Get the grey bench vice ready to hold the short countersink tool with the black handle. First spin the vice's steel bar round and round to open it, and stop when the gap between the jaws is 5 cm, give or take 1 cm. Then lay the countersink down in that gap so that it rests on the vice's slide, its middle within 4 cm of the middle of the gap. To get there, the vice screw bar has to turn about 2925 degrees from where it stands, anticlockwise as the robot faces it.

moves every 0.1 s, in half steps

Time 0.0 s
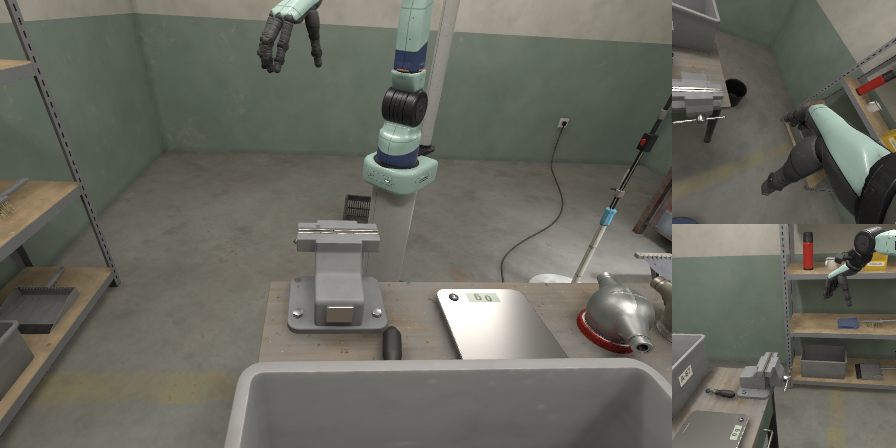C532 R483527442500600500433500426096t515488623i521606624m504606625r487607622l472604602e557475541

hold
R506490484500496508500
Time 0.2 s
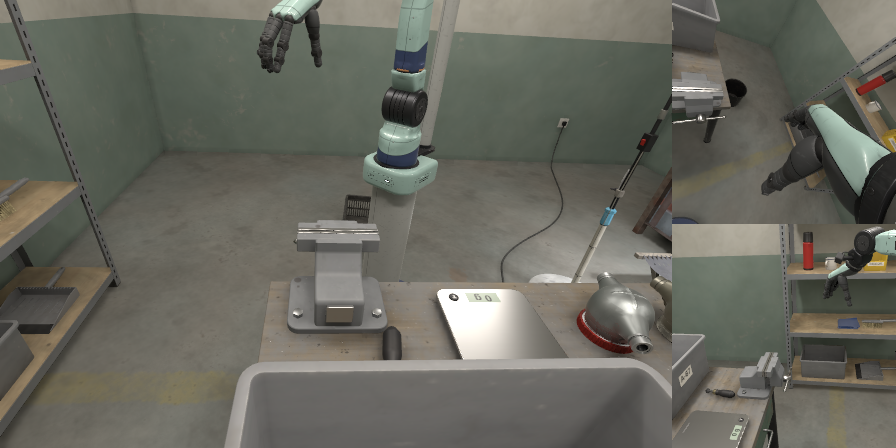C532 R483527442500600500433500426096t515488623i521606624m504606625r487607622l472604602e557475541

R514474460500488522500
R522470442498482532500
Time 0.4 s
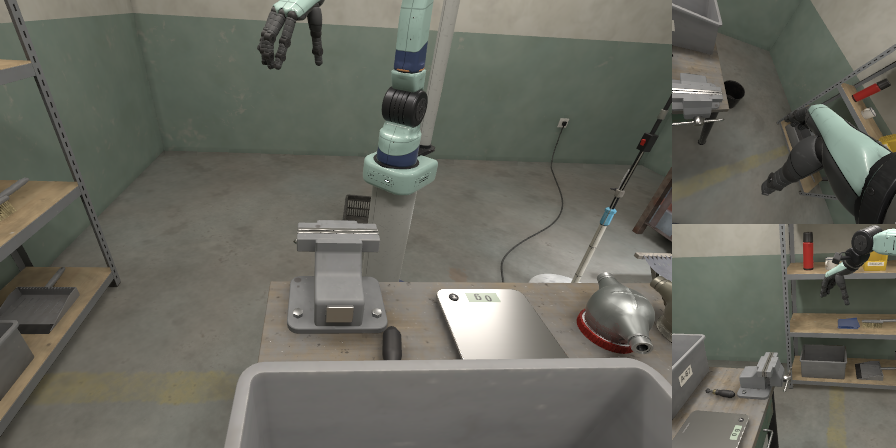C532 R485524438493600500436496423096t515488623i521606624m504606625r487607622l472604602e557475541

R522476436496478538500
R520494442492474536500
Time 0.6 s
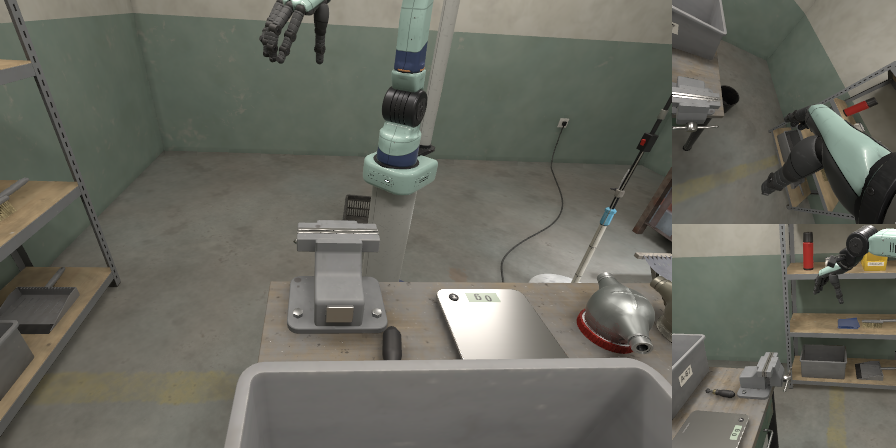C532 R486522433482598498442488419096t515488623i521606624m504606625r487607622l472604602e557476541

R518508448488472536500
R518524456486472534500
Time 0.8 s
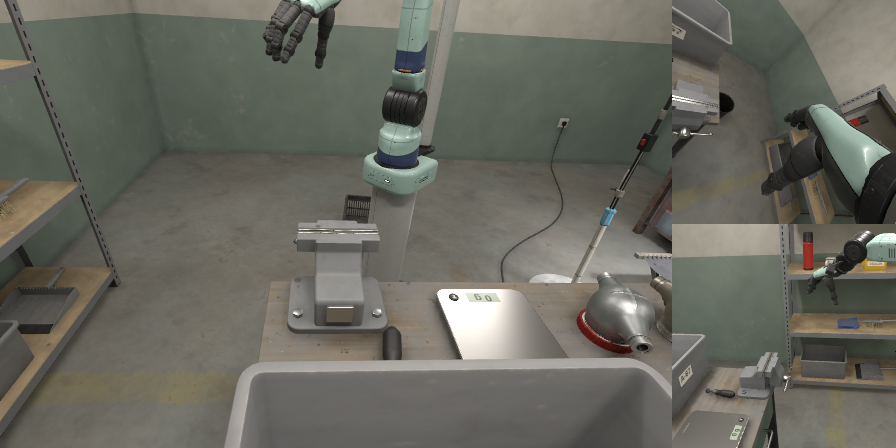C532 R487523428472596492451479415096t515488623i521606624m504606625r487607622l472604602e558475541

R514536462484472532500
R514550468482470528500
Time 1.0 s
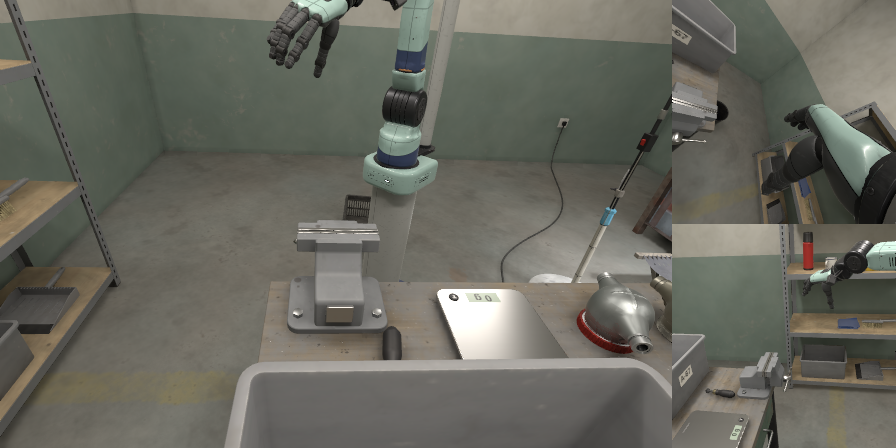C532 R488525425466593487458473413096t515488623i521606624m504606625r487607622l472604602e559475542

R512560472480468526500
R510556480482472522500
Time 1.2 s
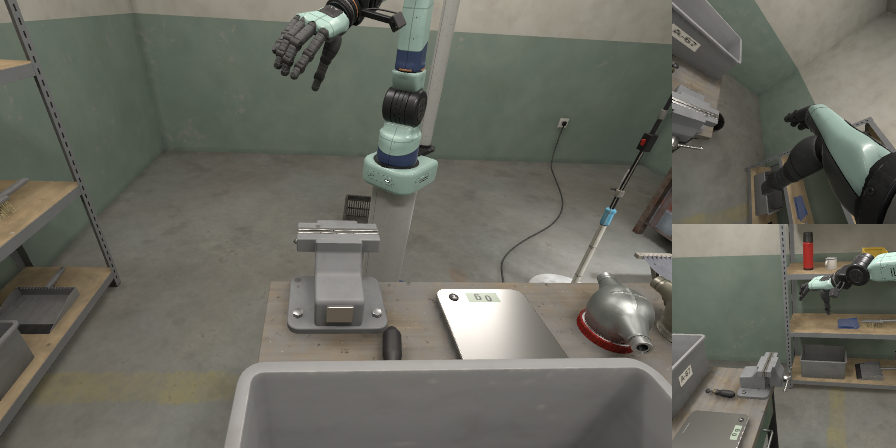C532 R489532422459588476472463411096t515488623i521606624m504606625r487607622l472604602e559475542

R506546488486480516500
R504534492488486512500
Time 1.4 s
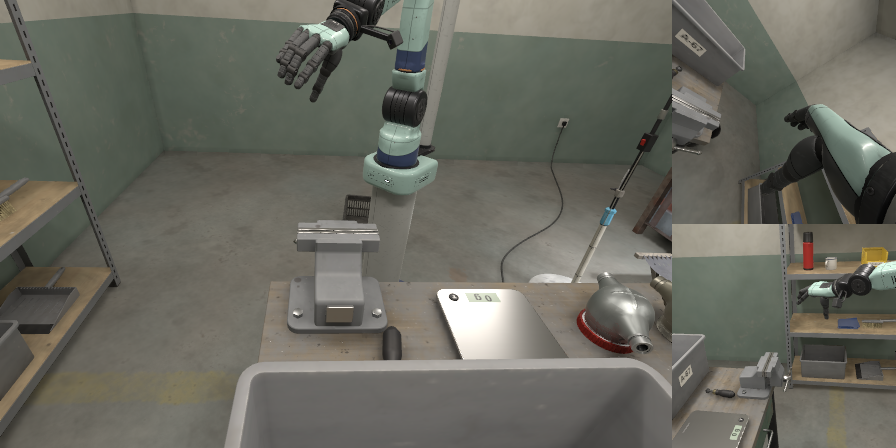C532 R489535421456585470479458412096t515488623i521606624m504606625r487607622l472604602e559475542

R502528494490488508500
R500528494492490508500
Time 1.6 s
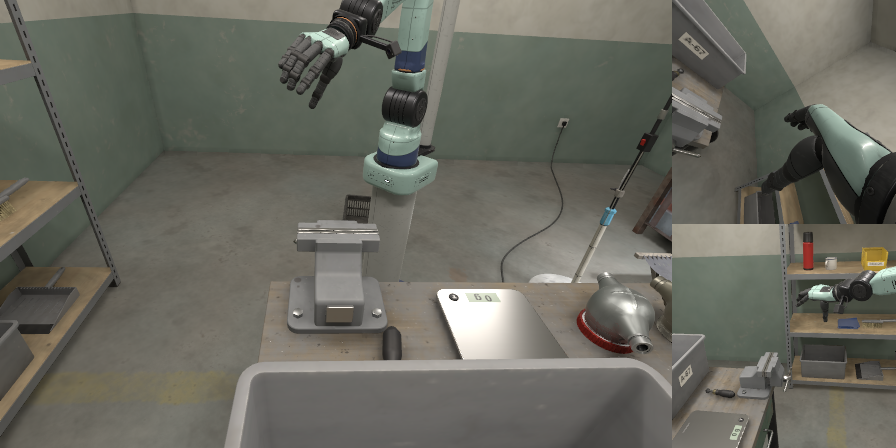C532 R490537420455583466483455412096t515488623i521606624m504606625r487607622l472604602e558475542

R500526494492490508500
R502534494492488508500
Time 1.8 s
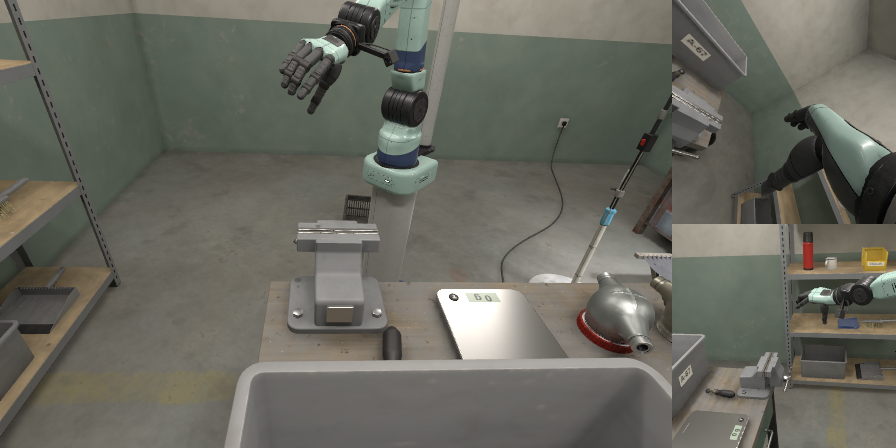C532 R489539419454581464486454413096t515488623i521606624m504606625r487607622l472604602e557475542

R500538494490486510500e454504506
R500544494490484510500
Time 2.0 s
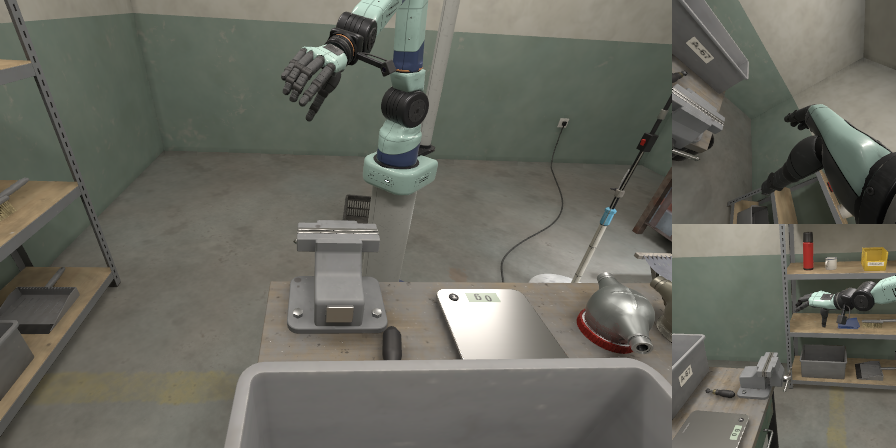C532 R490542419454579460491451413096t515488623i521606624m504606625r487607622l472604602e553476542

R502546494488482510500
R502560494484478512500
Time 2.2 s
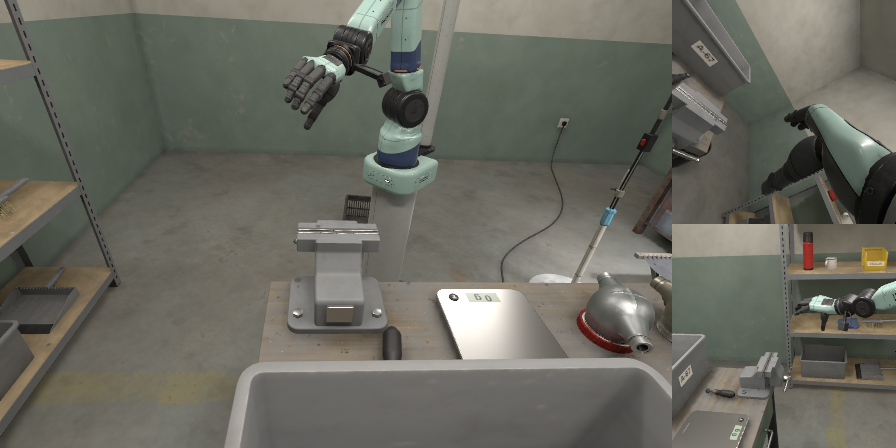C532 R490547418453575454499447415096t515488623i521606624m504606625r487607622l472604602e548476542

R502578494480472516500
R502594492476468518500
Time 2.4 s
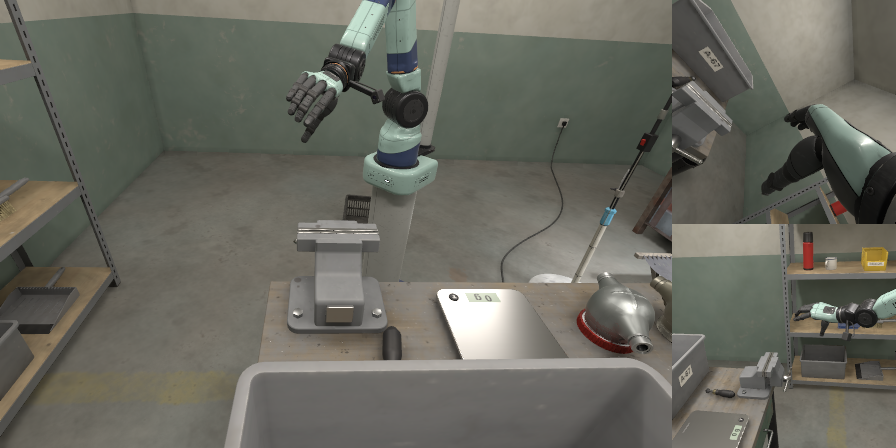C532 R489552417453571448506443418096t515488623i521606624m504606625r487607622l472604602e542478541

R502600492476466518500
R500602492476466518500
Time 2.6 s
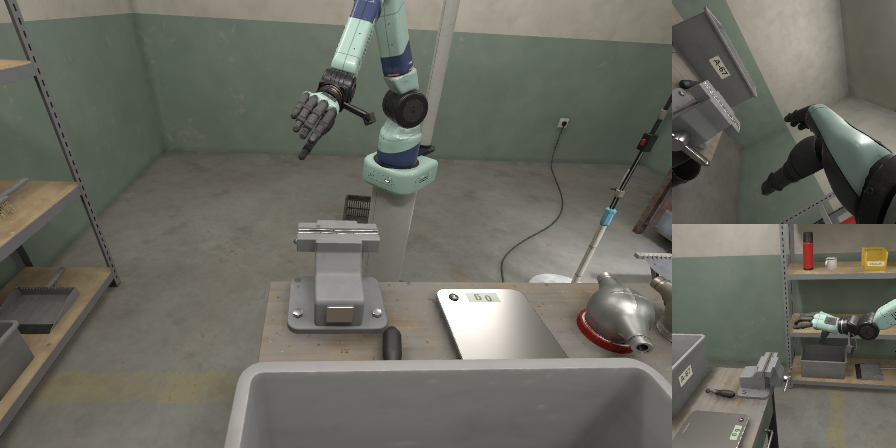C532 R490562416456563436520437425096t515488623i521606624m504606625r487607622l472604602e531481538

R500602494476466518500e352576465
R500602494476466518500e352592465
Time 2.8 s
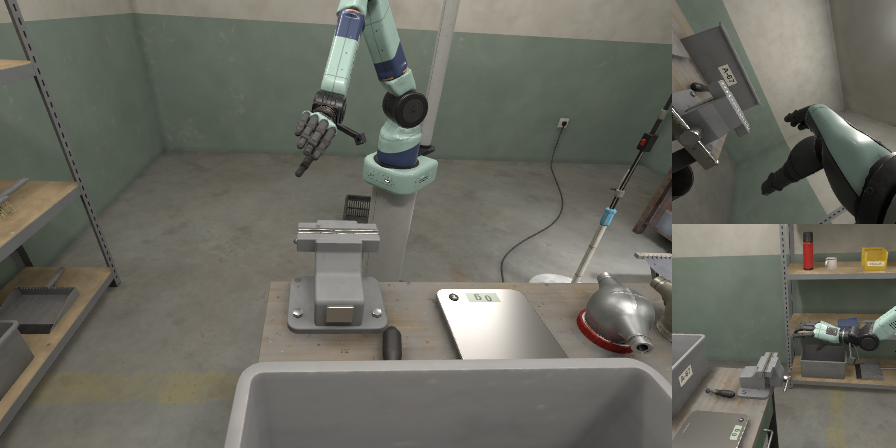C532 R490571415460555427531433432096t515488623i521606624m504606625r487607622l472604602e518487535

R500602494474466518500
R498602492474466518500
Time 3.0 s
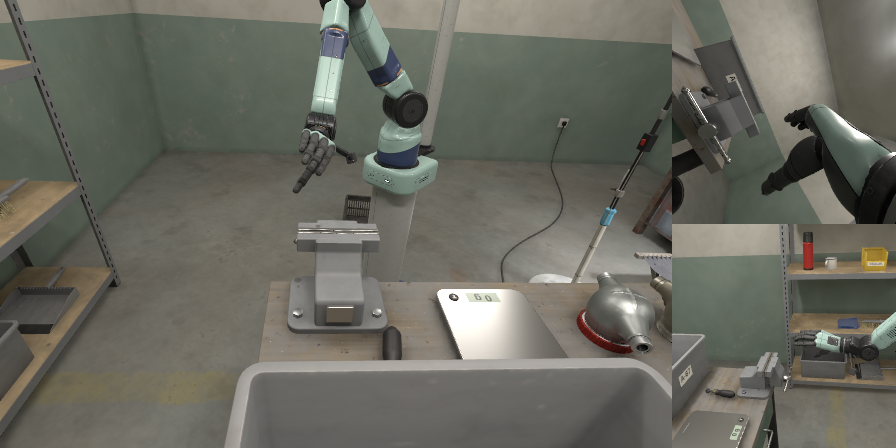C532 R490579414464547419541430441096t515488623i521606624m504606625r487607622l472604602e506495532

R498602492476466518500
R498602492476466518500
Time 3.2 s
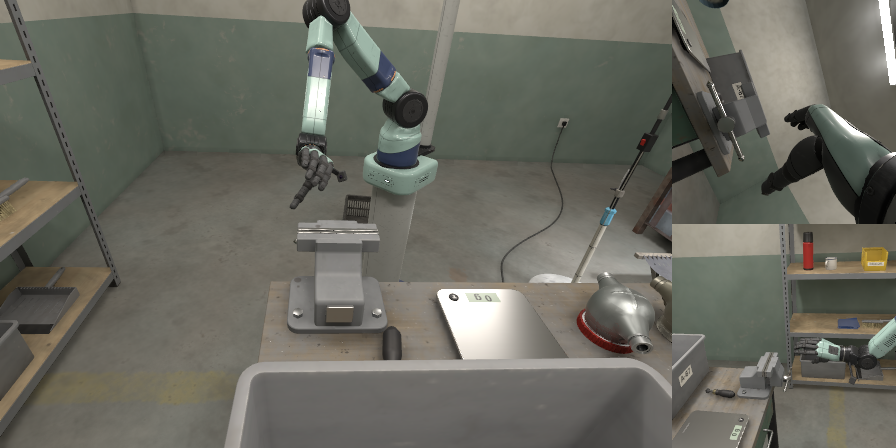C532 R490588413471539413551429451096t515488623i521606624m504606625r487607622l472604602e495506528

R498600492476466518500
R498576494482476512500
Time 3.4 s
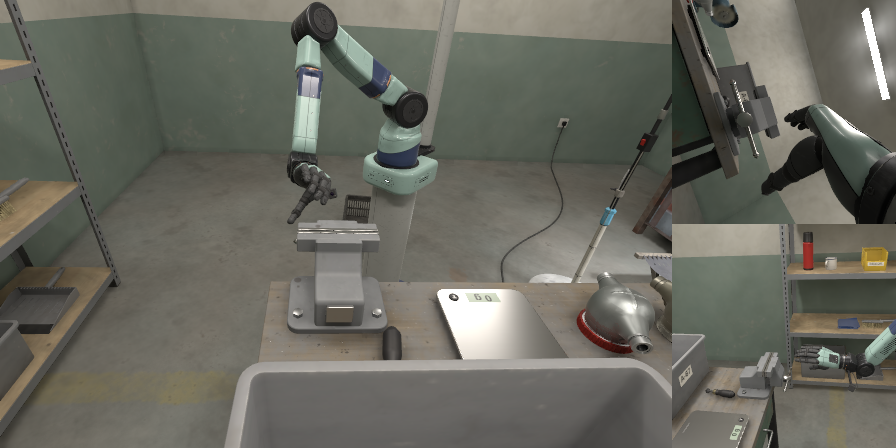C532 R490596412478531408559429462096t515488623i521606624m504606625r487607622l472604602e487516525

R500542496492486506500
hold
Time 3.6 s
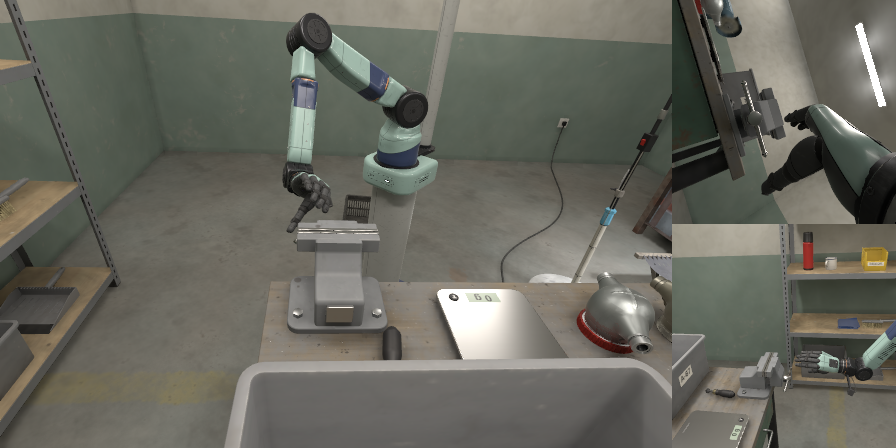C532 R491599412480529406561429465096t515488623i521606624m504606625r487607622l472604602e484523522

R500502500
R500500500500500500500
hold
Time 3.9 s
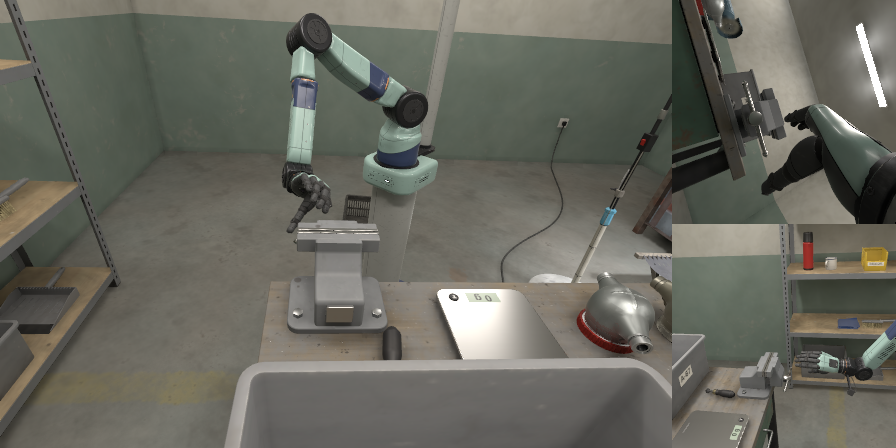C532 R491599412481529406561429466096t515488623i521606624m504606625r487607622l472604602e484523522

Rt511507502i500505498m500502500
Rt543533499i502515493m500510498r499506498l499501499
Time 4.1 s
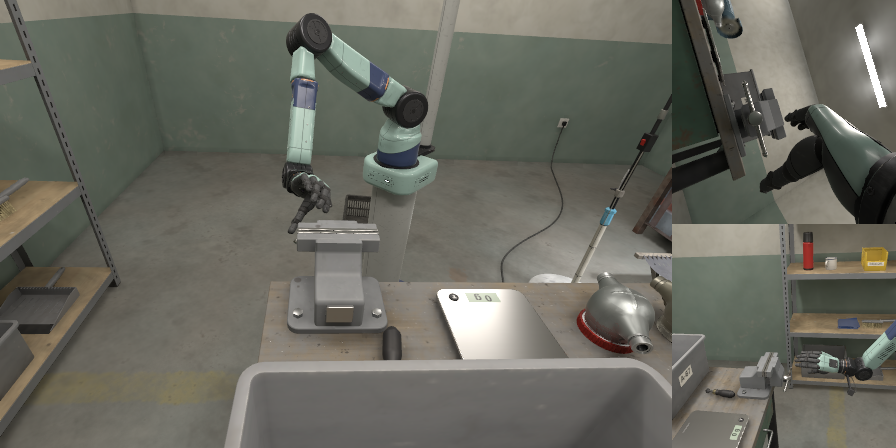C532 R491599412481529406561429466096t523492625i521609623m504608625r487607622l472604602e484523522

Rt559563483i504529481m500522494r498514495l496506496
Rt542583463i505528479m500534486r497527485l492513490
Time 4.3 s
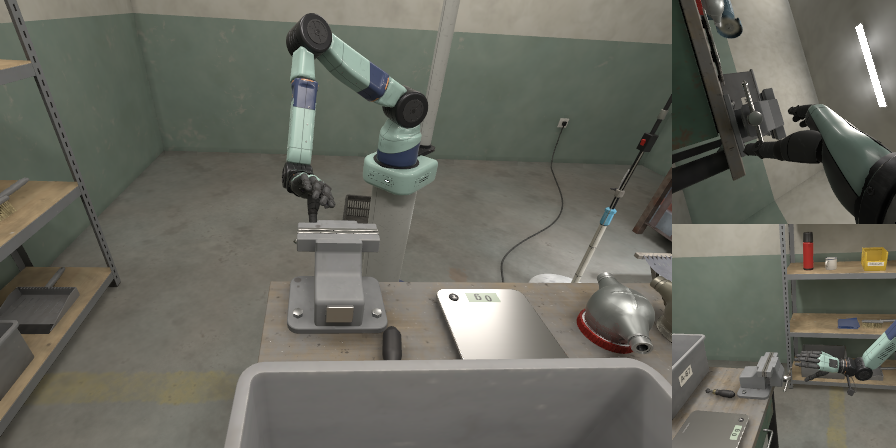C532 R491599412481529406561429466077t571534615i524627613m504624621r486618618l470607601e484523522

Rt498583454i504523479m500531483r496529481l491515487
Rt482552468i502512488l493512488
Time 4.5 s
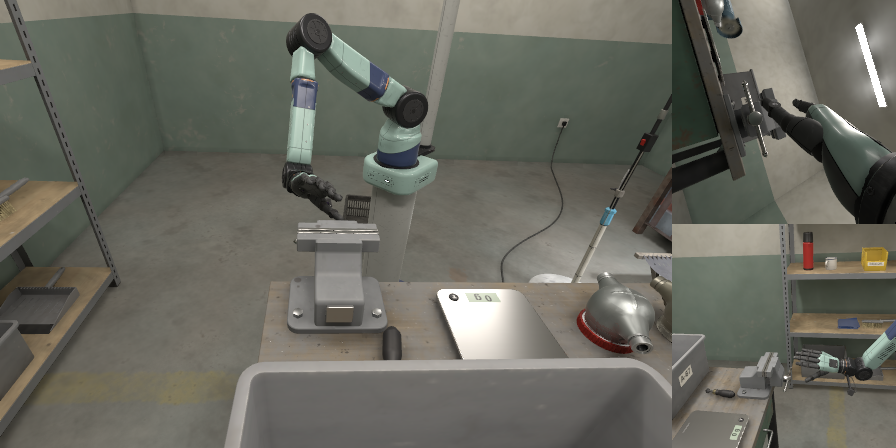C532 R491599412481529406561429466038t572590582i526640601m504646609r483639604l464616593e484523522

Rt484521488i501503496m501508493l496507492
Rt491505499m501498502l497504495
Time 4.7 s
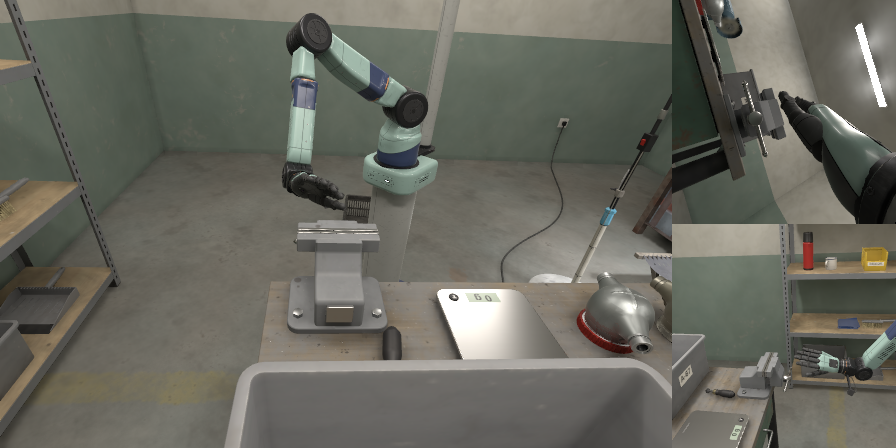C532 R491599412481529406561429466030t562600577i527640601m504650606r483643601l462619590e484523522

Rt493496508i501490509m500459520r501481514l499500500
Rt489489514i502481514m500407505r504429518l504467515
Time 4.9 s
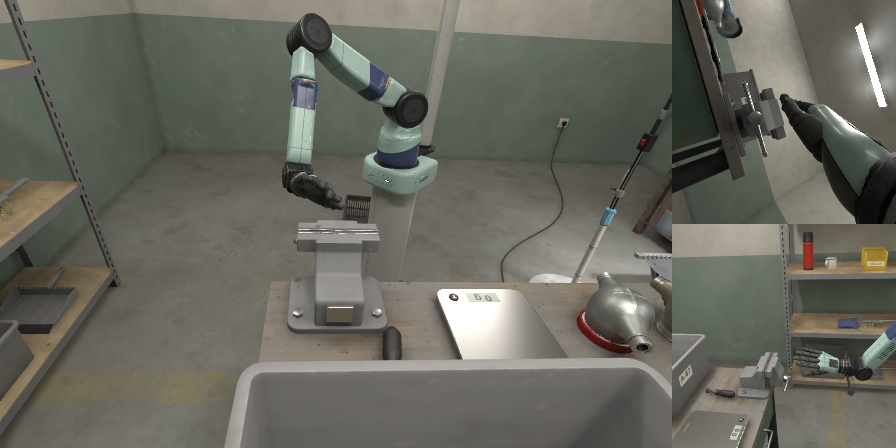C532 R491599412481529406561429466013t556598582i527632609m504621623r483629612l461617592e484523522

Rt482482515i502477514m501403463r507400482l513427501
Rt480484510i502483508m501442439r506423446l516425466
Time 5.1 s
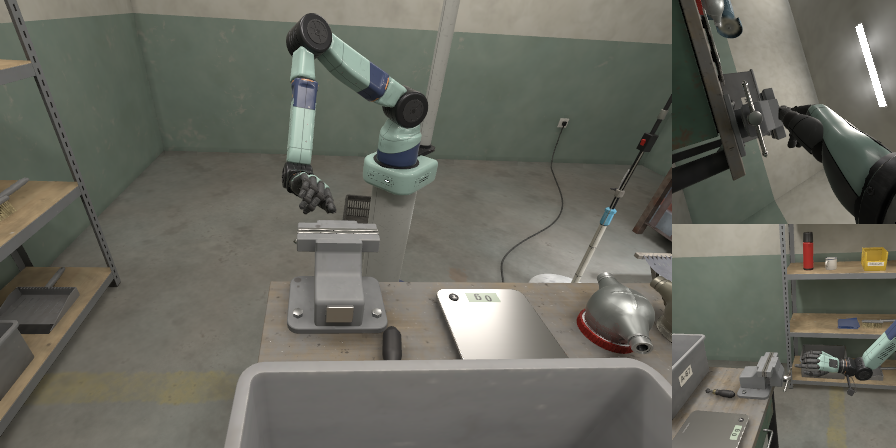C532 R491599412481529406561429466000t544586593i528614621m505545594r489549603l473560600e484523522

Rt486490503i501493502m501484456r503471444l506458451
Rt492495501i500498500
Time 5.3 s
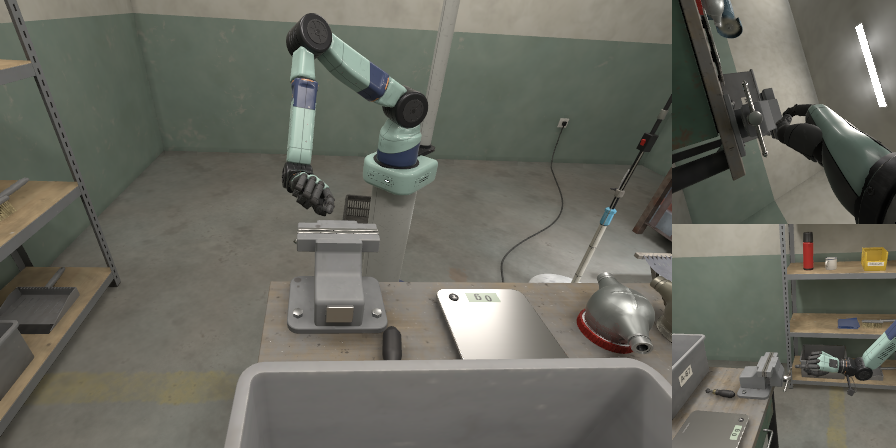C532 R491599412481529406561429466000t535581594i529610622m505540569r490536568l476536567e484523522

Rt498497500m500500495r500501491l503502489
R502500498r500500497l501501496
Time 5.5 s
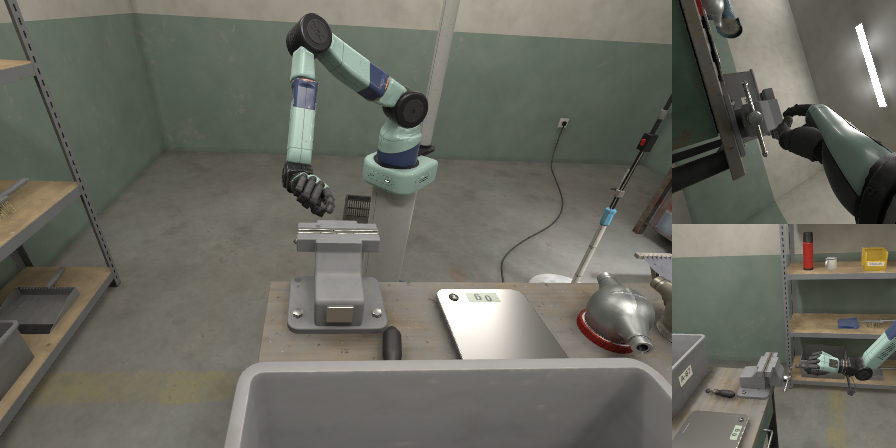C532 R491599412481529406561429466000t533579594i529611621m505540564r490537560l478537556e484523522

R528502476i500499500
R562504446
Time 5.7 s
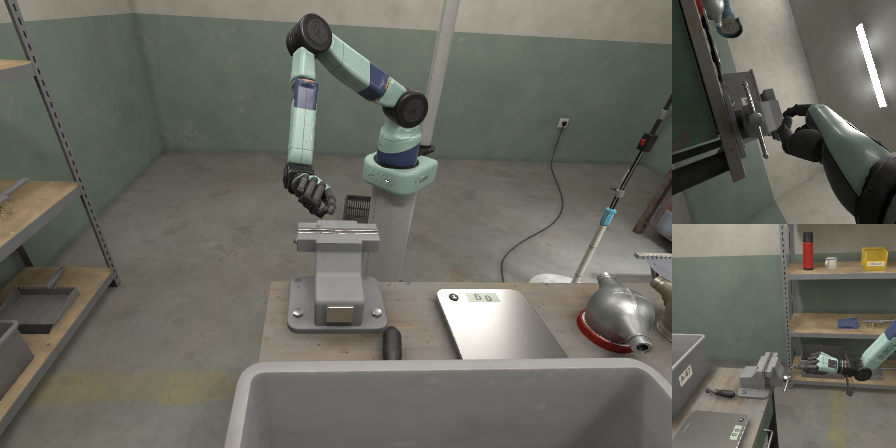C532 R491599411481529406561429466000t533578594i529610621m505540564r490537559l478538555e484523522

R588530435
R590560445
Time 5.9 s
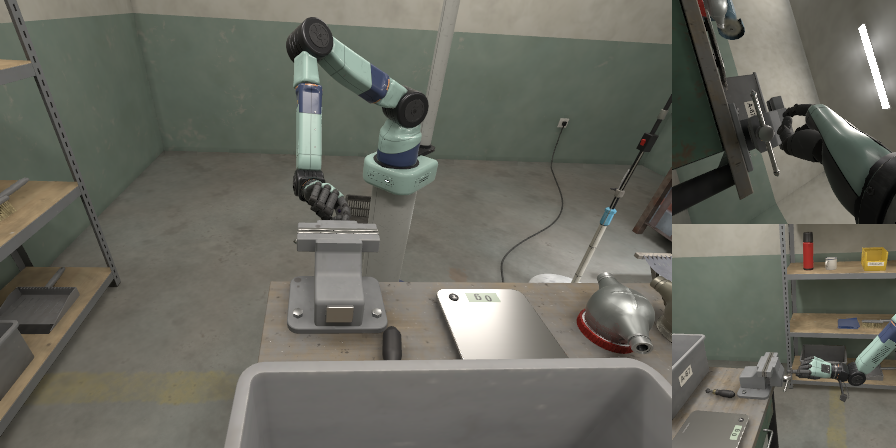C532 R501602404481529406561429466000t533578594i529610621m505540564r490537559l478538554e485525517

R560596466
R520618484
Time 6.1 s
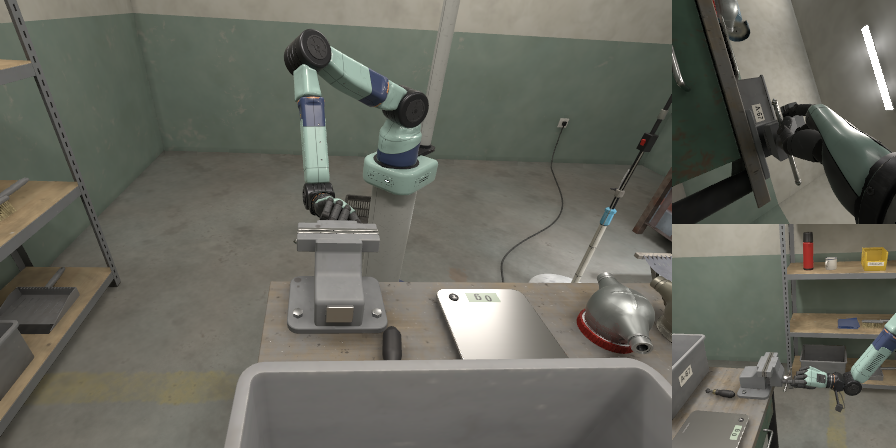C532 R506610401481529406561429466000t533578594i529610621m505540564r490537559l478538554e484531511

R464614494e472600474
R420598497i502496502e474584492
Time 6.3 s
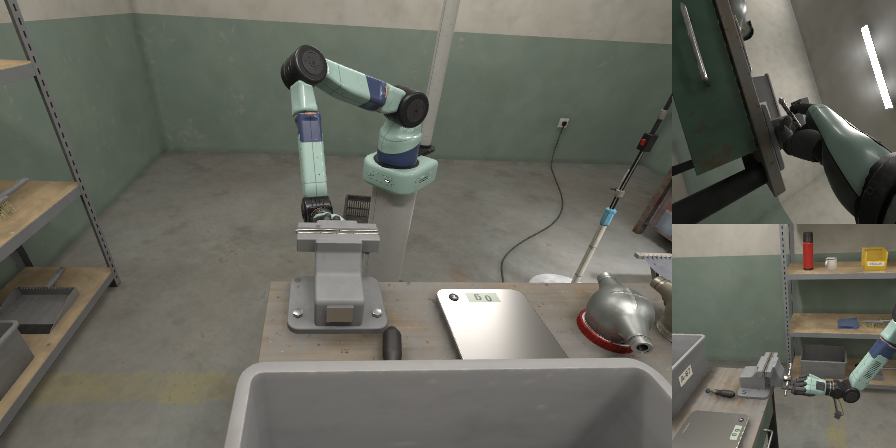C532 R503619400482528406561428467000t533578594i527620616m505540564r490537559l478538554e481540507

R384550497i502489505e480544510
R368496495i500487506
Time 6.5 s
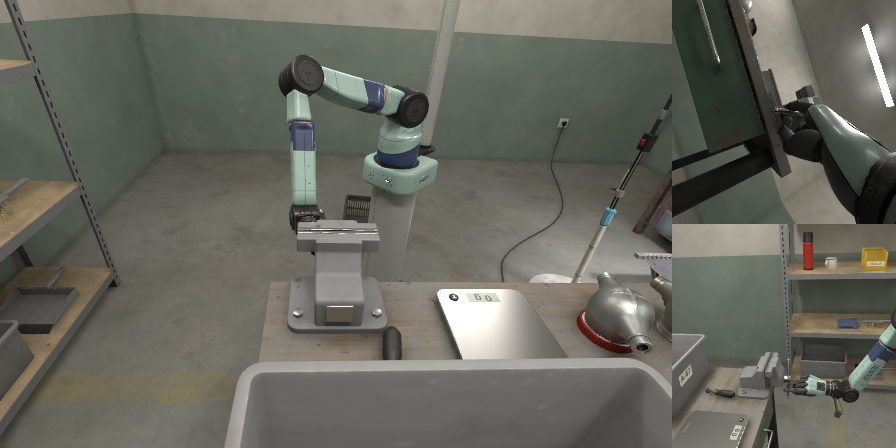C532 R497624400482528406561428467000t533578594i533621616m505540564r490537559l478538554e480546507

R386434497i496486507
R418388497i491487506
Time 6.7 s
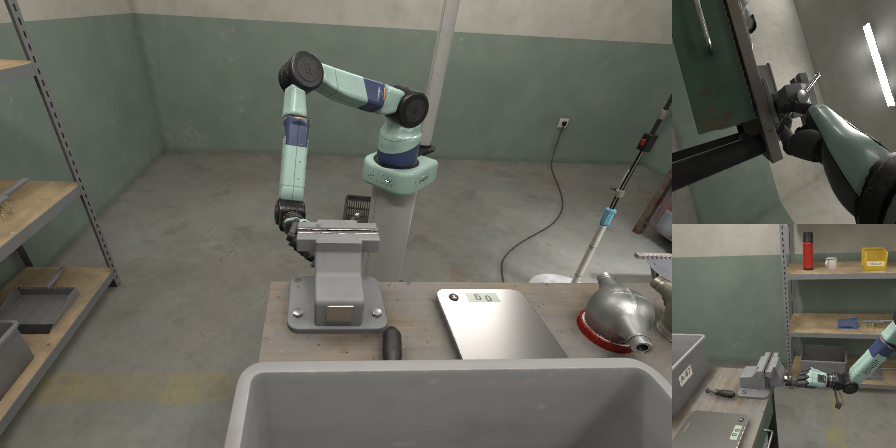C532 R487621400482529406563430466000t533578594i540613619m505540564r490537559l478538554e479544509

R478368500i488492504
R534370502i487497502
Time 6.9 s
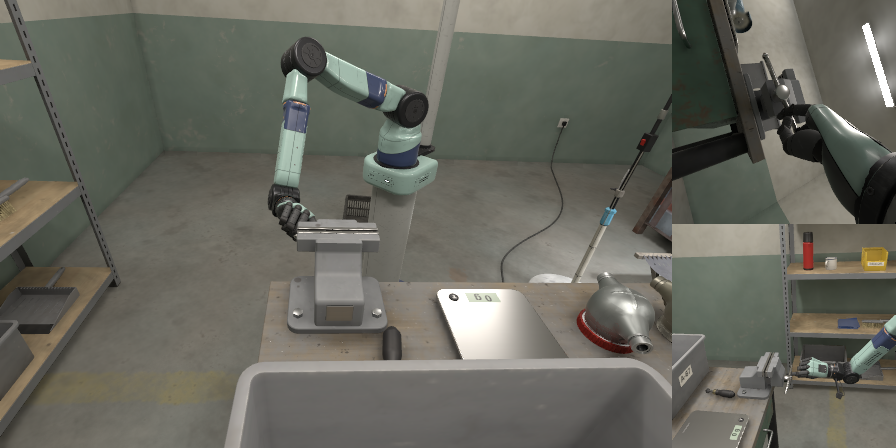C532 R483611400481529406564431466000t533578594i537600624m505540564r490537559l478538554e481536512

R586408503i488500501
R620456505i492508498
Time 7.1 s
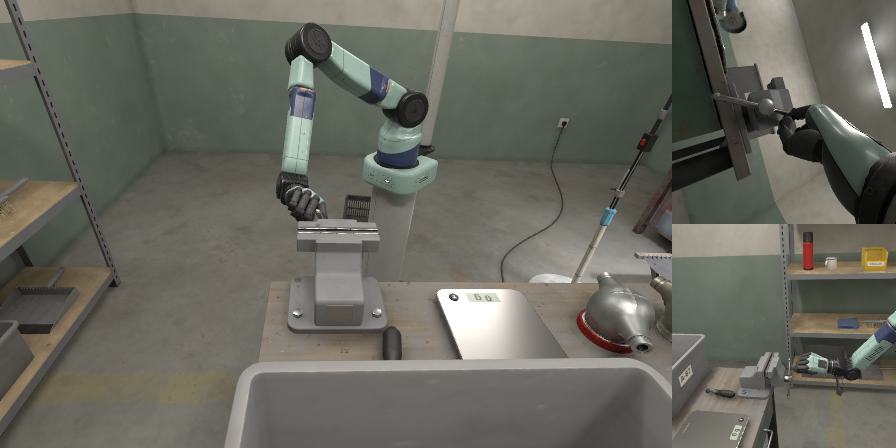C532 R491601401480529406562430466000t533578594i525591626m505540564r490537559l478538554e484528514

R624520507i496513497
R608570505i499519495
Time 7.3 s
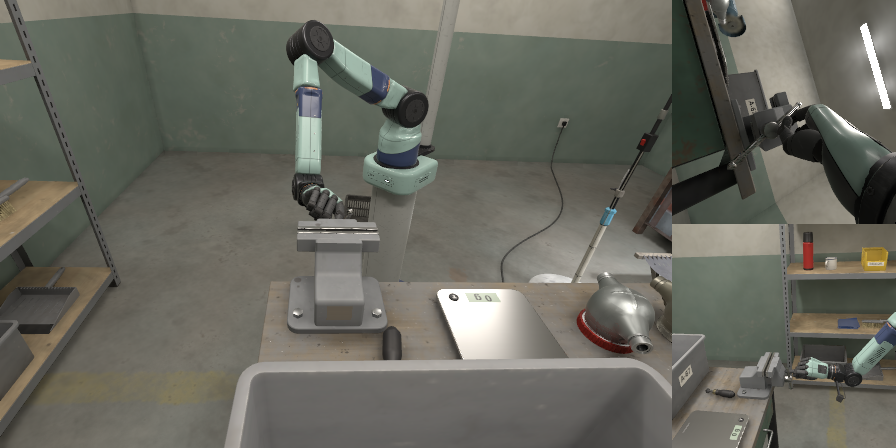C532 R500603402480528406561429465000t533578594i519594625m505540564r490537559l478538554e485526513

R562608502i504519495
R510624502i508514496e470604466
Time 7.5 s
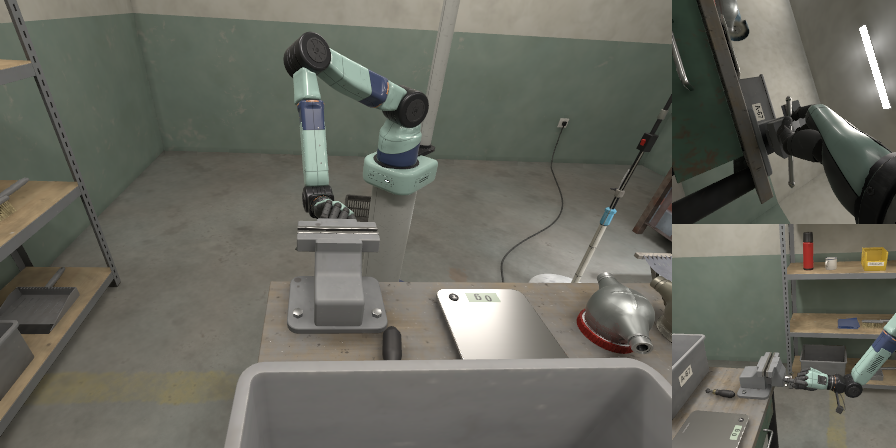C532 R505612402481528406560428466000t533578594i516611620m505540564r490537559l478538554e484533510

R446610498i511507498
R402578497i512501500
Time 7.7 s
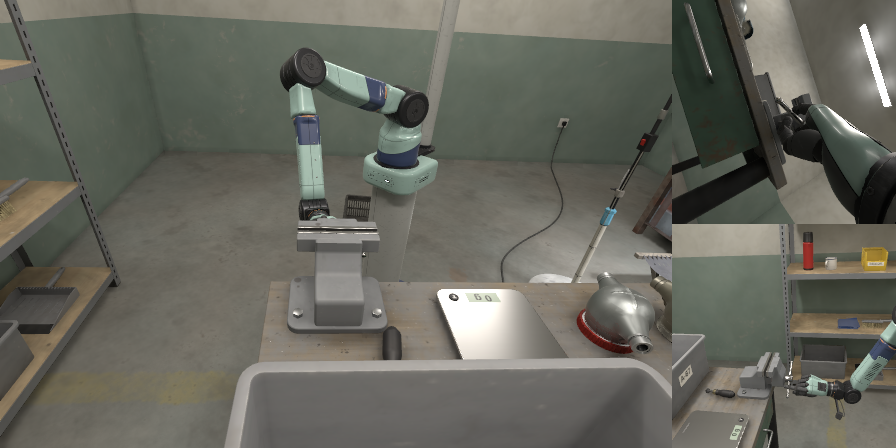C532 R501621402482528406560428467000t533578594i523624614m505540564r490537559l478538554e481542508

R378522497i510493504
R376466497
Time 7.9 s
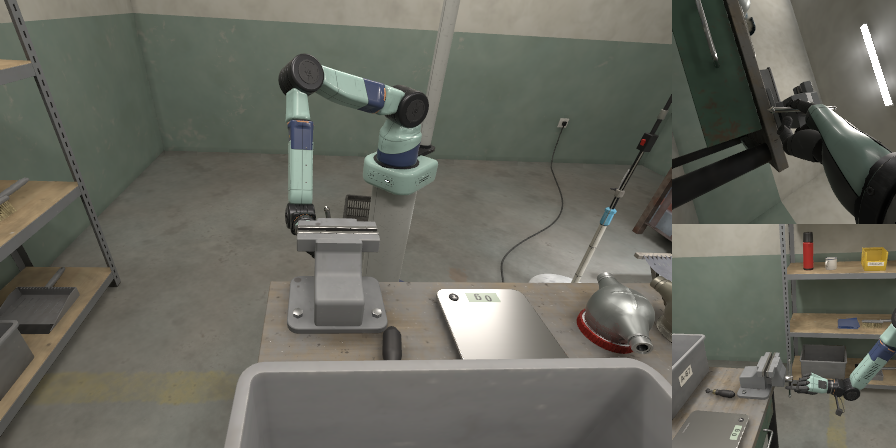C532 R494623401482528406561428467000t533578594i534627612m505540564r490537559l478538554e480545508

R404414499i498485509
R444376500i490484510
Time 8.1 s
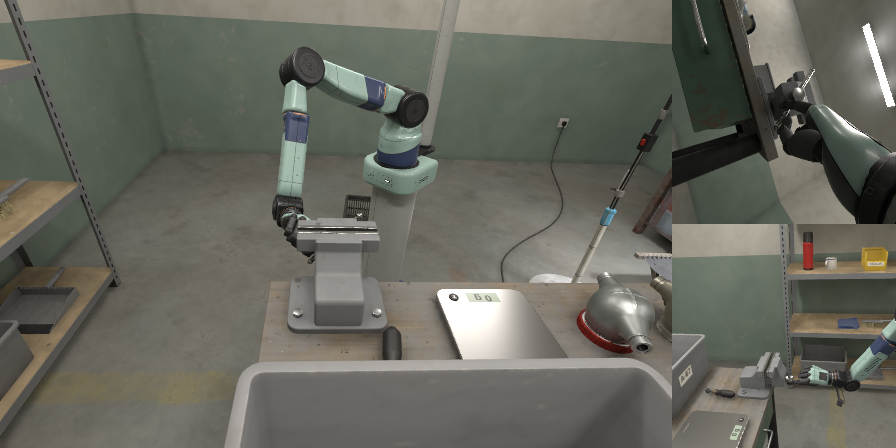C532 R484617402482529406564431466000t533578594i546614617m505540564r490537559l478538554e480541510

R504368502i484490507
R560380502i482495504
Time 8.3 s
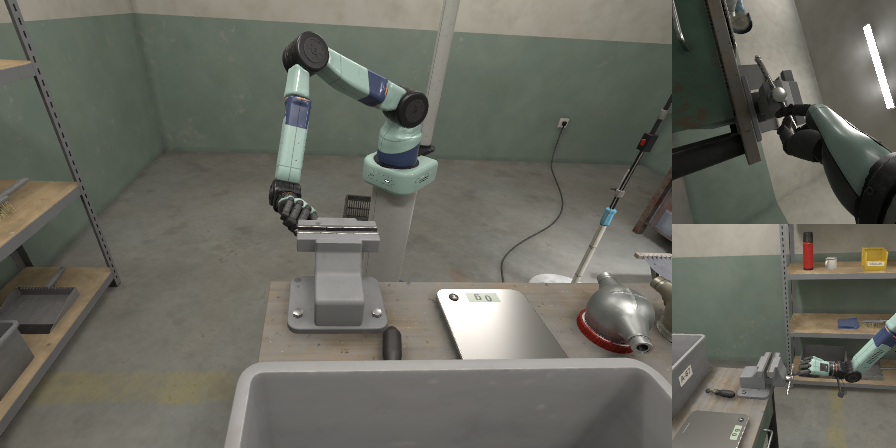C532 R485607403481529406564431466000t533578594i538597625m505540564r490537559l478538554e482533513

R604428503i483503500
R628482503i490510497
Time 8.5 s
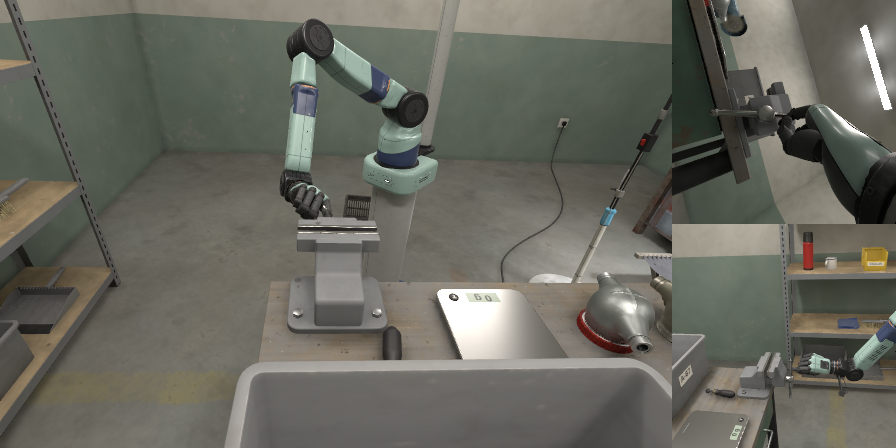C532 R493601403481528406563430466000t533578595i526589626m505540564r490537559l478538554e485525514

R616546501i495514496
R588592499i499520496e480574458
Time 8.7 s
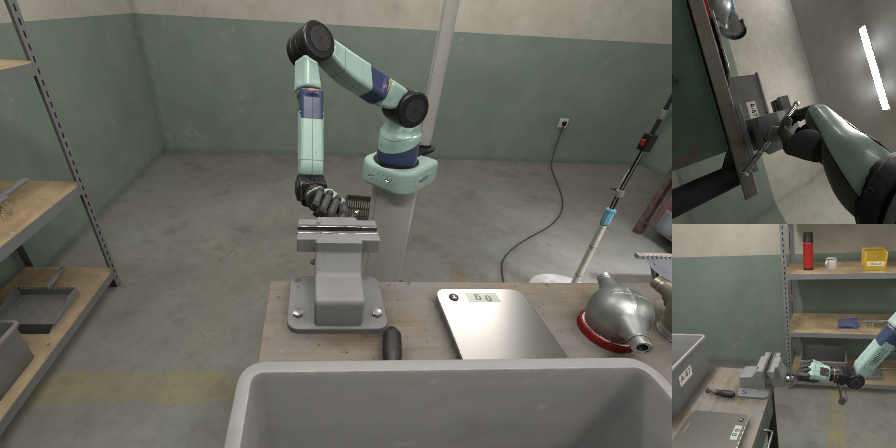C532 R502605404480528406561429466000t533578595i517594625m505540564r490537559l478538554e486526513

R536618496i504521495
R480624498i509511498
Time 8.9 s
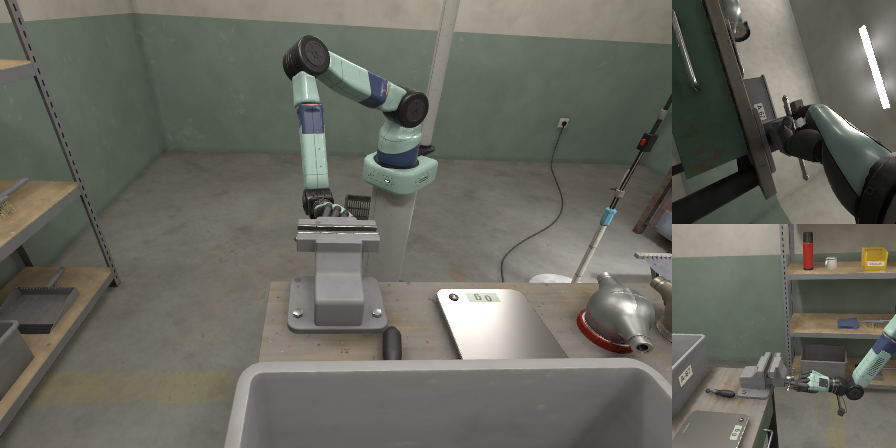C532 R505612403481528406560428466000t533578595i516611620m505540564r490537559l478538554e483535509

R422592498i511504499
R386552497i511499501
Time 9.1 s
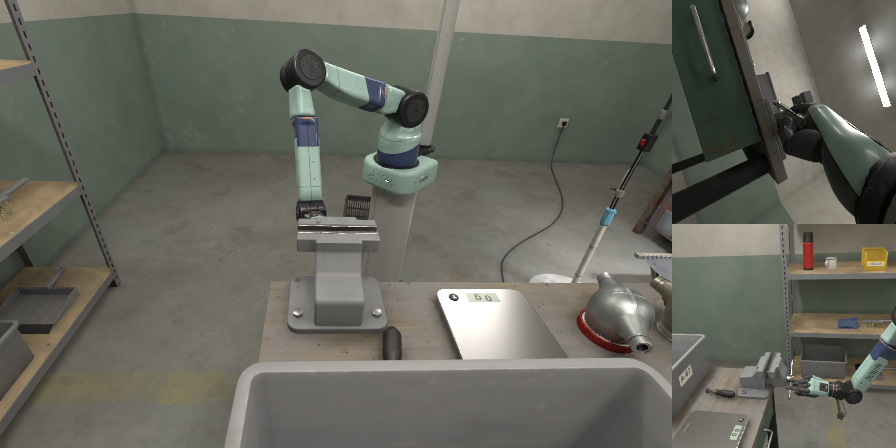C532 R499622403482528406561428467000t533578595i525626614m505540564r490537559l478538554e481543507

R376492497i508490505
R384438497i501485508
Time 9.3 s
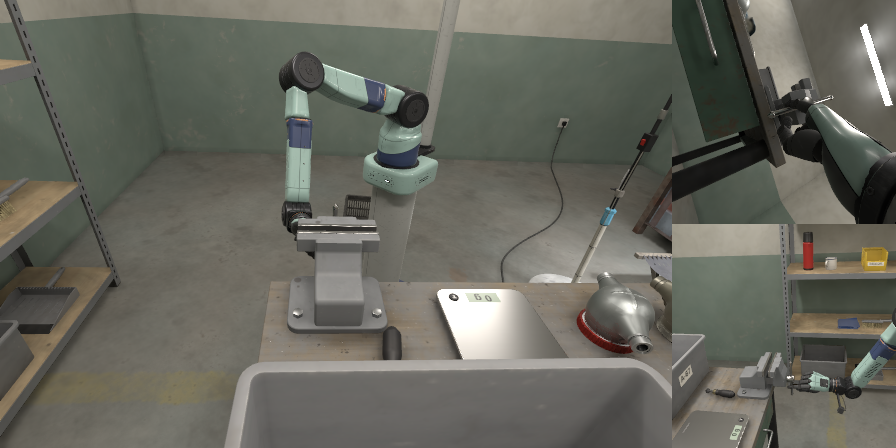C532 R489622403482528406562429467000t533578595i540624613m505540564r490537559l478538554e480544508

R426394500i496482510
R472368502i486486508
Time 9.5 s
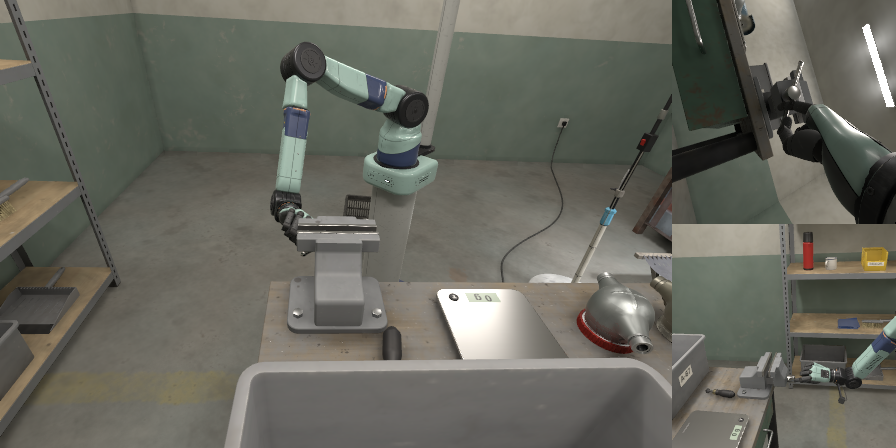C532 R484614403481529406564431466000t533578595i546609619m505540564r490537559l478538554e481538511

R534374502i482495505
R584398503i481500502
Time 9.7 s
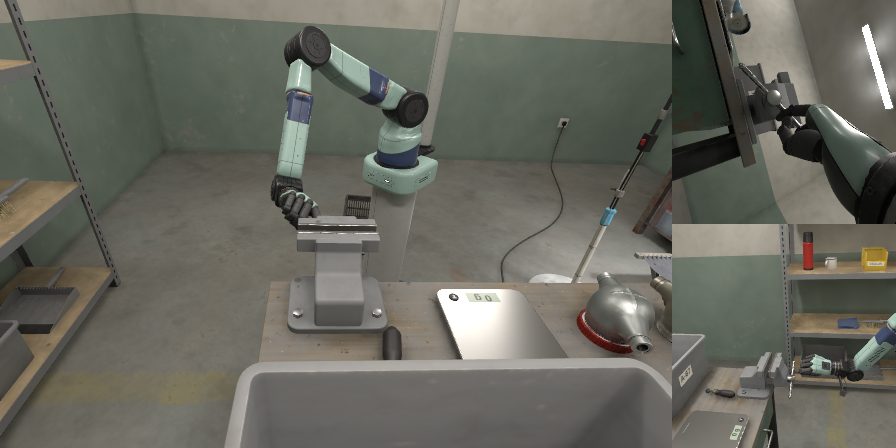C532 R486604404481529406564431466000t533578595i534594625m505540564r490537559l478538554e484529513

R620456501i486504500
R628514501i492512497
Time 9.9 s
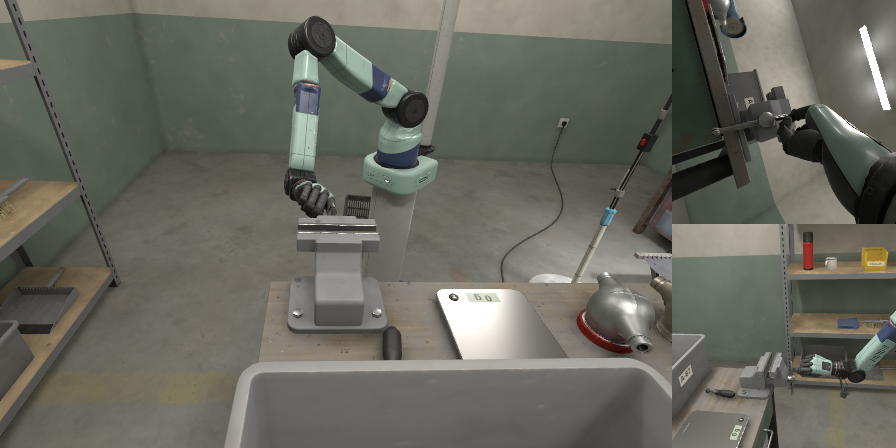C532 R496601405481528406563430466000t533578595i523588627m505540564r490537559l478538554e486524514

R600572499i497519495
R564610496i502523494e474592456
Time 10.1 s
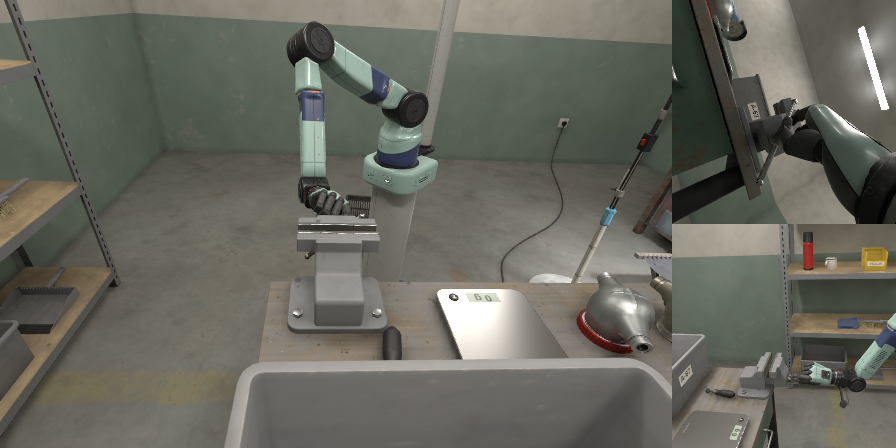C532 R503607405481528406561428466000t533578595i515601623m505540564r490537559l478538554e486527512

R506622496i508520495
R448614498i511508498
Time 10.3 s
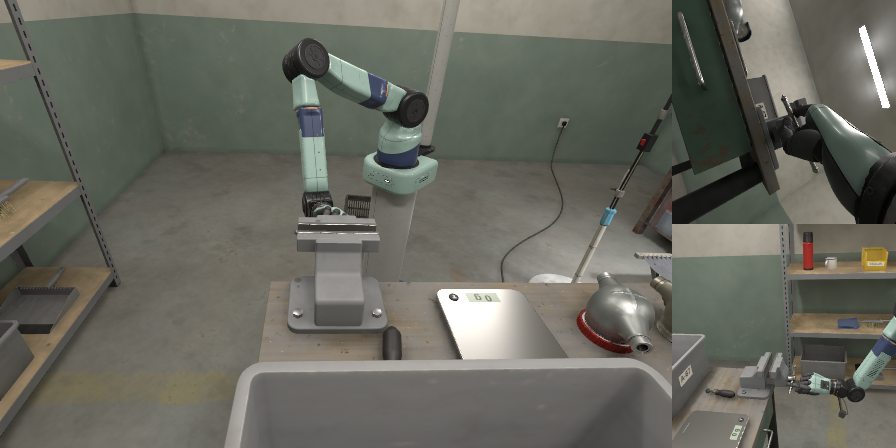C532 R504617405481528406560428467000t533578595i518619617m505540564r490537559l478538554e483536508

R402570497i511502500
R374524497i509494504
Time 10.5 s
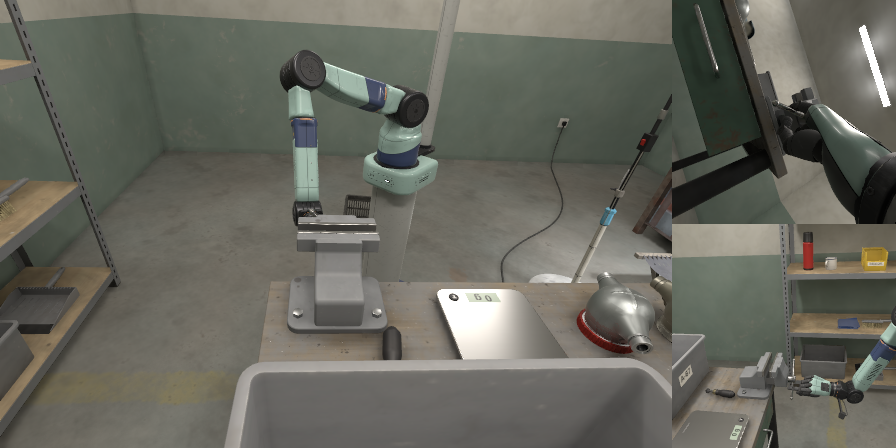C532 R496623404482528406561428467000t533578595i530628612m505540564r490537559l478538554e481543507

R380462497i502486508
R400412499i496483510
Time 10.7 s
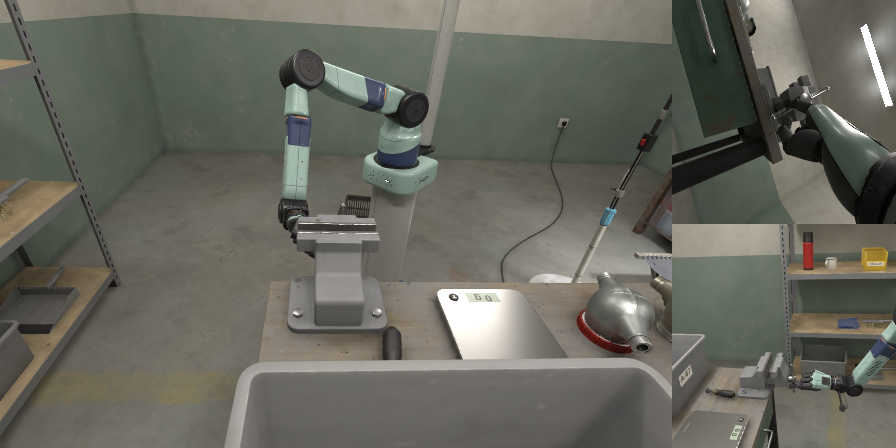C532 R487621404482529406563430467000t533578595i543622614m505540564r490537559l478538554e480542509

R450376500i489482510
R502364502i484492505
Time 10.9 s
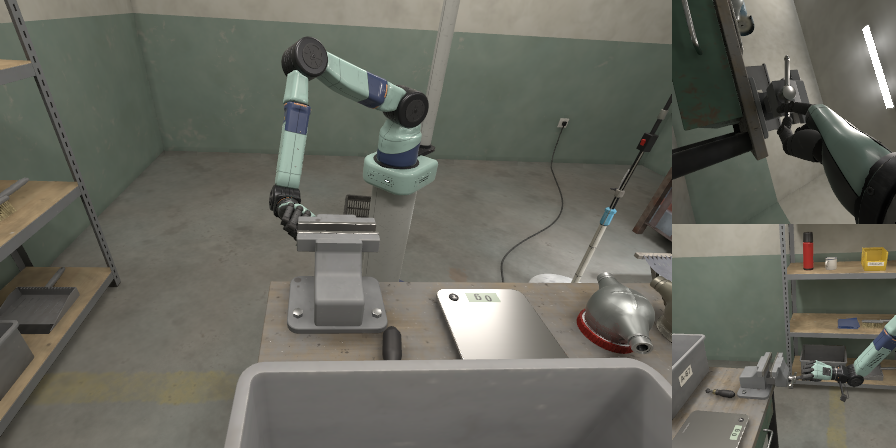C532 R483612405481529406564431466000t533578595i543605621m505540564r490537559l478538554e482535511

R562386502i481496503
R606424503i484503500
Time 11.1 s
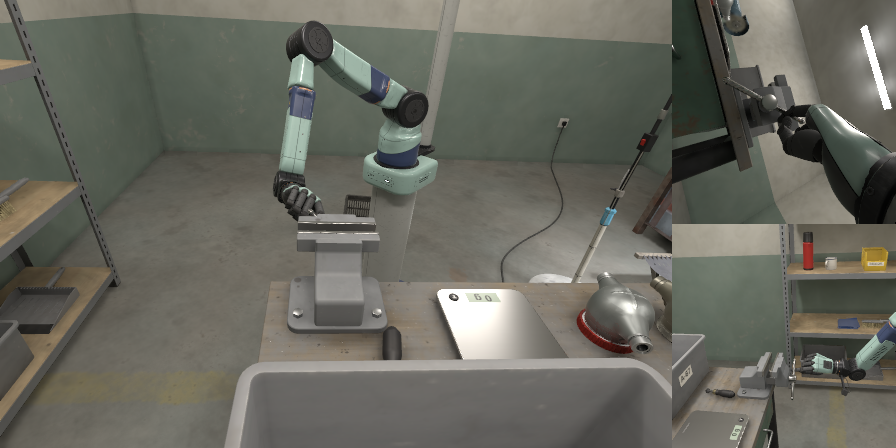C532 R486604406481529406564431466000t533578595i533595625m505540564r490537559l478538554e485526514

R626488501i490511498
R618546499i495516496
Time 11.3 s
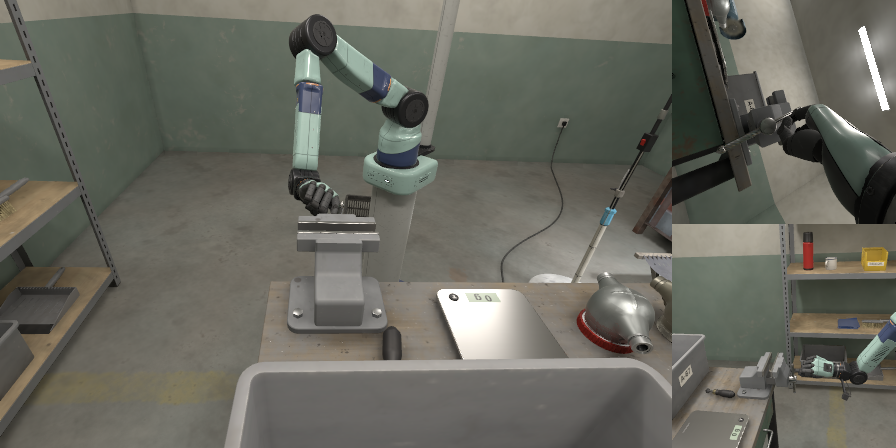C532 R498602407481528406562429466000t533578595i520590626m505540564r490537559l478538554e487523514

R582594497i498521495
R538620496i506519495e470602458
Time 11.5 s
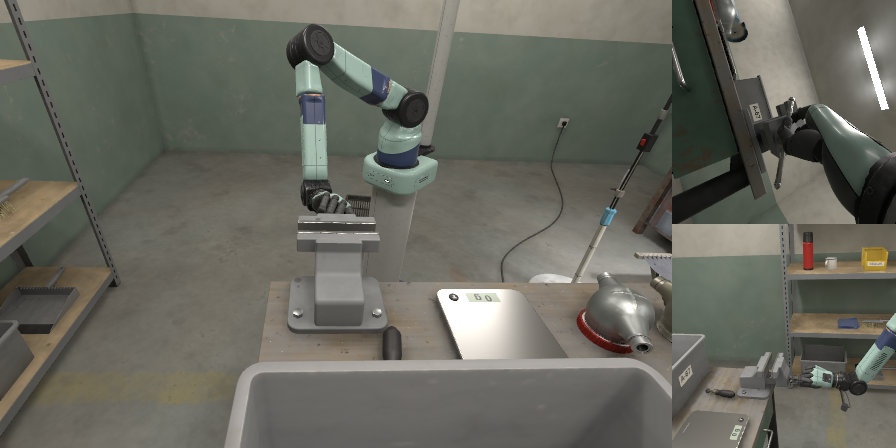C532 R505610406481528406561428466000t533578595i515608621m505540564r490537559l478538554e486528510

R510602500i510510497
R498562502i512503500
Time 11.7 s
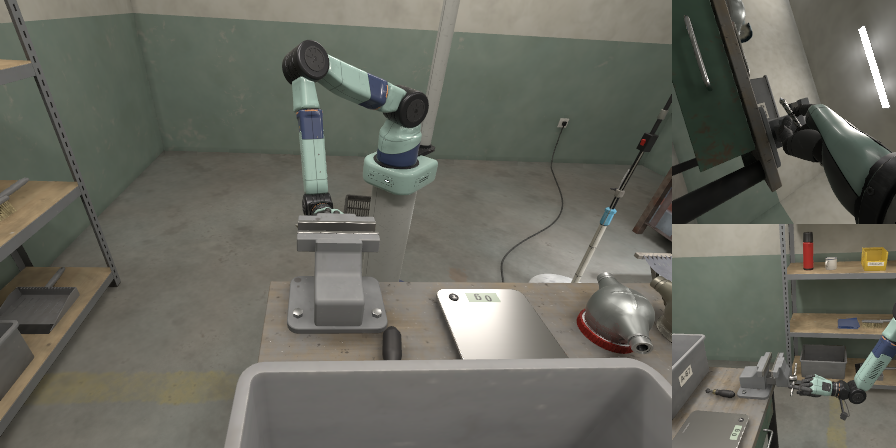C532 R505617406481528406560428467000t533578595i518617617m505540564r490537559l478538554e483537507

Ri510498502
R498504500i506499501
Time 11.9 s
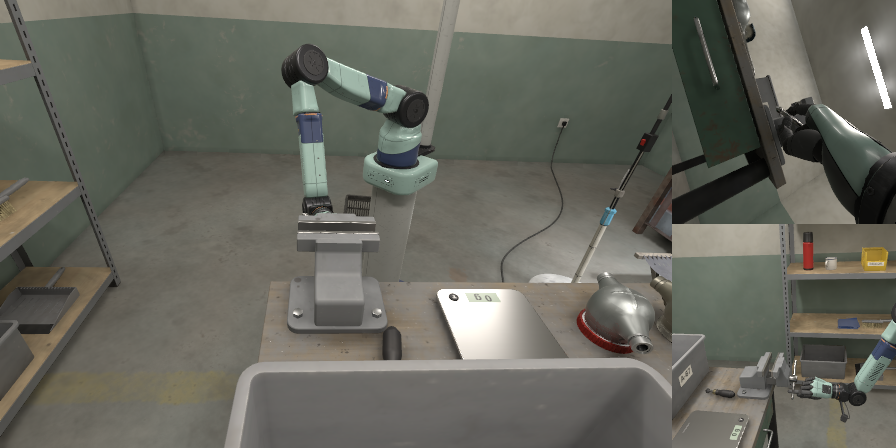C532 R505620407481528406561429466000t533578595i528616619m505540564r490537559l478538554e482539507

Ri503495502
R496502500i501496502
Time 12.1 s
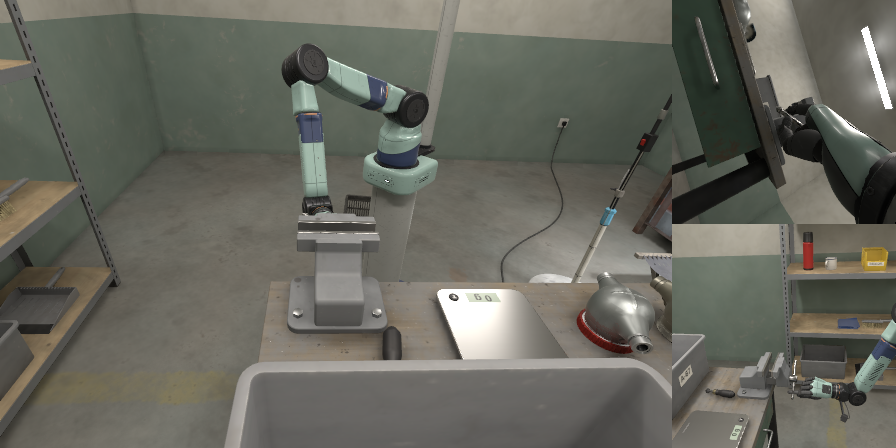C532 R505620406481529406561429466000t533578595i529614620m505540564r490537559l478538554e482539507

R464516500i500496502
R422536498i500496502
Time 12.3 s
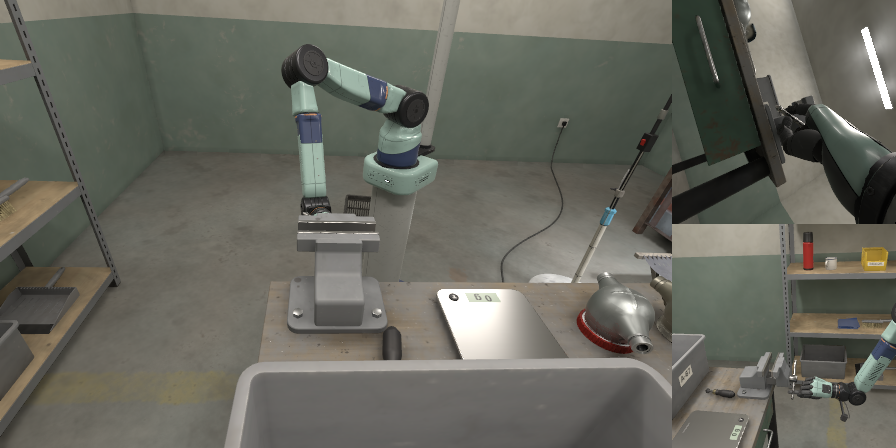C532 R503621406481528406561429466000t533578595i531618618m505540564r490537559l478538554e482539507

R386520497i499492503
R368486497i496489504
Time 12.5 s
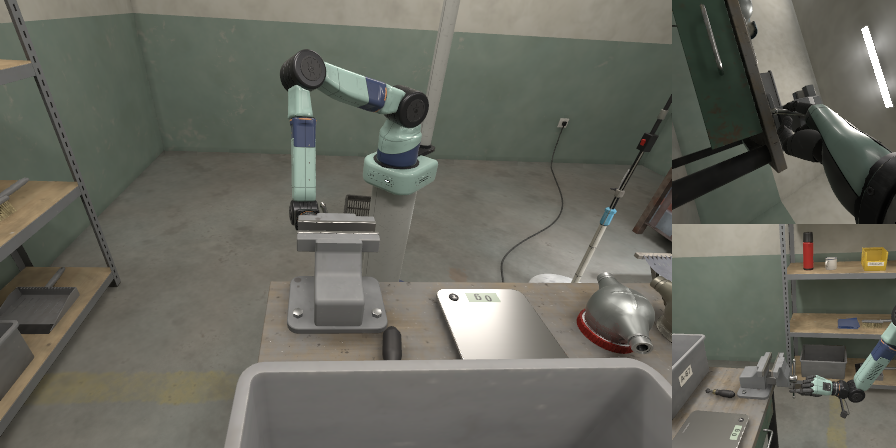C532 R494624406482529406562429466000t533578595i537618617m505540564r490537559l478538554e481542507

R388430497i495488505
R424390498i491490505
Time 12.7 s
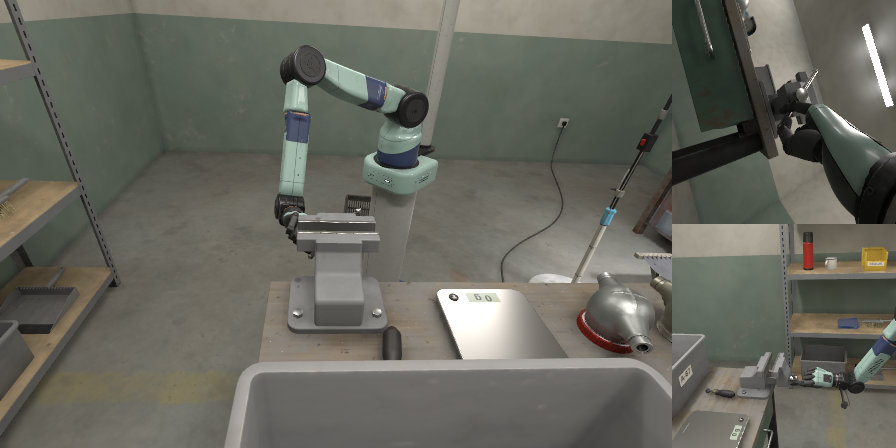C532 R484619406481529406563430466000t533578595i539608620m505540564r490537559l478538554e481540509

R484370500i489493504
R540374502i488496502
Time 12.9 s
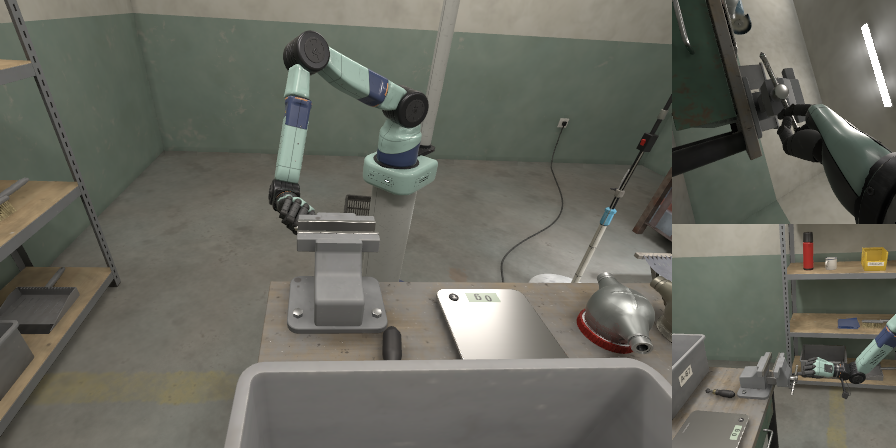C532 R482611407481529406563431466000t533578595i537601623m505540564r490537559l478538554e483532512

R592412503i489500501
R622460505i492505499
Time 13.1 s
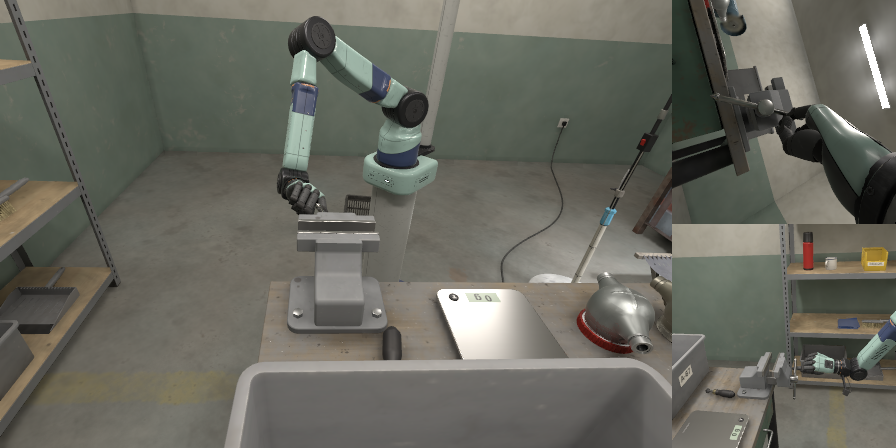C532 R490601407480529406562430465000t533578595i526589626m505540564r490537559l478538554e486524514

R624522505i494510498
R606574503i498515497
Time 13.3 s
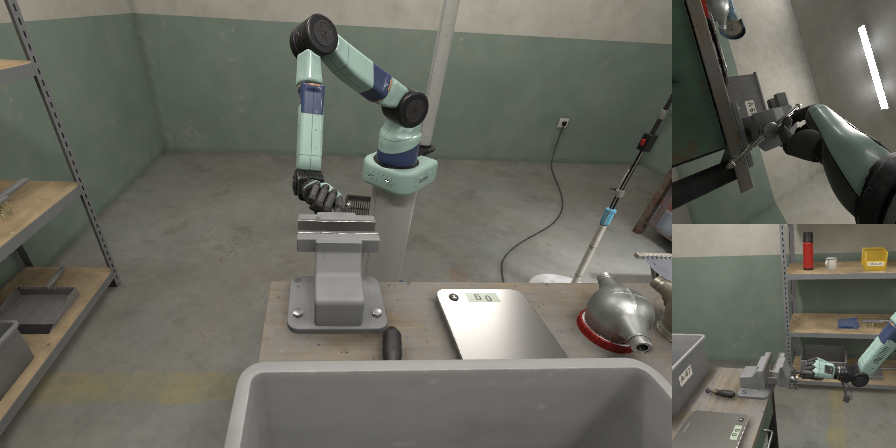C532 R500603408480528406561429466000t533578595i518590626m505540564r490537559l478538554e488522513

R560610500i500517497
R508628498i505517496
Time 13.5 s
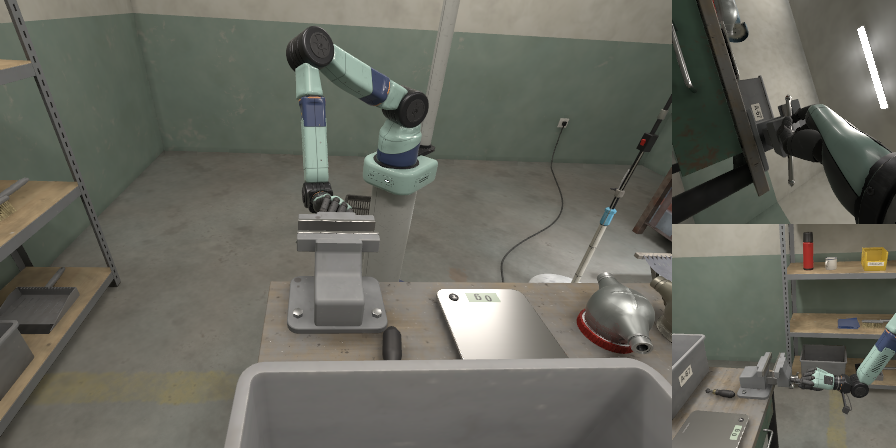C532 R504609408481528406560428466000t533578595i514603623m505540564r490537559l478538554e485529509

R450610498i509511497
R404578497i511504499
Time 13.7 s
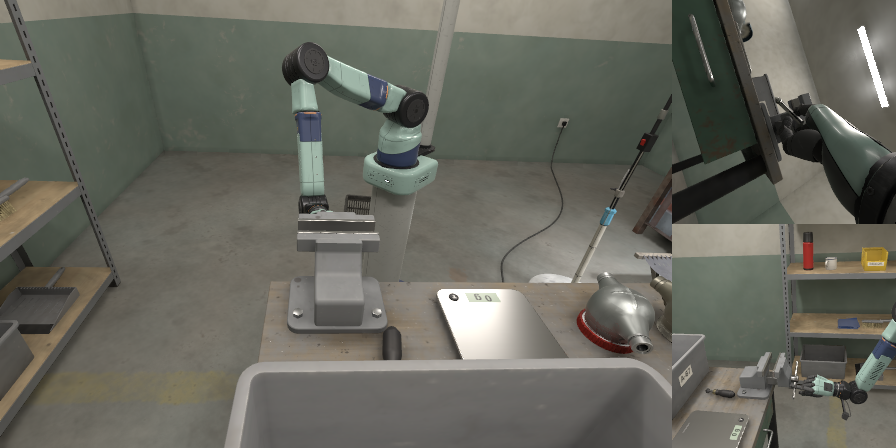C532 R500621408482528406560428467000t533578595i519624614m505540564r490537559l478538554e483538507

R380522497i511497502
R376468497i507493504
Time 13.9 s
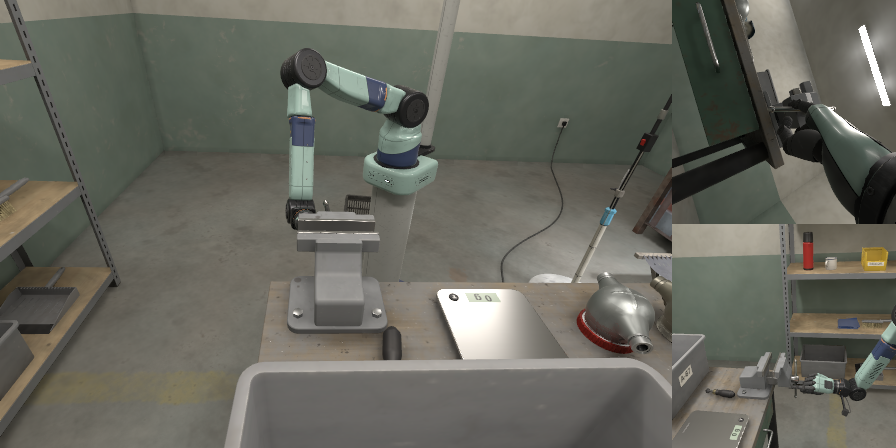C532 R494623408482528406561428467000t533578595i530630610m505540564r490537559l478538554e481541507

R404414499i502487508e508436540
R446378500i494485509
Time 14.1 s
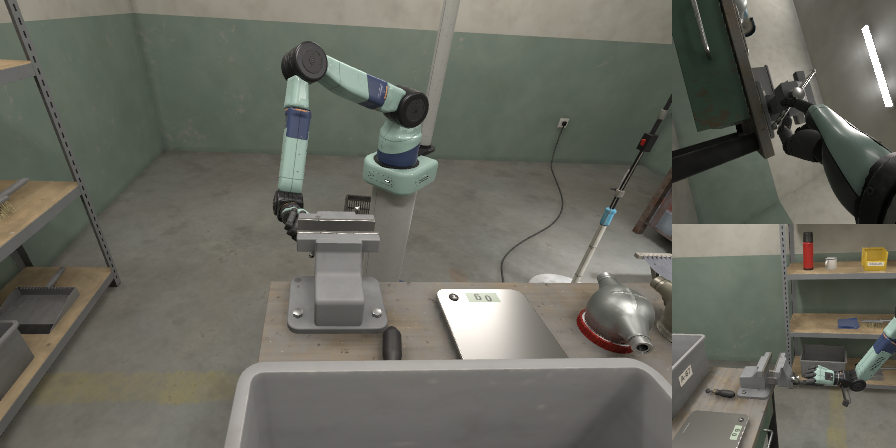C532 R484617408481529406564431466000t533578595i549618614m505540564r490537559l478538554e482537510

R506370502i483484510
R560382502i479495505
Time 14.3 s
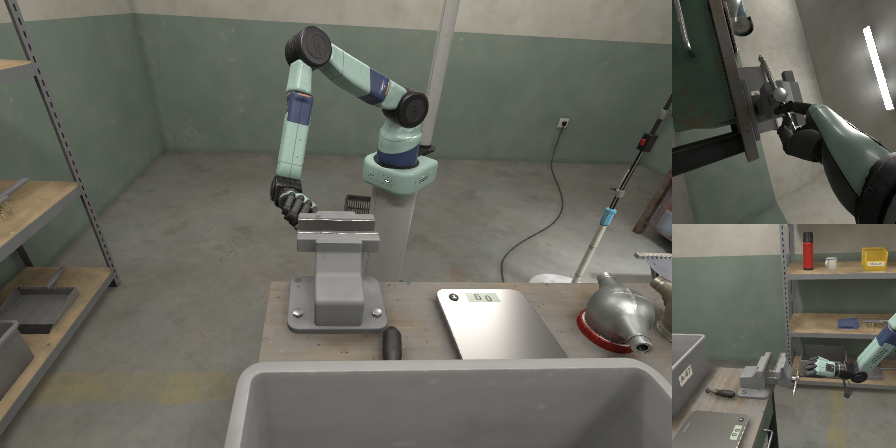C532 R484607409480529406565432465000t533578595i543597623m505540564r490537559l478538554e484529513

R602426503i478500503
R630482501i485508499
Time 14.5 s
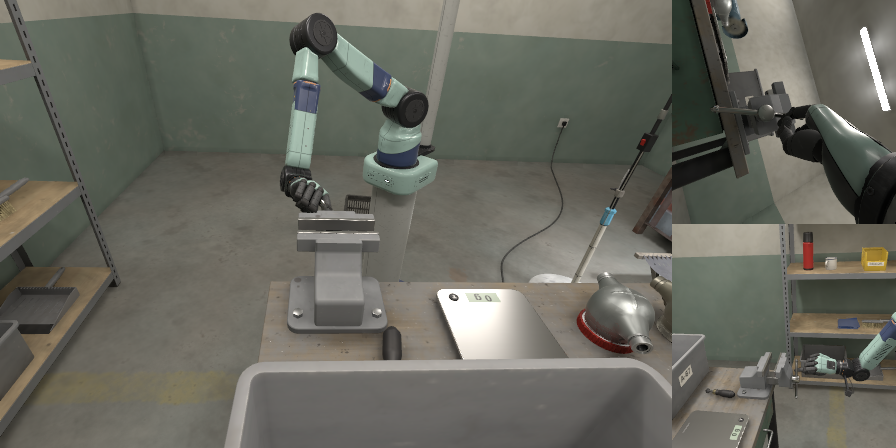C532 R493601410480529406563431466000t533578595i527587626m505540564r490537559l478538554e487522515

R618546499i493513498
R590592497i498518497
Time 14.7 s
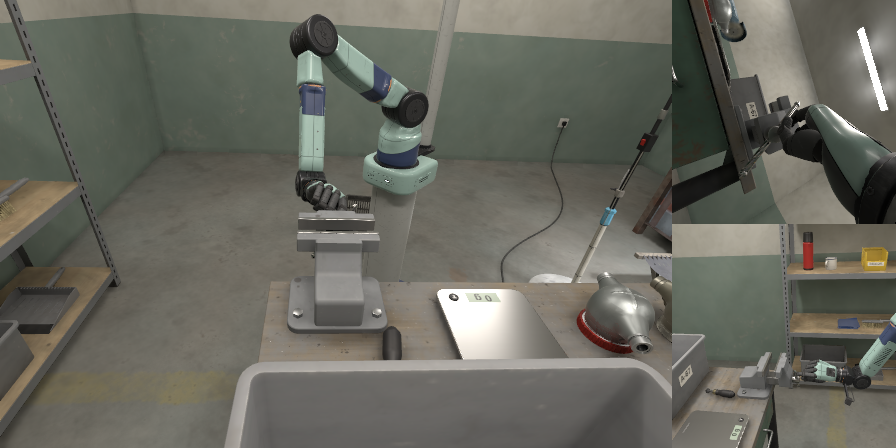C532 R501605410480528406562429466000t533578595i517591625m505540564r490537559l478538554e488523513

R534620496i501522496
R482626498i508515497
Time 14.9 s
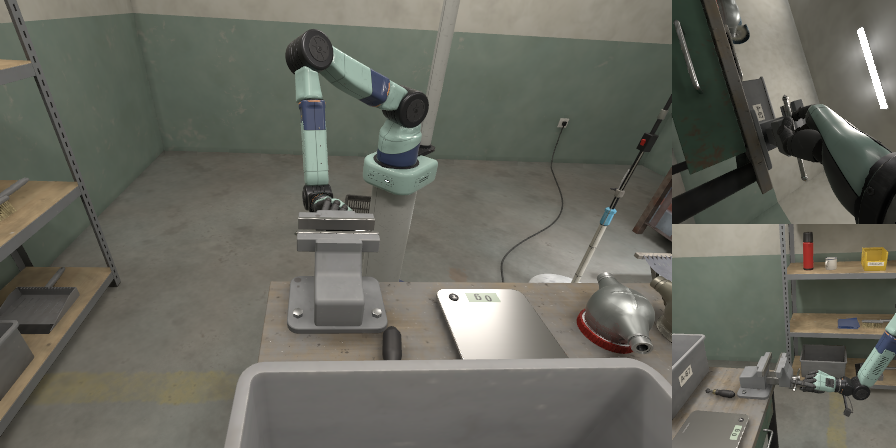C532 R504615409481528406560428467000t533578595i514612619m505540564r490537559l478538554e485531509

R424596498i512508498
R388554497i513501501
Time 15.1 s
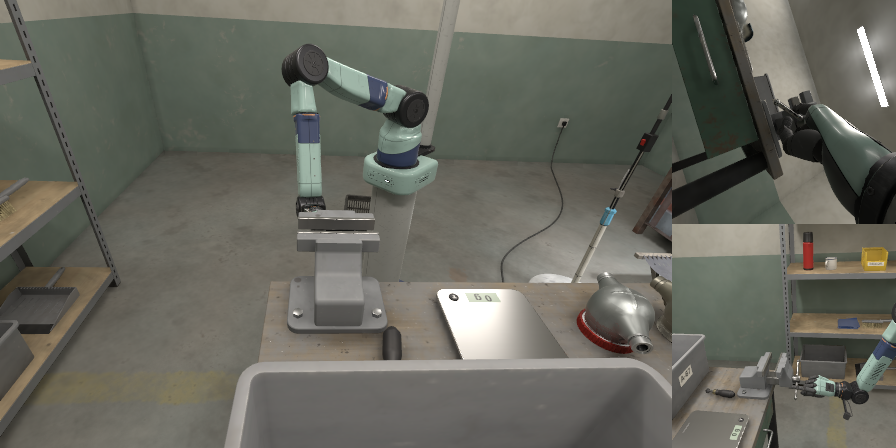C532 R498622409482528406561428467000t533578595i523627613m505540564r490537559l478538554e482539507

R376494497i509491505
R386440497i502484509
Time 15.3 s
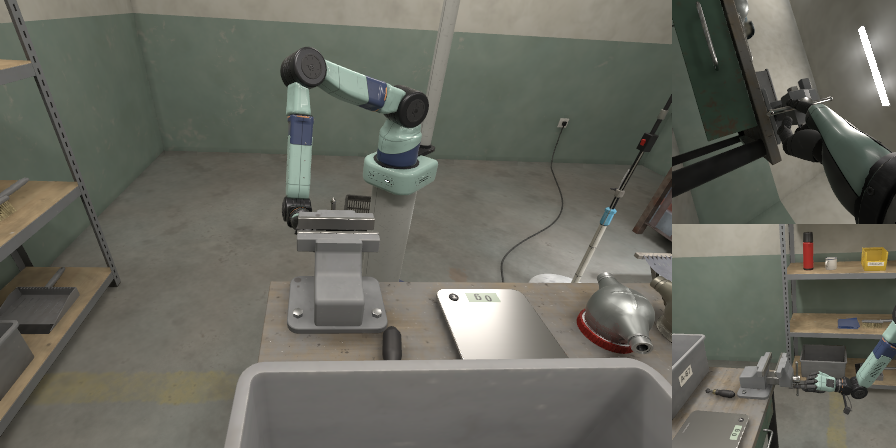C532 R489622409482528406562429467000t533578595i540628611m505540564r490537559l478538554e481541508

R426396498i495480512
R474370500i485483510
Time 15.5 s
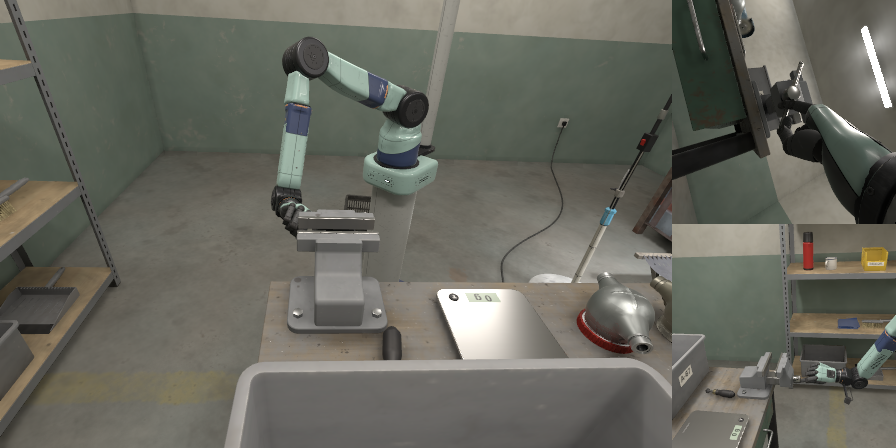C532 R484617409482529406564431466000t533578595i548616616m505540564r490537559l478538554e482535510

R534376502i481494506
R582400503i480498503
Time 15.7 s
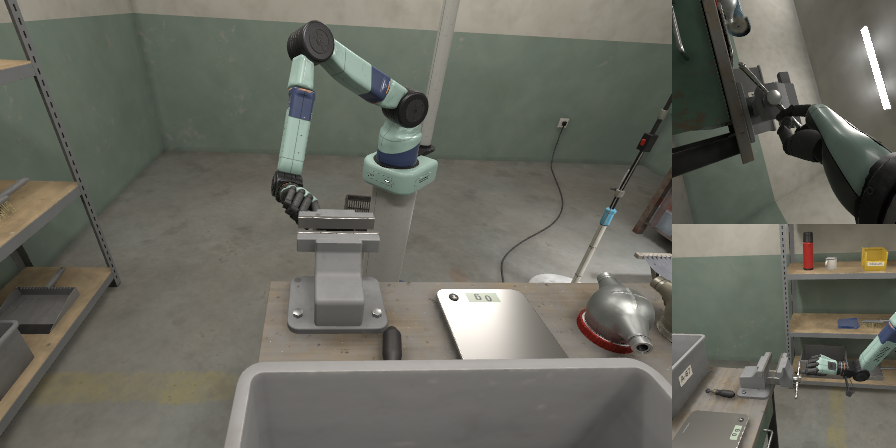C532 R486604410480529406564431466000t533578595i535595625m505540564r490537559l478538554e486526513

R620456501i486507499
R628514499i491512497
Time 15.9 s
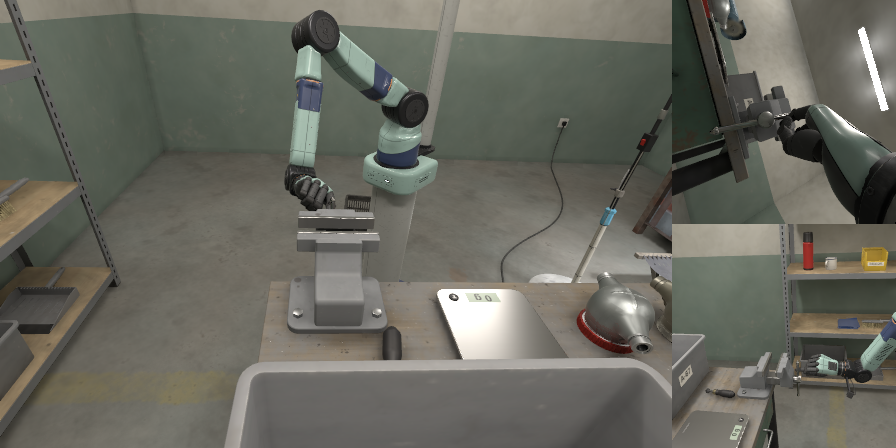C532 R495601411481528406563430466000t533578595i523590626m505540564r490537559l478538554e489520514

R602572499i496516496e482556462
R566612496i502518495
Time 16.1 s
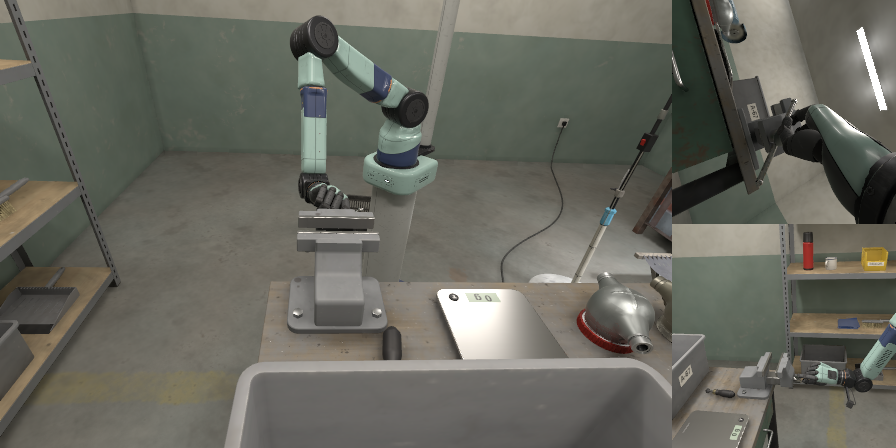C532 R503607411481528406561428466000t533578595i515601624m505540564r490537559l478538554e488523512

R506624496i507517495
R452616498i510509497
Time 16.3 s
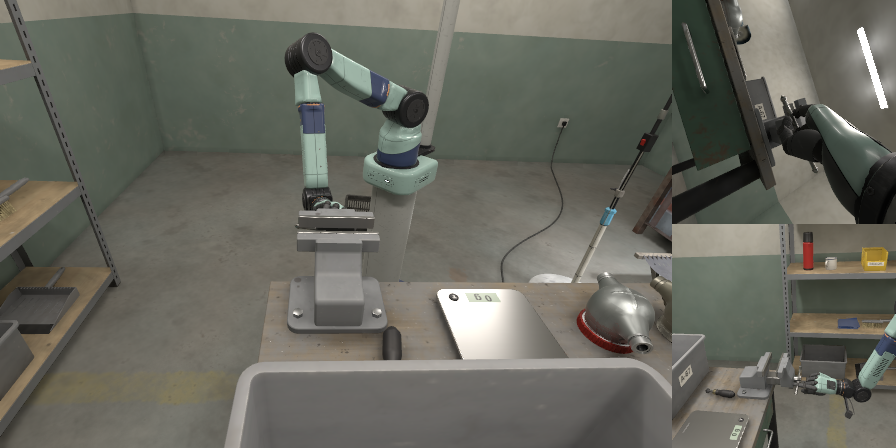C532 R503617411481528406560428467000t533578595i517617617m505540564r490537559l478538554e485533508

R404572497i511502500
R376526497i509493504
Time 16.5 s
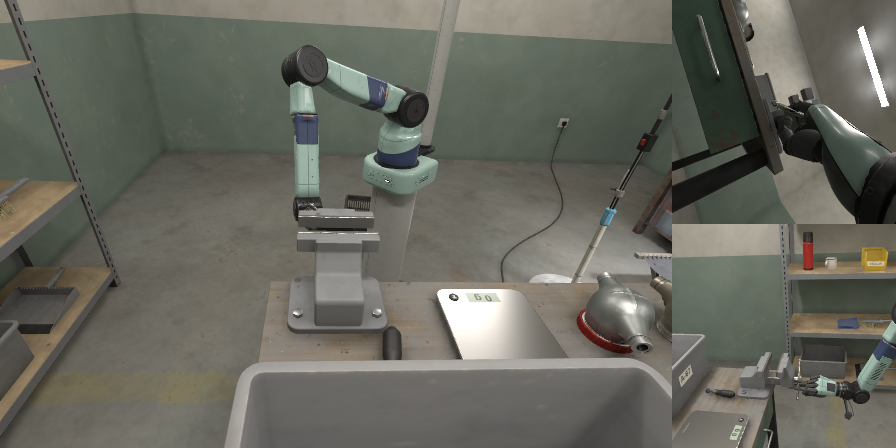C532 R496623410482528406561428467000t533578595i529627612m505540564r490537559l478538554e482539507

R380466497i503488507
R398416499i497486509
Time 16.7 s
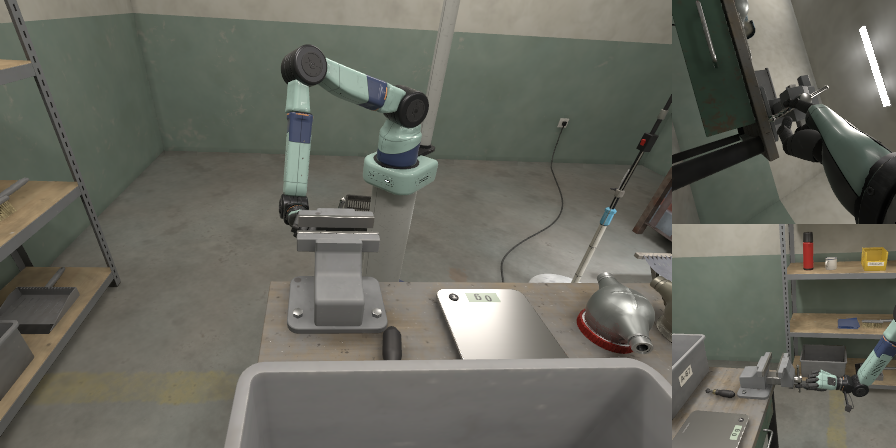C532 R489622410482528406562429467000t533578595i540625612m505540564r490537559l478538554e481539508

R450380502i490485509
R502366502i485491506
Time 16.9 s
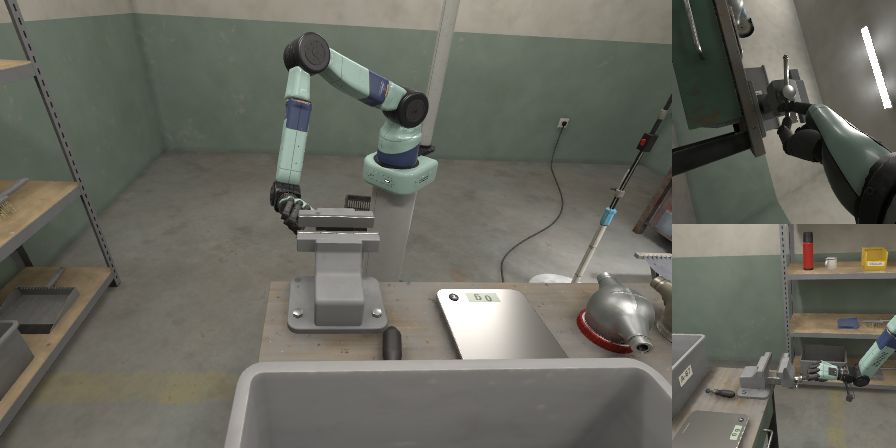C532 R483614411481529406564431466000t533578595i545612619m505540564r490537559l478538554e483532511

R562386502i481495504
R606426503i484502501
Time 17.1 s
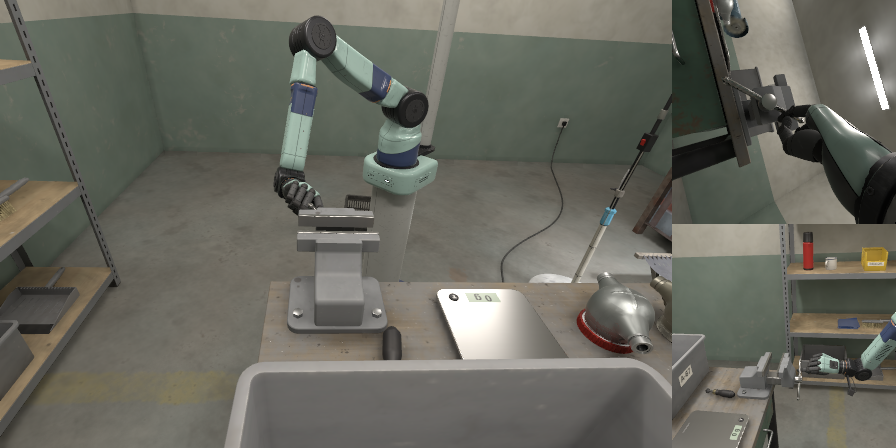C532 R485604412480529406564431466000t533578595i534597625m505540564r490537559l478538554e487523514

R626488499i490507498
R620544499i495513496
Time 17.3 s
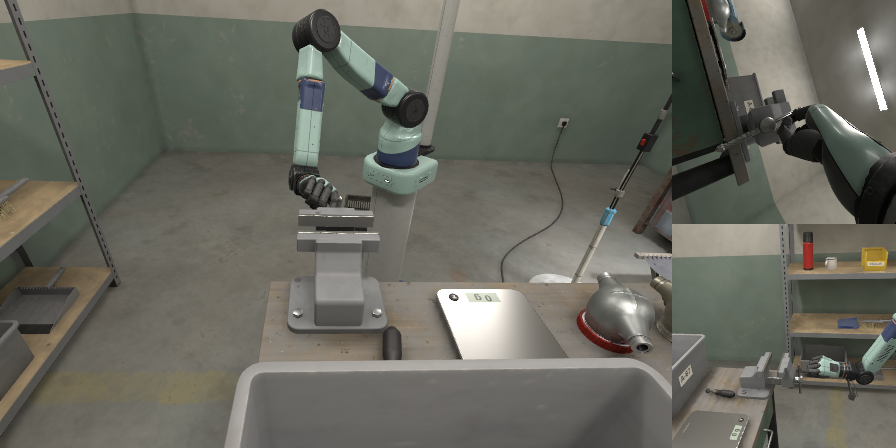C532 R497602413481528406562429466000t533578595i520590626m505540564r490537559l478538554e489519514

R584592497i498516496
R540622496i505519495
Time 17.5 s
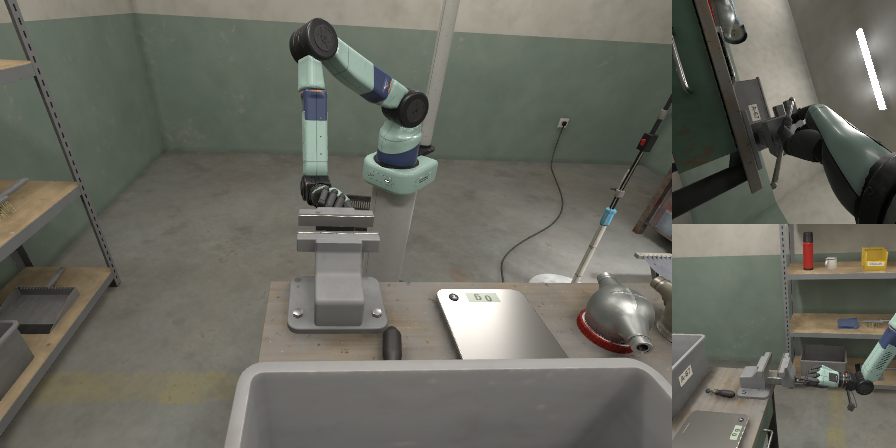C532 R503607413481528406561428466000t533578595i515600623m505540564r490537559l478538554e488524511

R480622498i510509498
R426600498i512504499
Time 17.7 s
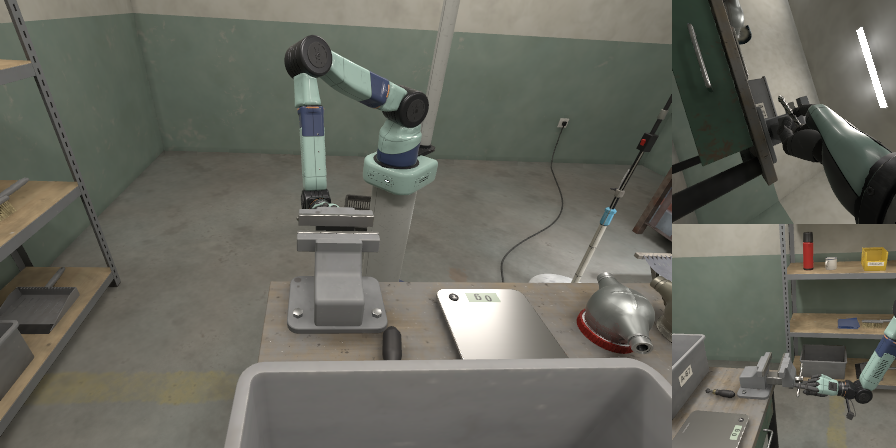C532 R503617412481528406560428467000t533578595i517617617m505540564r490537559l478538554e484534507

R390550497i512498502
R372500497i508491505
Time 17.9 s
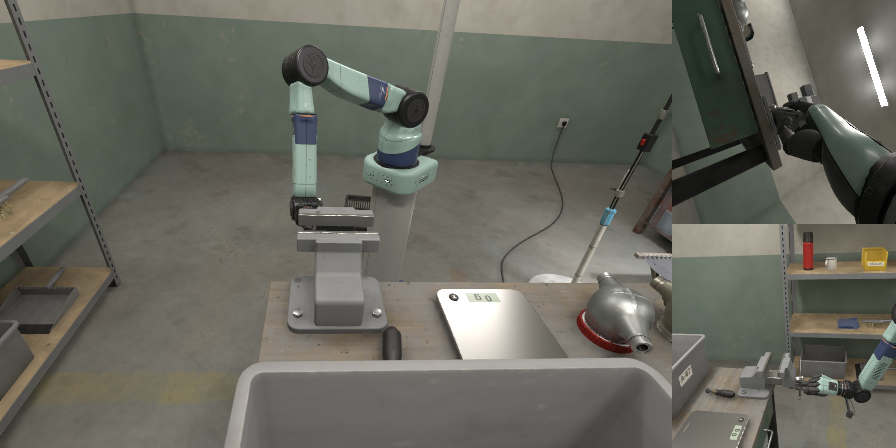C532 R493623412482528406561428467000t533578595i533626612m505540564r490537559l478538554e482539507

R390440499i502487508
R418398499i496483509
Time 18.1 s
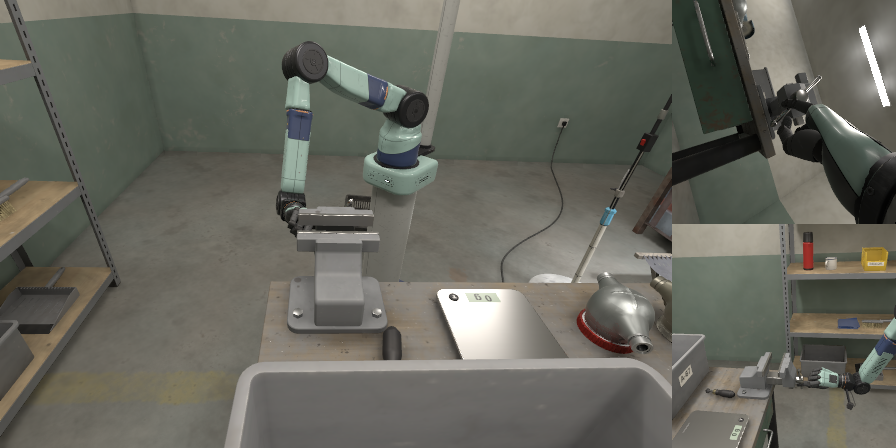C532 R485619412482529406563430466000t533578595i545619615m505540564r490537559l478538554e482537509

R452402500i486484509
R472432498i482494505
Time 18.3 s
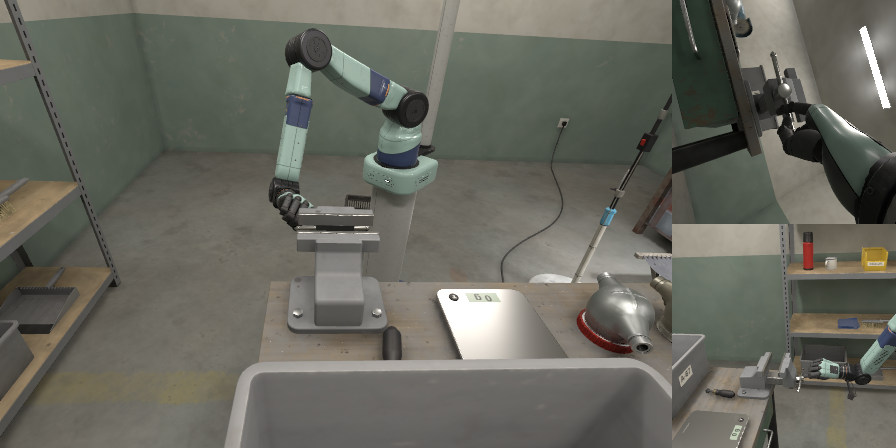C532 R481611412481528406564431466000t533578595i538604622m505540564r490537559l478538554e484530511

Ri482499503
Ri491500501
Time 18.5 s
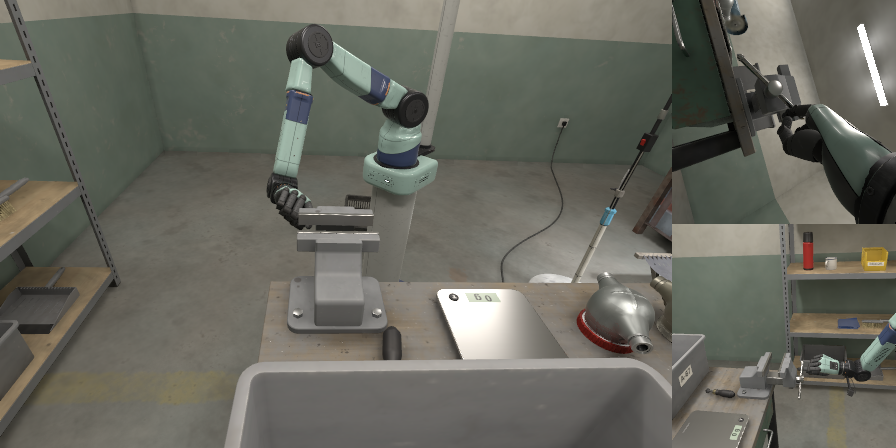C532 R480608412481529406562430466000t533578595i527606623m505540564r490537559l478538554e485527512

Ri498501499
Ri502504498
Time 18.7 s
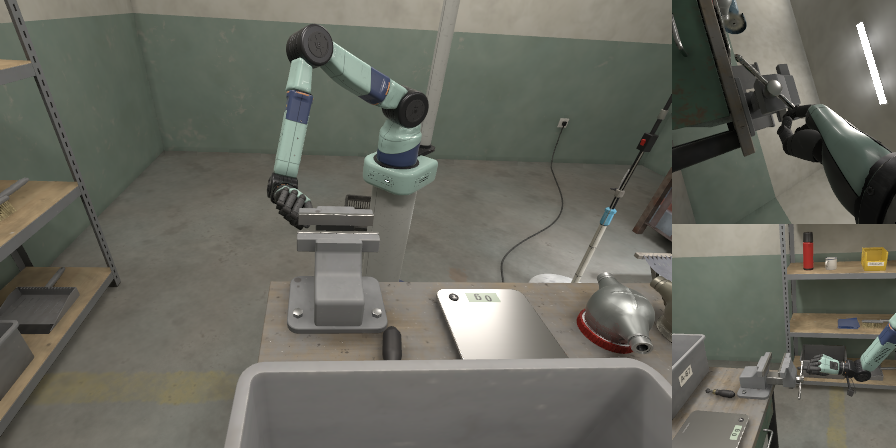C532 R480608412481529406562429466000t533578595i526606623m505540564r490537559l478538554e485527513

Rt500496505i502504499
Rt497478520i496501501m500501503r500501501
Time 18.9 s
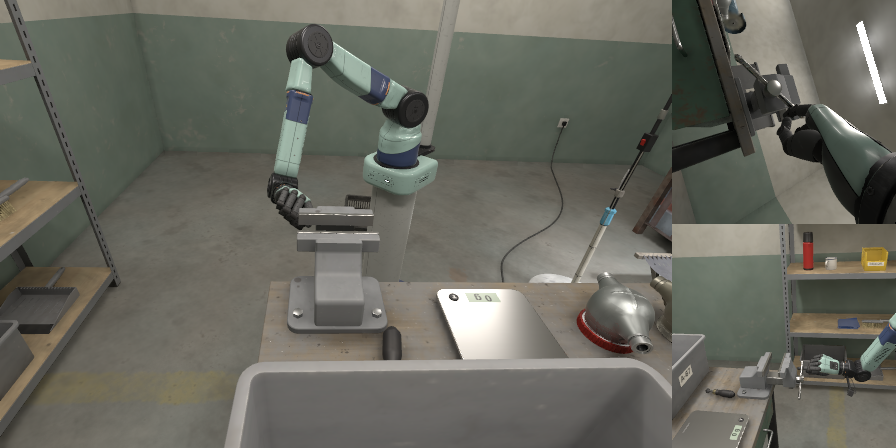C532 R480608412481529406561429466000t533575598i528610622m505540564r490537559l478538554e485527513

Rt492446532i491498502m501501505r500501503l500500501
Rt487430524i491496502m501502508l501501503
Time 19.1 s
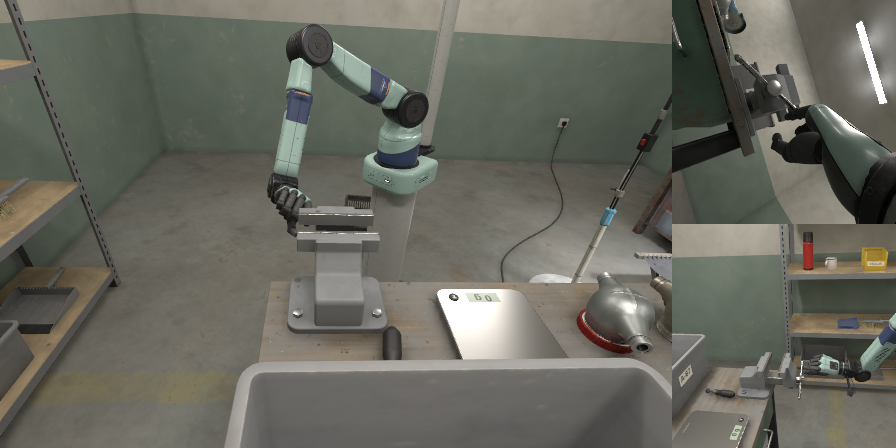C532 R480608412481529406561429466006t530554617i523609623m506541567r490538560l478538555e485527513

Rt485435507i492496501m501502507r500502505
Rt489459496i496498500m500502505r500501504l501500502
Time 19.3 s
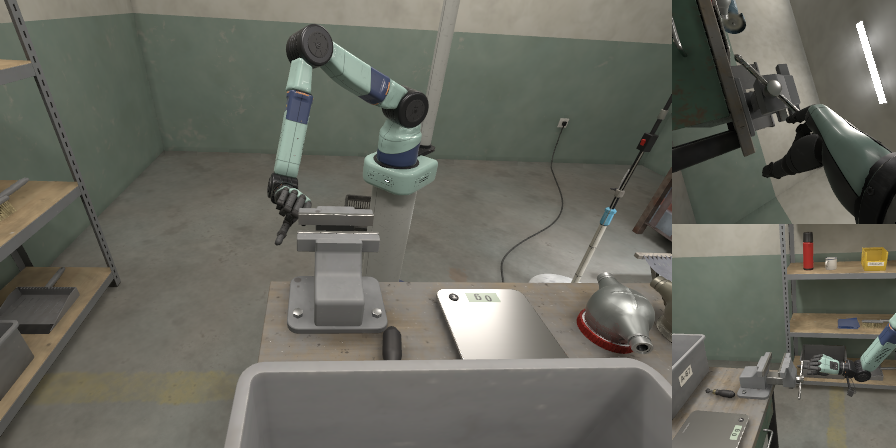C532 R480608412481529406561429466052t521507627i517606624m506542572r490539562l479538557e485527513

Rr500501503l500500502
hold
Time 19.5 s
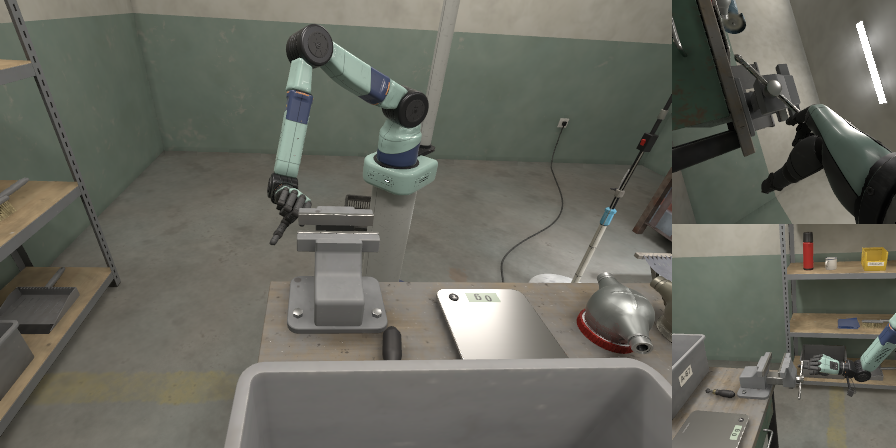C532 R480608412481529406561429466069t515488623i515602625m506543574r490539565l478538558e485527513

Rt500503501i500498501r500501501l500501502
R500494530502500502500t500517501i500489500
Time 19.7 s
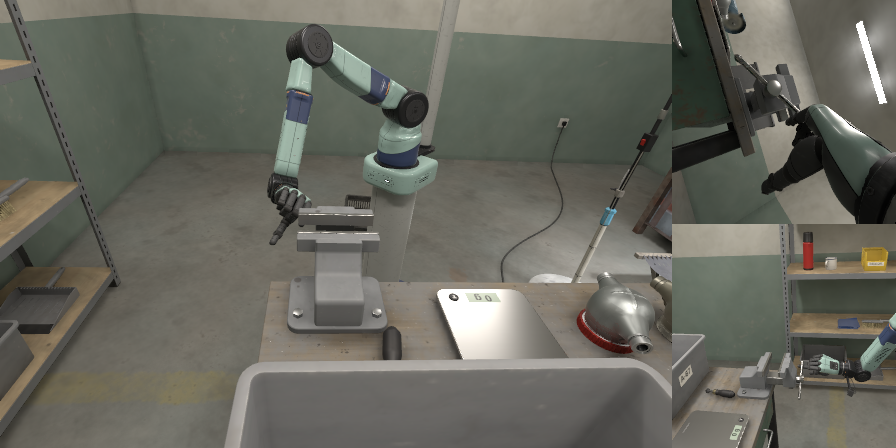C532 R480608412481529406561429466066t515490624i515600626m506543574r490540566l478539559e485527513

R502482570504500502500t500516501
R507450580510498508500i500490499
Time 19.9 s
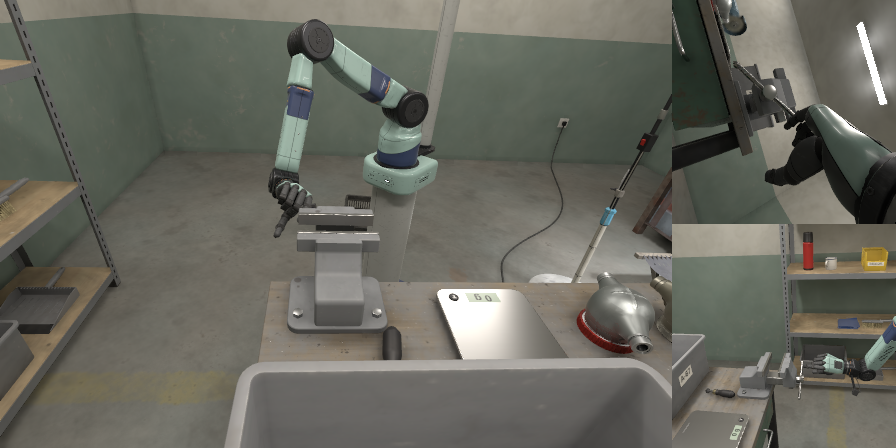C532 R480607417480529406562430465050t515502625i516591626m506543574r490540566l478539560e485525515

R520412556520496514500t500510500i500489500
R530382520526494522500t500513500i500487500
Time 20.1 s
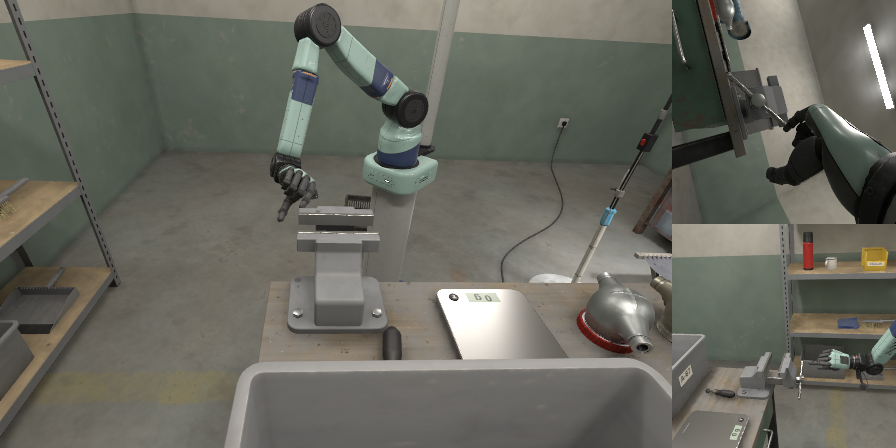C532 R482598423480535408566435461040t515509625i515583625m506543574r490540566l478539560e490516519

R536370496530496524500t500512500i500487500
R538374470532496528500t500510500i500495500
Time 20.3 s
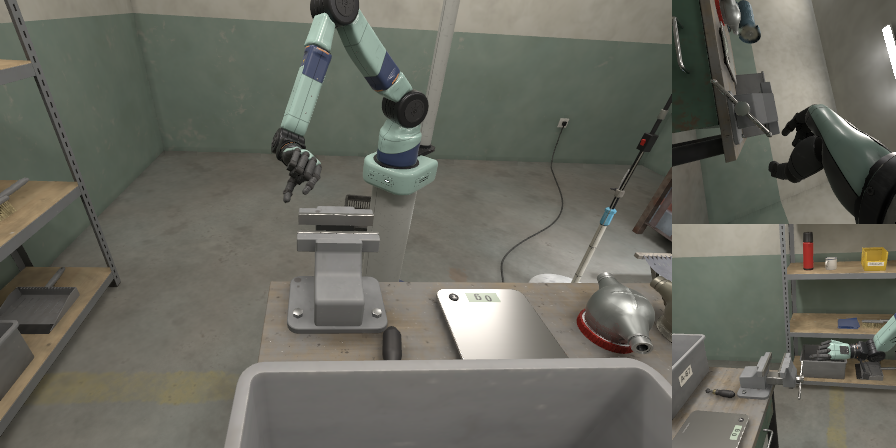C532 R485587423478541411571444457028t515517625i516575625m506543574r490540566l478539560e500503522

R542382446534496532500t500502500i500496500
R542398422532494534500t500502500
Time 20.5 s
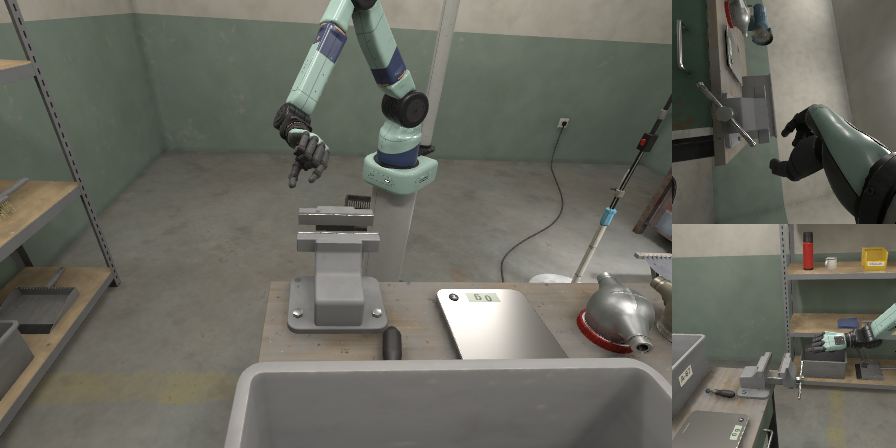C532 R489578418475548416577456453025t515519625i516574625m506543574r490540566l478539560e513493524

R543410406532494536500t500502499i500495499
R543420396530494536500t500501500i499499500
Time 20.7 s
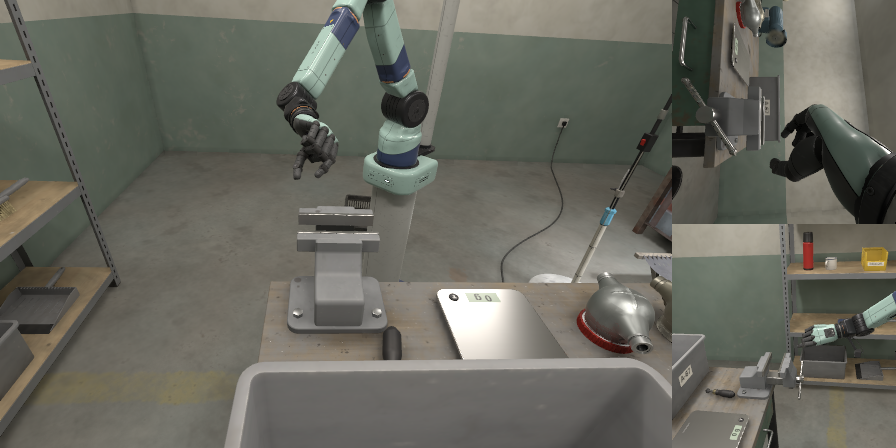C532 R492571410472553420582469451022t515520624i516572625m506543574r490540566l478539560e521488523

R543424390530496536500t500505499i500496499l501500499
R545434386530496534500t500500501i500501500l501500500
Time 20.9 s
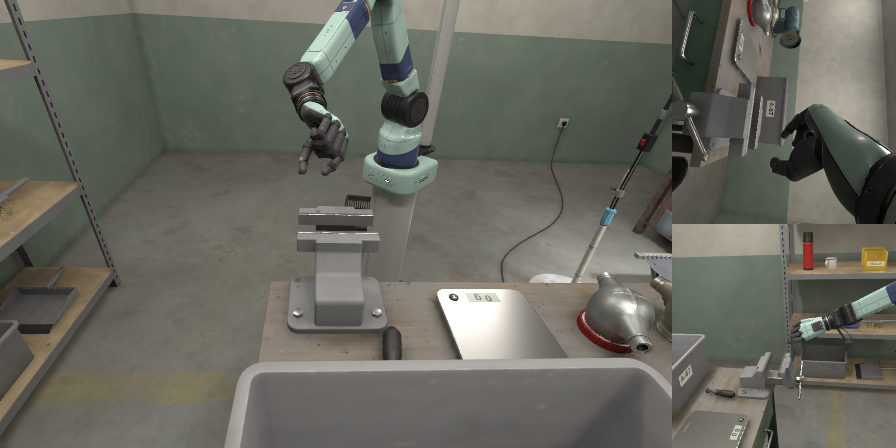C532 R496564400467557425585483450020t515522624i515571625m506543574r490540566l479539559e527486521

R547444380528496534500
R551464376528496530500t500499500
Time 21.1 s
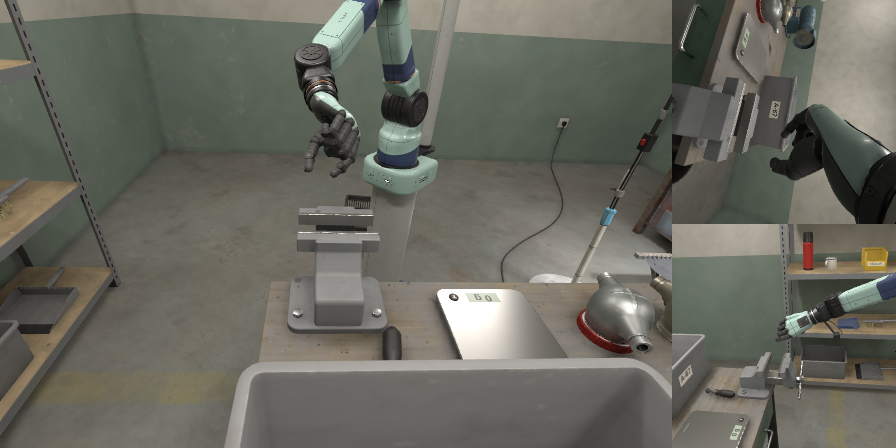C532 R500560390462559429587496450022t515521625i515572625m506543574r490540566l479539560e532486516

R553484374526498526500
R555510376524498522500
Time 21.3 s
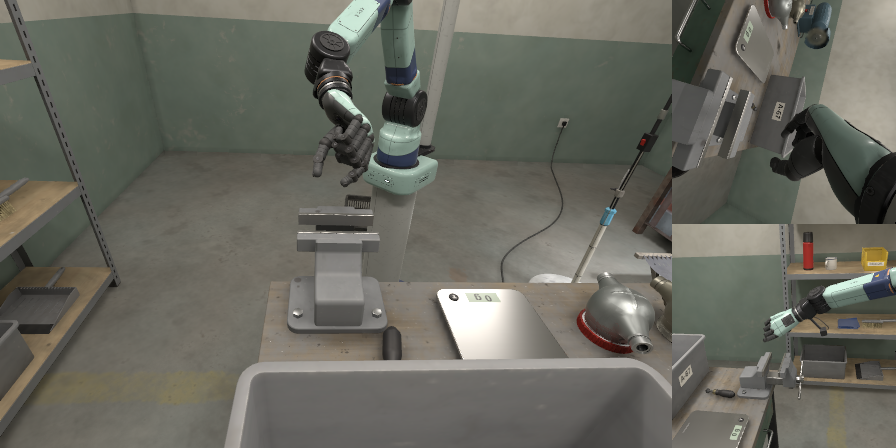C532 R503559382459561432587504451022t515521624i515573625m506543574r490540566l479539560e535488509

R557530380520500516500
R555552388518500510500
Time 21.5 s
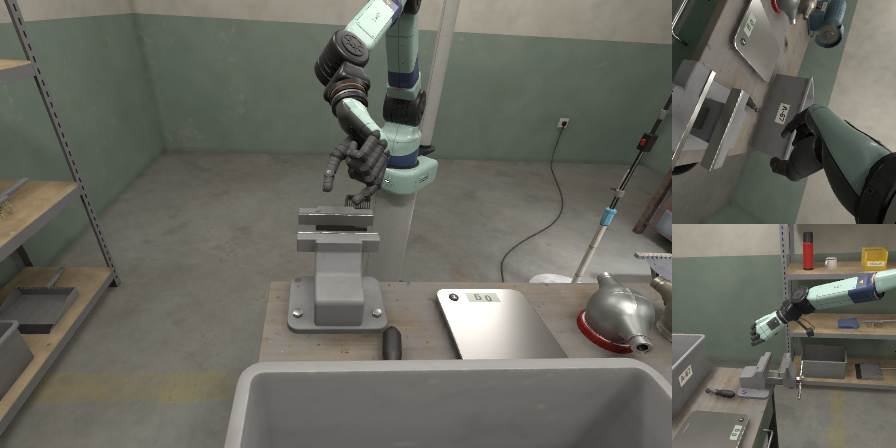C532 R509561369455564437587513452022t515521624i515573625m506543574r490540566l479539560e539492499

R555568394514500506500e527570396
R551582402512500502500e519576402
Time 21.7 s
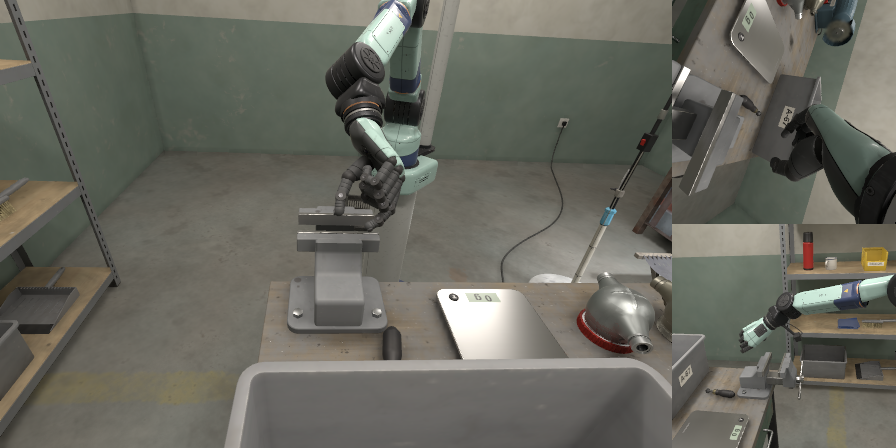C532 R513567360454566440586517453022t515521624i515573625m506543574r490540566l479539560e542498490

R551590406510502498500e517582408
R549594412508502496500
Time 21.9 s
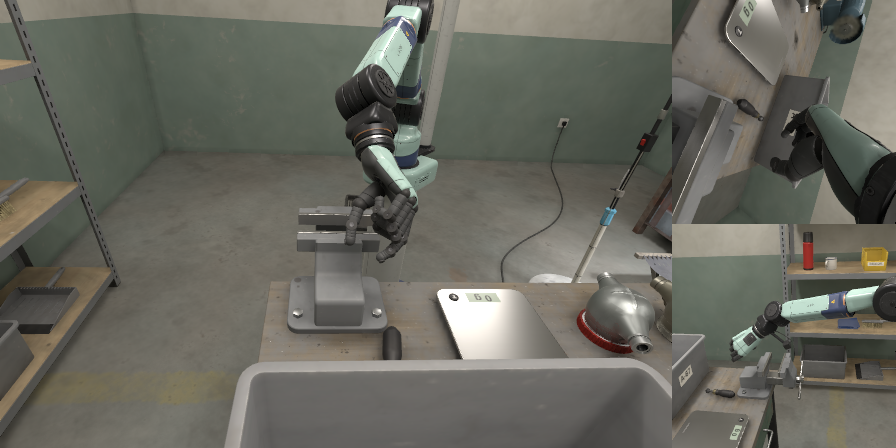C532 R517575352454568443586518453022t515521624i515573625m506543574r490540566l479539560e543505481

R549596412506502496500
R547596414506502496500
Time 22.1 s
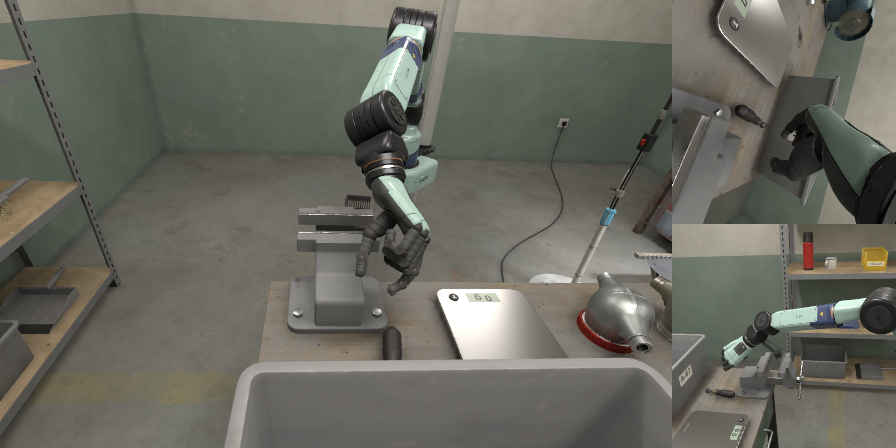C532 R522583344455570444586518453022t515521624i515573625m506543574r490540566l479539560e545513474

R547594414506504496500
R540584424506502496500
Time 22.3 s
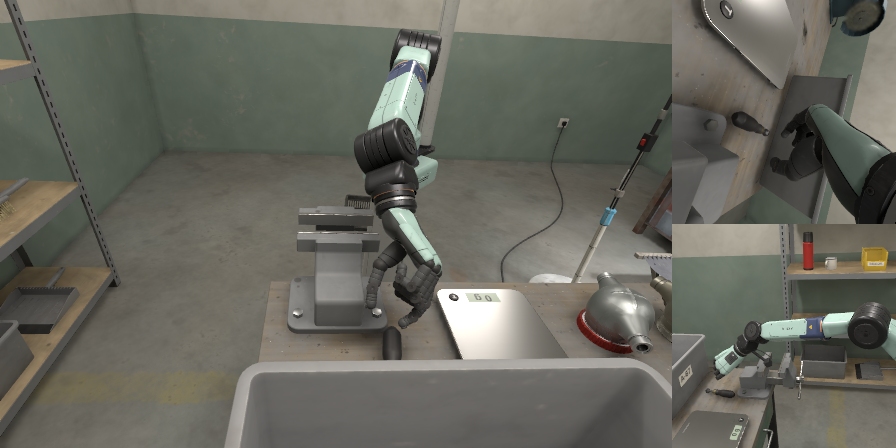C532 R525592337455572447586518452022t515521624i515573625m506543574r490540566l479539560e547523466

R532568438504502496500
R520544460
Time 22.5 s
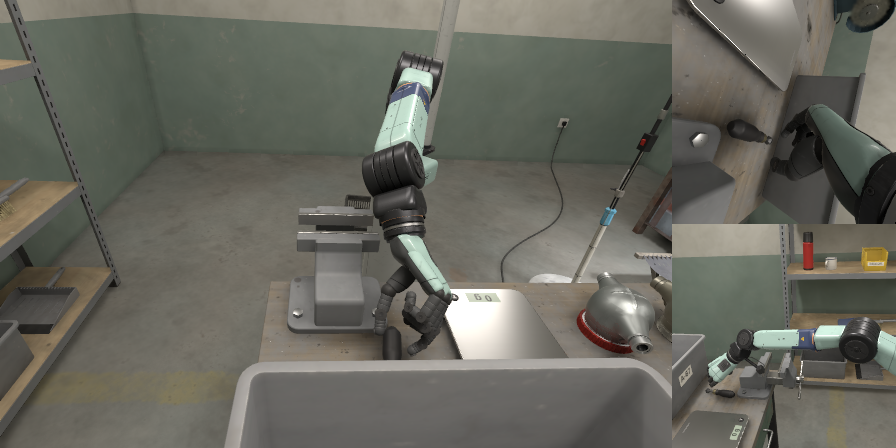C532 R528597331456573448586517452022t515521624i515573625m506543574r490540566l479539560e548534461

hold
R504506494500500500500
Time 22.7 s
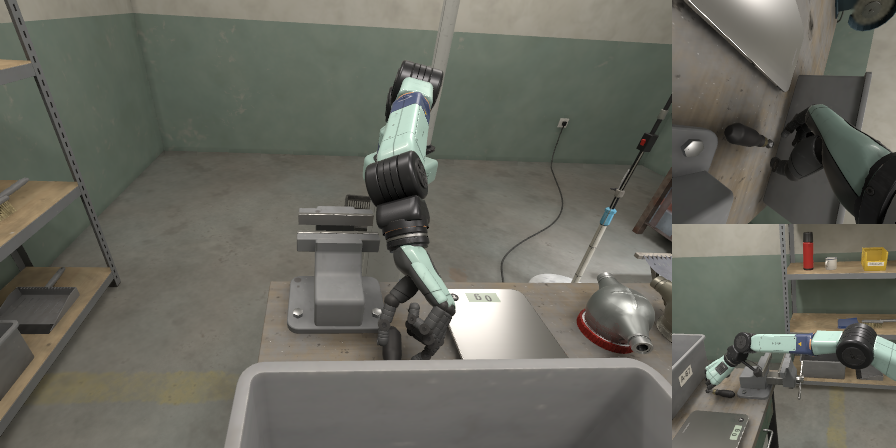C532 R529599330456573448586517452022t515521624i515573625m506543574r490540566l479539560e549539459

hold
hold
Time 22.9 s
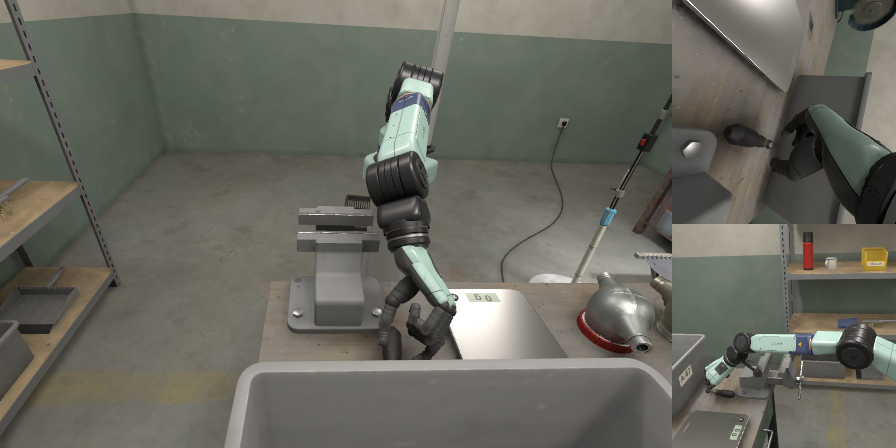C532 R529599330456573448586517452022t515521624i515573625m506543574r490540566l479539560e549539459

R496534496498500498500
R492564490498500496500
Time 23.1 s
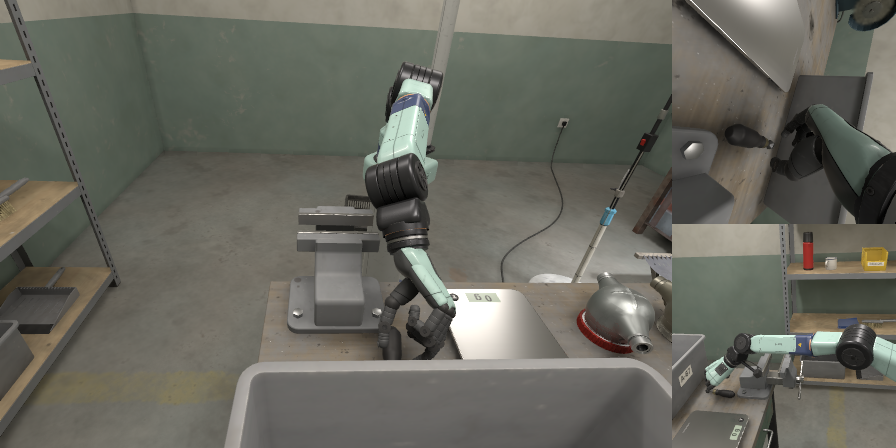C532 R529602330456573448586517452022t515521624i515573625m506543574r490540566l479539560e549539459

R490576490498500494500
R492556490
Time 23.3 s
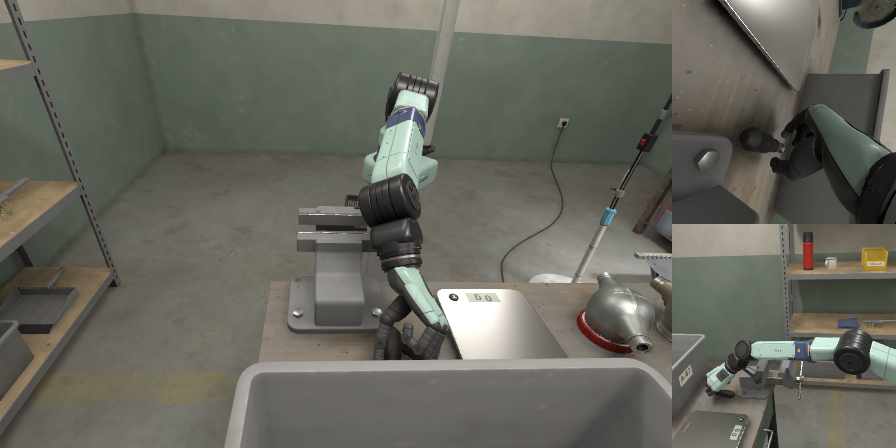C532 R528609329458574448586515452022t515521624i515573625m506543574r490540566l479539560e547544458

R494532496
hold
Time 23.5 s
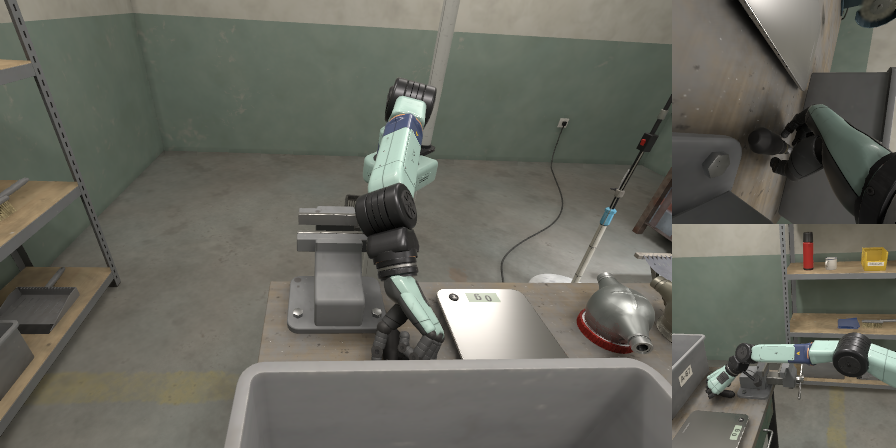C532 R528611328458574447586514452022t515521624i515572625m506543574r490540566l479539560e546547457

R500502500498500500500
Ri500500501
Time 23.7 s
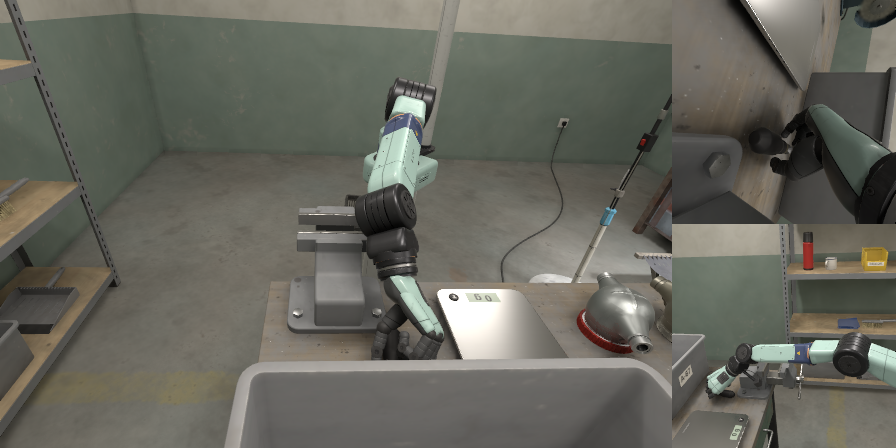C532 R528611328458574447586514451022t515521624i515572625m506543574r490540566l479539560e546547457

R500502500
hold
Rt500504500i500495500
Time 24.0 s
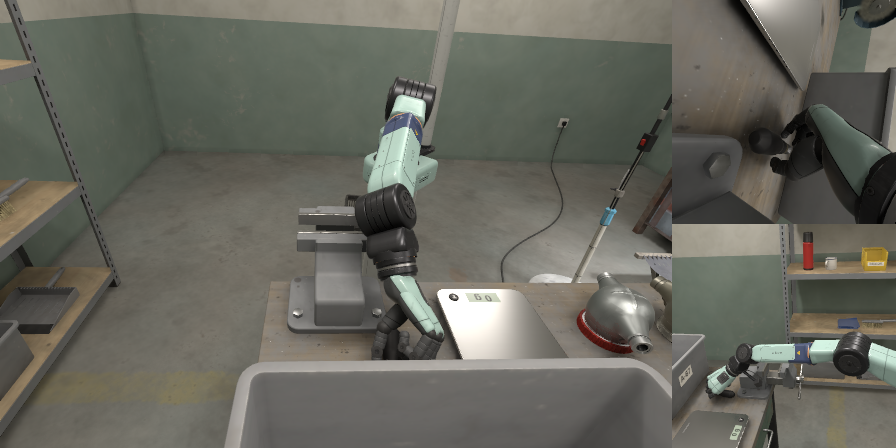C532 R528611328458573447586514451021t515521624i515572626m506543574r490540566l479539560e546547457

Ri500494500
Rt500504500i500494500
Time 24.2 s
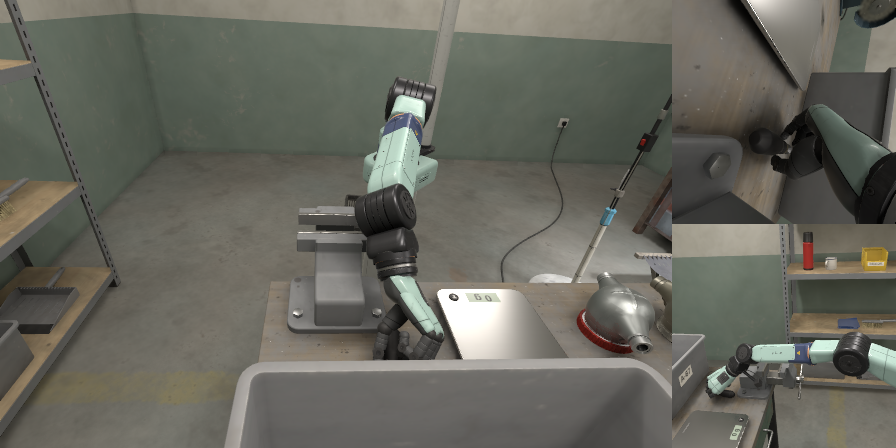C532 R528611328458573447586514451016t515525624i515569626m506543574r490540566l479539560e546547457

Rt500504500i500494500
Ri501493499
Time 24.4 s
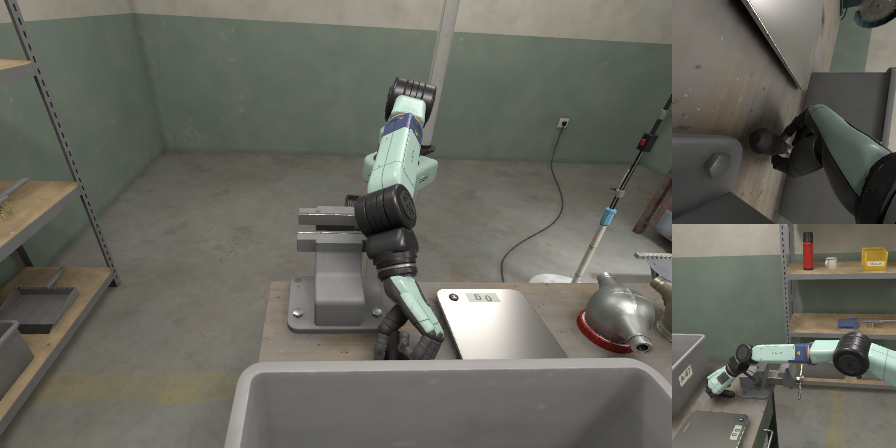C532 R528611328458573447586514451013t515527624i515566626m506543574r490540566l479539560e546547457

Rt500503500i501493499
Rt499500500i501497499
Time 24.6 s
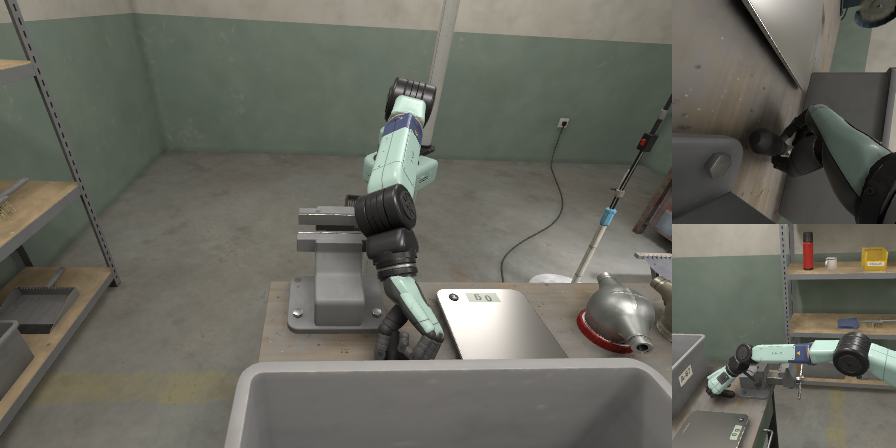C532 R528611328458573447586514451012t515527624i515563626m506543574r490540566l479539560e546547457

Rt500505499i500495499m500500499r500500499l500500499
Rt500506499m500500497r500500497l500500497
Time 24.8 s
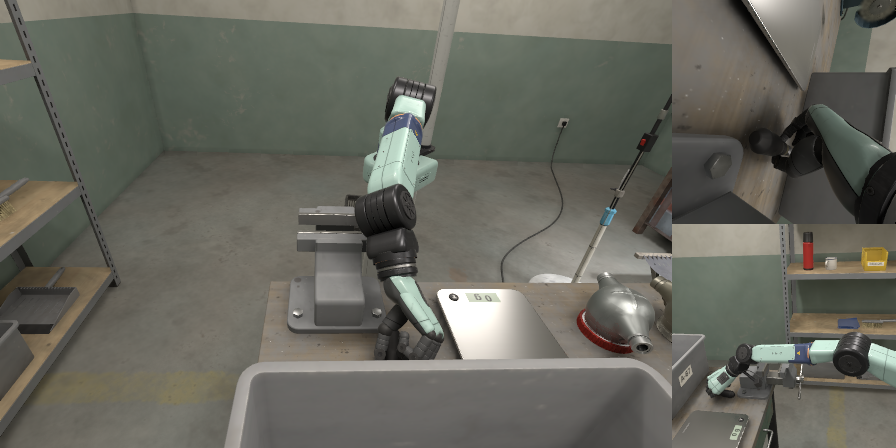C532 R528611328458573447586514451011t515527624i515563625m506543573r490540565l479539559e546547457

Rt501506499i501495499
Rt501505499i501496499m500500497r500500497l500500497
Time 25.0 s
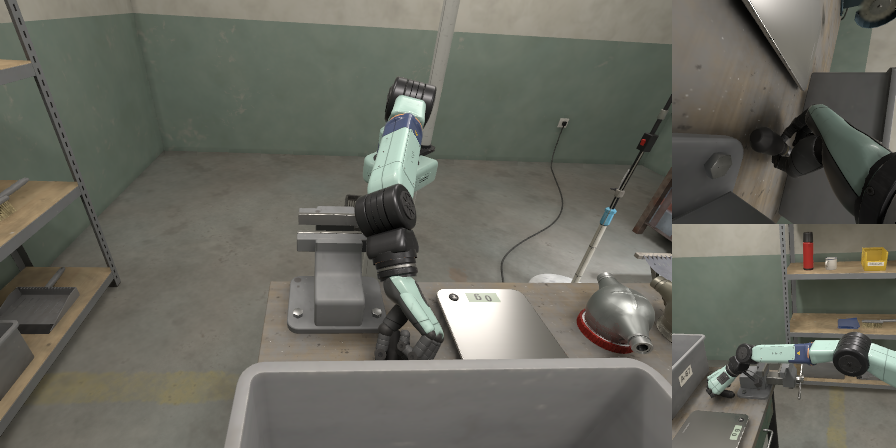C532 R528611328458573447586514451010t515528624i515563625m506543571r490540563l479539557e546547457

Rm500500497r500501498l500501498
Ri500496499r500501498
hold
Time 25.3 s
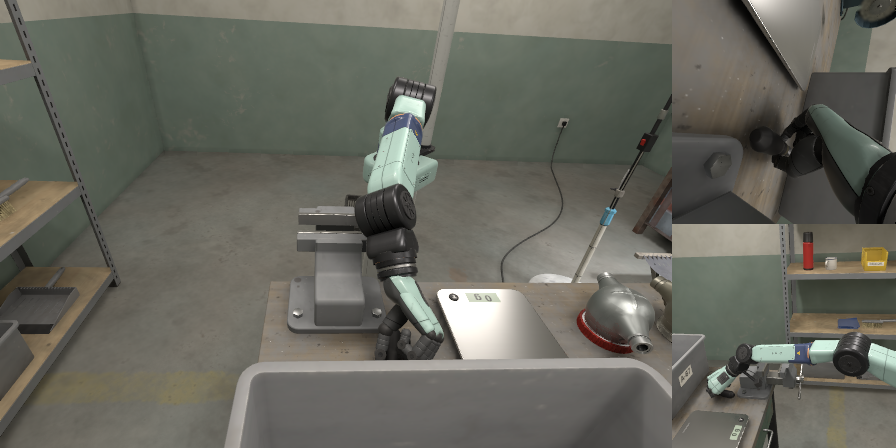C532 R528611328458573447586514451010t515528624i516563625m506543569r490541562l479540555e546547457

hold
R500494500
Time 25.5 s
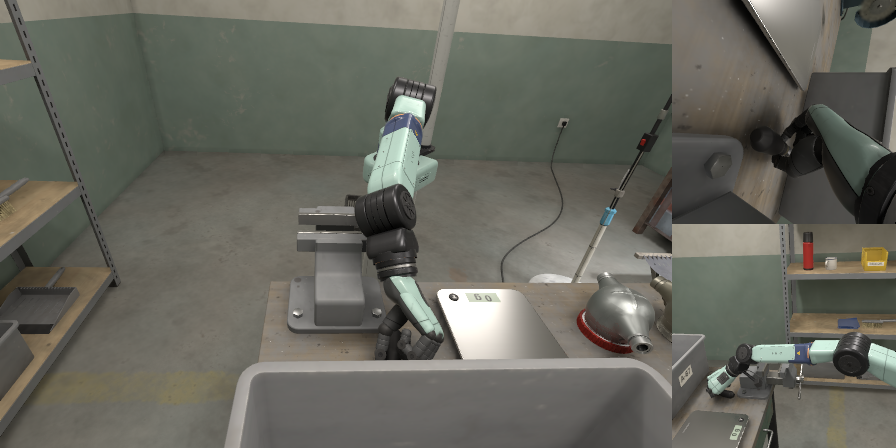C532 R528611328458573447586514452010t515528624i515563625m506543569r490541561l479540555e546547457

R500482500500500498500
R500450504502502494500
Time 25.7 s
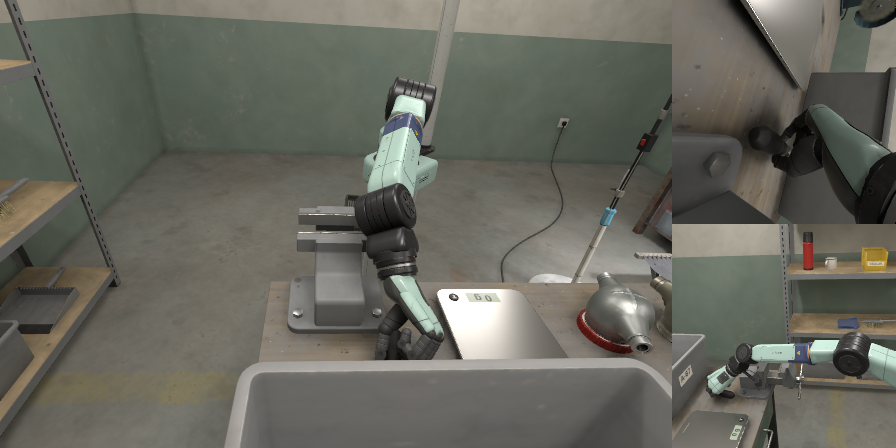C532 R528611328458574447586514452010t515528624i515563625m506543569r490541561l479540555e546546457

R498418510504506488500
R496402520508514478500
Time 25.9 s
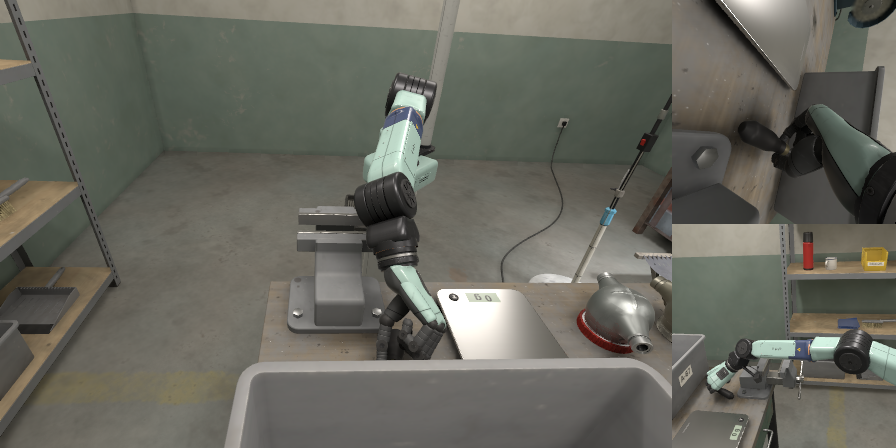C532 R528607329459575447586513451010t516528624i515563625m506543569r490541561l479540555e546544458

R494408528512518468500
R494424532514520462500
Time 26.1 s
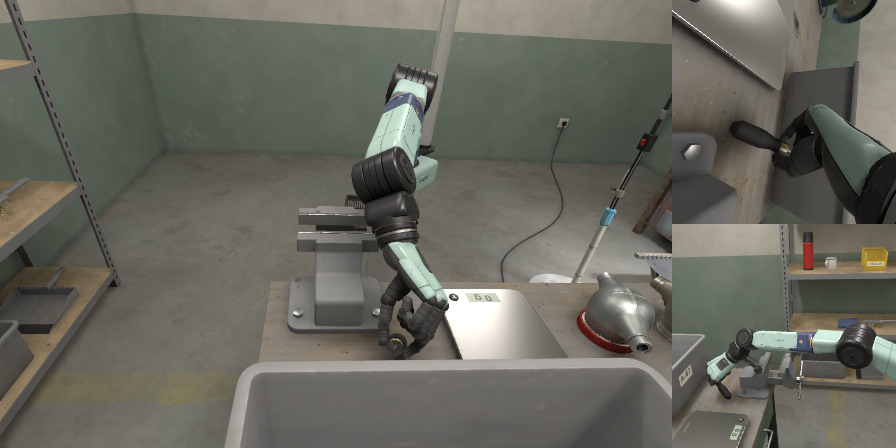C532 R528596331464580452584506447008t516529624i515561625m506543569r490541561l479540555e546539459

R492440532514522460500
R492458530516522462500
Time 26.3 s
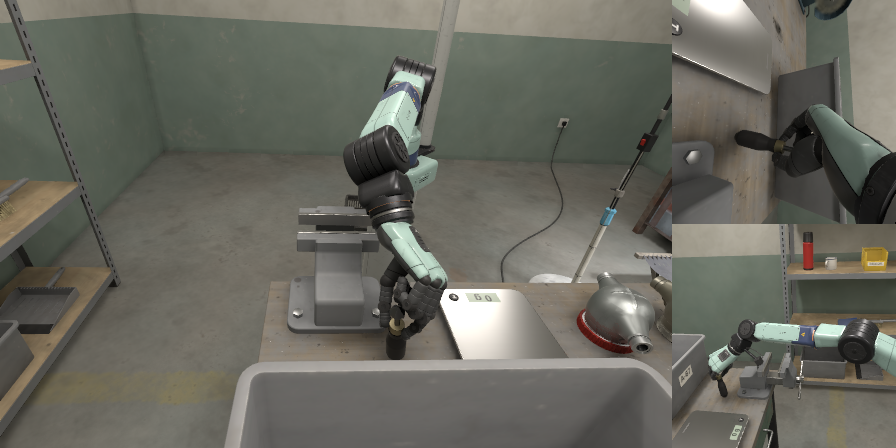C532 R527592334469584456582501443008t516529624i515561625m506543569r490541561l479540555e544536461

R492470530516522462500
R492478528514520462500
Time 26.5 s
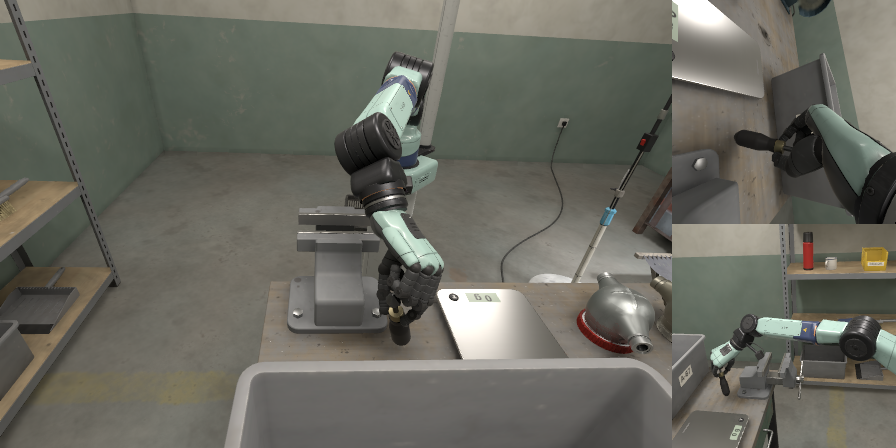C532 R527589336476590462578494437008t516529624i515561625m506543569r490541561l479540555e543535462

R492478528514520460500
R492482530514520460500
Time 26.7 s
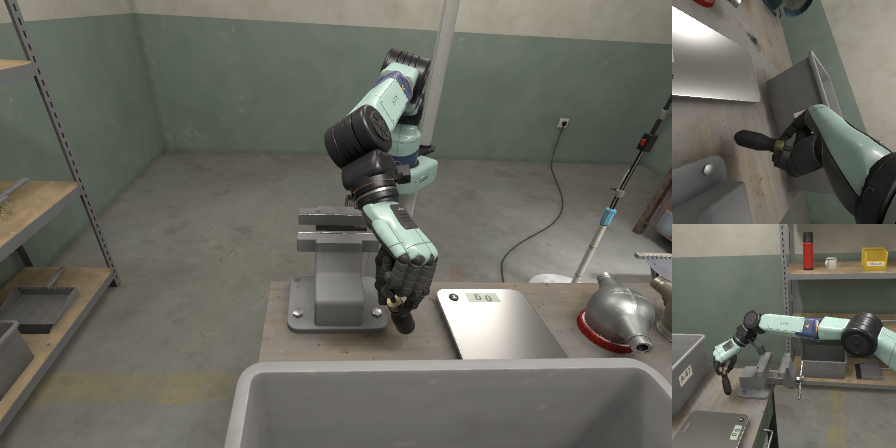C532 R526586340487594468571487431008t516529624i515561625m506543569r490541561l479540555e541533463

R494482530514522460500t500504499i500496499m500500499
R492480530514522462500t500505499r500500499l500500499
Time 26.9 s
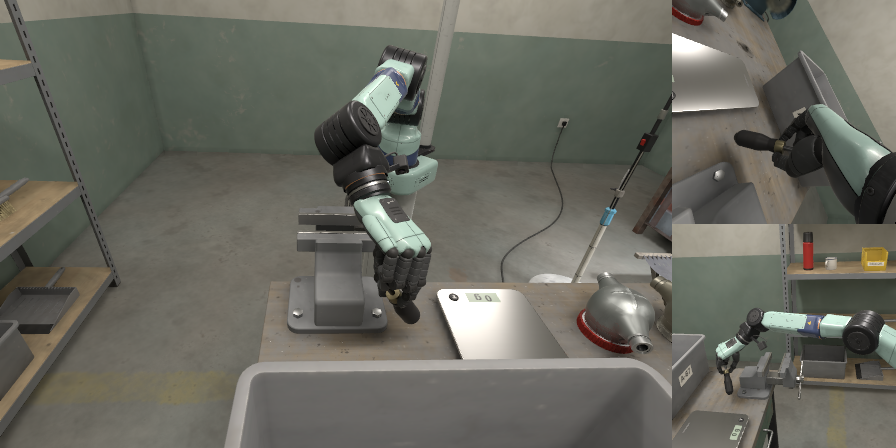C532 R526585343497596473565481426008t516529624i515561625m506543568r490541561l479540555e539531464

R494482530516522462500m500501499r500501499
R492482530516520462500i500496499m500501499r500501499
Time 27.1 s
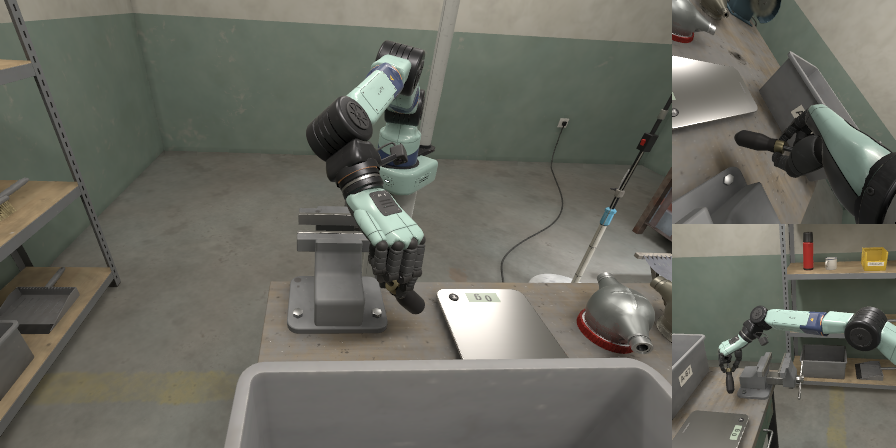C532 R526584345504597476559478422008t516530624i515561625m506544568r490541560l478540555e538529465

R492484528514520462500i501495499
R494488520510514474500m500500499r500500499l500501499
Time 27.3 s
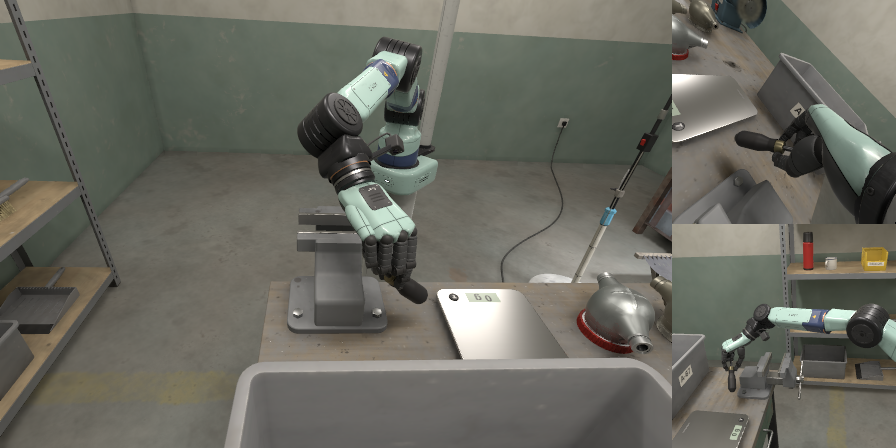C532 R526582348516597481550475417008t516530624i515561625m506544567r490542560l478540554e536528467

hold
R498496502502502496500
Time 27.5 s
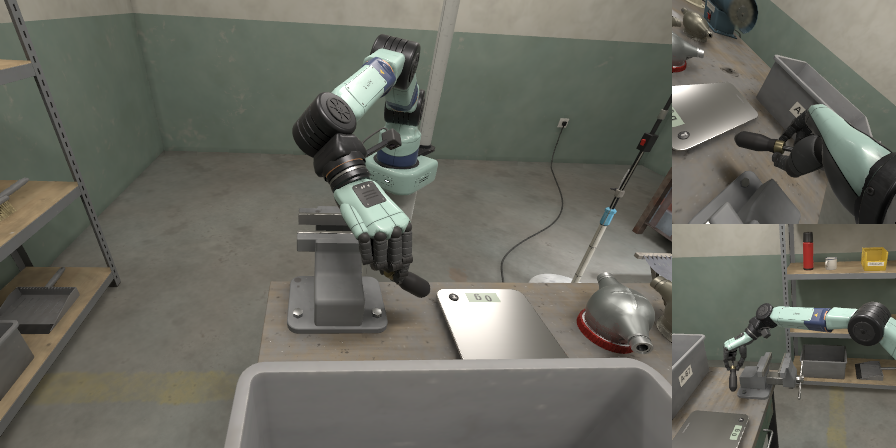C532 R526581349521596482546475415008t516529624i516561625m507544566r490542559l478541554e535527467

R500498500
hold
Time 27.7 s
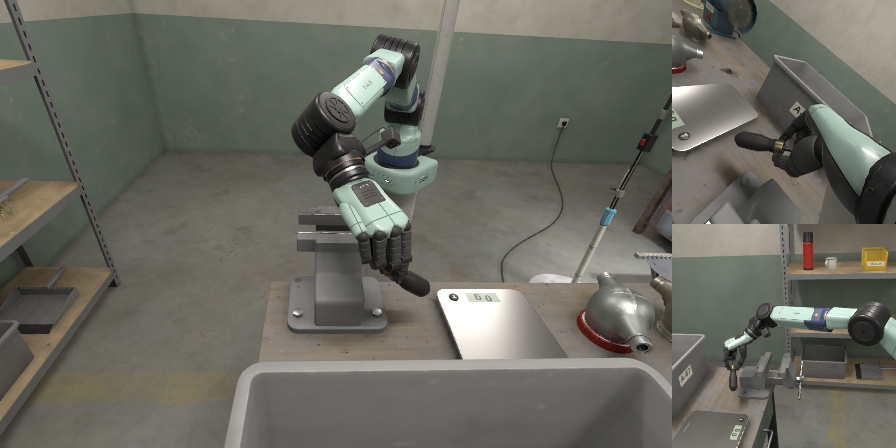C532 R525581349521596483545475415008t516529624i516561625m507544566r490542559l478541553e535527467

R496498504498500498500t501508498i500494498
R478484520490500488500t501512497i501490497m500500499r499500499
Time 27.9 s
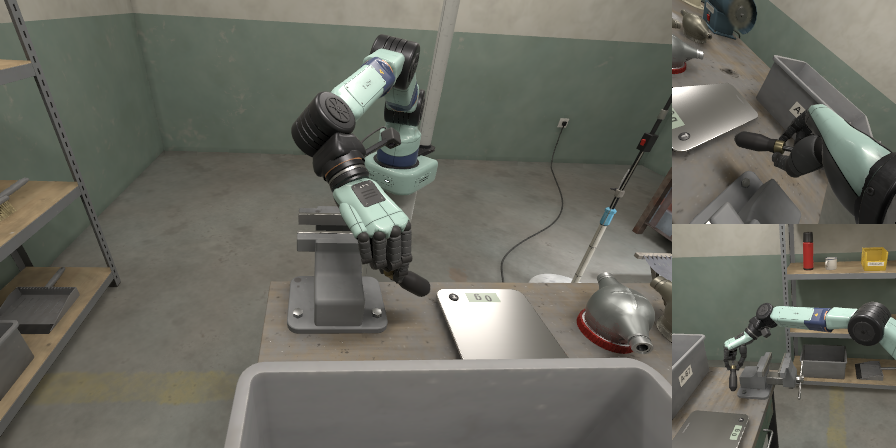C532 R525581349522596483545474415008t516530624i516561625m507544566r490542559l478541553e535527468

R456468538482502476500t502513497i502489497m500500498r499501498l501500499e446464542
R438458550476502466500i502488496m500500497l500501498
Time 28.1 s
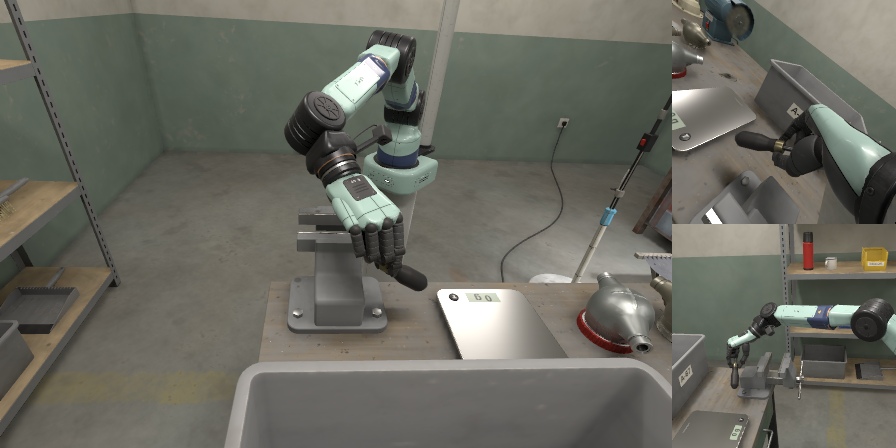C532 R522579352527594478543468416007t516530624i516560625m507544565r490542558l478541553e532524471

R434460556476502462500r500501498
R434464556474500462500
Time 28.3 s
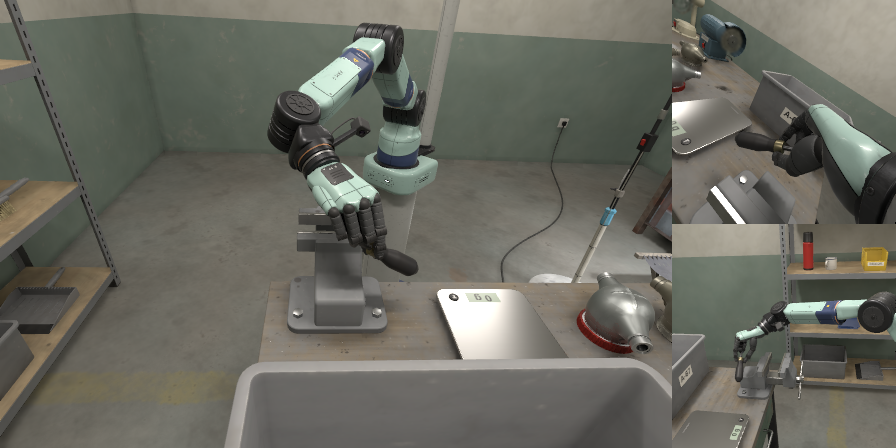C532 R517575356537588471538457418007t516530624i516560625m507544564r490543557l478542552e525521476

R434468556474500462500t501513496m500501499
R434476556474500462500
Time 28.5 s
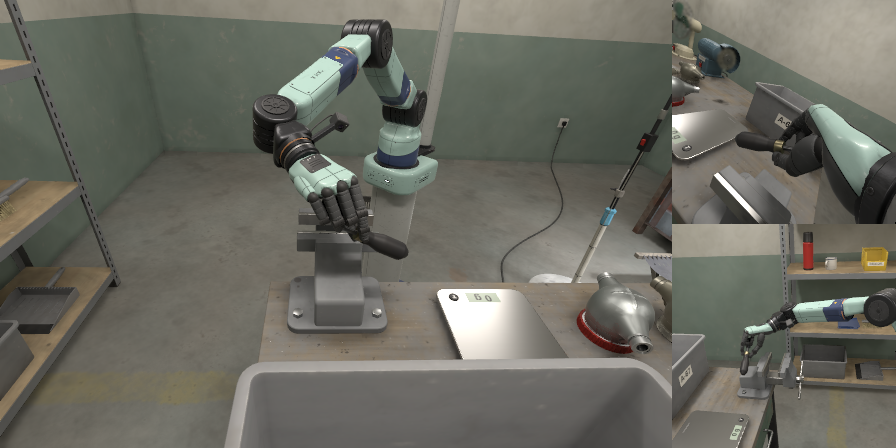C532 R512572361546581464533447422007t516530624i516560625m507545563r490543556l478542551e519520480

R434484556476502462500
R434494556476502460500
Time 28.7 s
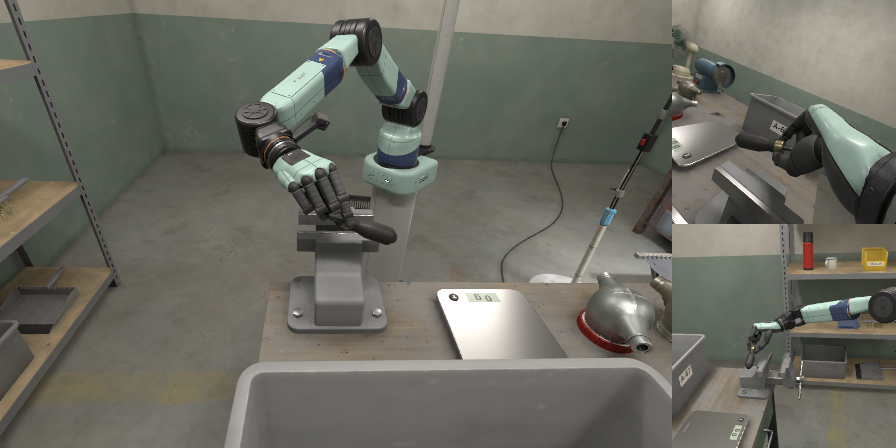C532 R507569366555572458526438426007t516530624i516560625m507545563r490543556l478542551e513520484

R436504556476502460500
R436518556474500460500
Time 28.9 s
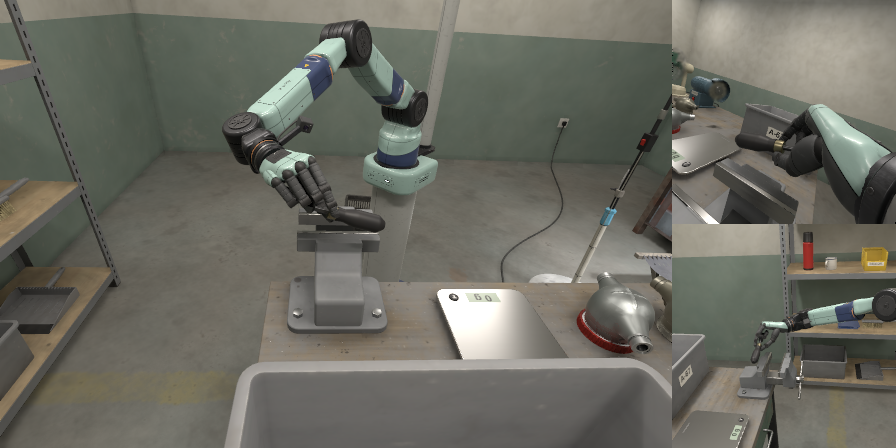C532 R502569369561565454520432430007t516530624i516560625m507545563r490543556l478542551e507522487

R436528554474500462500
R436540554474502462500
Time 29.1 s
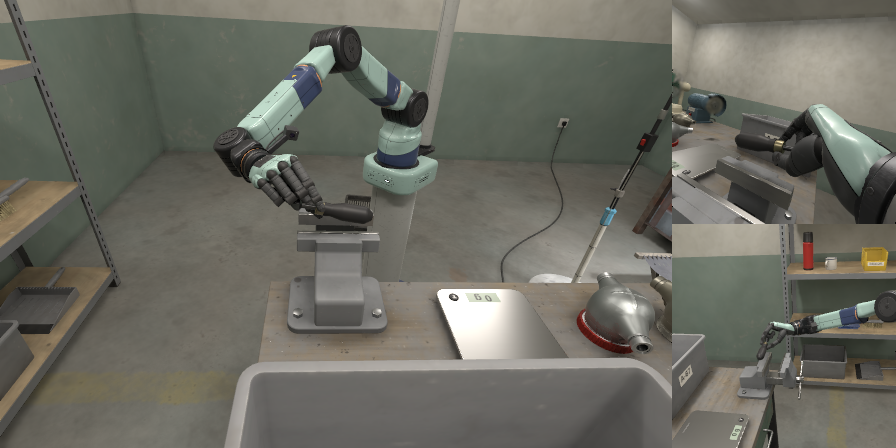C532 R497570374568554449511425435007t516530624i516560625m507545563r490543556l478542551e501527489

R438542552476502462500e432574528
R446540546478502468500
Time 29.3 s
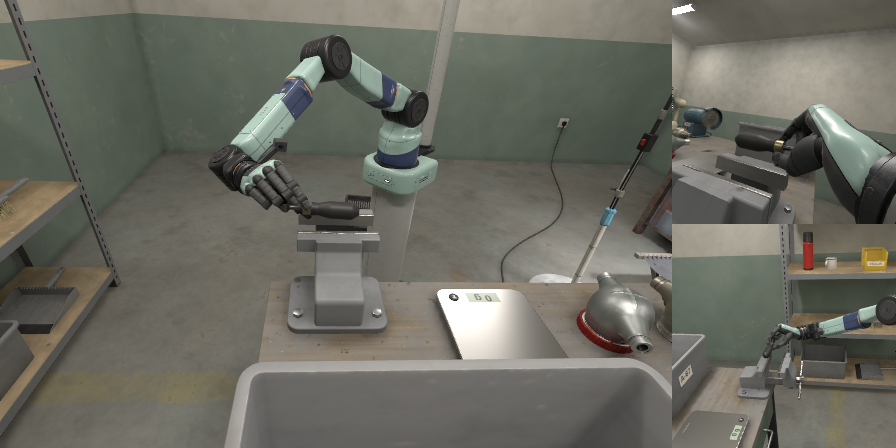C532 R491574379574539444500418443007t516530624i516560625m507545563r490543556l478542551e495532492

R458530536482500474500
R476518522
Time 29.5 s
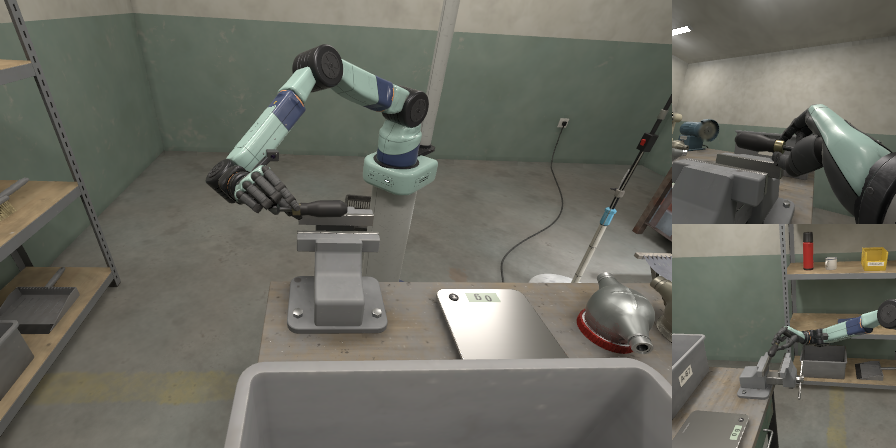C532 R486576383576529442493415448007t516530624i516560625m507545563r490543556l478542551e491538494

hold
hold
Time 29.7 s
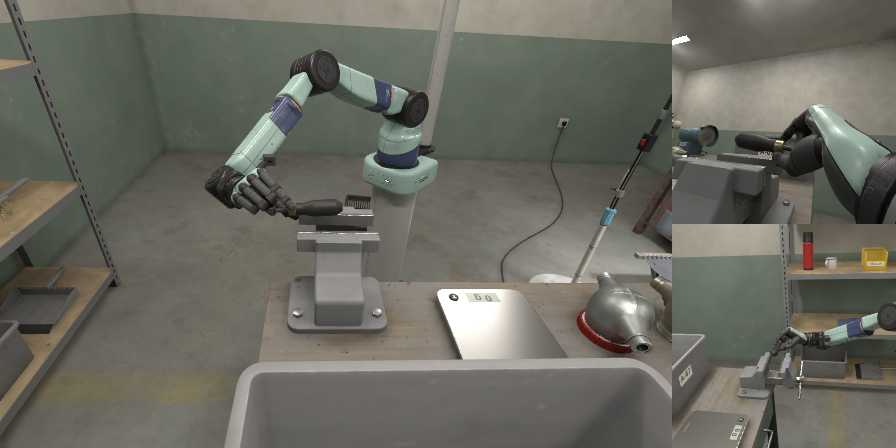C532 R485577384577526442490414449007t516530624i516560625m507545563r490543556l478542551e490540494

hold
R500528500498498498500
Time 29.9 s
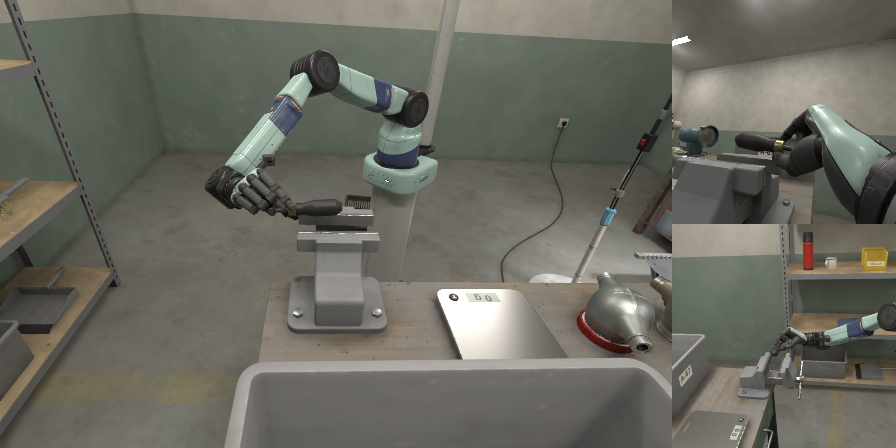C532 R485577384577526442490414449007t516530624i516560625m507545563r490543556l478542551e490540494

R500556500496498496500
R502580500496496494500
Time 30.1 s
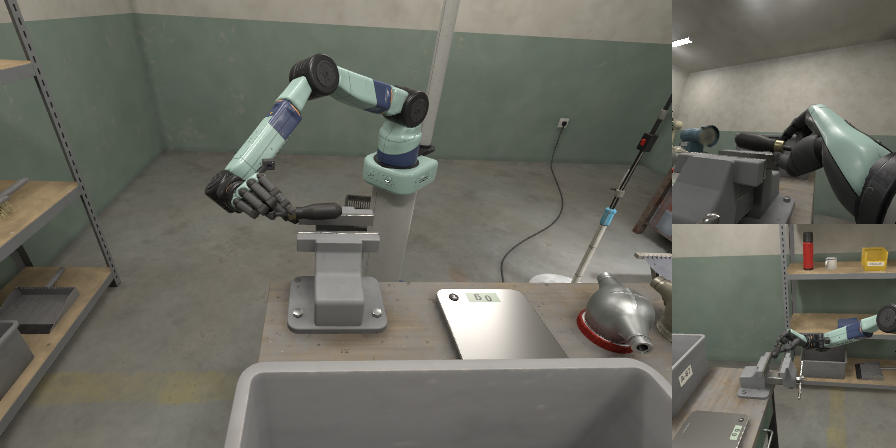C532 R485581384578525442490414450007t516530624i516560625m507545563r490543556l478542551e489544493

R506582502496496494500
R524572502496496496500
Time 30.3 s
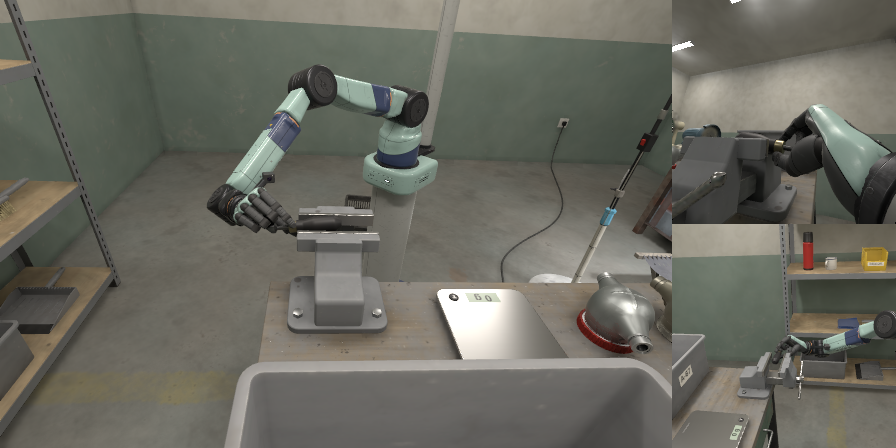C532 R485586384579523443489414451007t516530624i516560625m507545563r490543556l478542551e488550491

R542556504496498498500
R552534504
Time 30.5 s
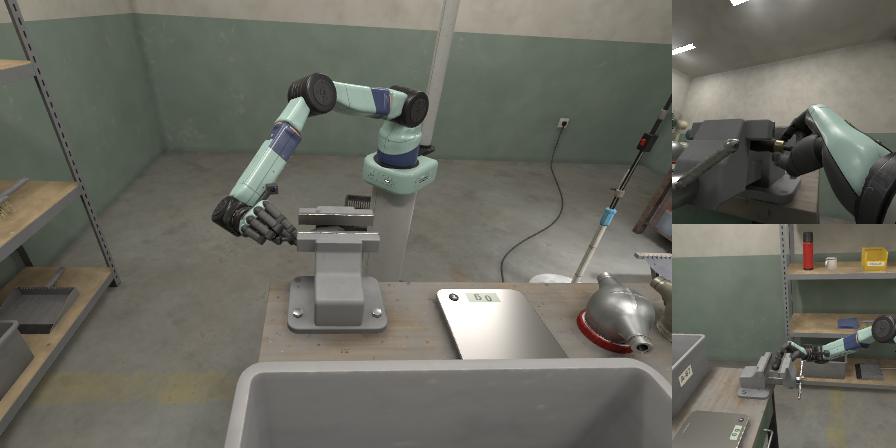C532 R489594384580521443489413452007t516530624i516560625m507545563r490543556l478542551e488553490

R548520502
R534512502
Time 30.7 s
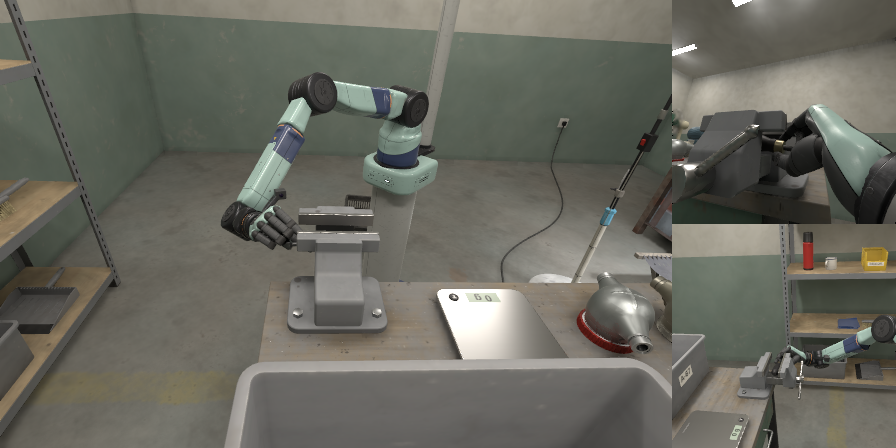C532 R493596385580521443488413452007t516530624i516560625m507545563r490543556l478542551e489552490

R520512500
Rt503513496i502489497
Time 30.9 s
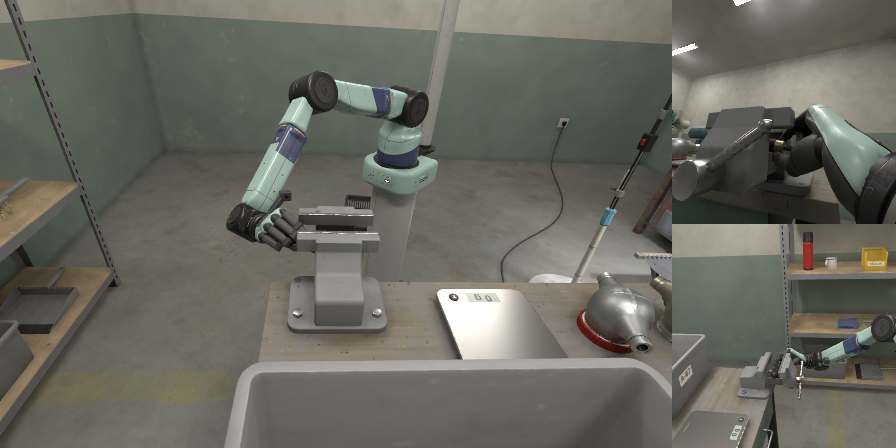C532 R495597385580521443489413452007t516530624i516560625m507545563r490543556l478542551e489552490

R502506500
hold
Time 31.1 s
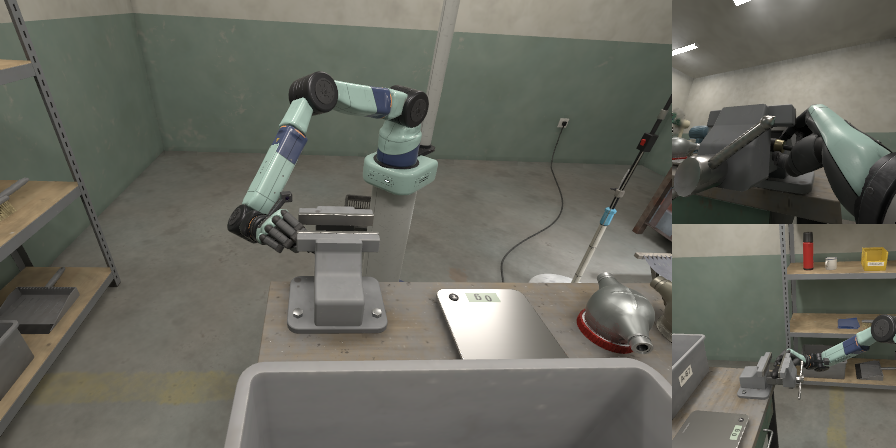C532 R495598385580521443489413452007t517531624i516561626m507545563r490543556l478542551e489552490

hold
R500500500
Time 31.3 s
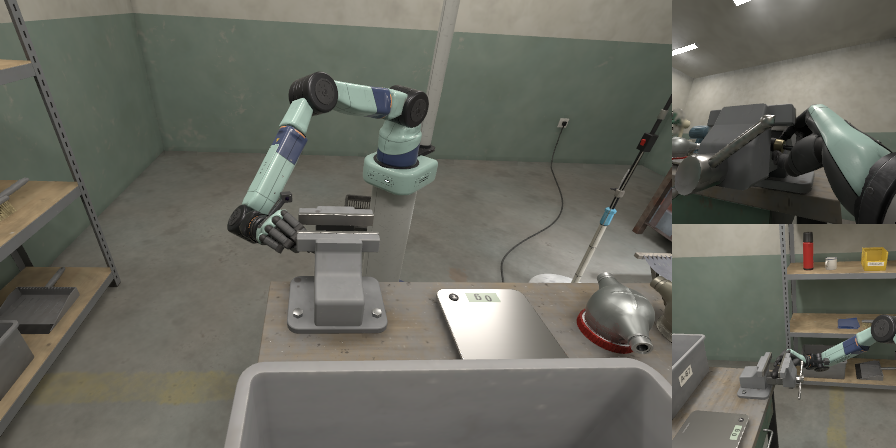C532 R495598385580521443489413452007t517531624i516561626m507545563r490543556l478542551e489552490

Rt500509498i501491497
Rt500503499i500497499
Rt500499500i500501500
Rt500497500i500503500
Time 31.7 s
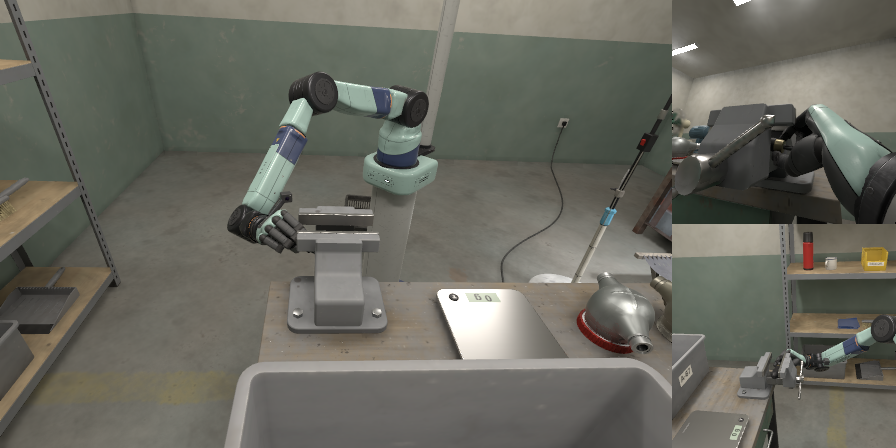C532 R495598385580521443489413452008t517530624i516562626m507545563r490543556l478542551e489552490

Rt500495500i500505500
Rt499491500i499510499m500498504r500499502l501498503
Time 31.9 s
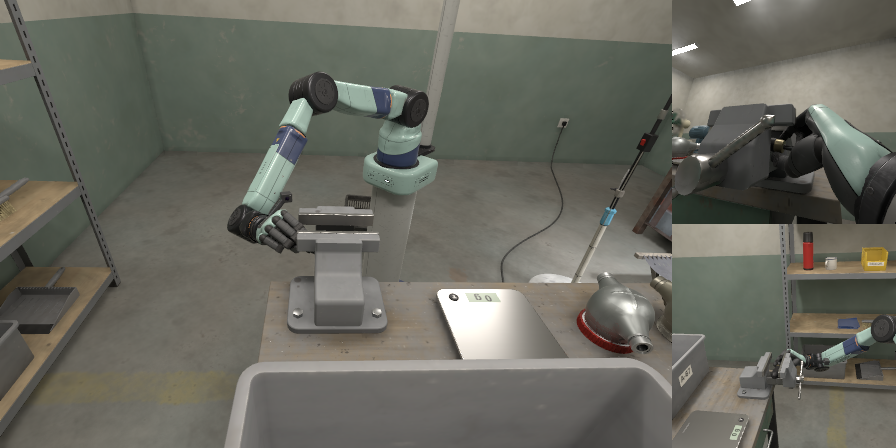C532 R495598385580521443489413452012t517528624i516565626m507545563r490543556l478542551e489552490

Rt499495500i500507499m500499504r500498506l500499503
Ri500503500m500499508r500499505l500499504
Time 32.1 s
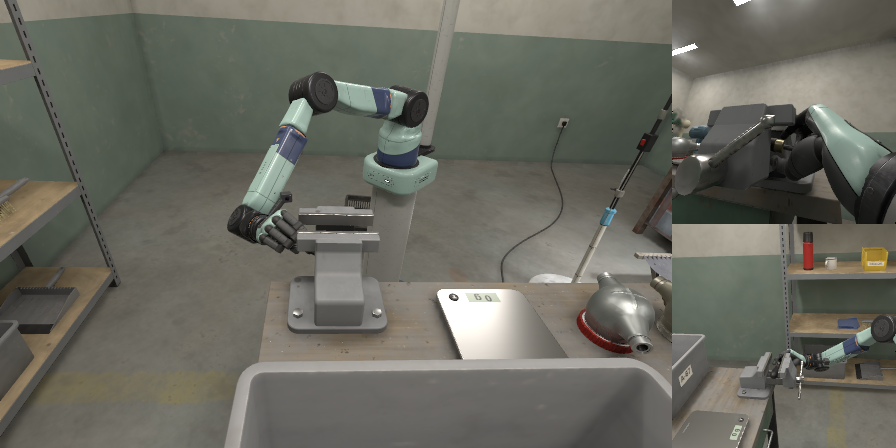C532 R495598385580521443489413452020t516523624i515571625m507544566r490542559l478540554e489552490

R496500500t499500500m500499507
R470504498m500500506r500500502l501500502
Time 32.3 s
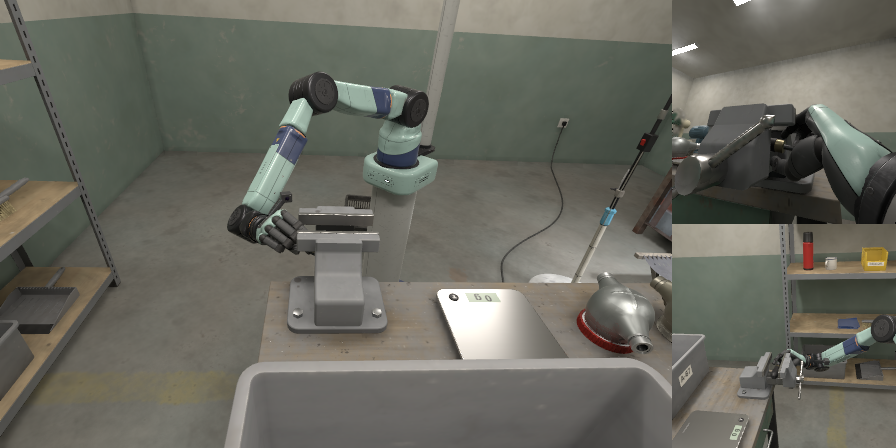C532 R495598385580521443489413452020t516523624i515571625m507544569r490541561l478540555e489552490

R440508498r500500502l501500502
R416510497r500500502
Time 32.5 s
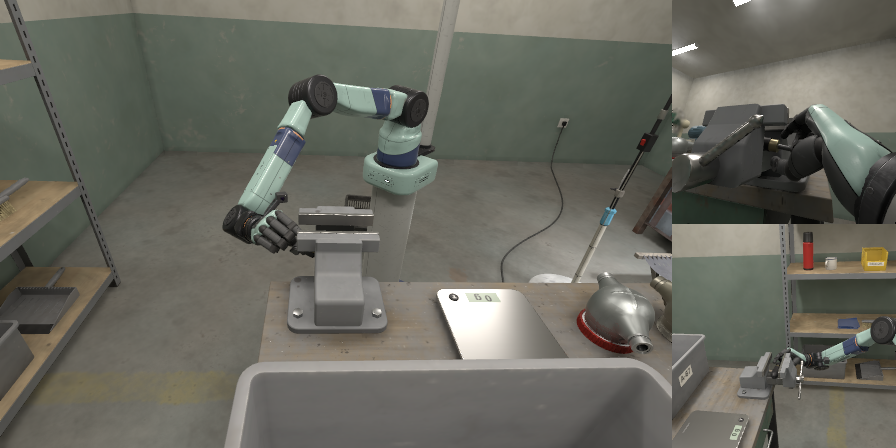C532 R491598385580521443489413452020t515523624i515571626m507544573r490541563l478540557e489555489

R412504501r500500502l500500502
R420486513
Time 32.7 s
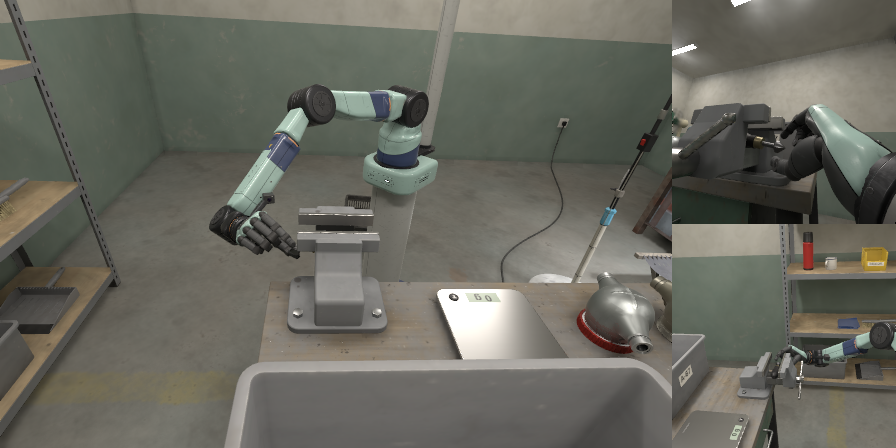C532 R483599385580521443489413452020t515523624i515571626m507544574r490541564l478540558e488561489

R432464528l500499501
R440448540r500499501
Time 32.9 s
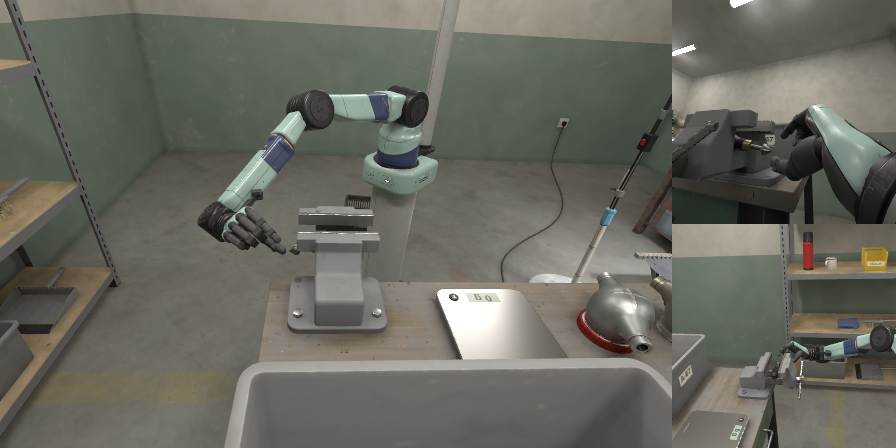C532 R477596386580521443489413452020t515523624i515571626m507544574r490541565l478540559e487563490

R448444544
R466460532l501500501
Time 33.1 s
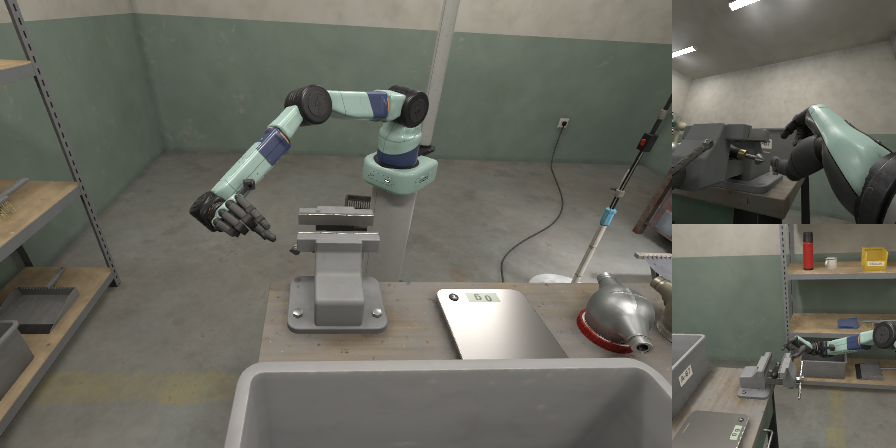C532 R472591390580521443489413452020t515523624i515571626m507544574r490540566l478539559e485559493

hold
hold
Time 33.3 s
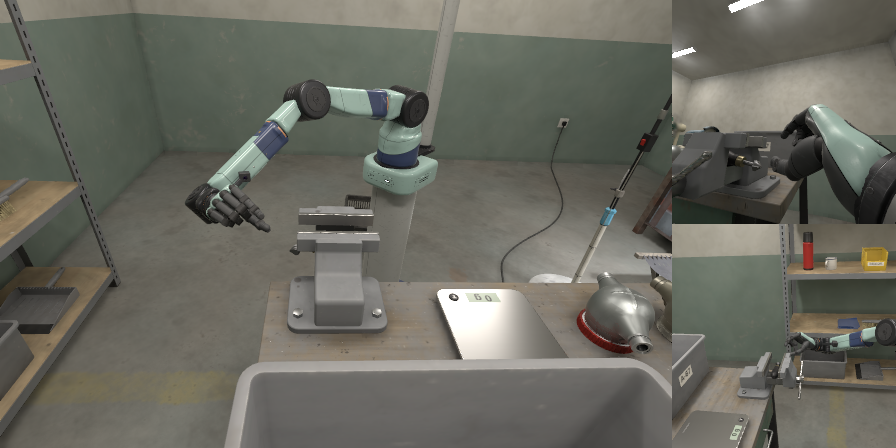C532 R470589392580521443489413452020t515523624i515571626m507544574r490540566l479539560e485557494

hold
hold
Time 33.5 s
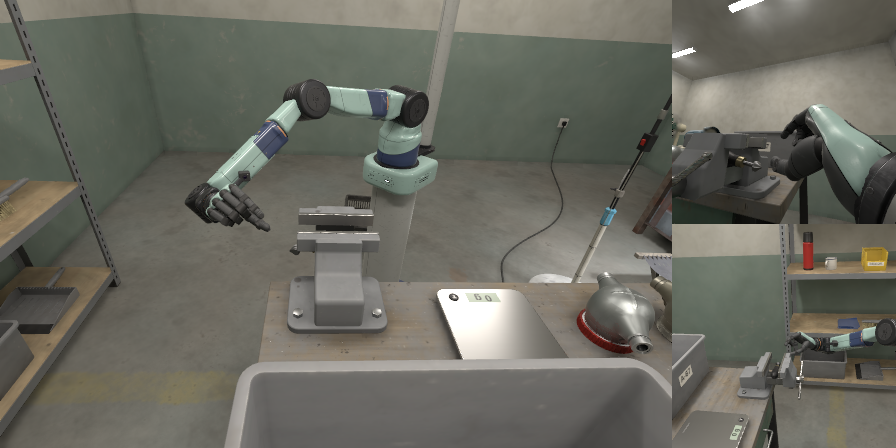C532 R470589392580521443489413452020t515523624i515571626m507544574r490540566l479539560e485557494

hold
hold
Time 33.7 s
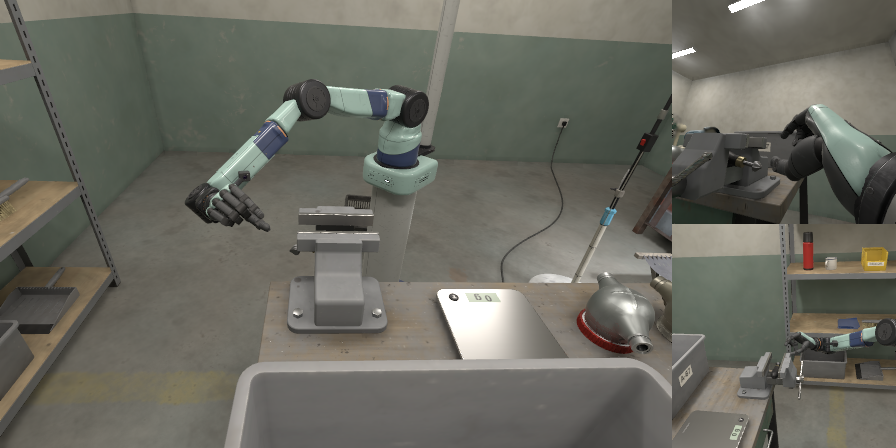C532 R470589392580521443489413452020t515523624i515571626m507544574r490540566l479539560e485557494

hold
hold
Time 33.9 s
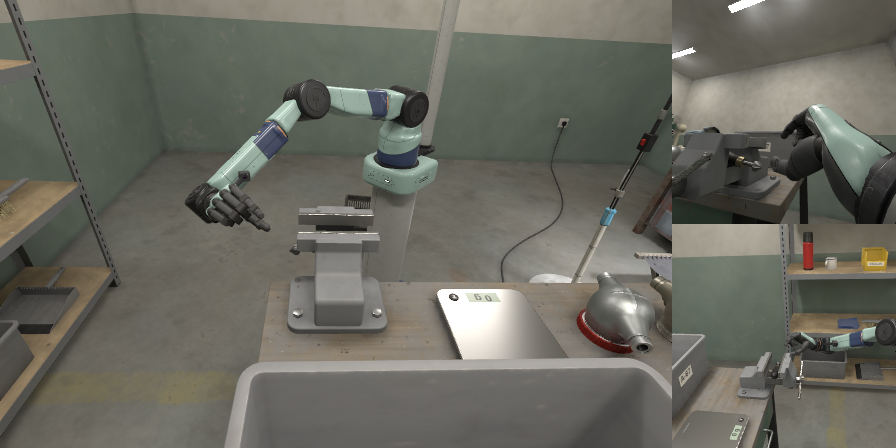C532 R470589392580521443489413452020t515523624i515571626m507544574r490540566l479539560e485557494

hold
hold
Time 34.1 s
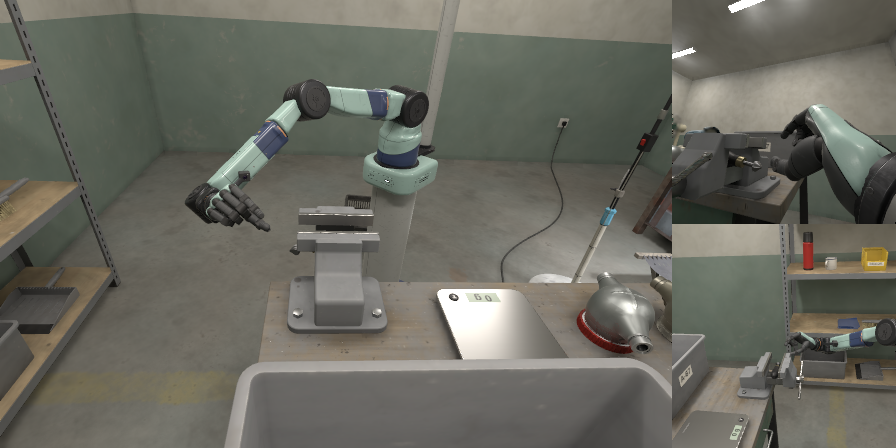C532 R470589392580521443489413452020t515523624i515571626m507544574r490540566l479539560e485557494

done
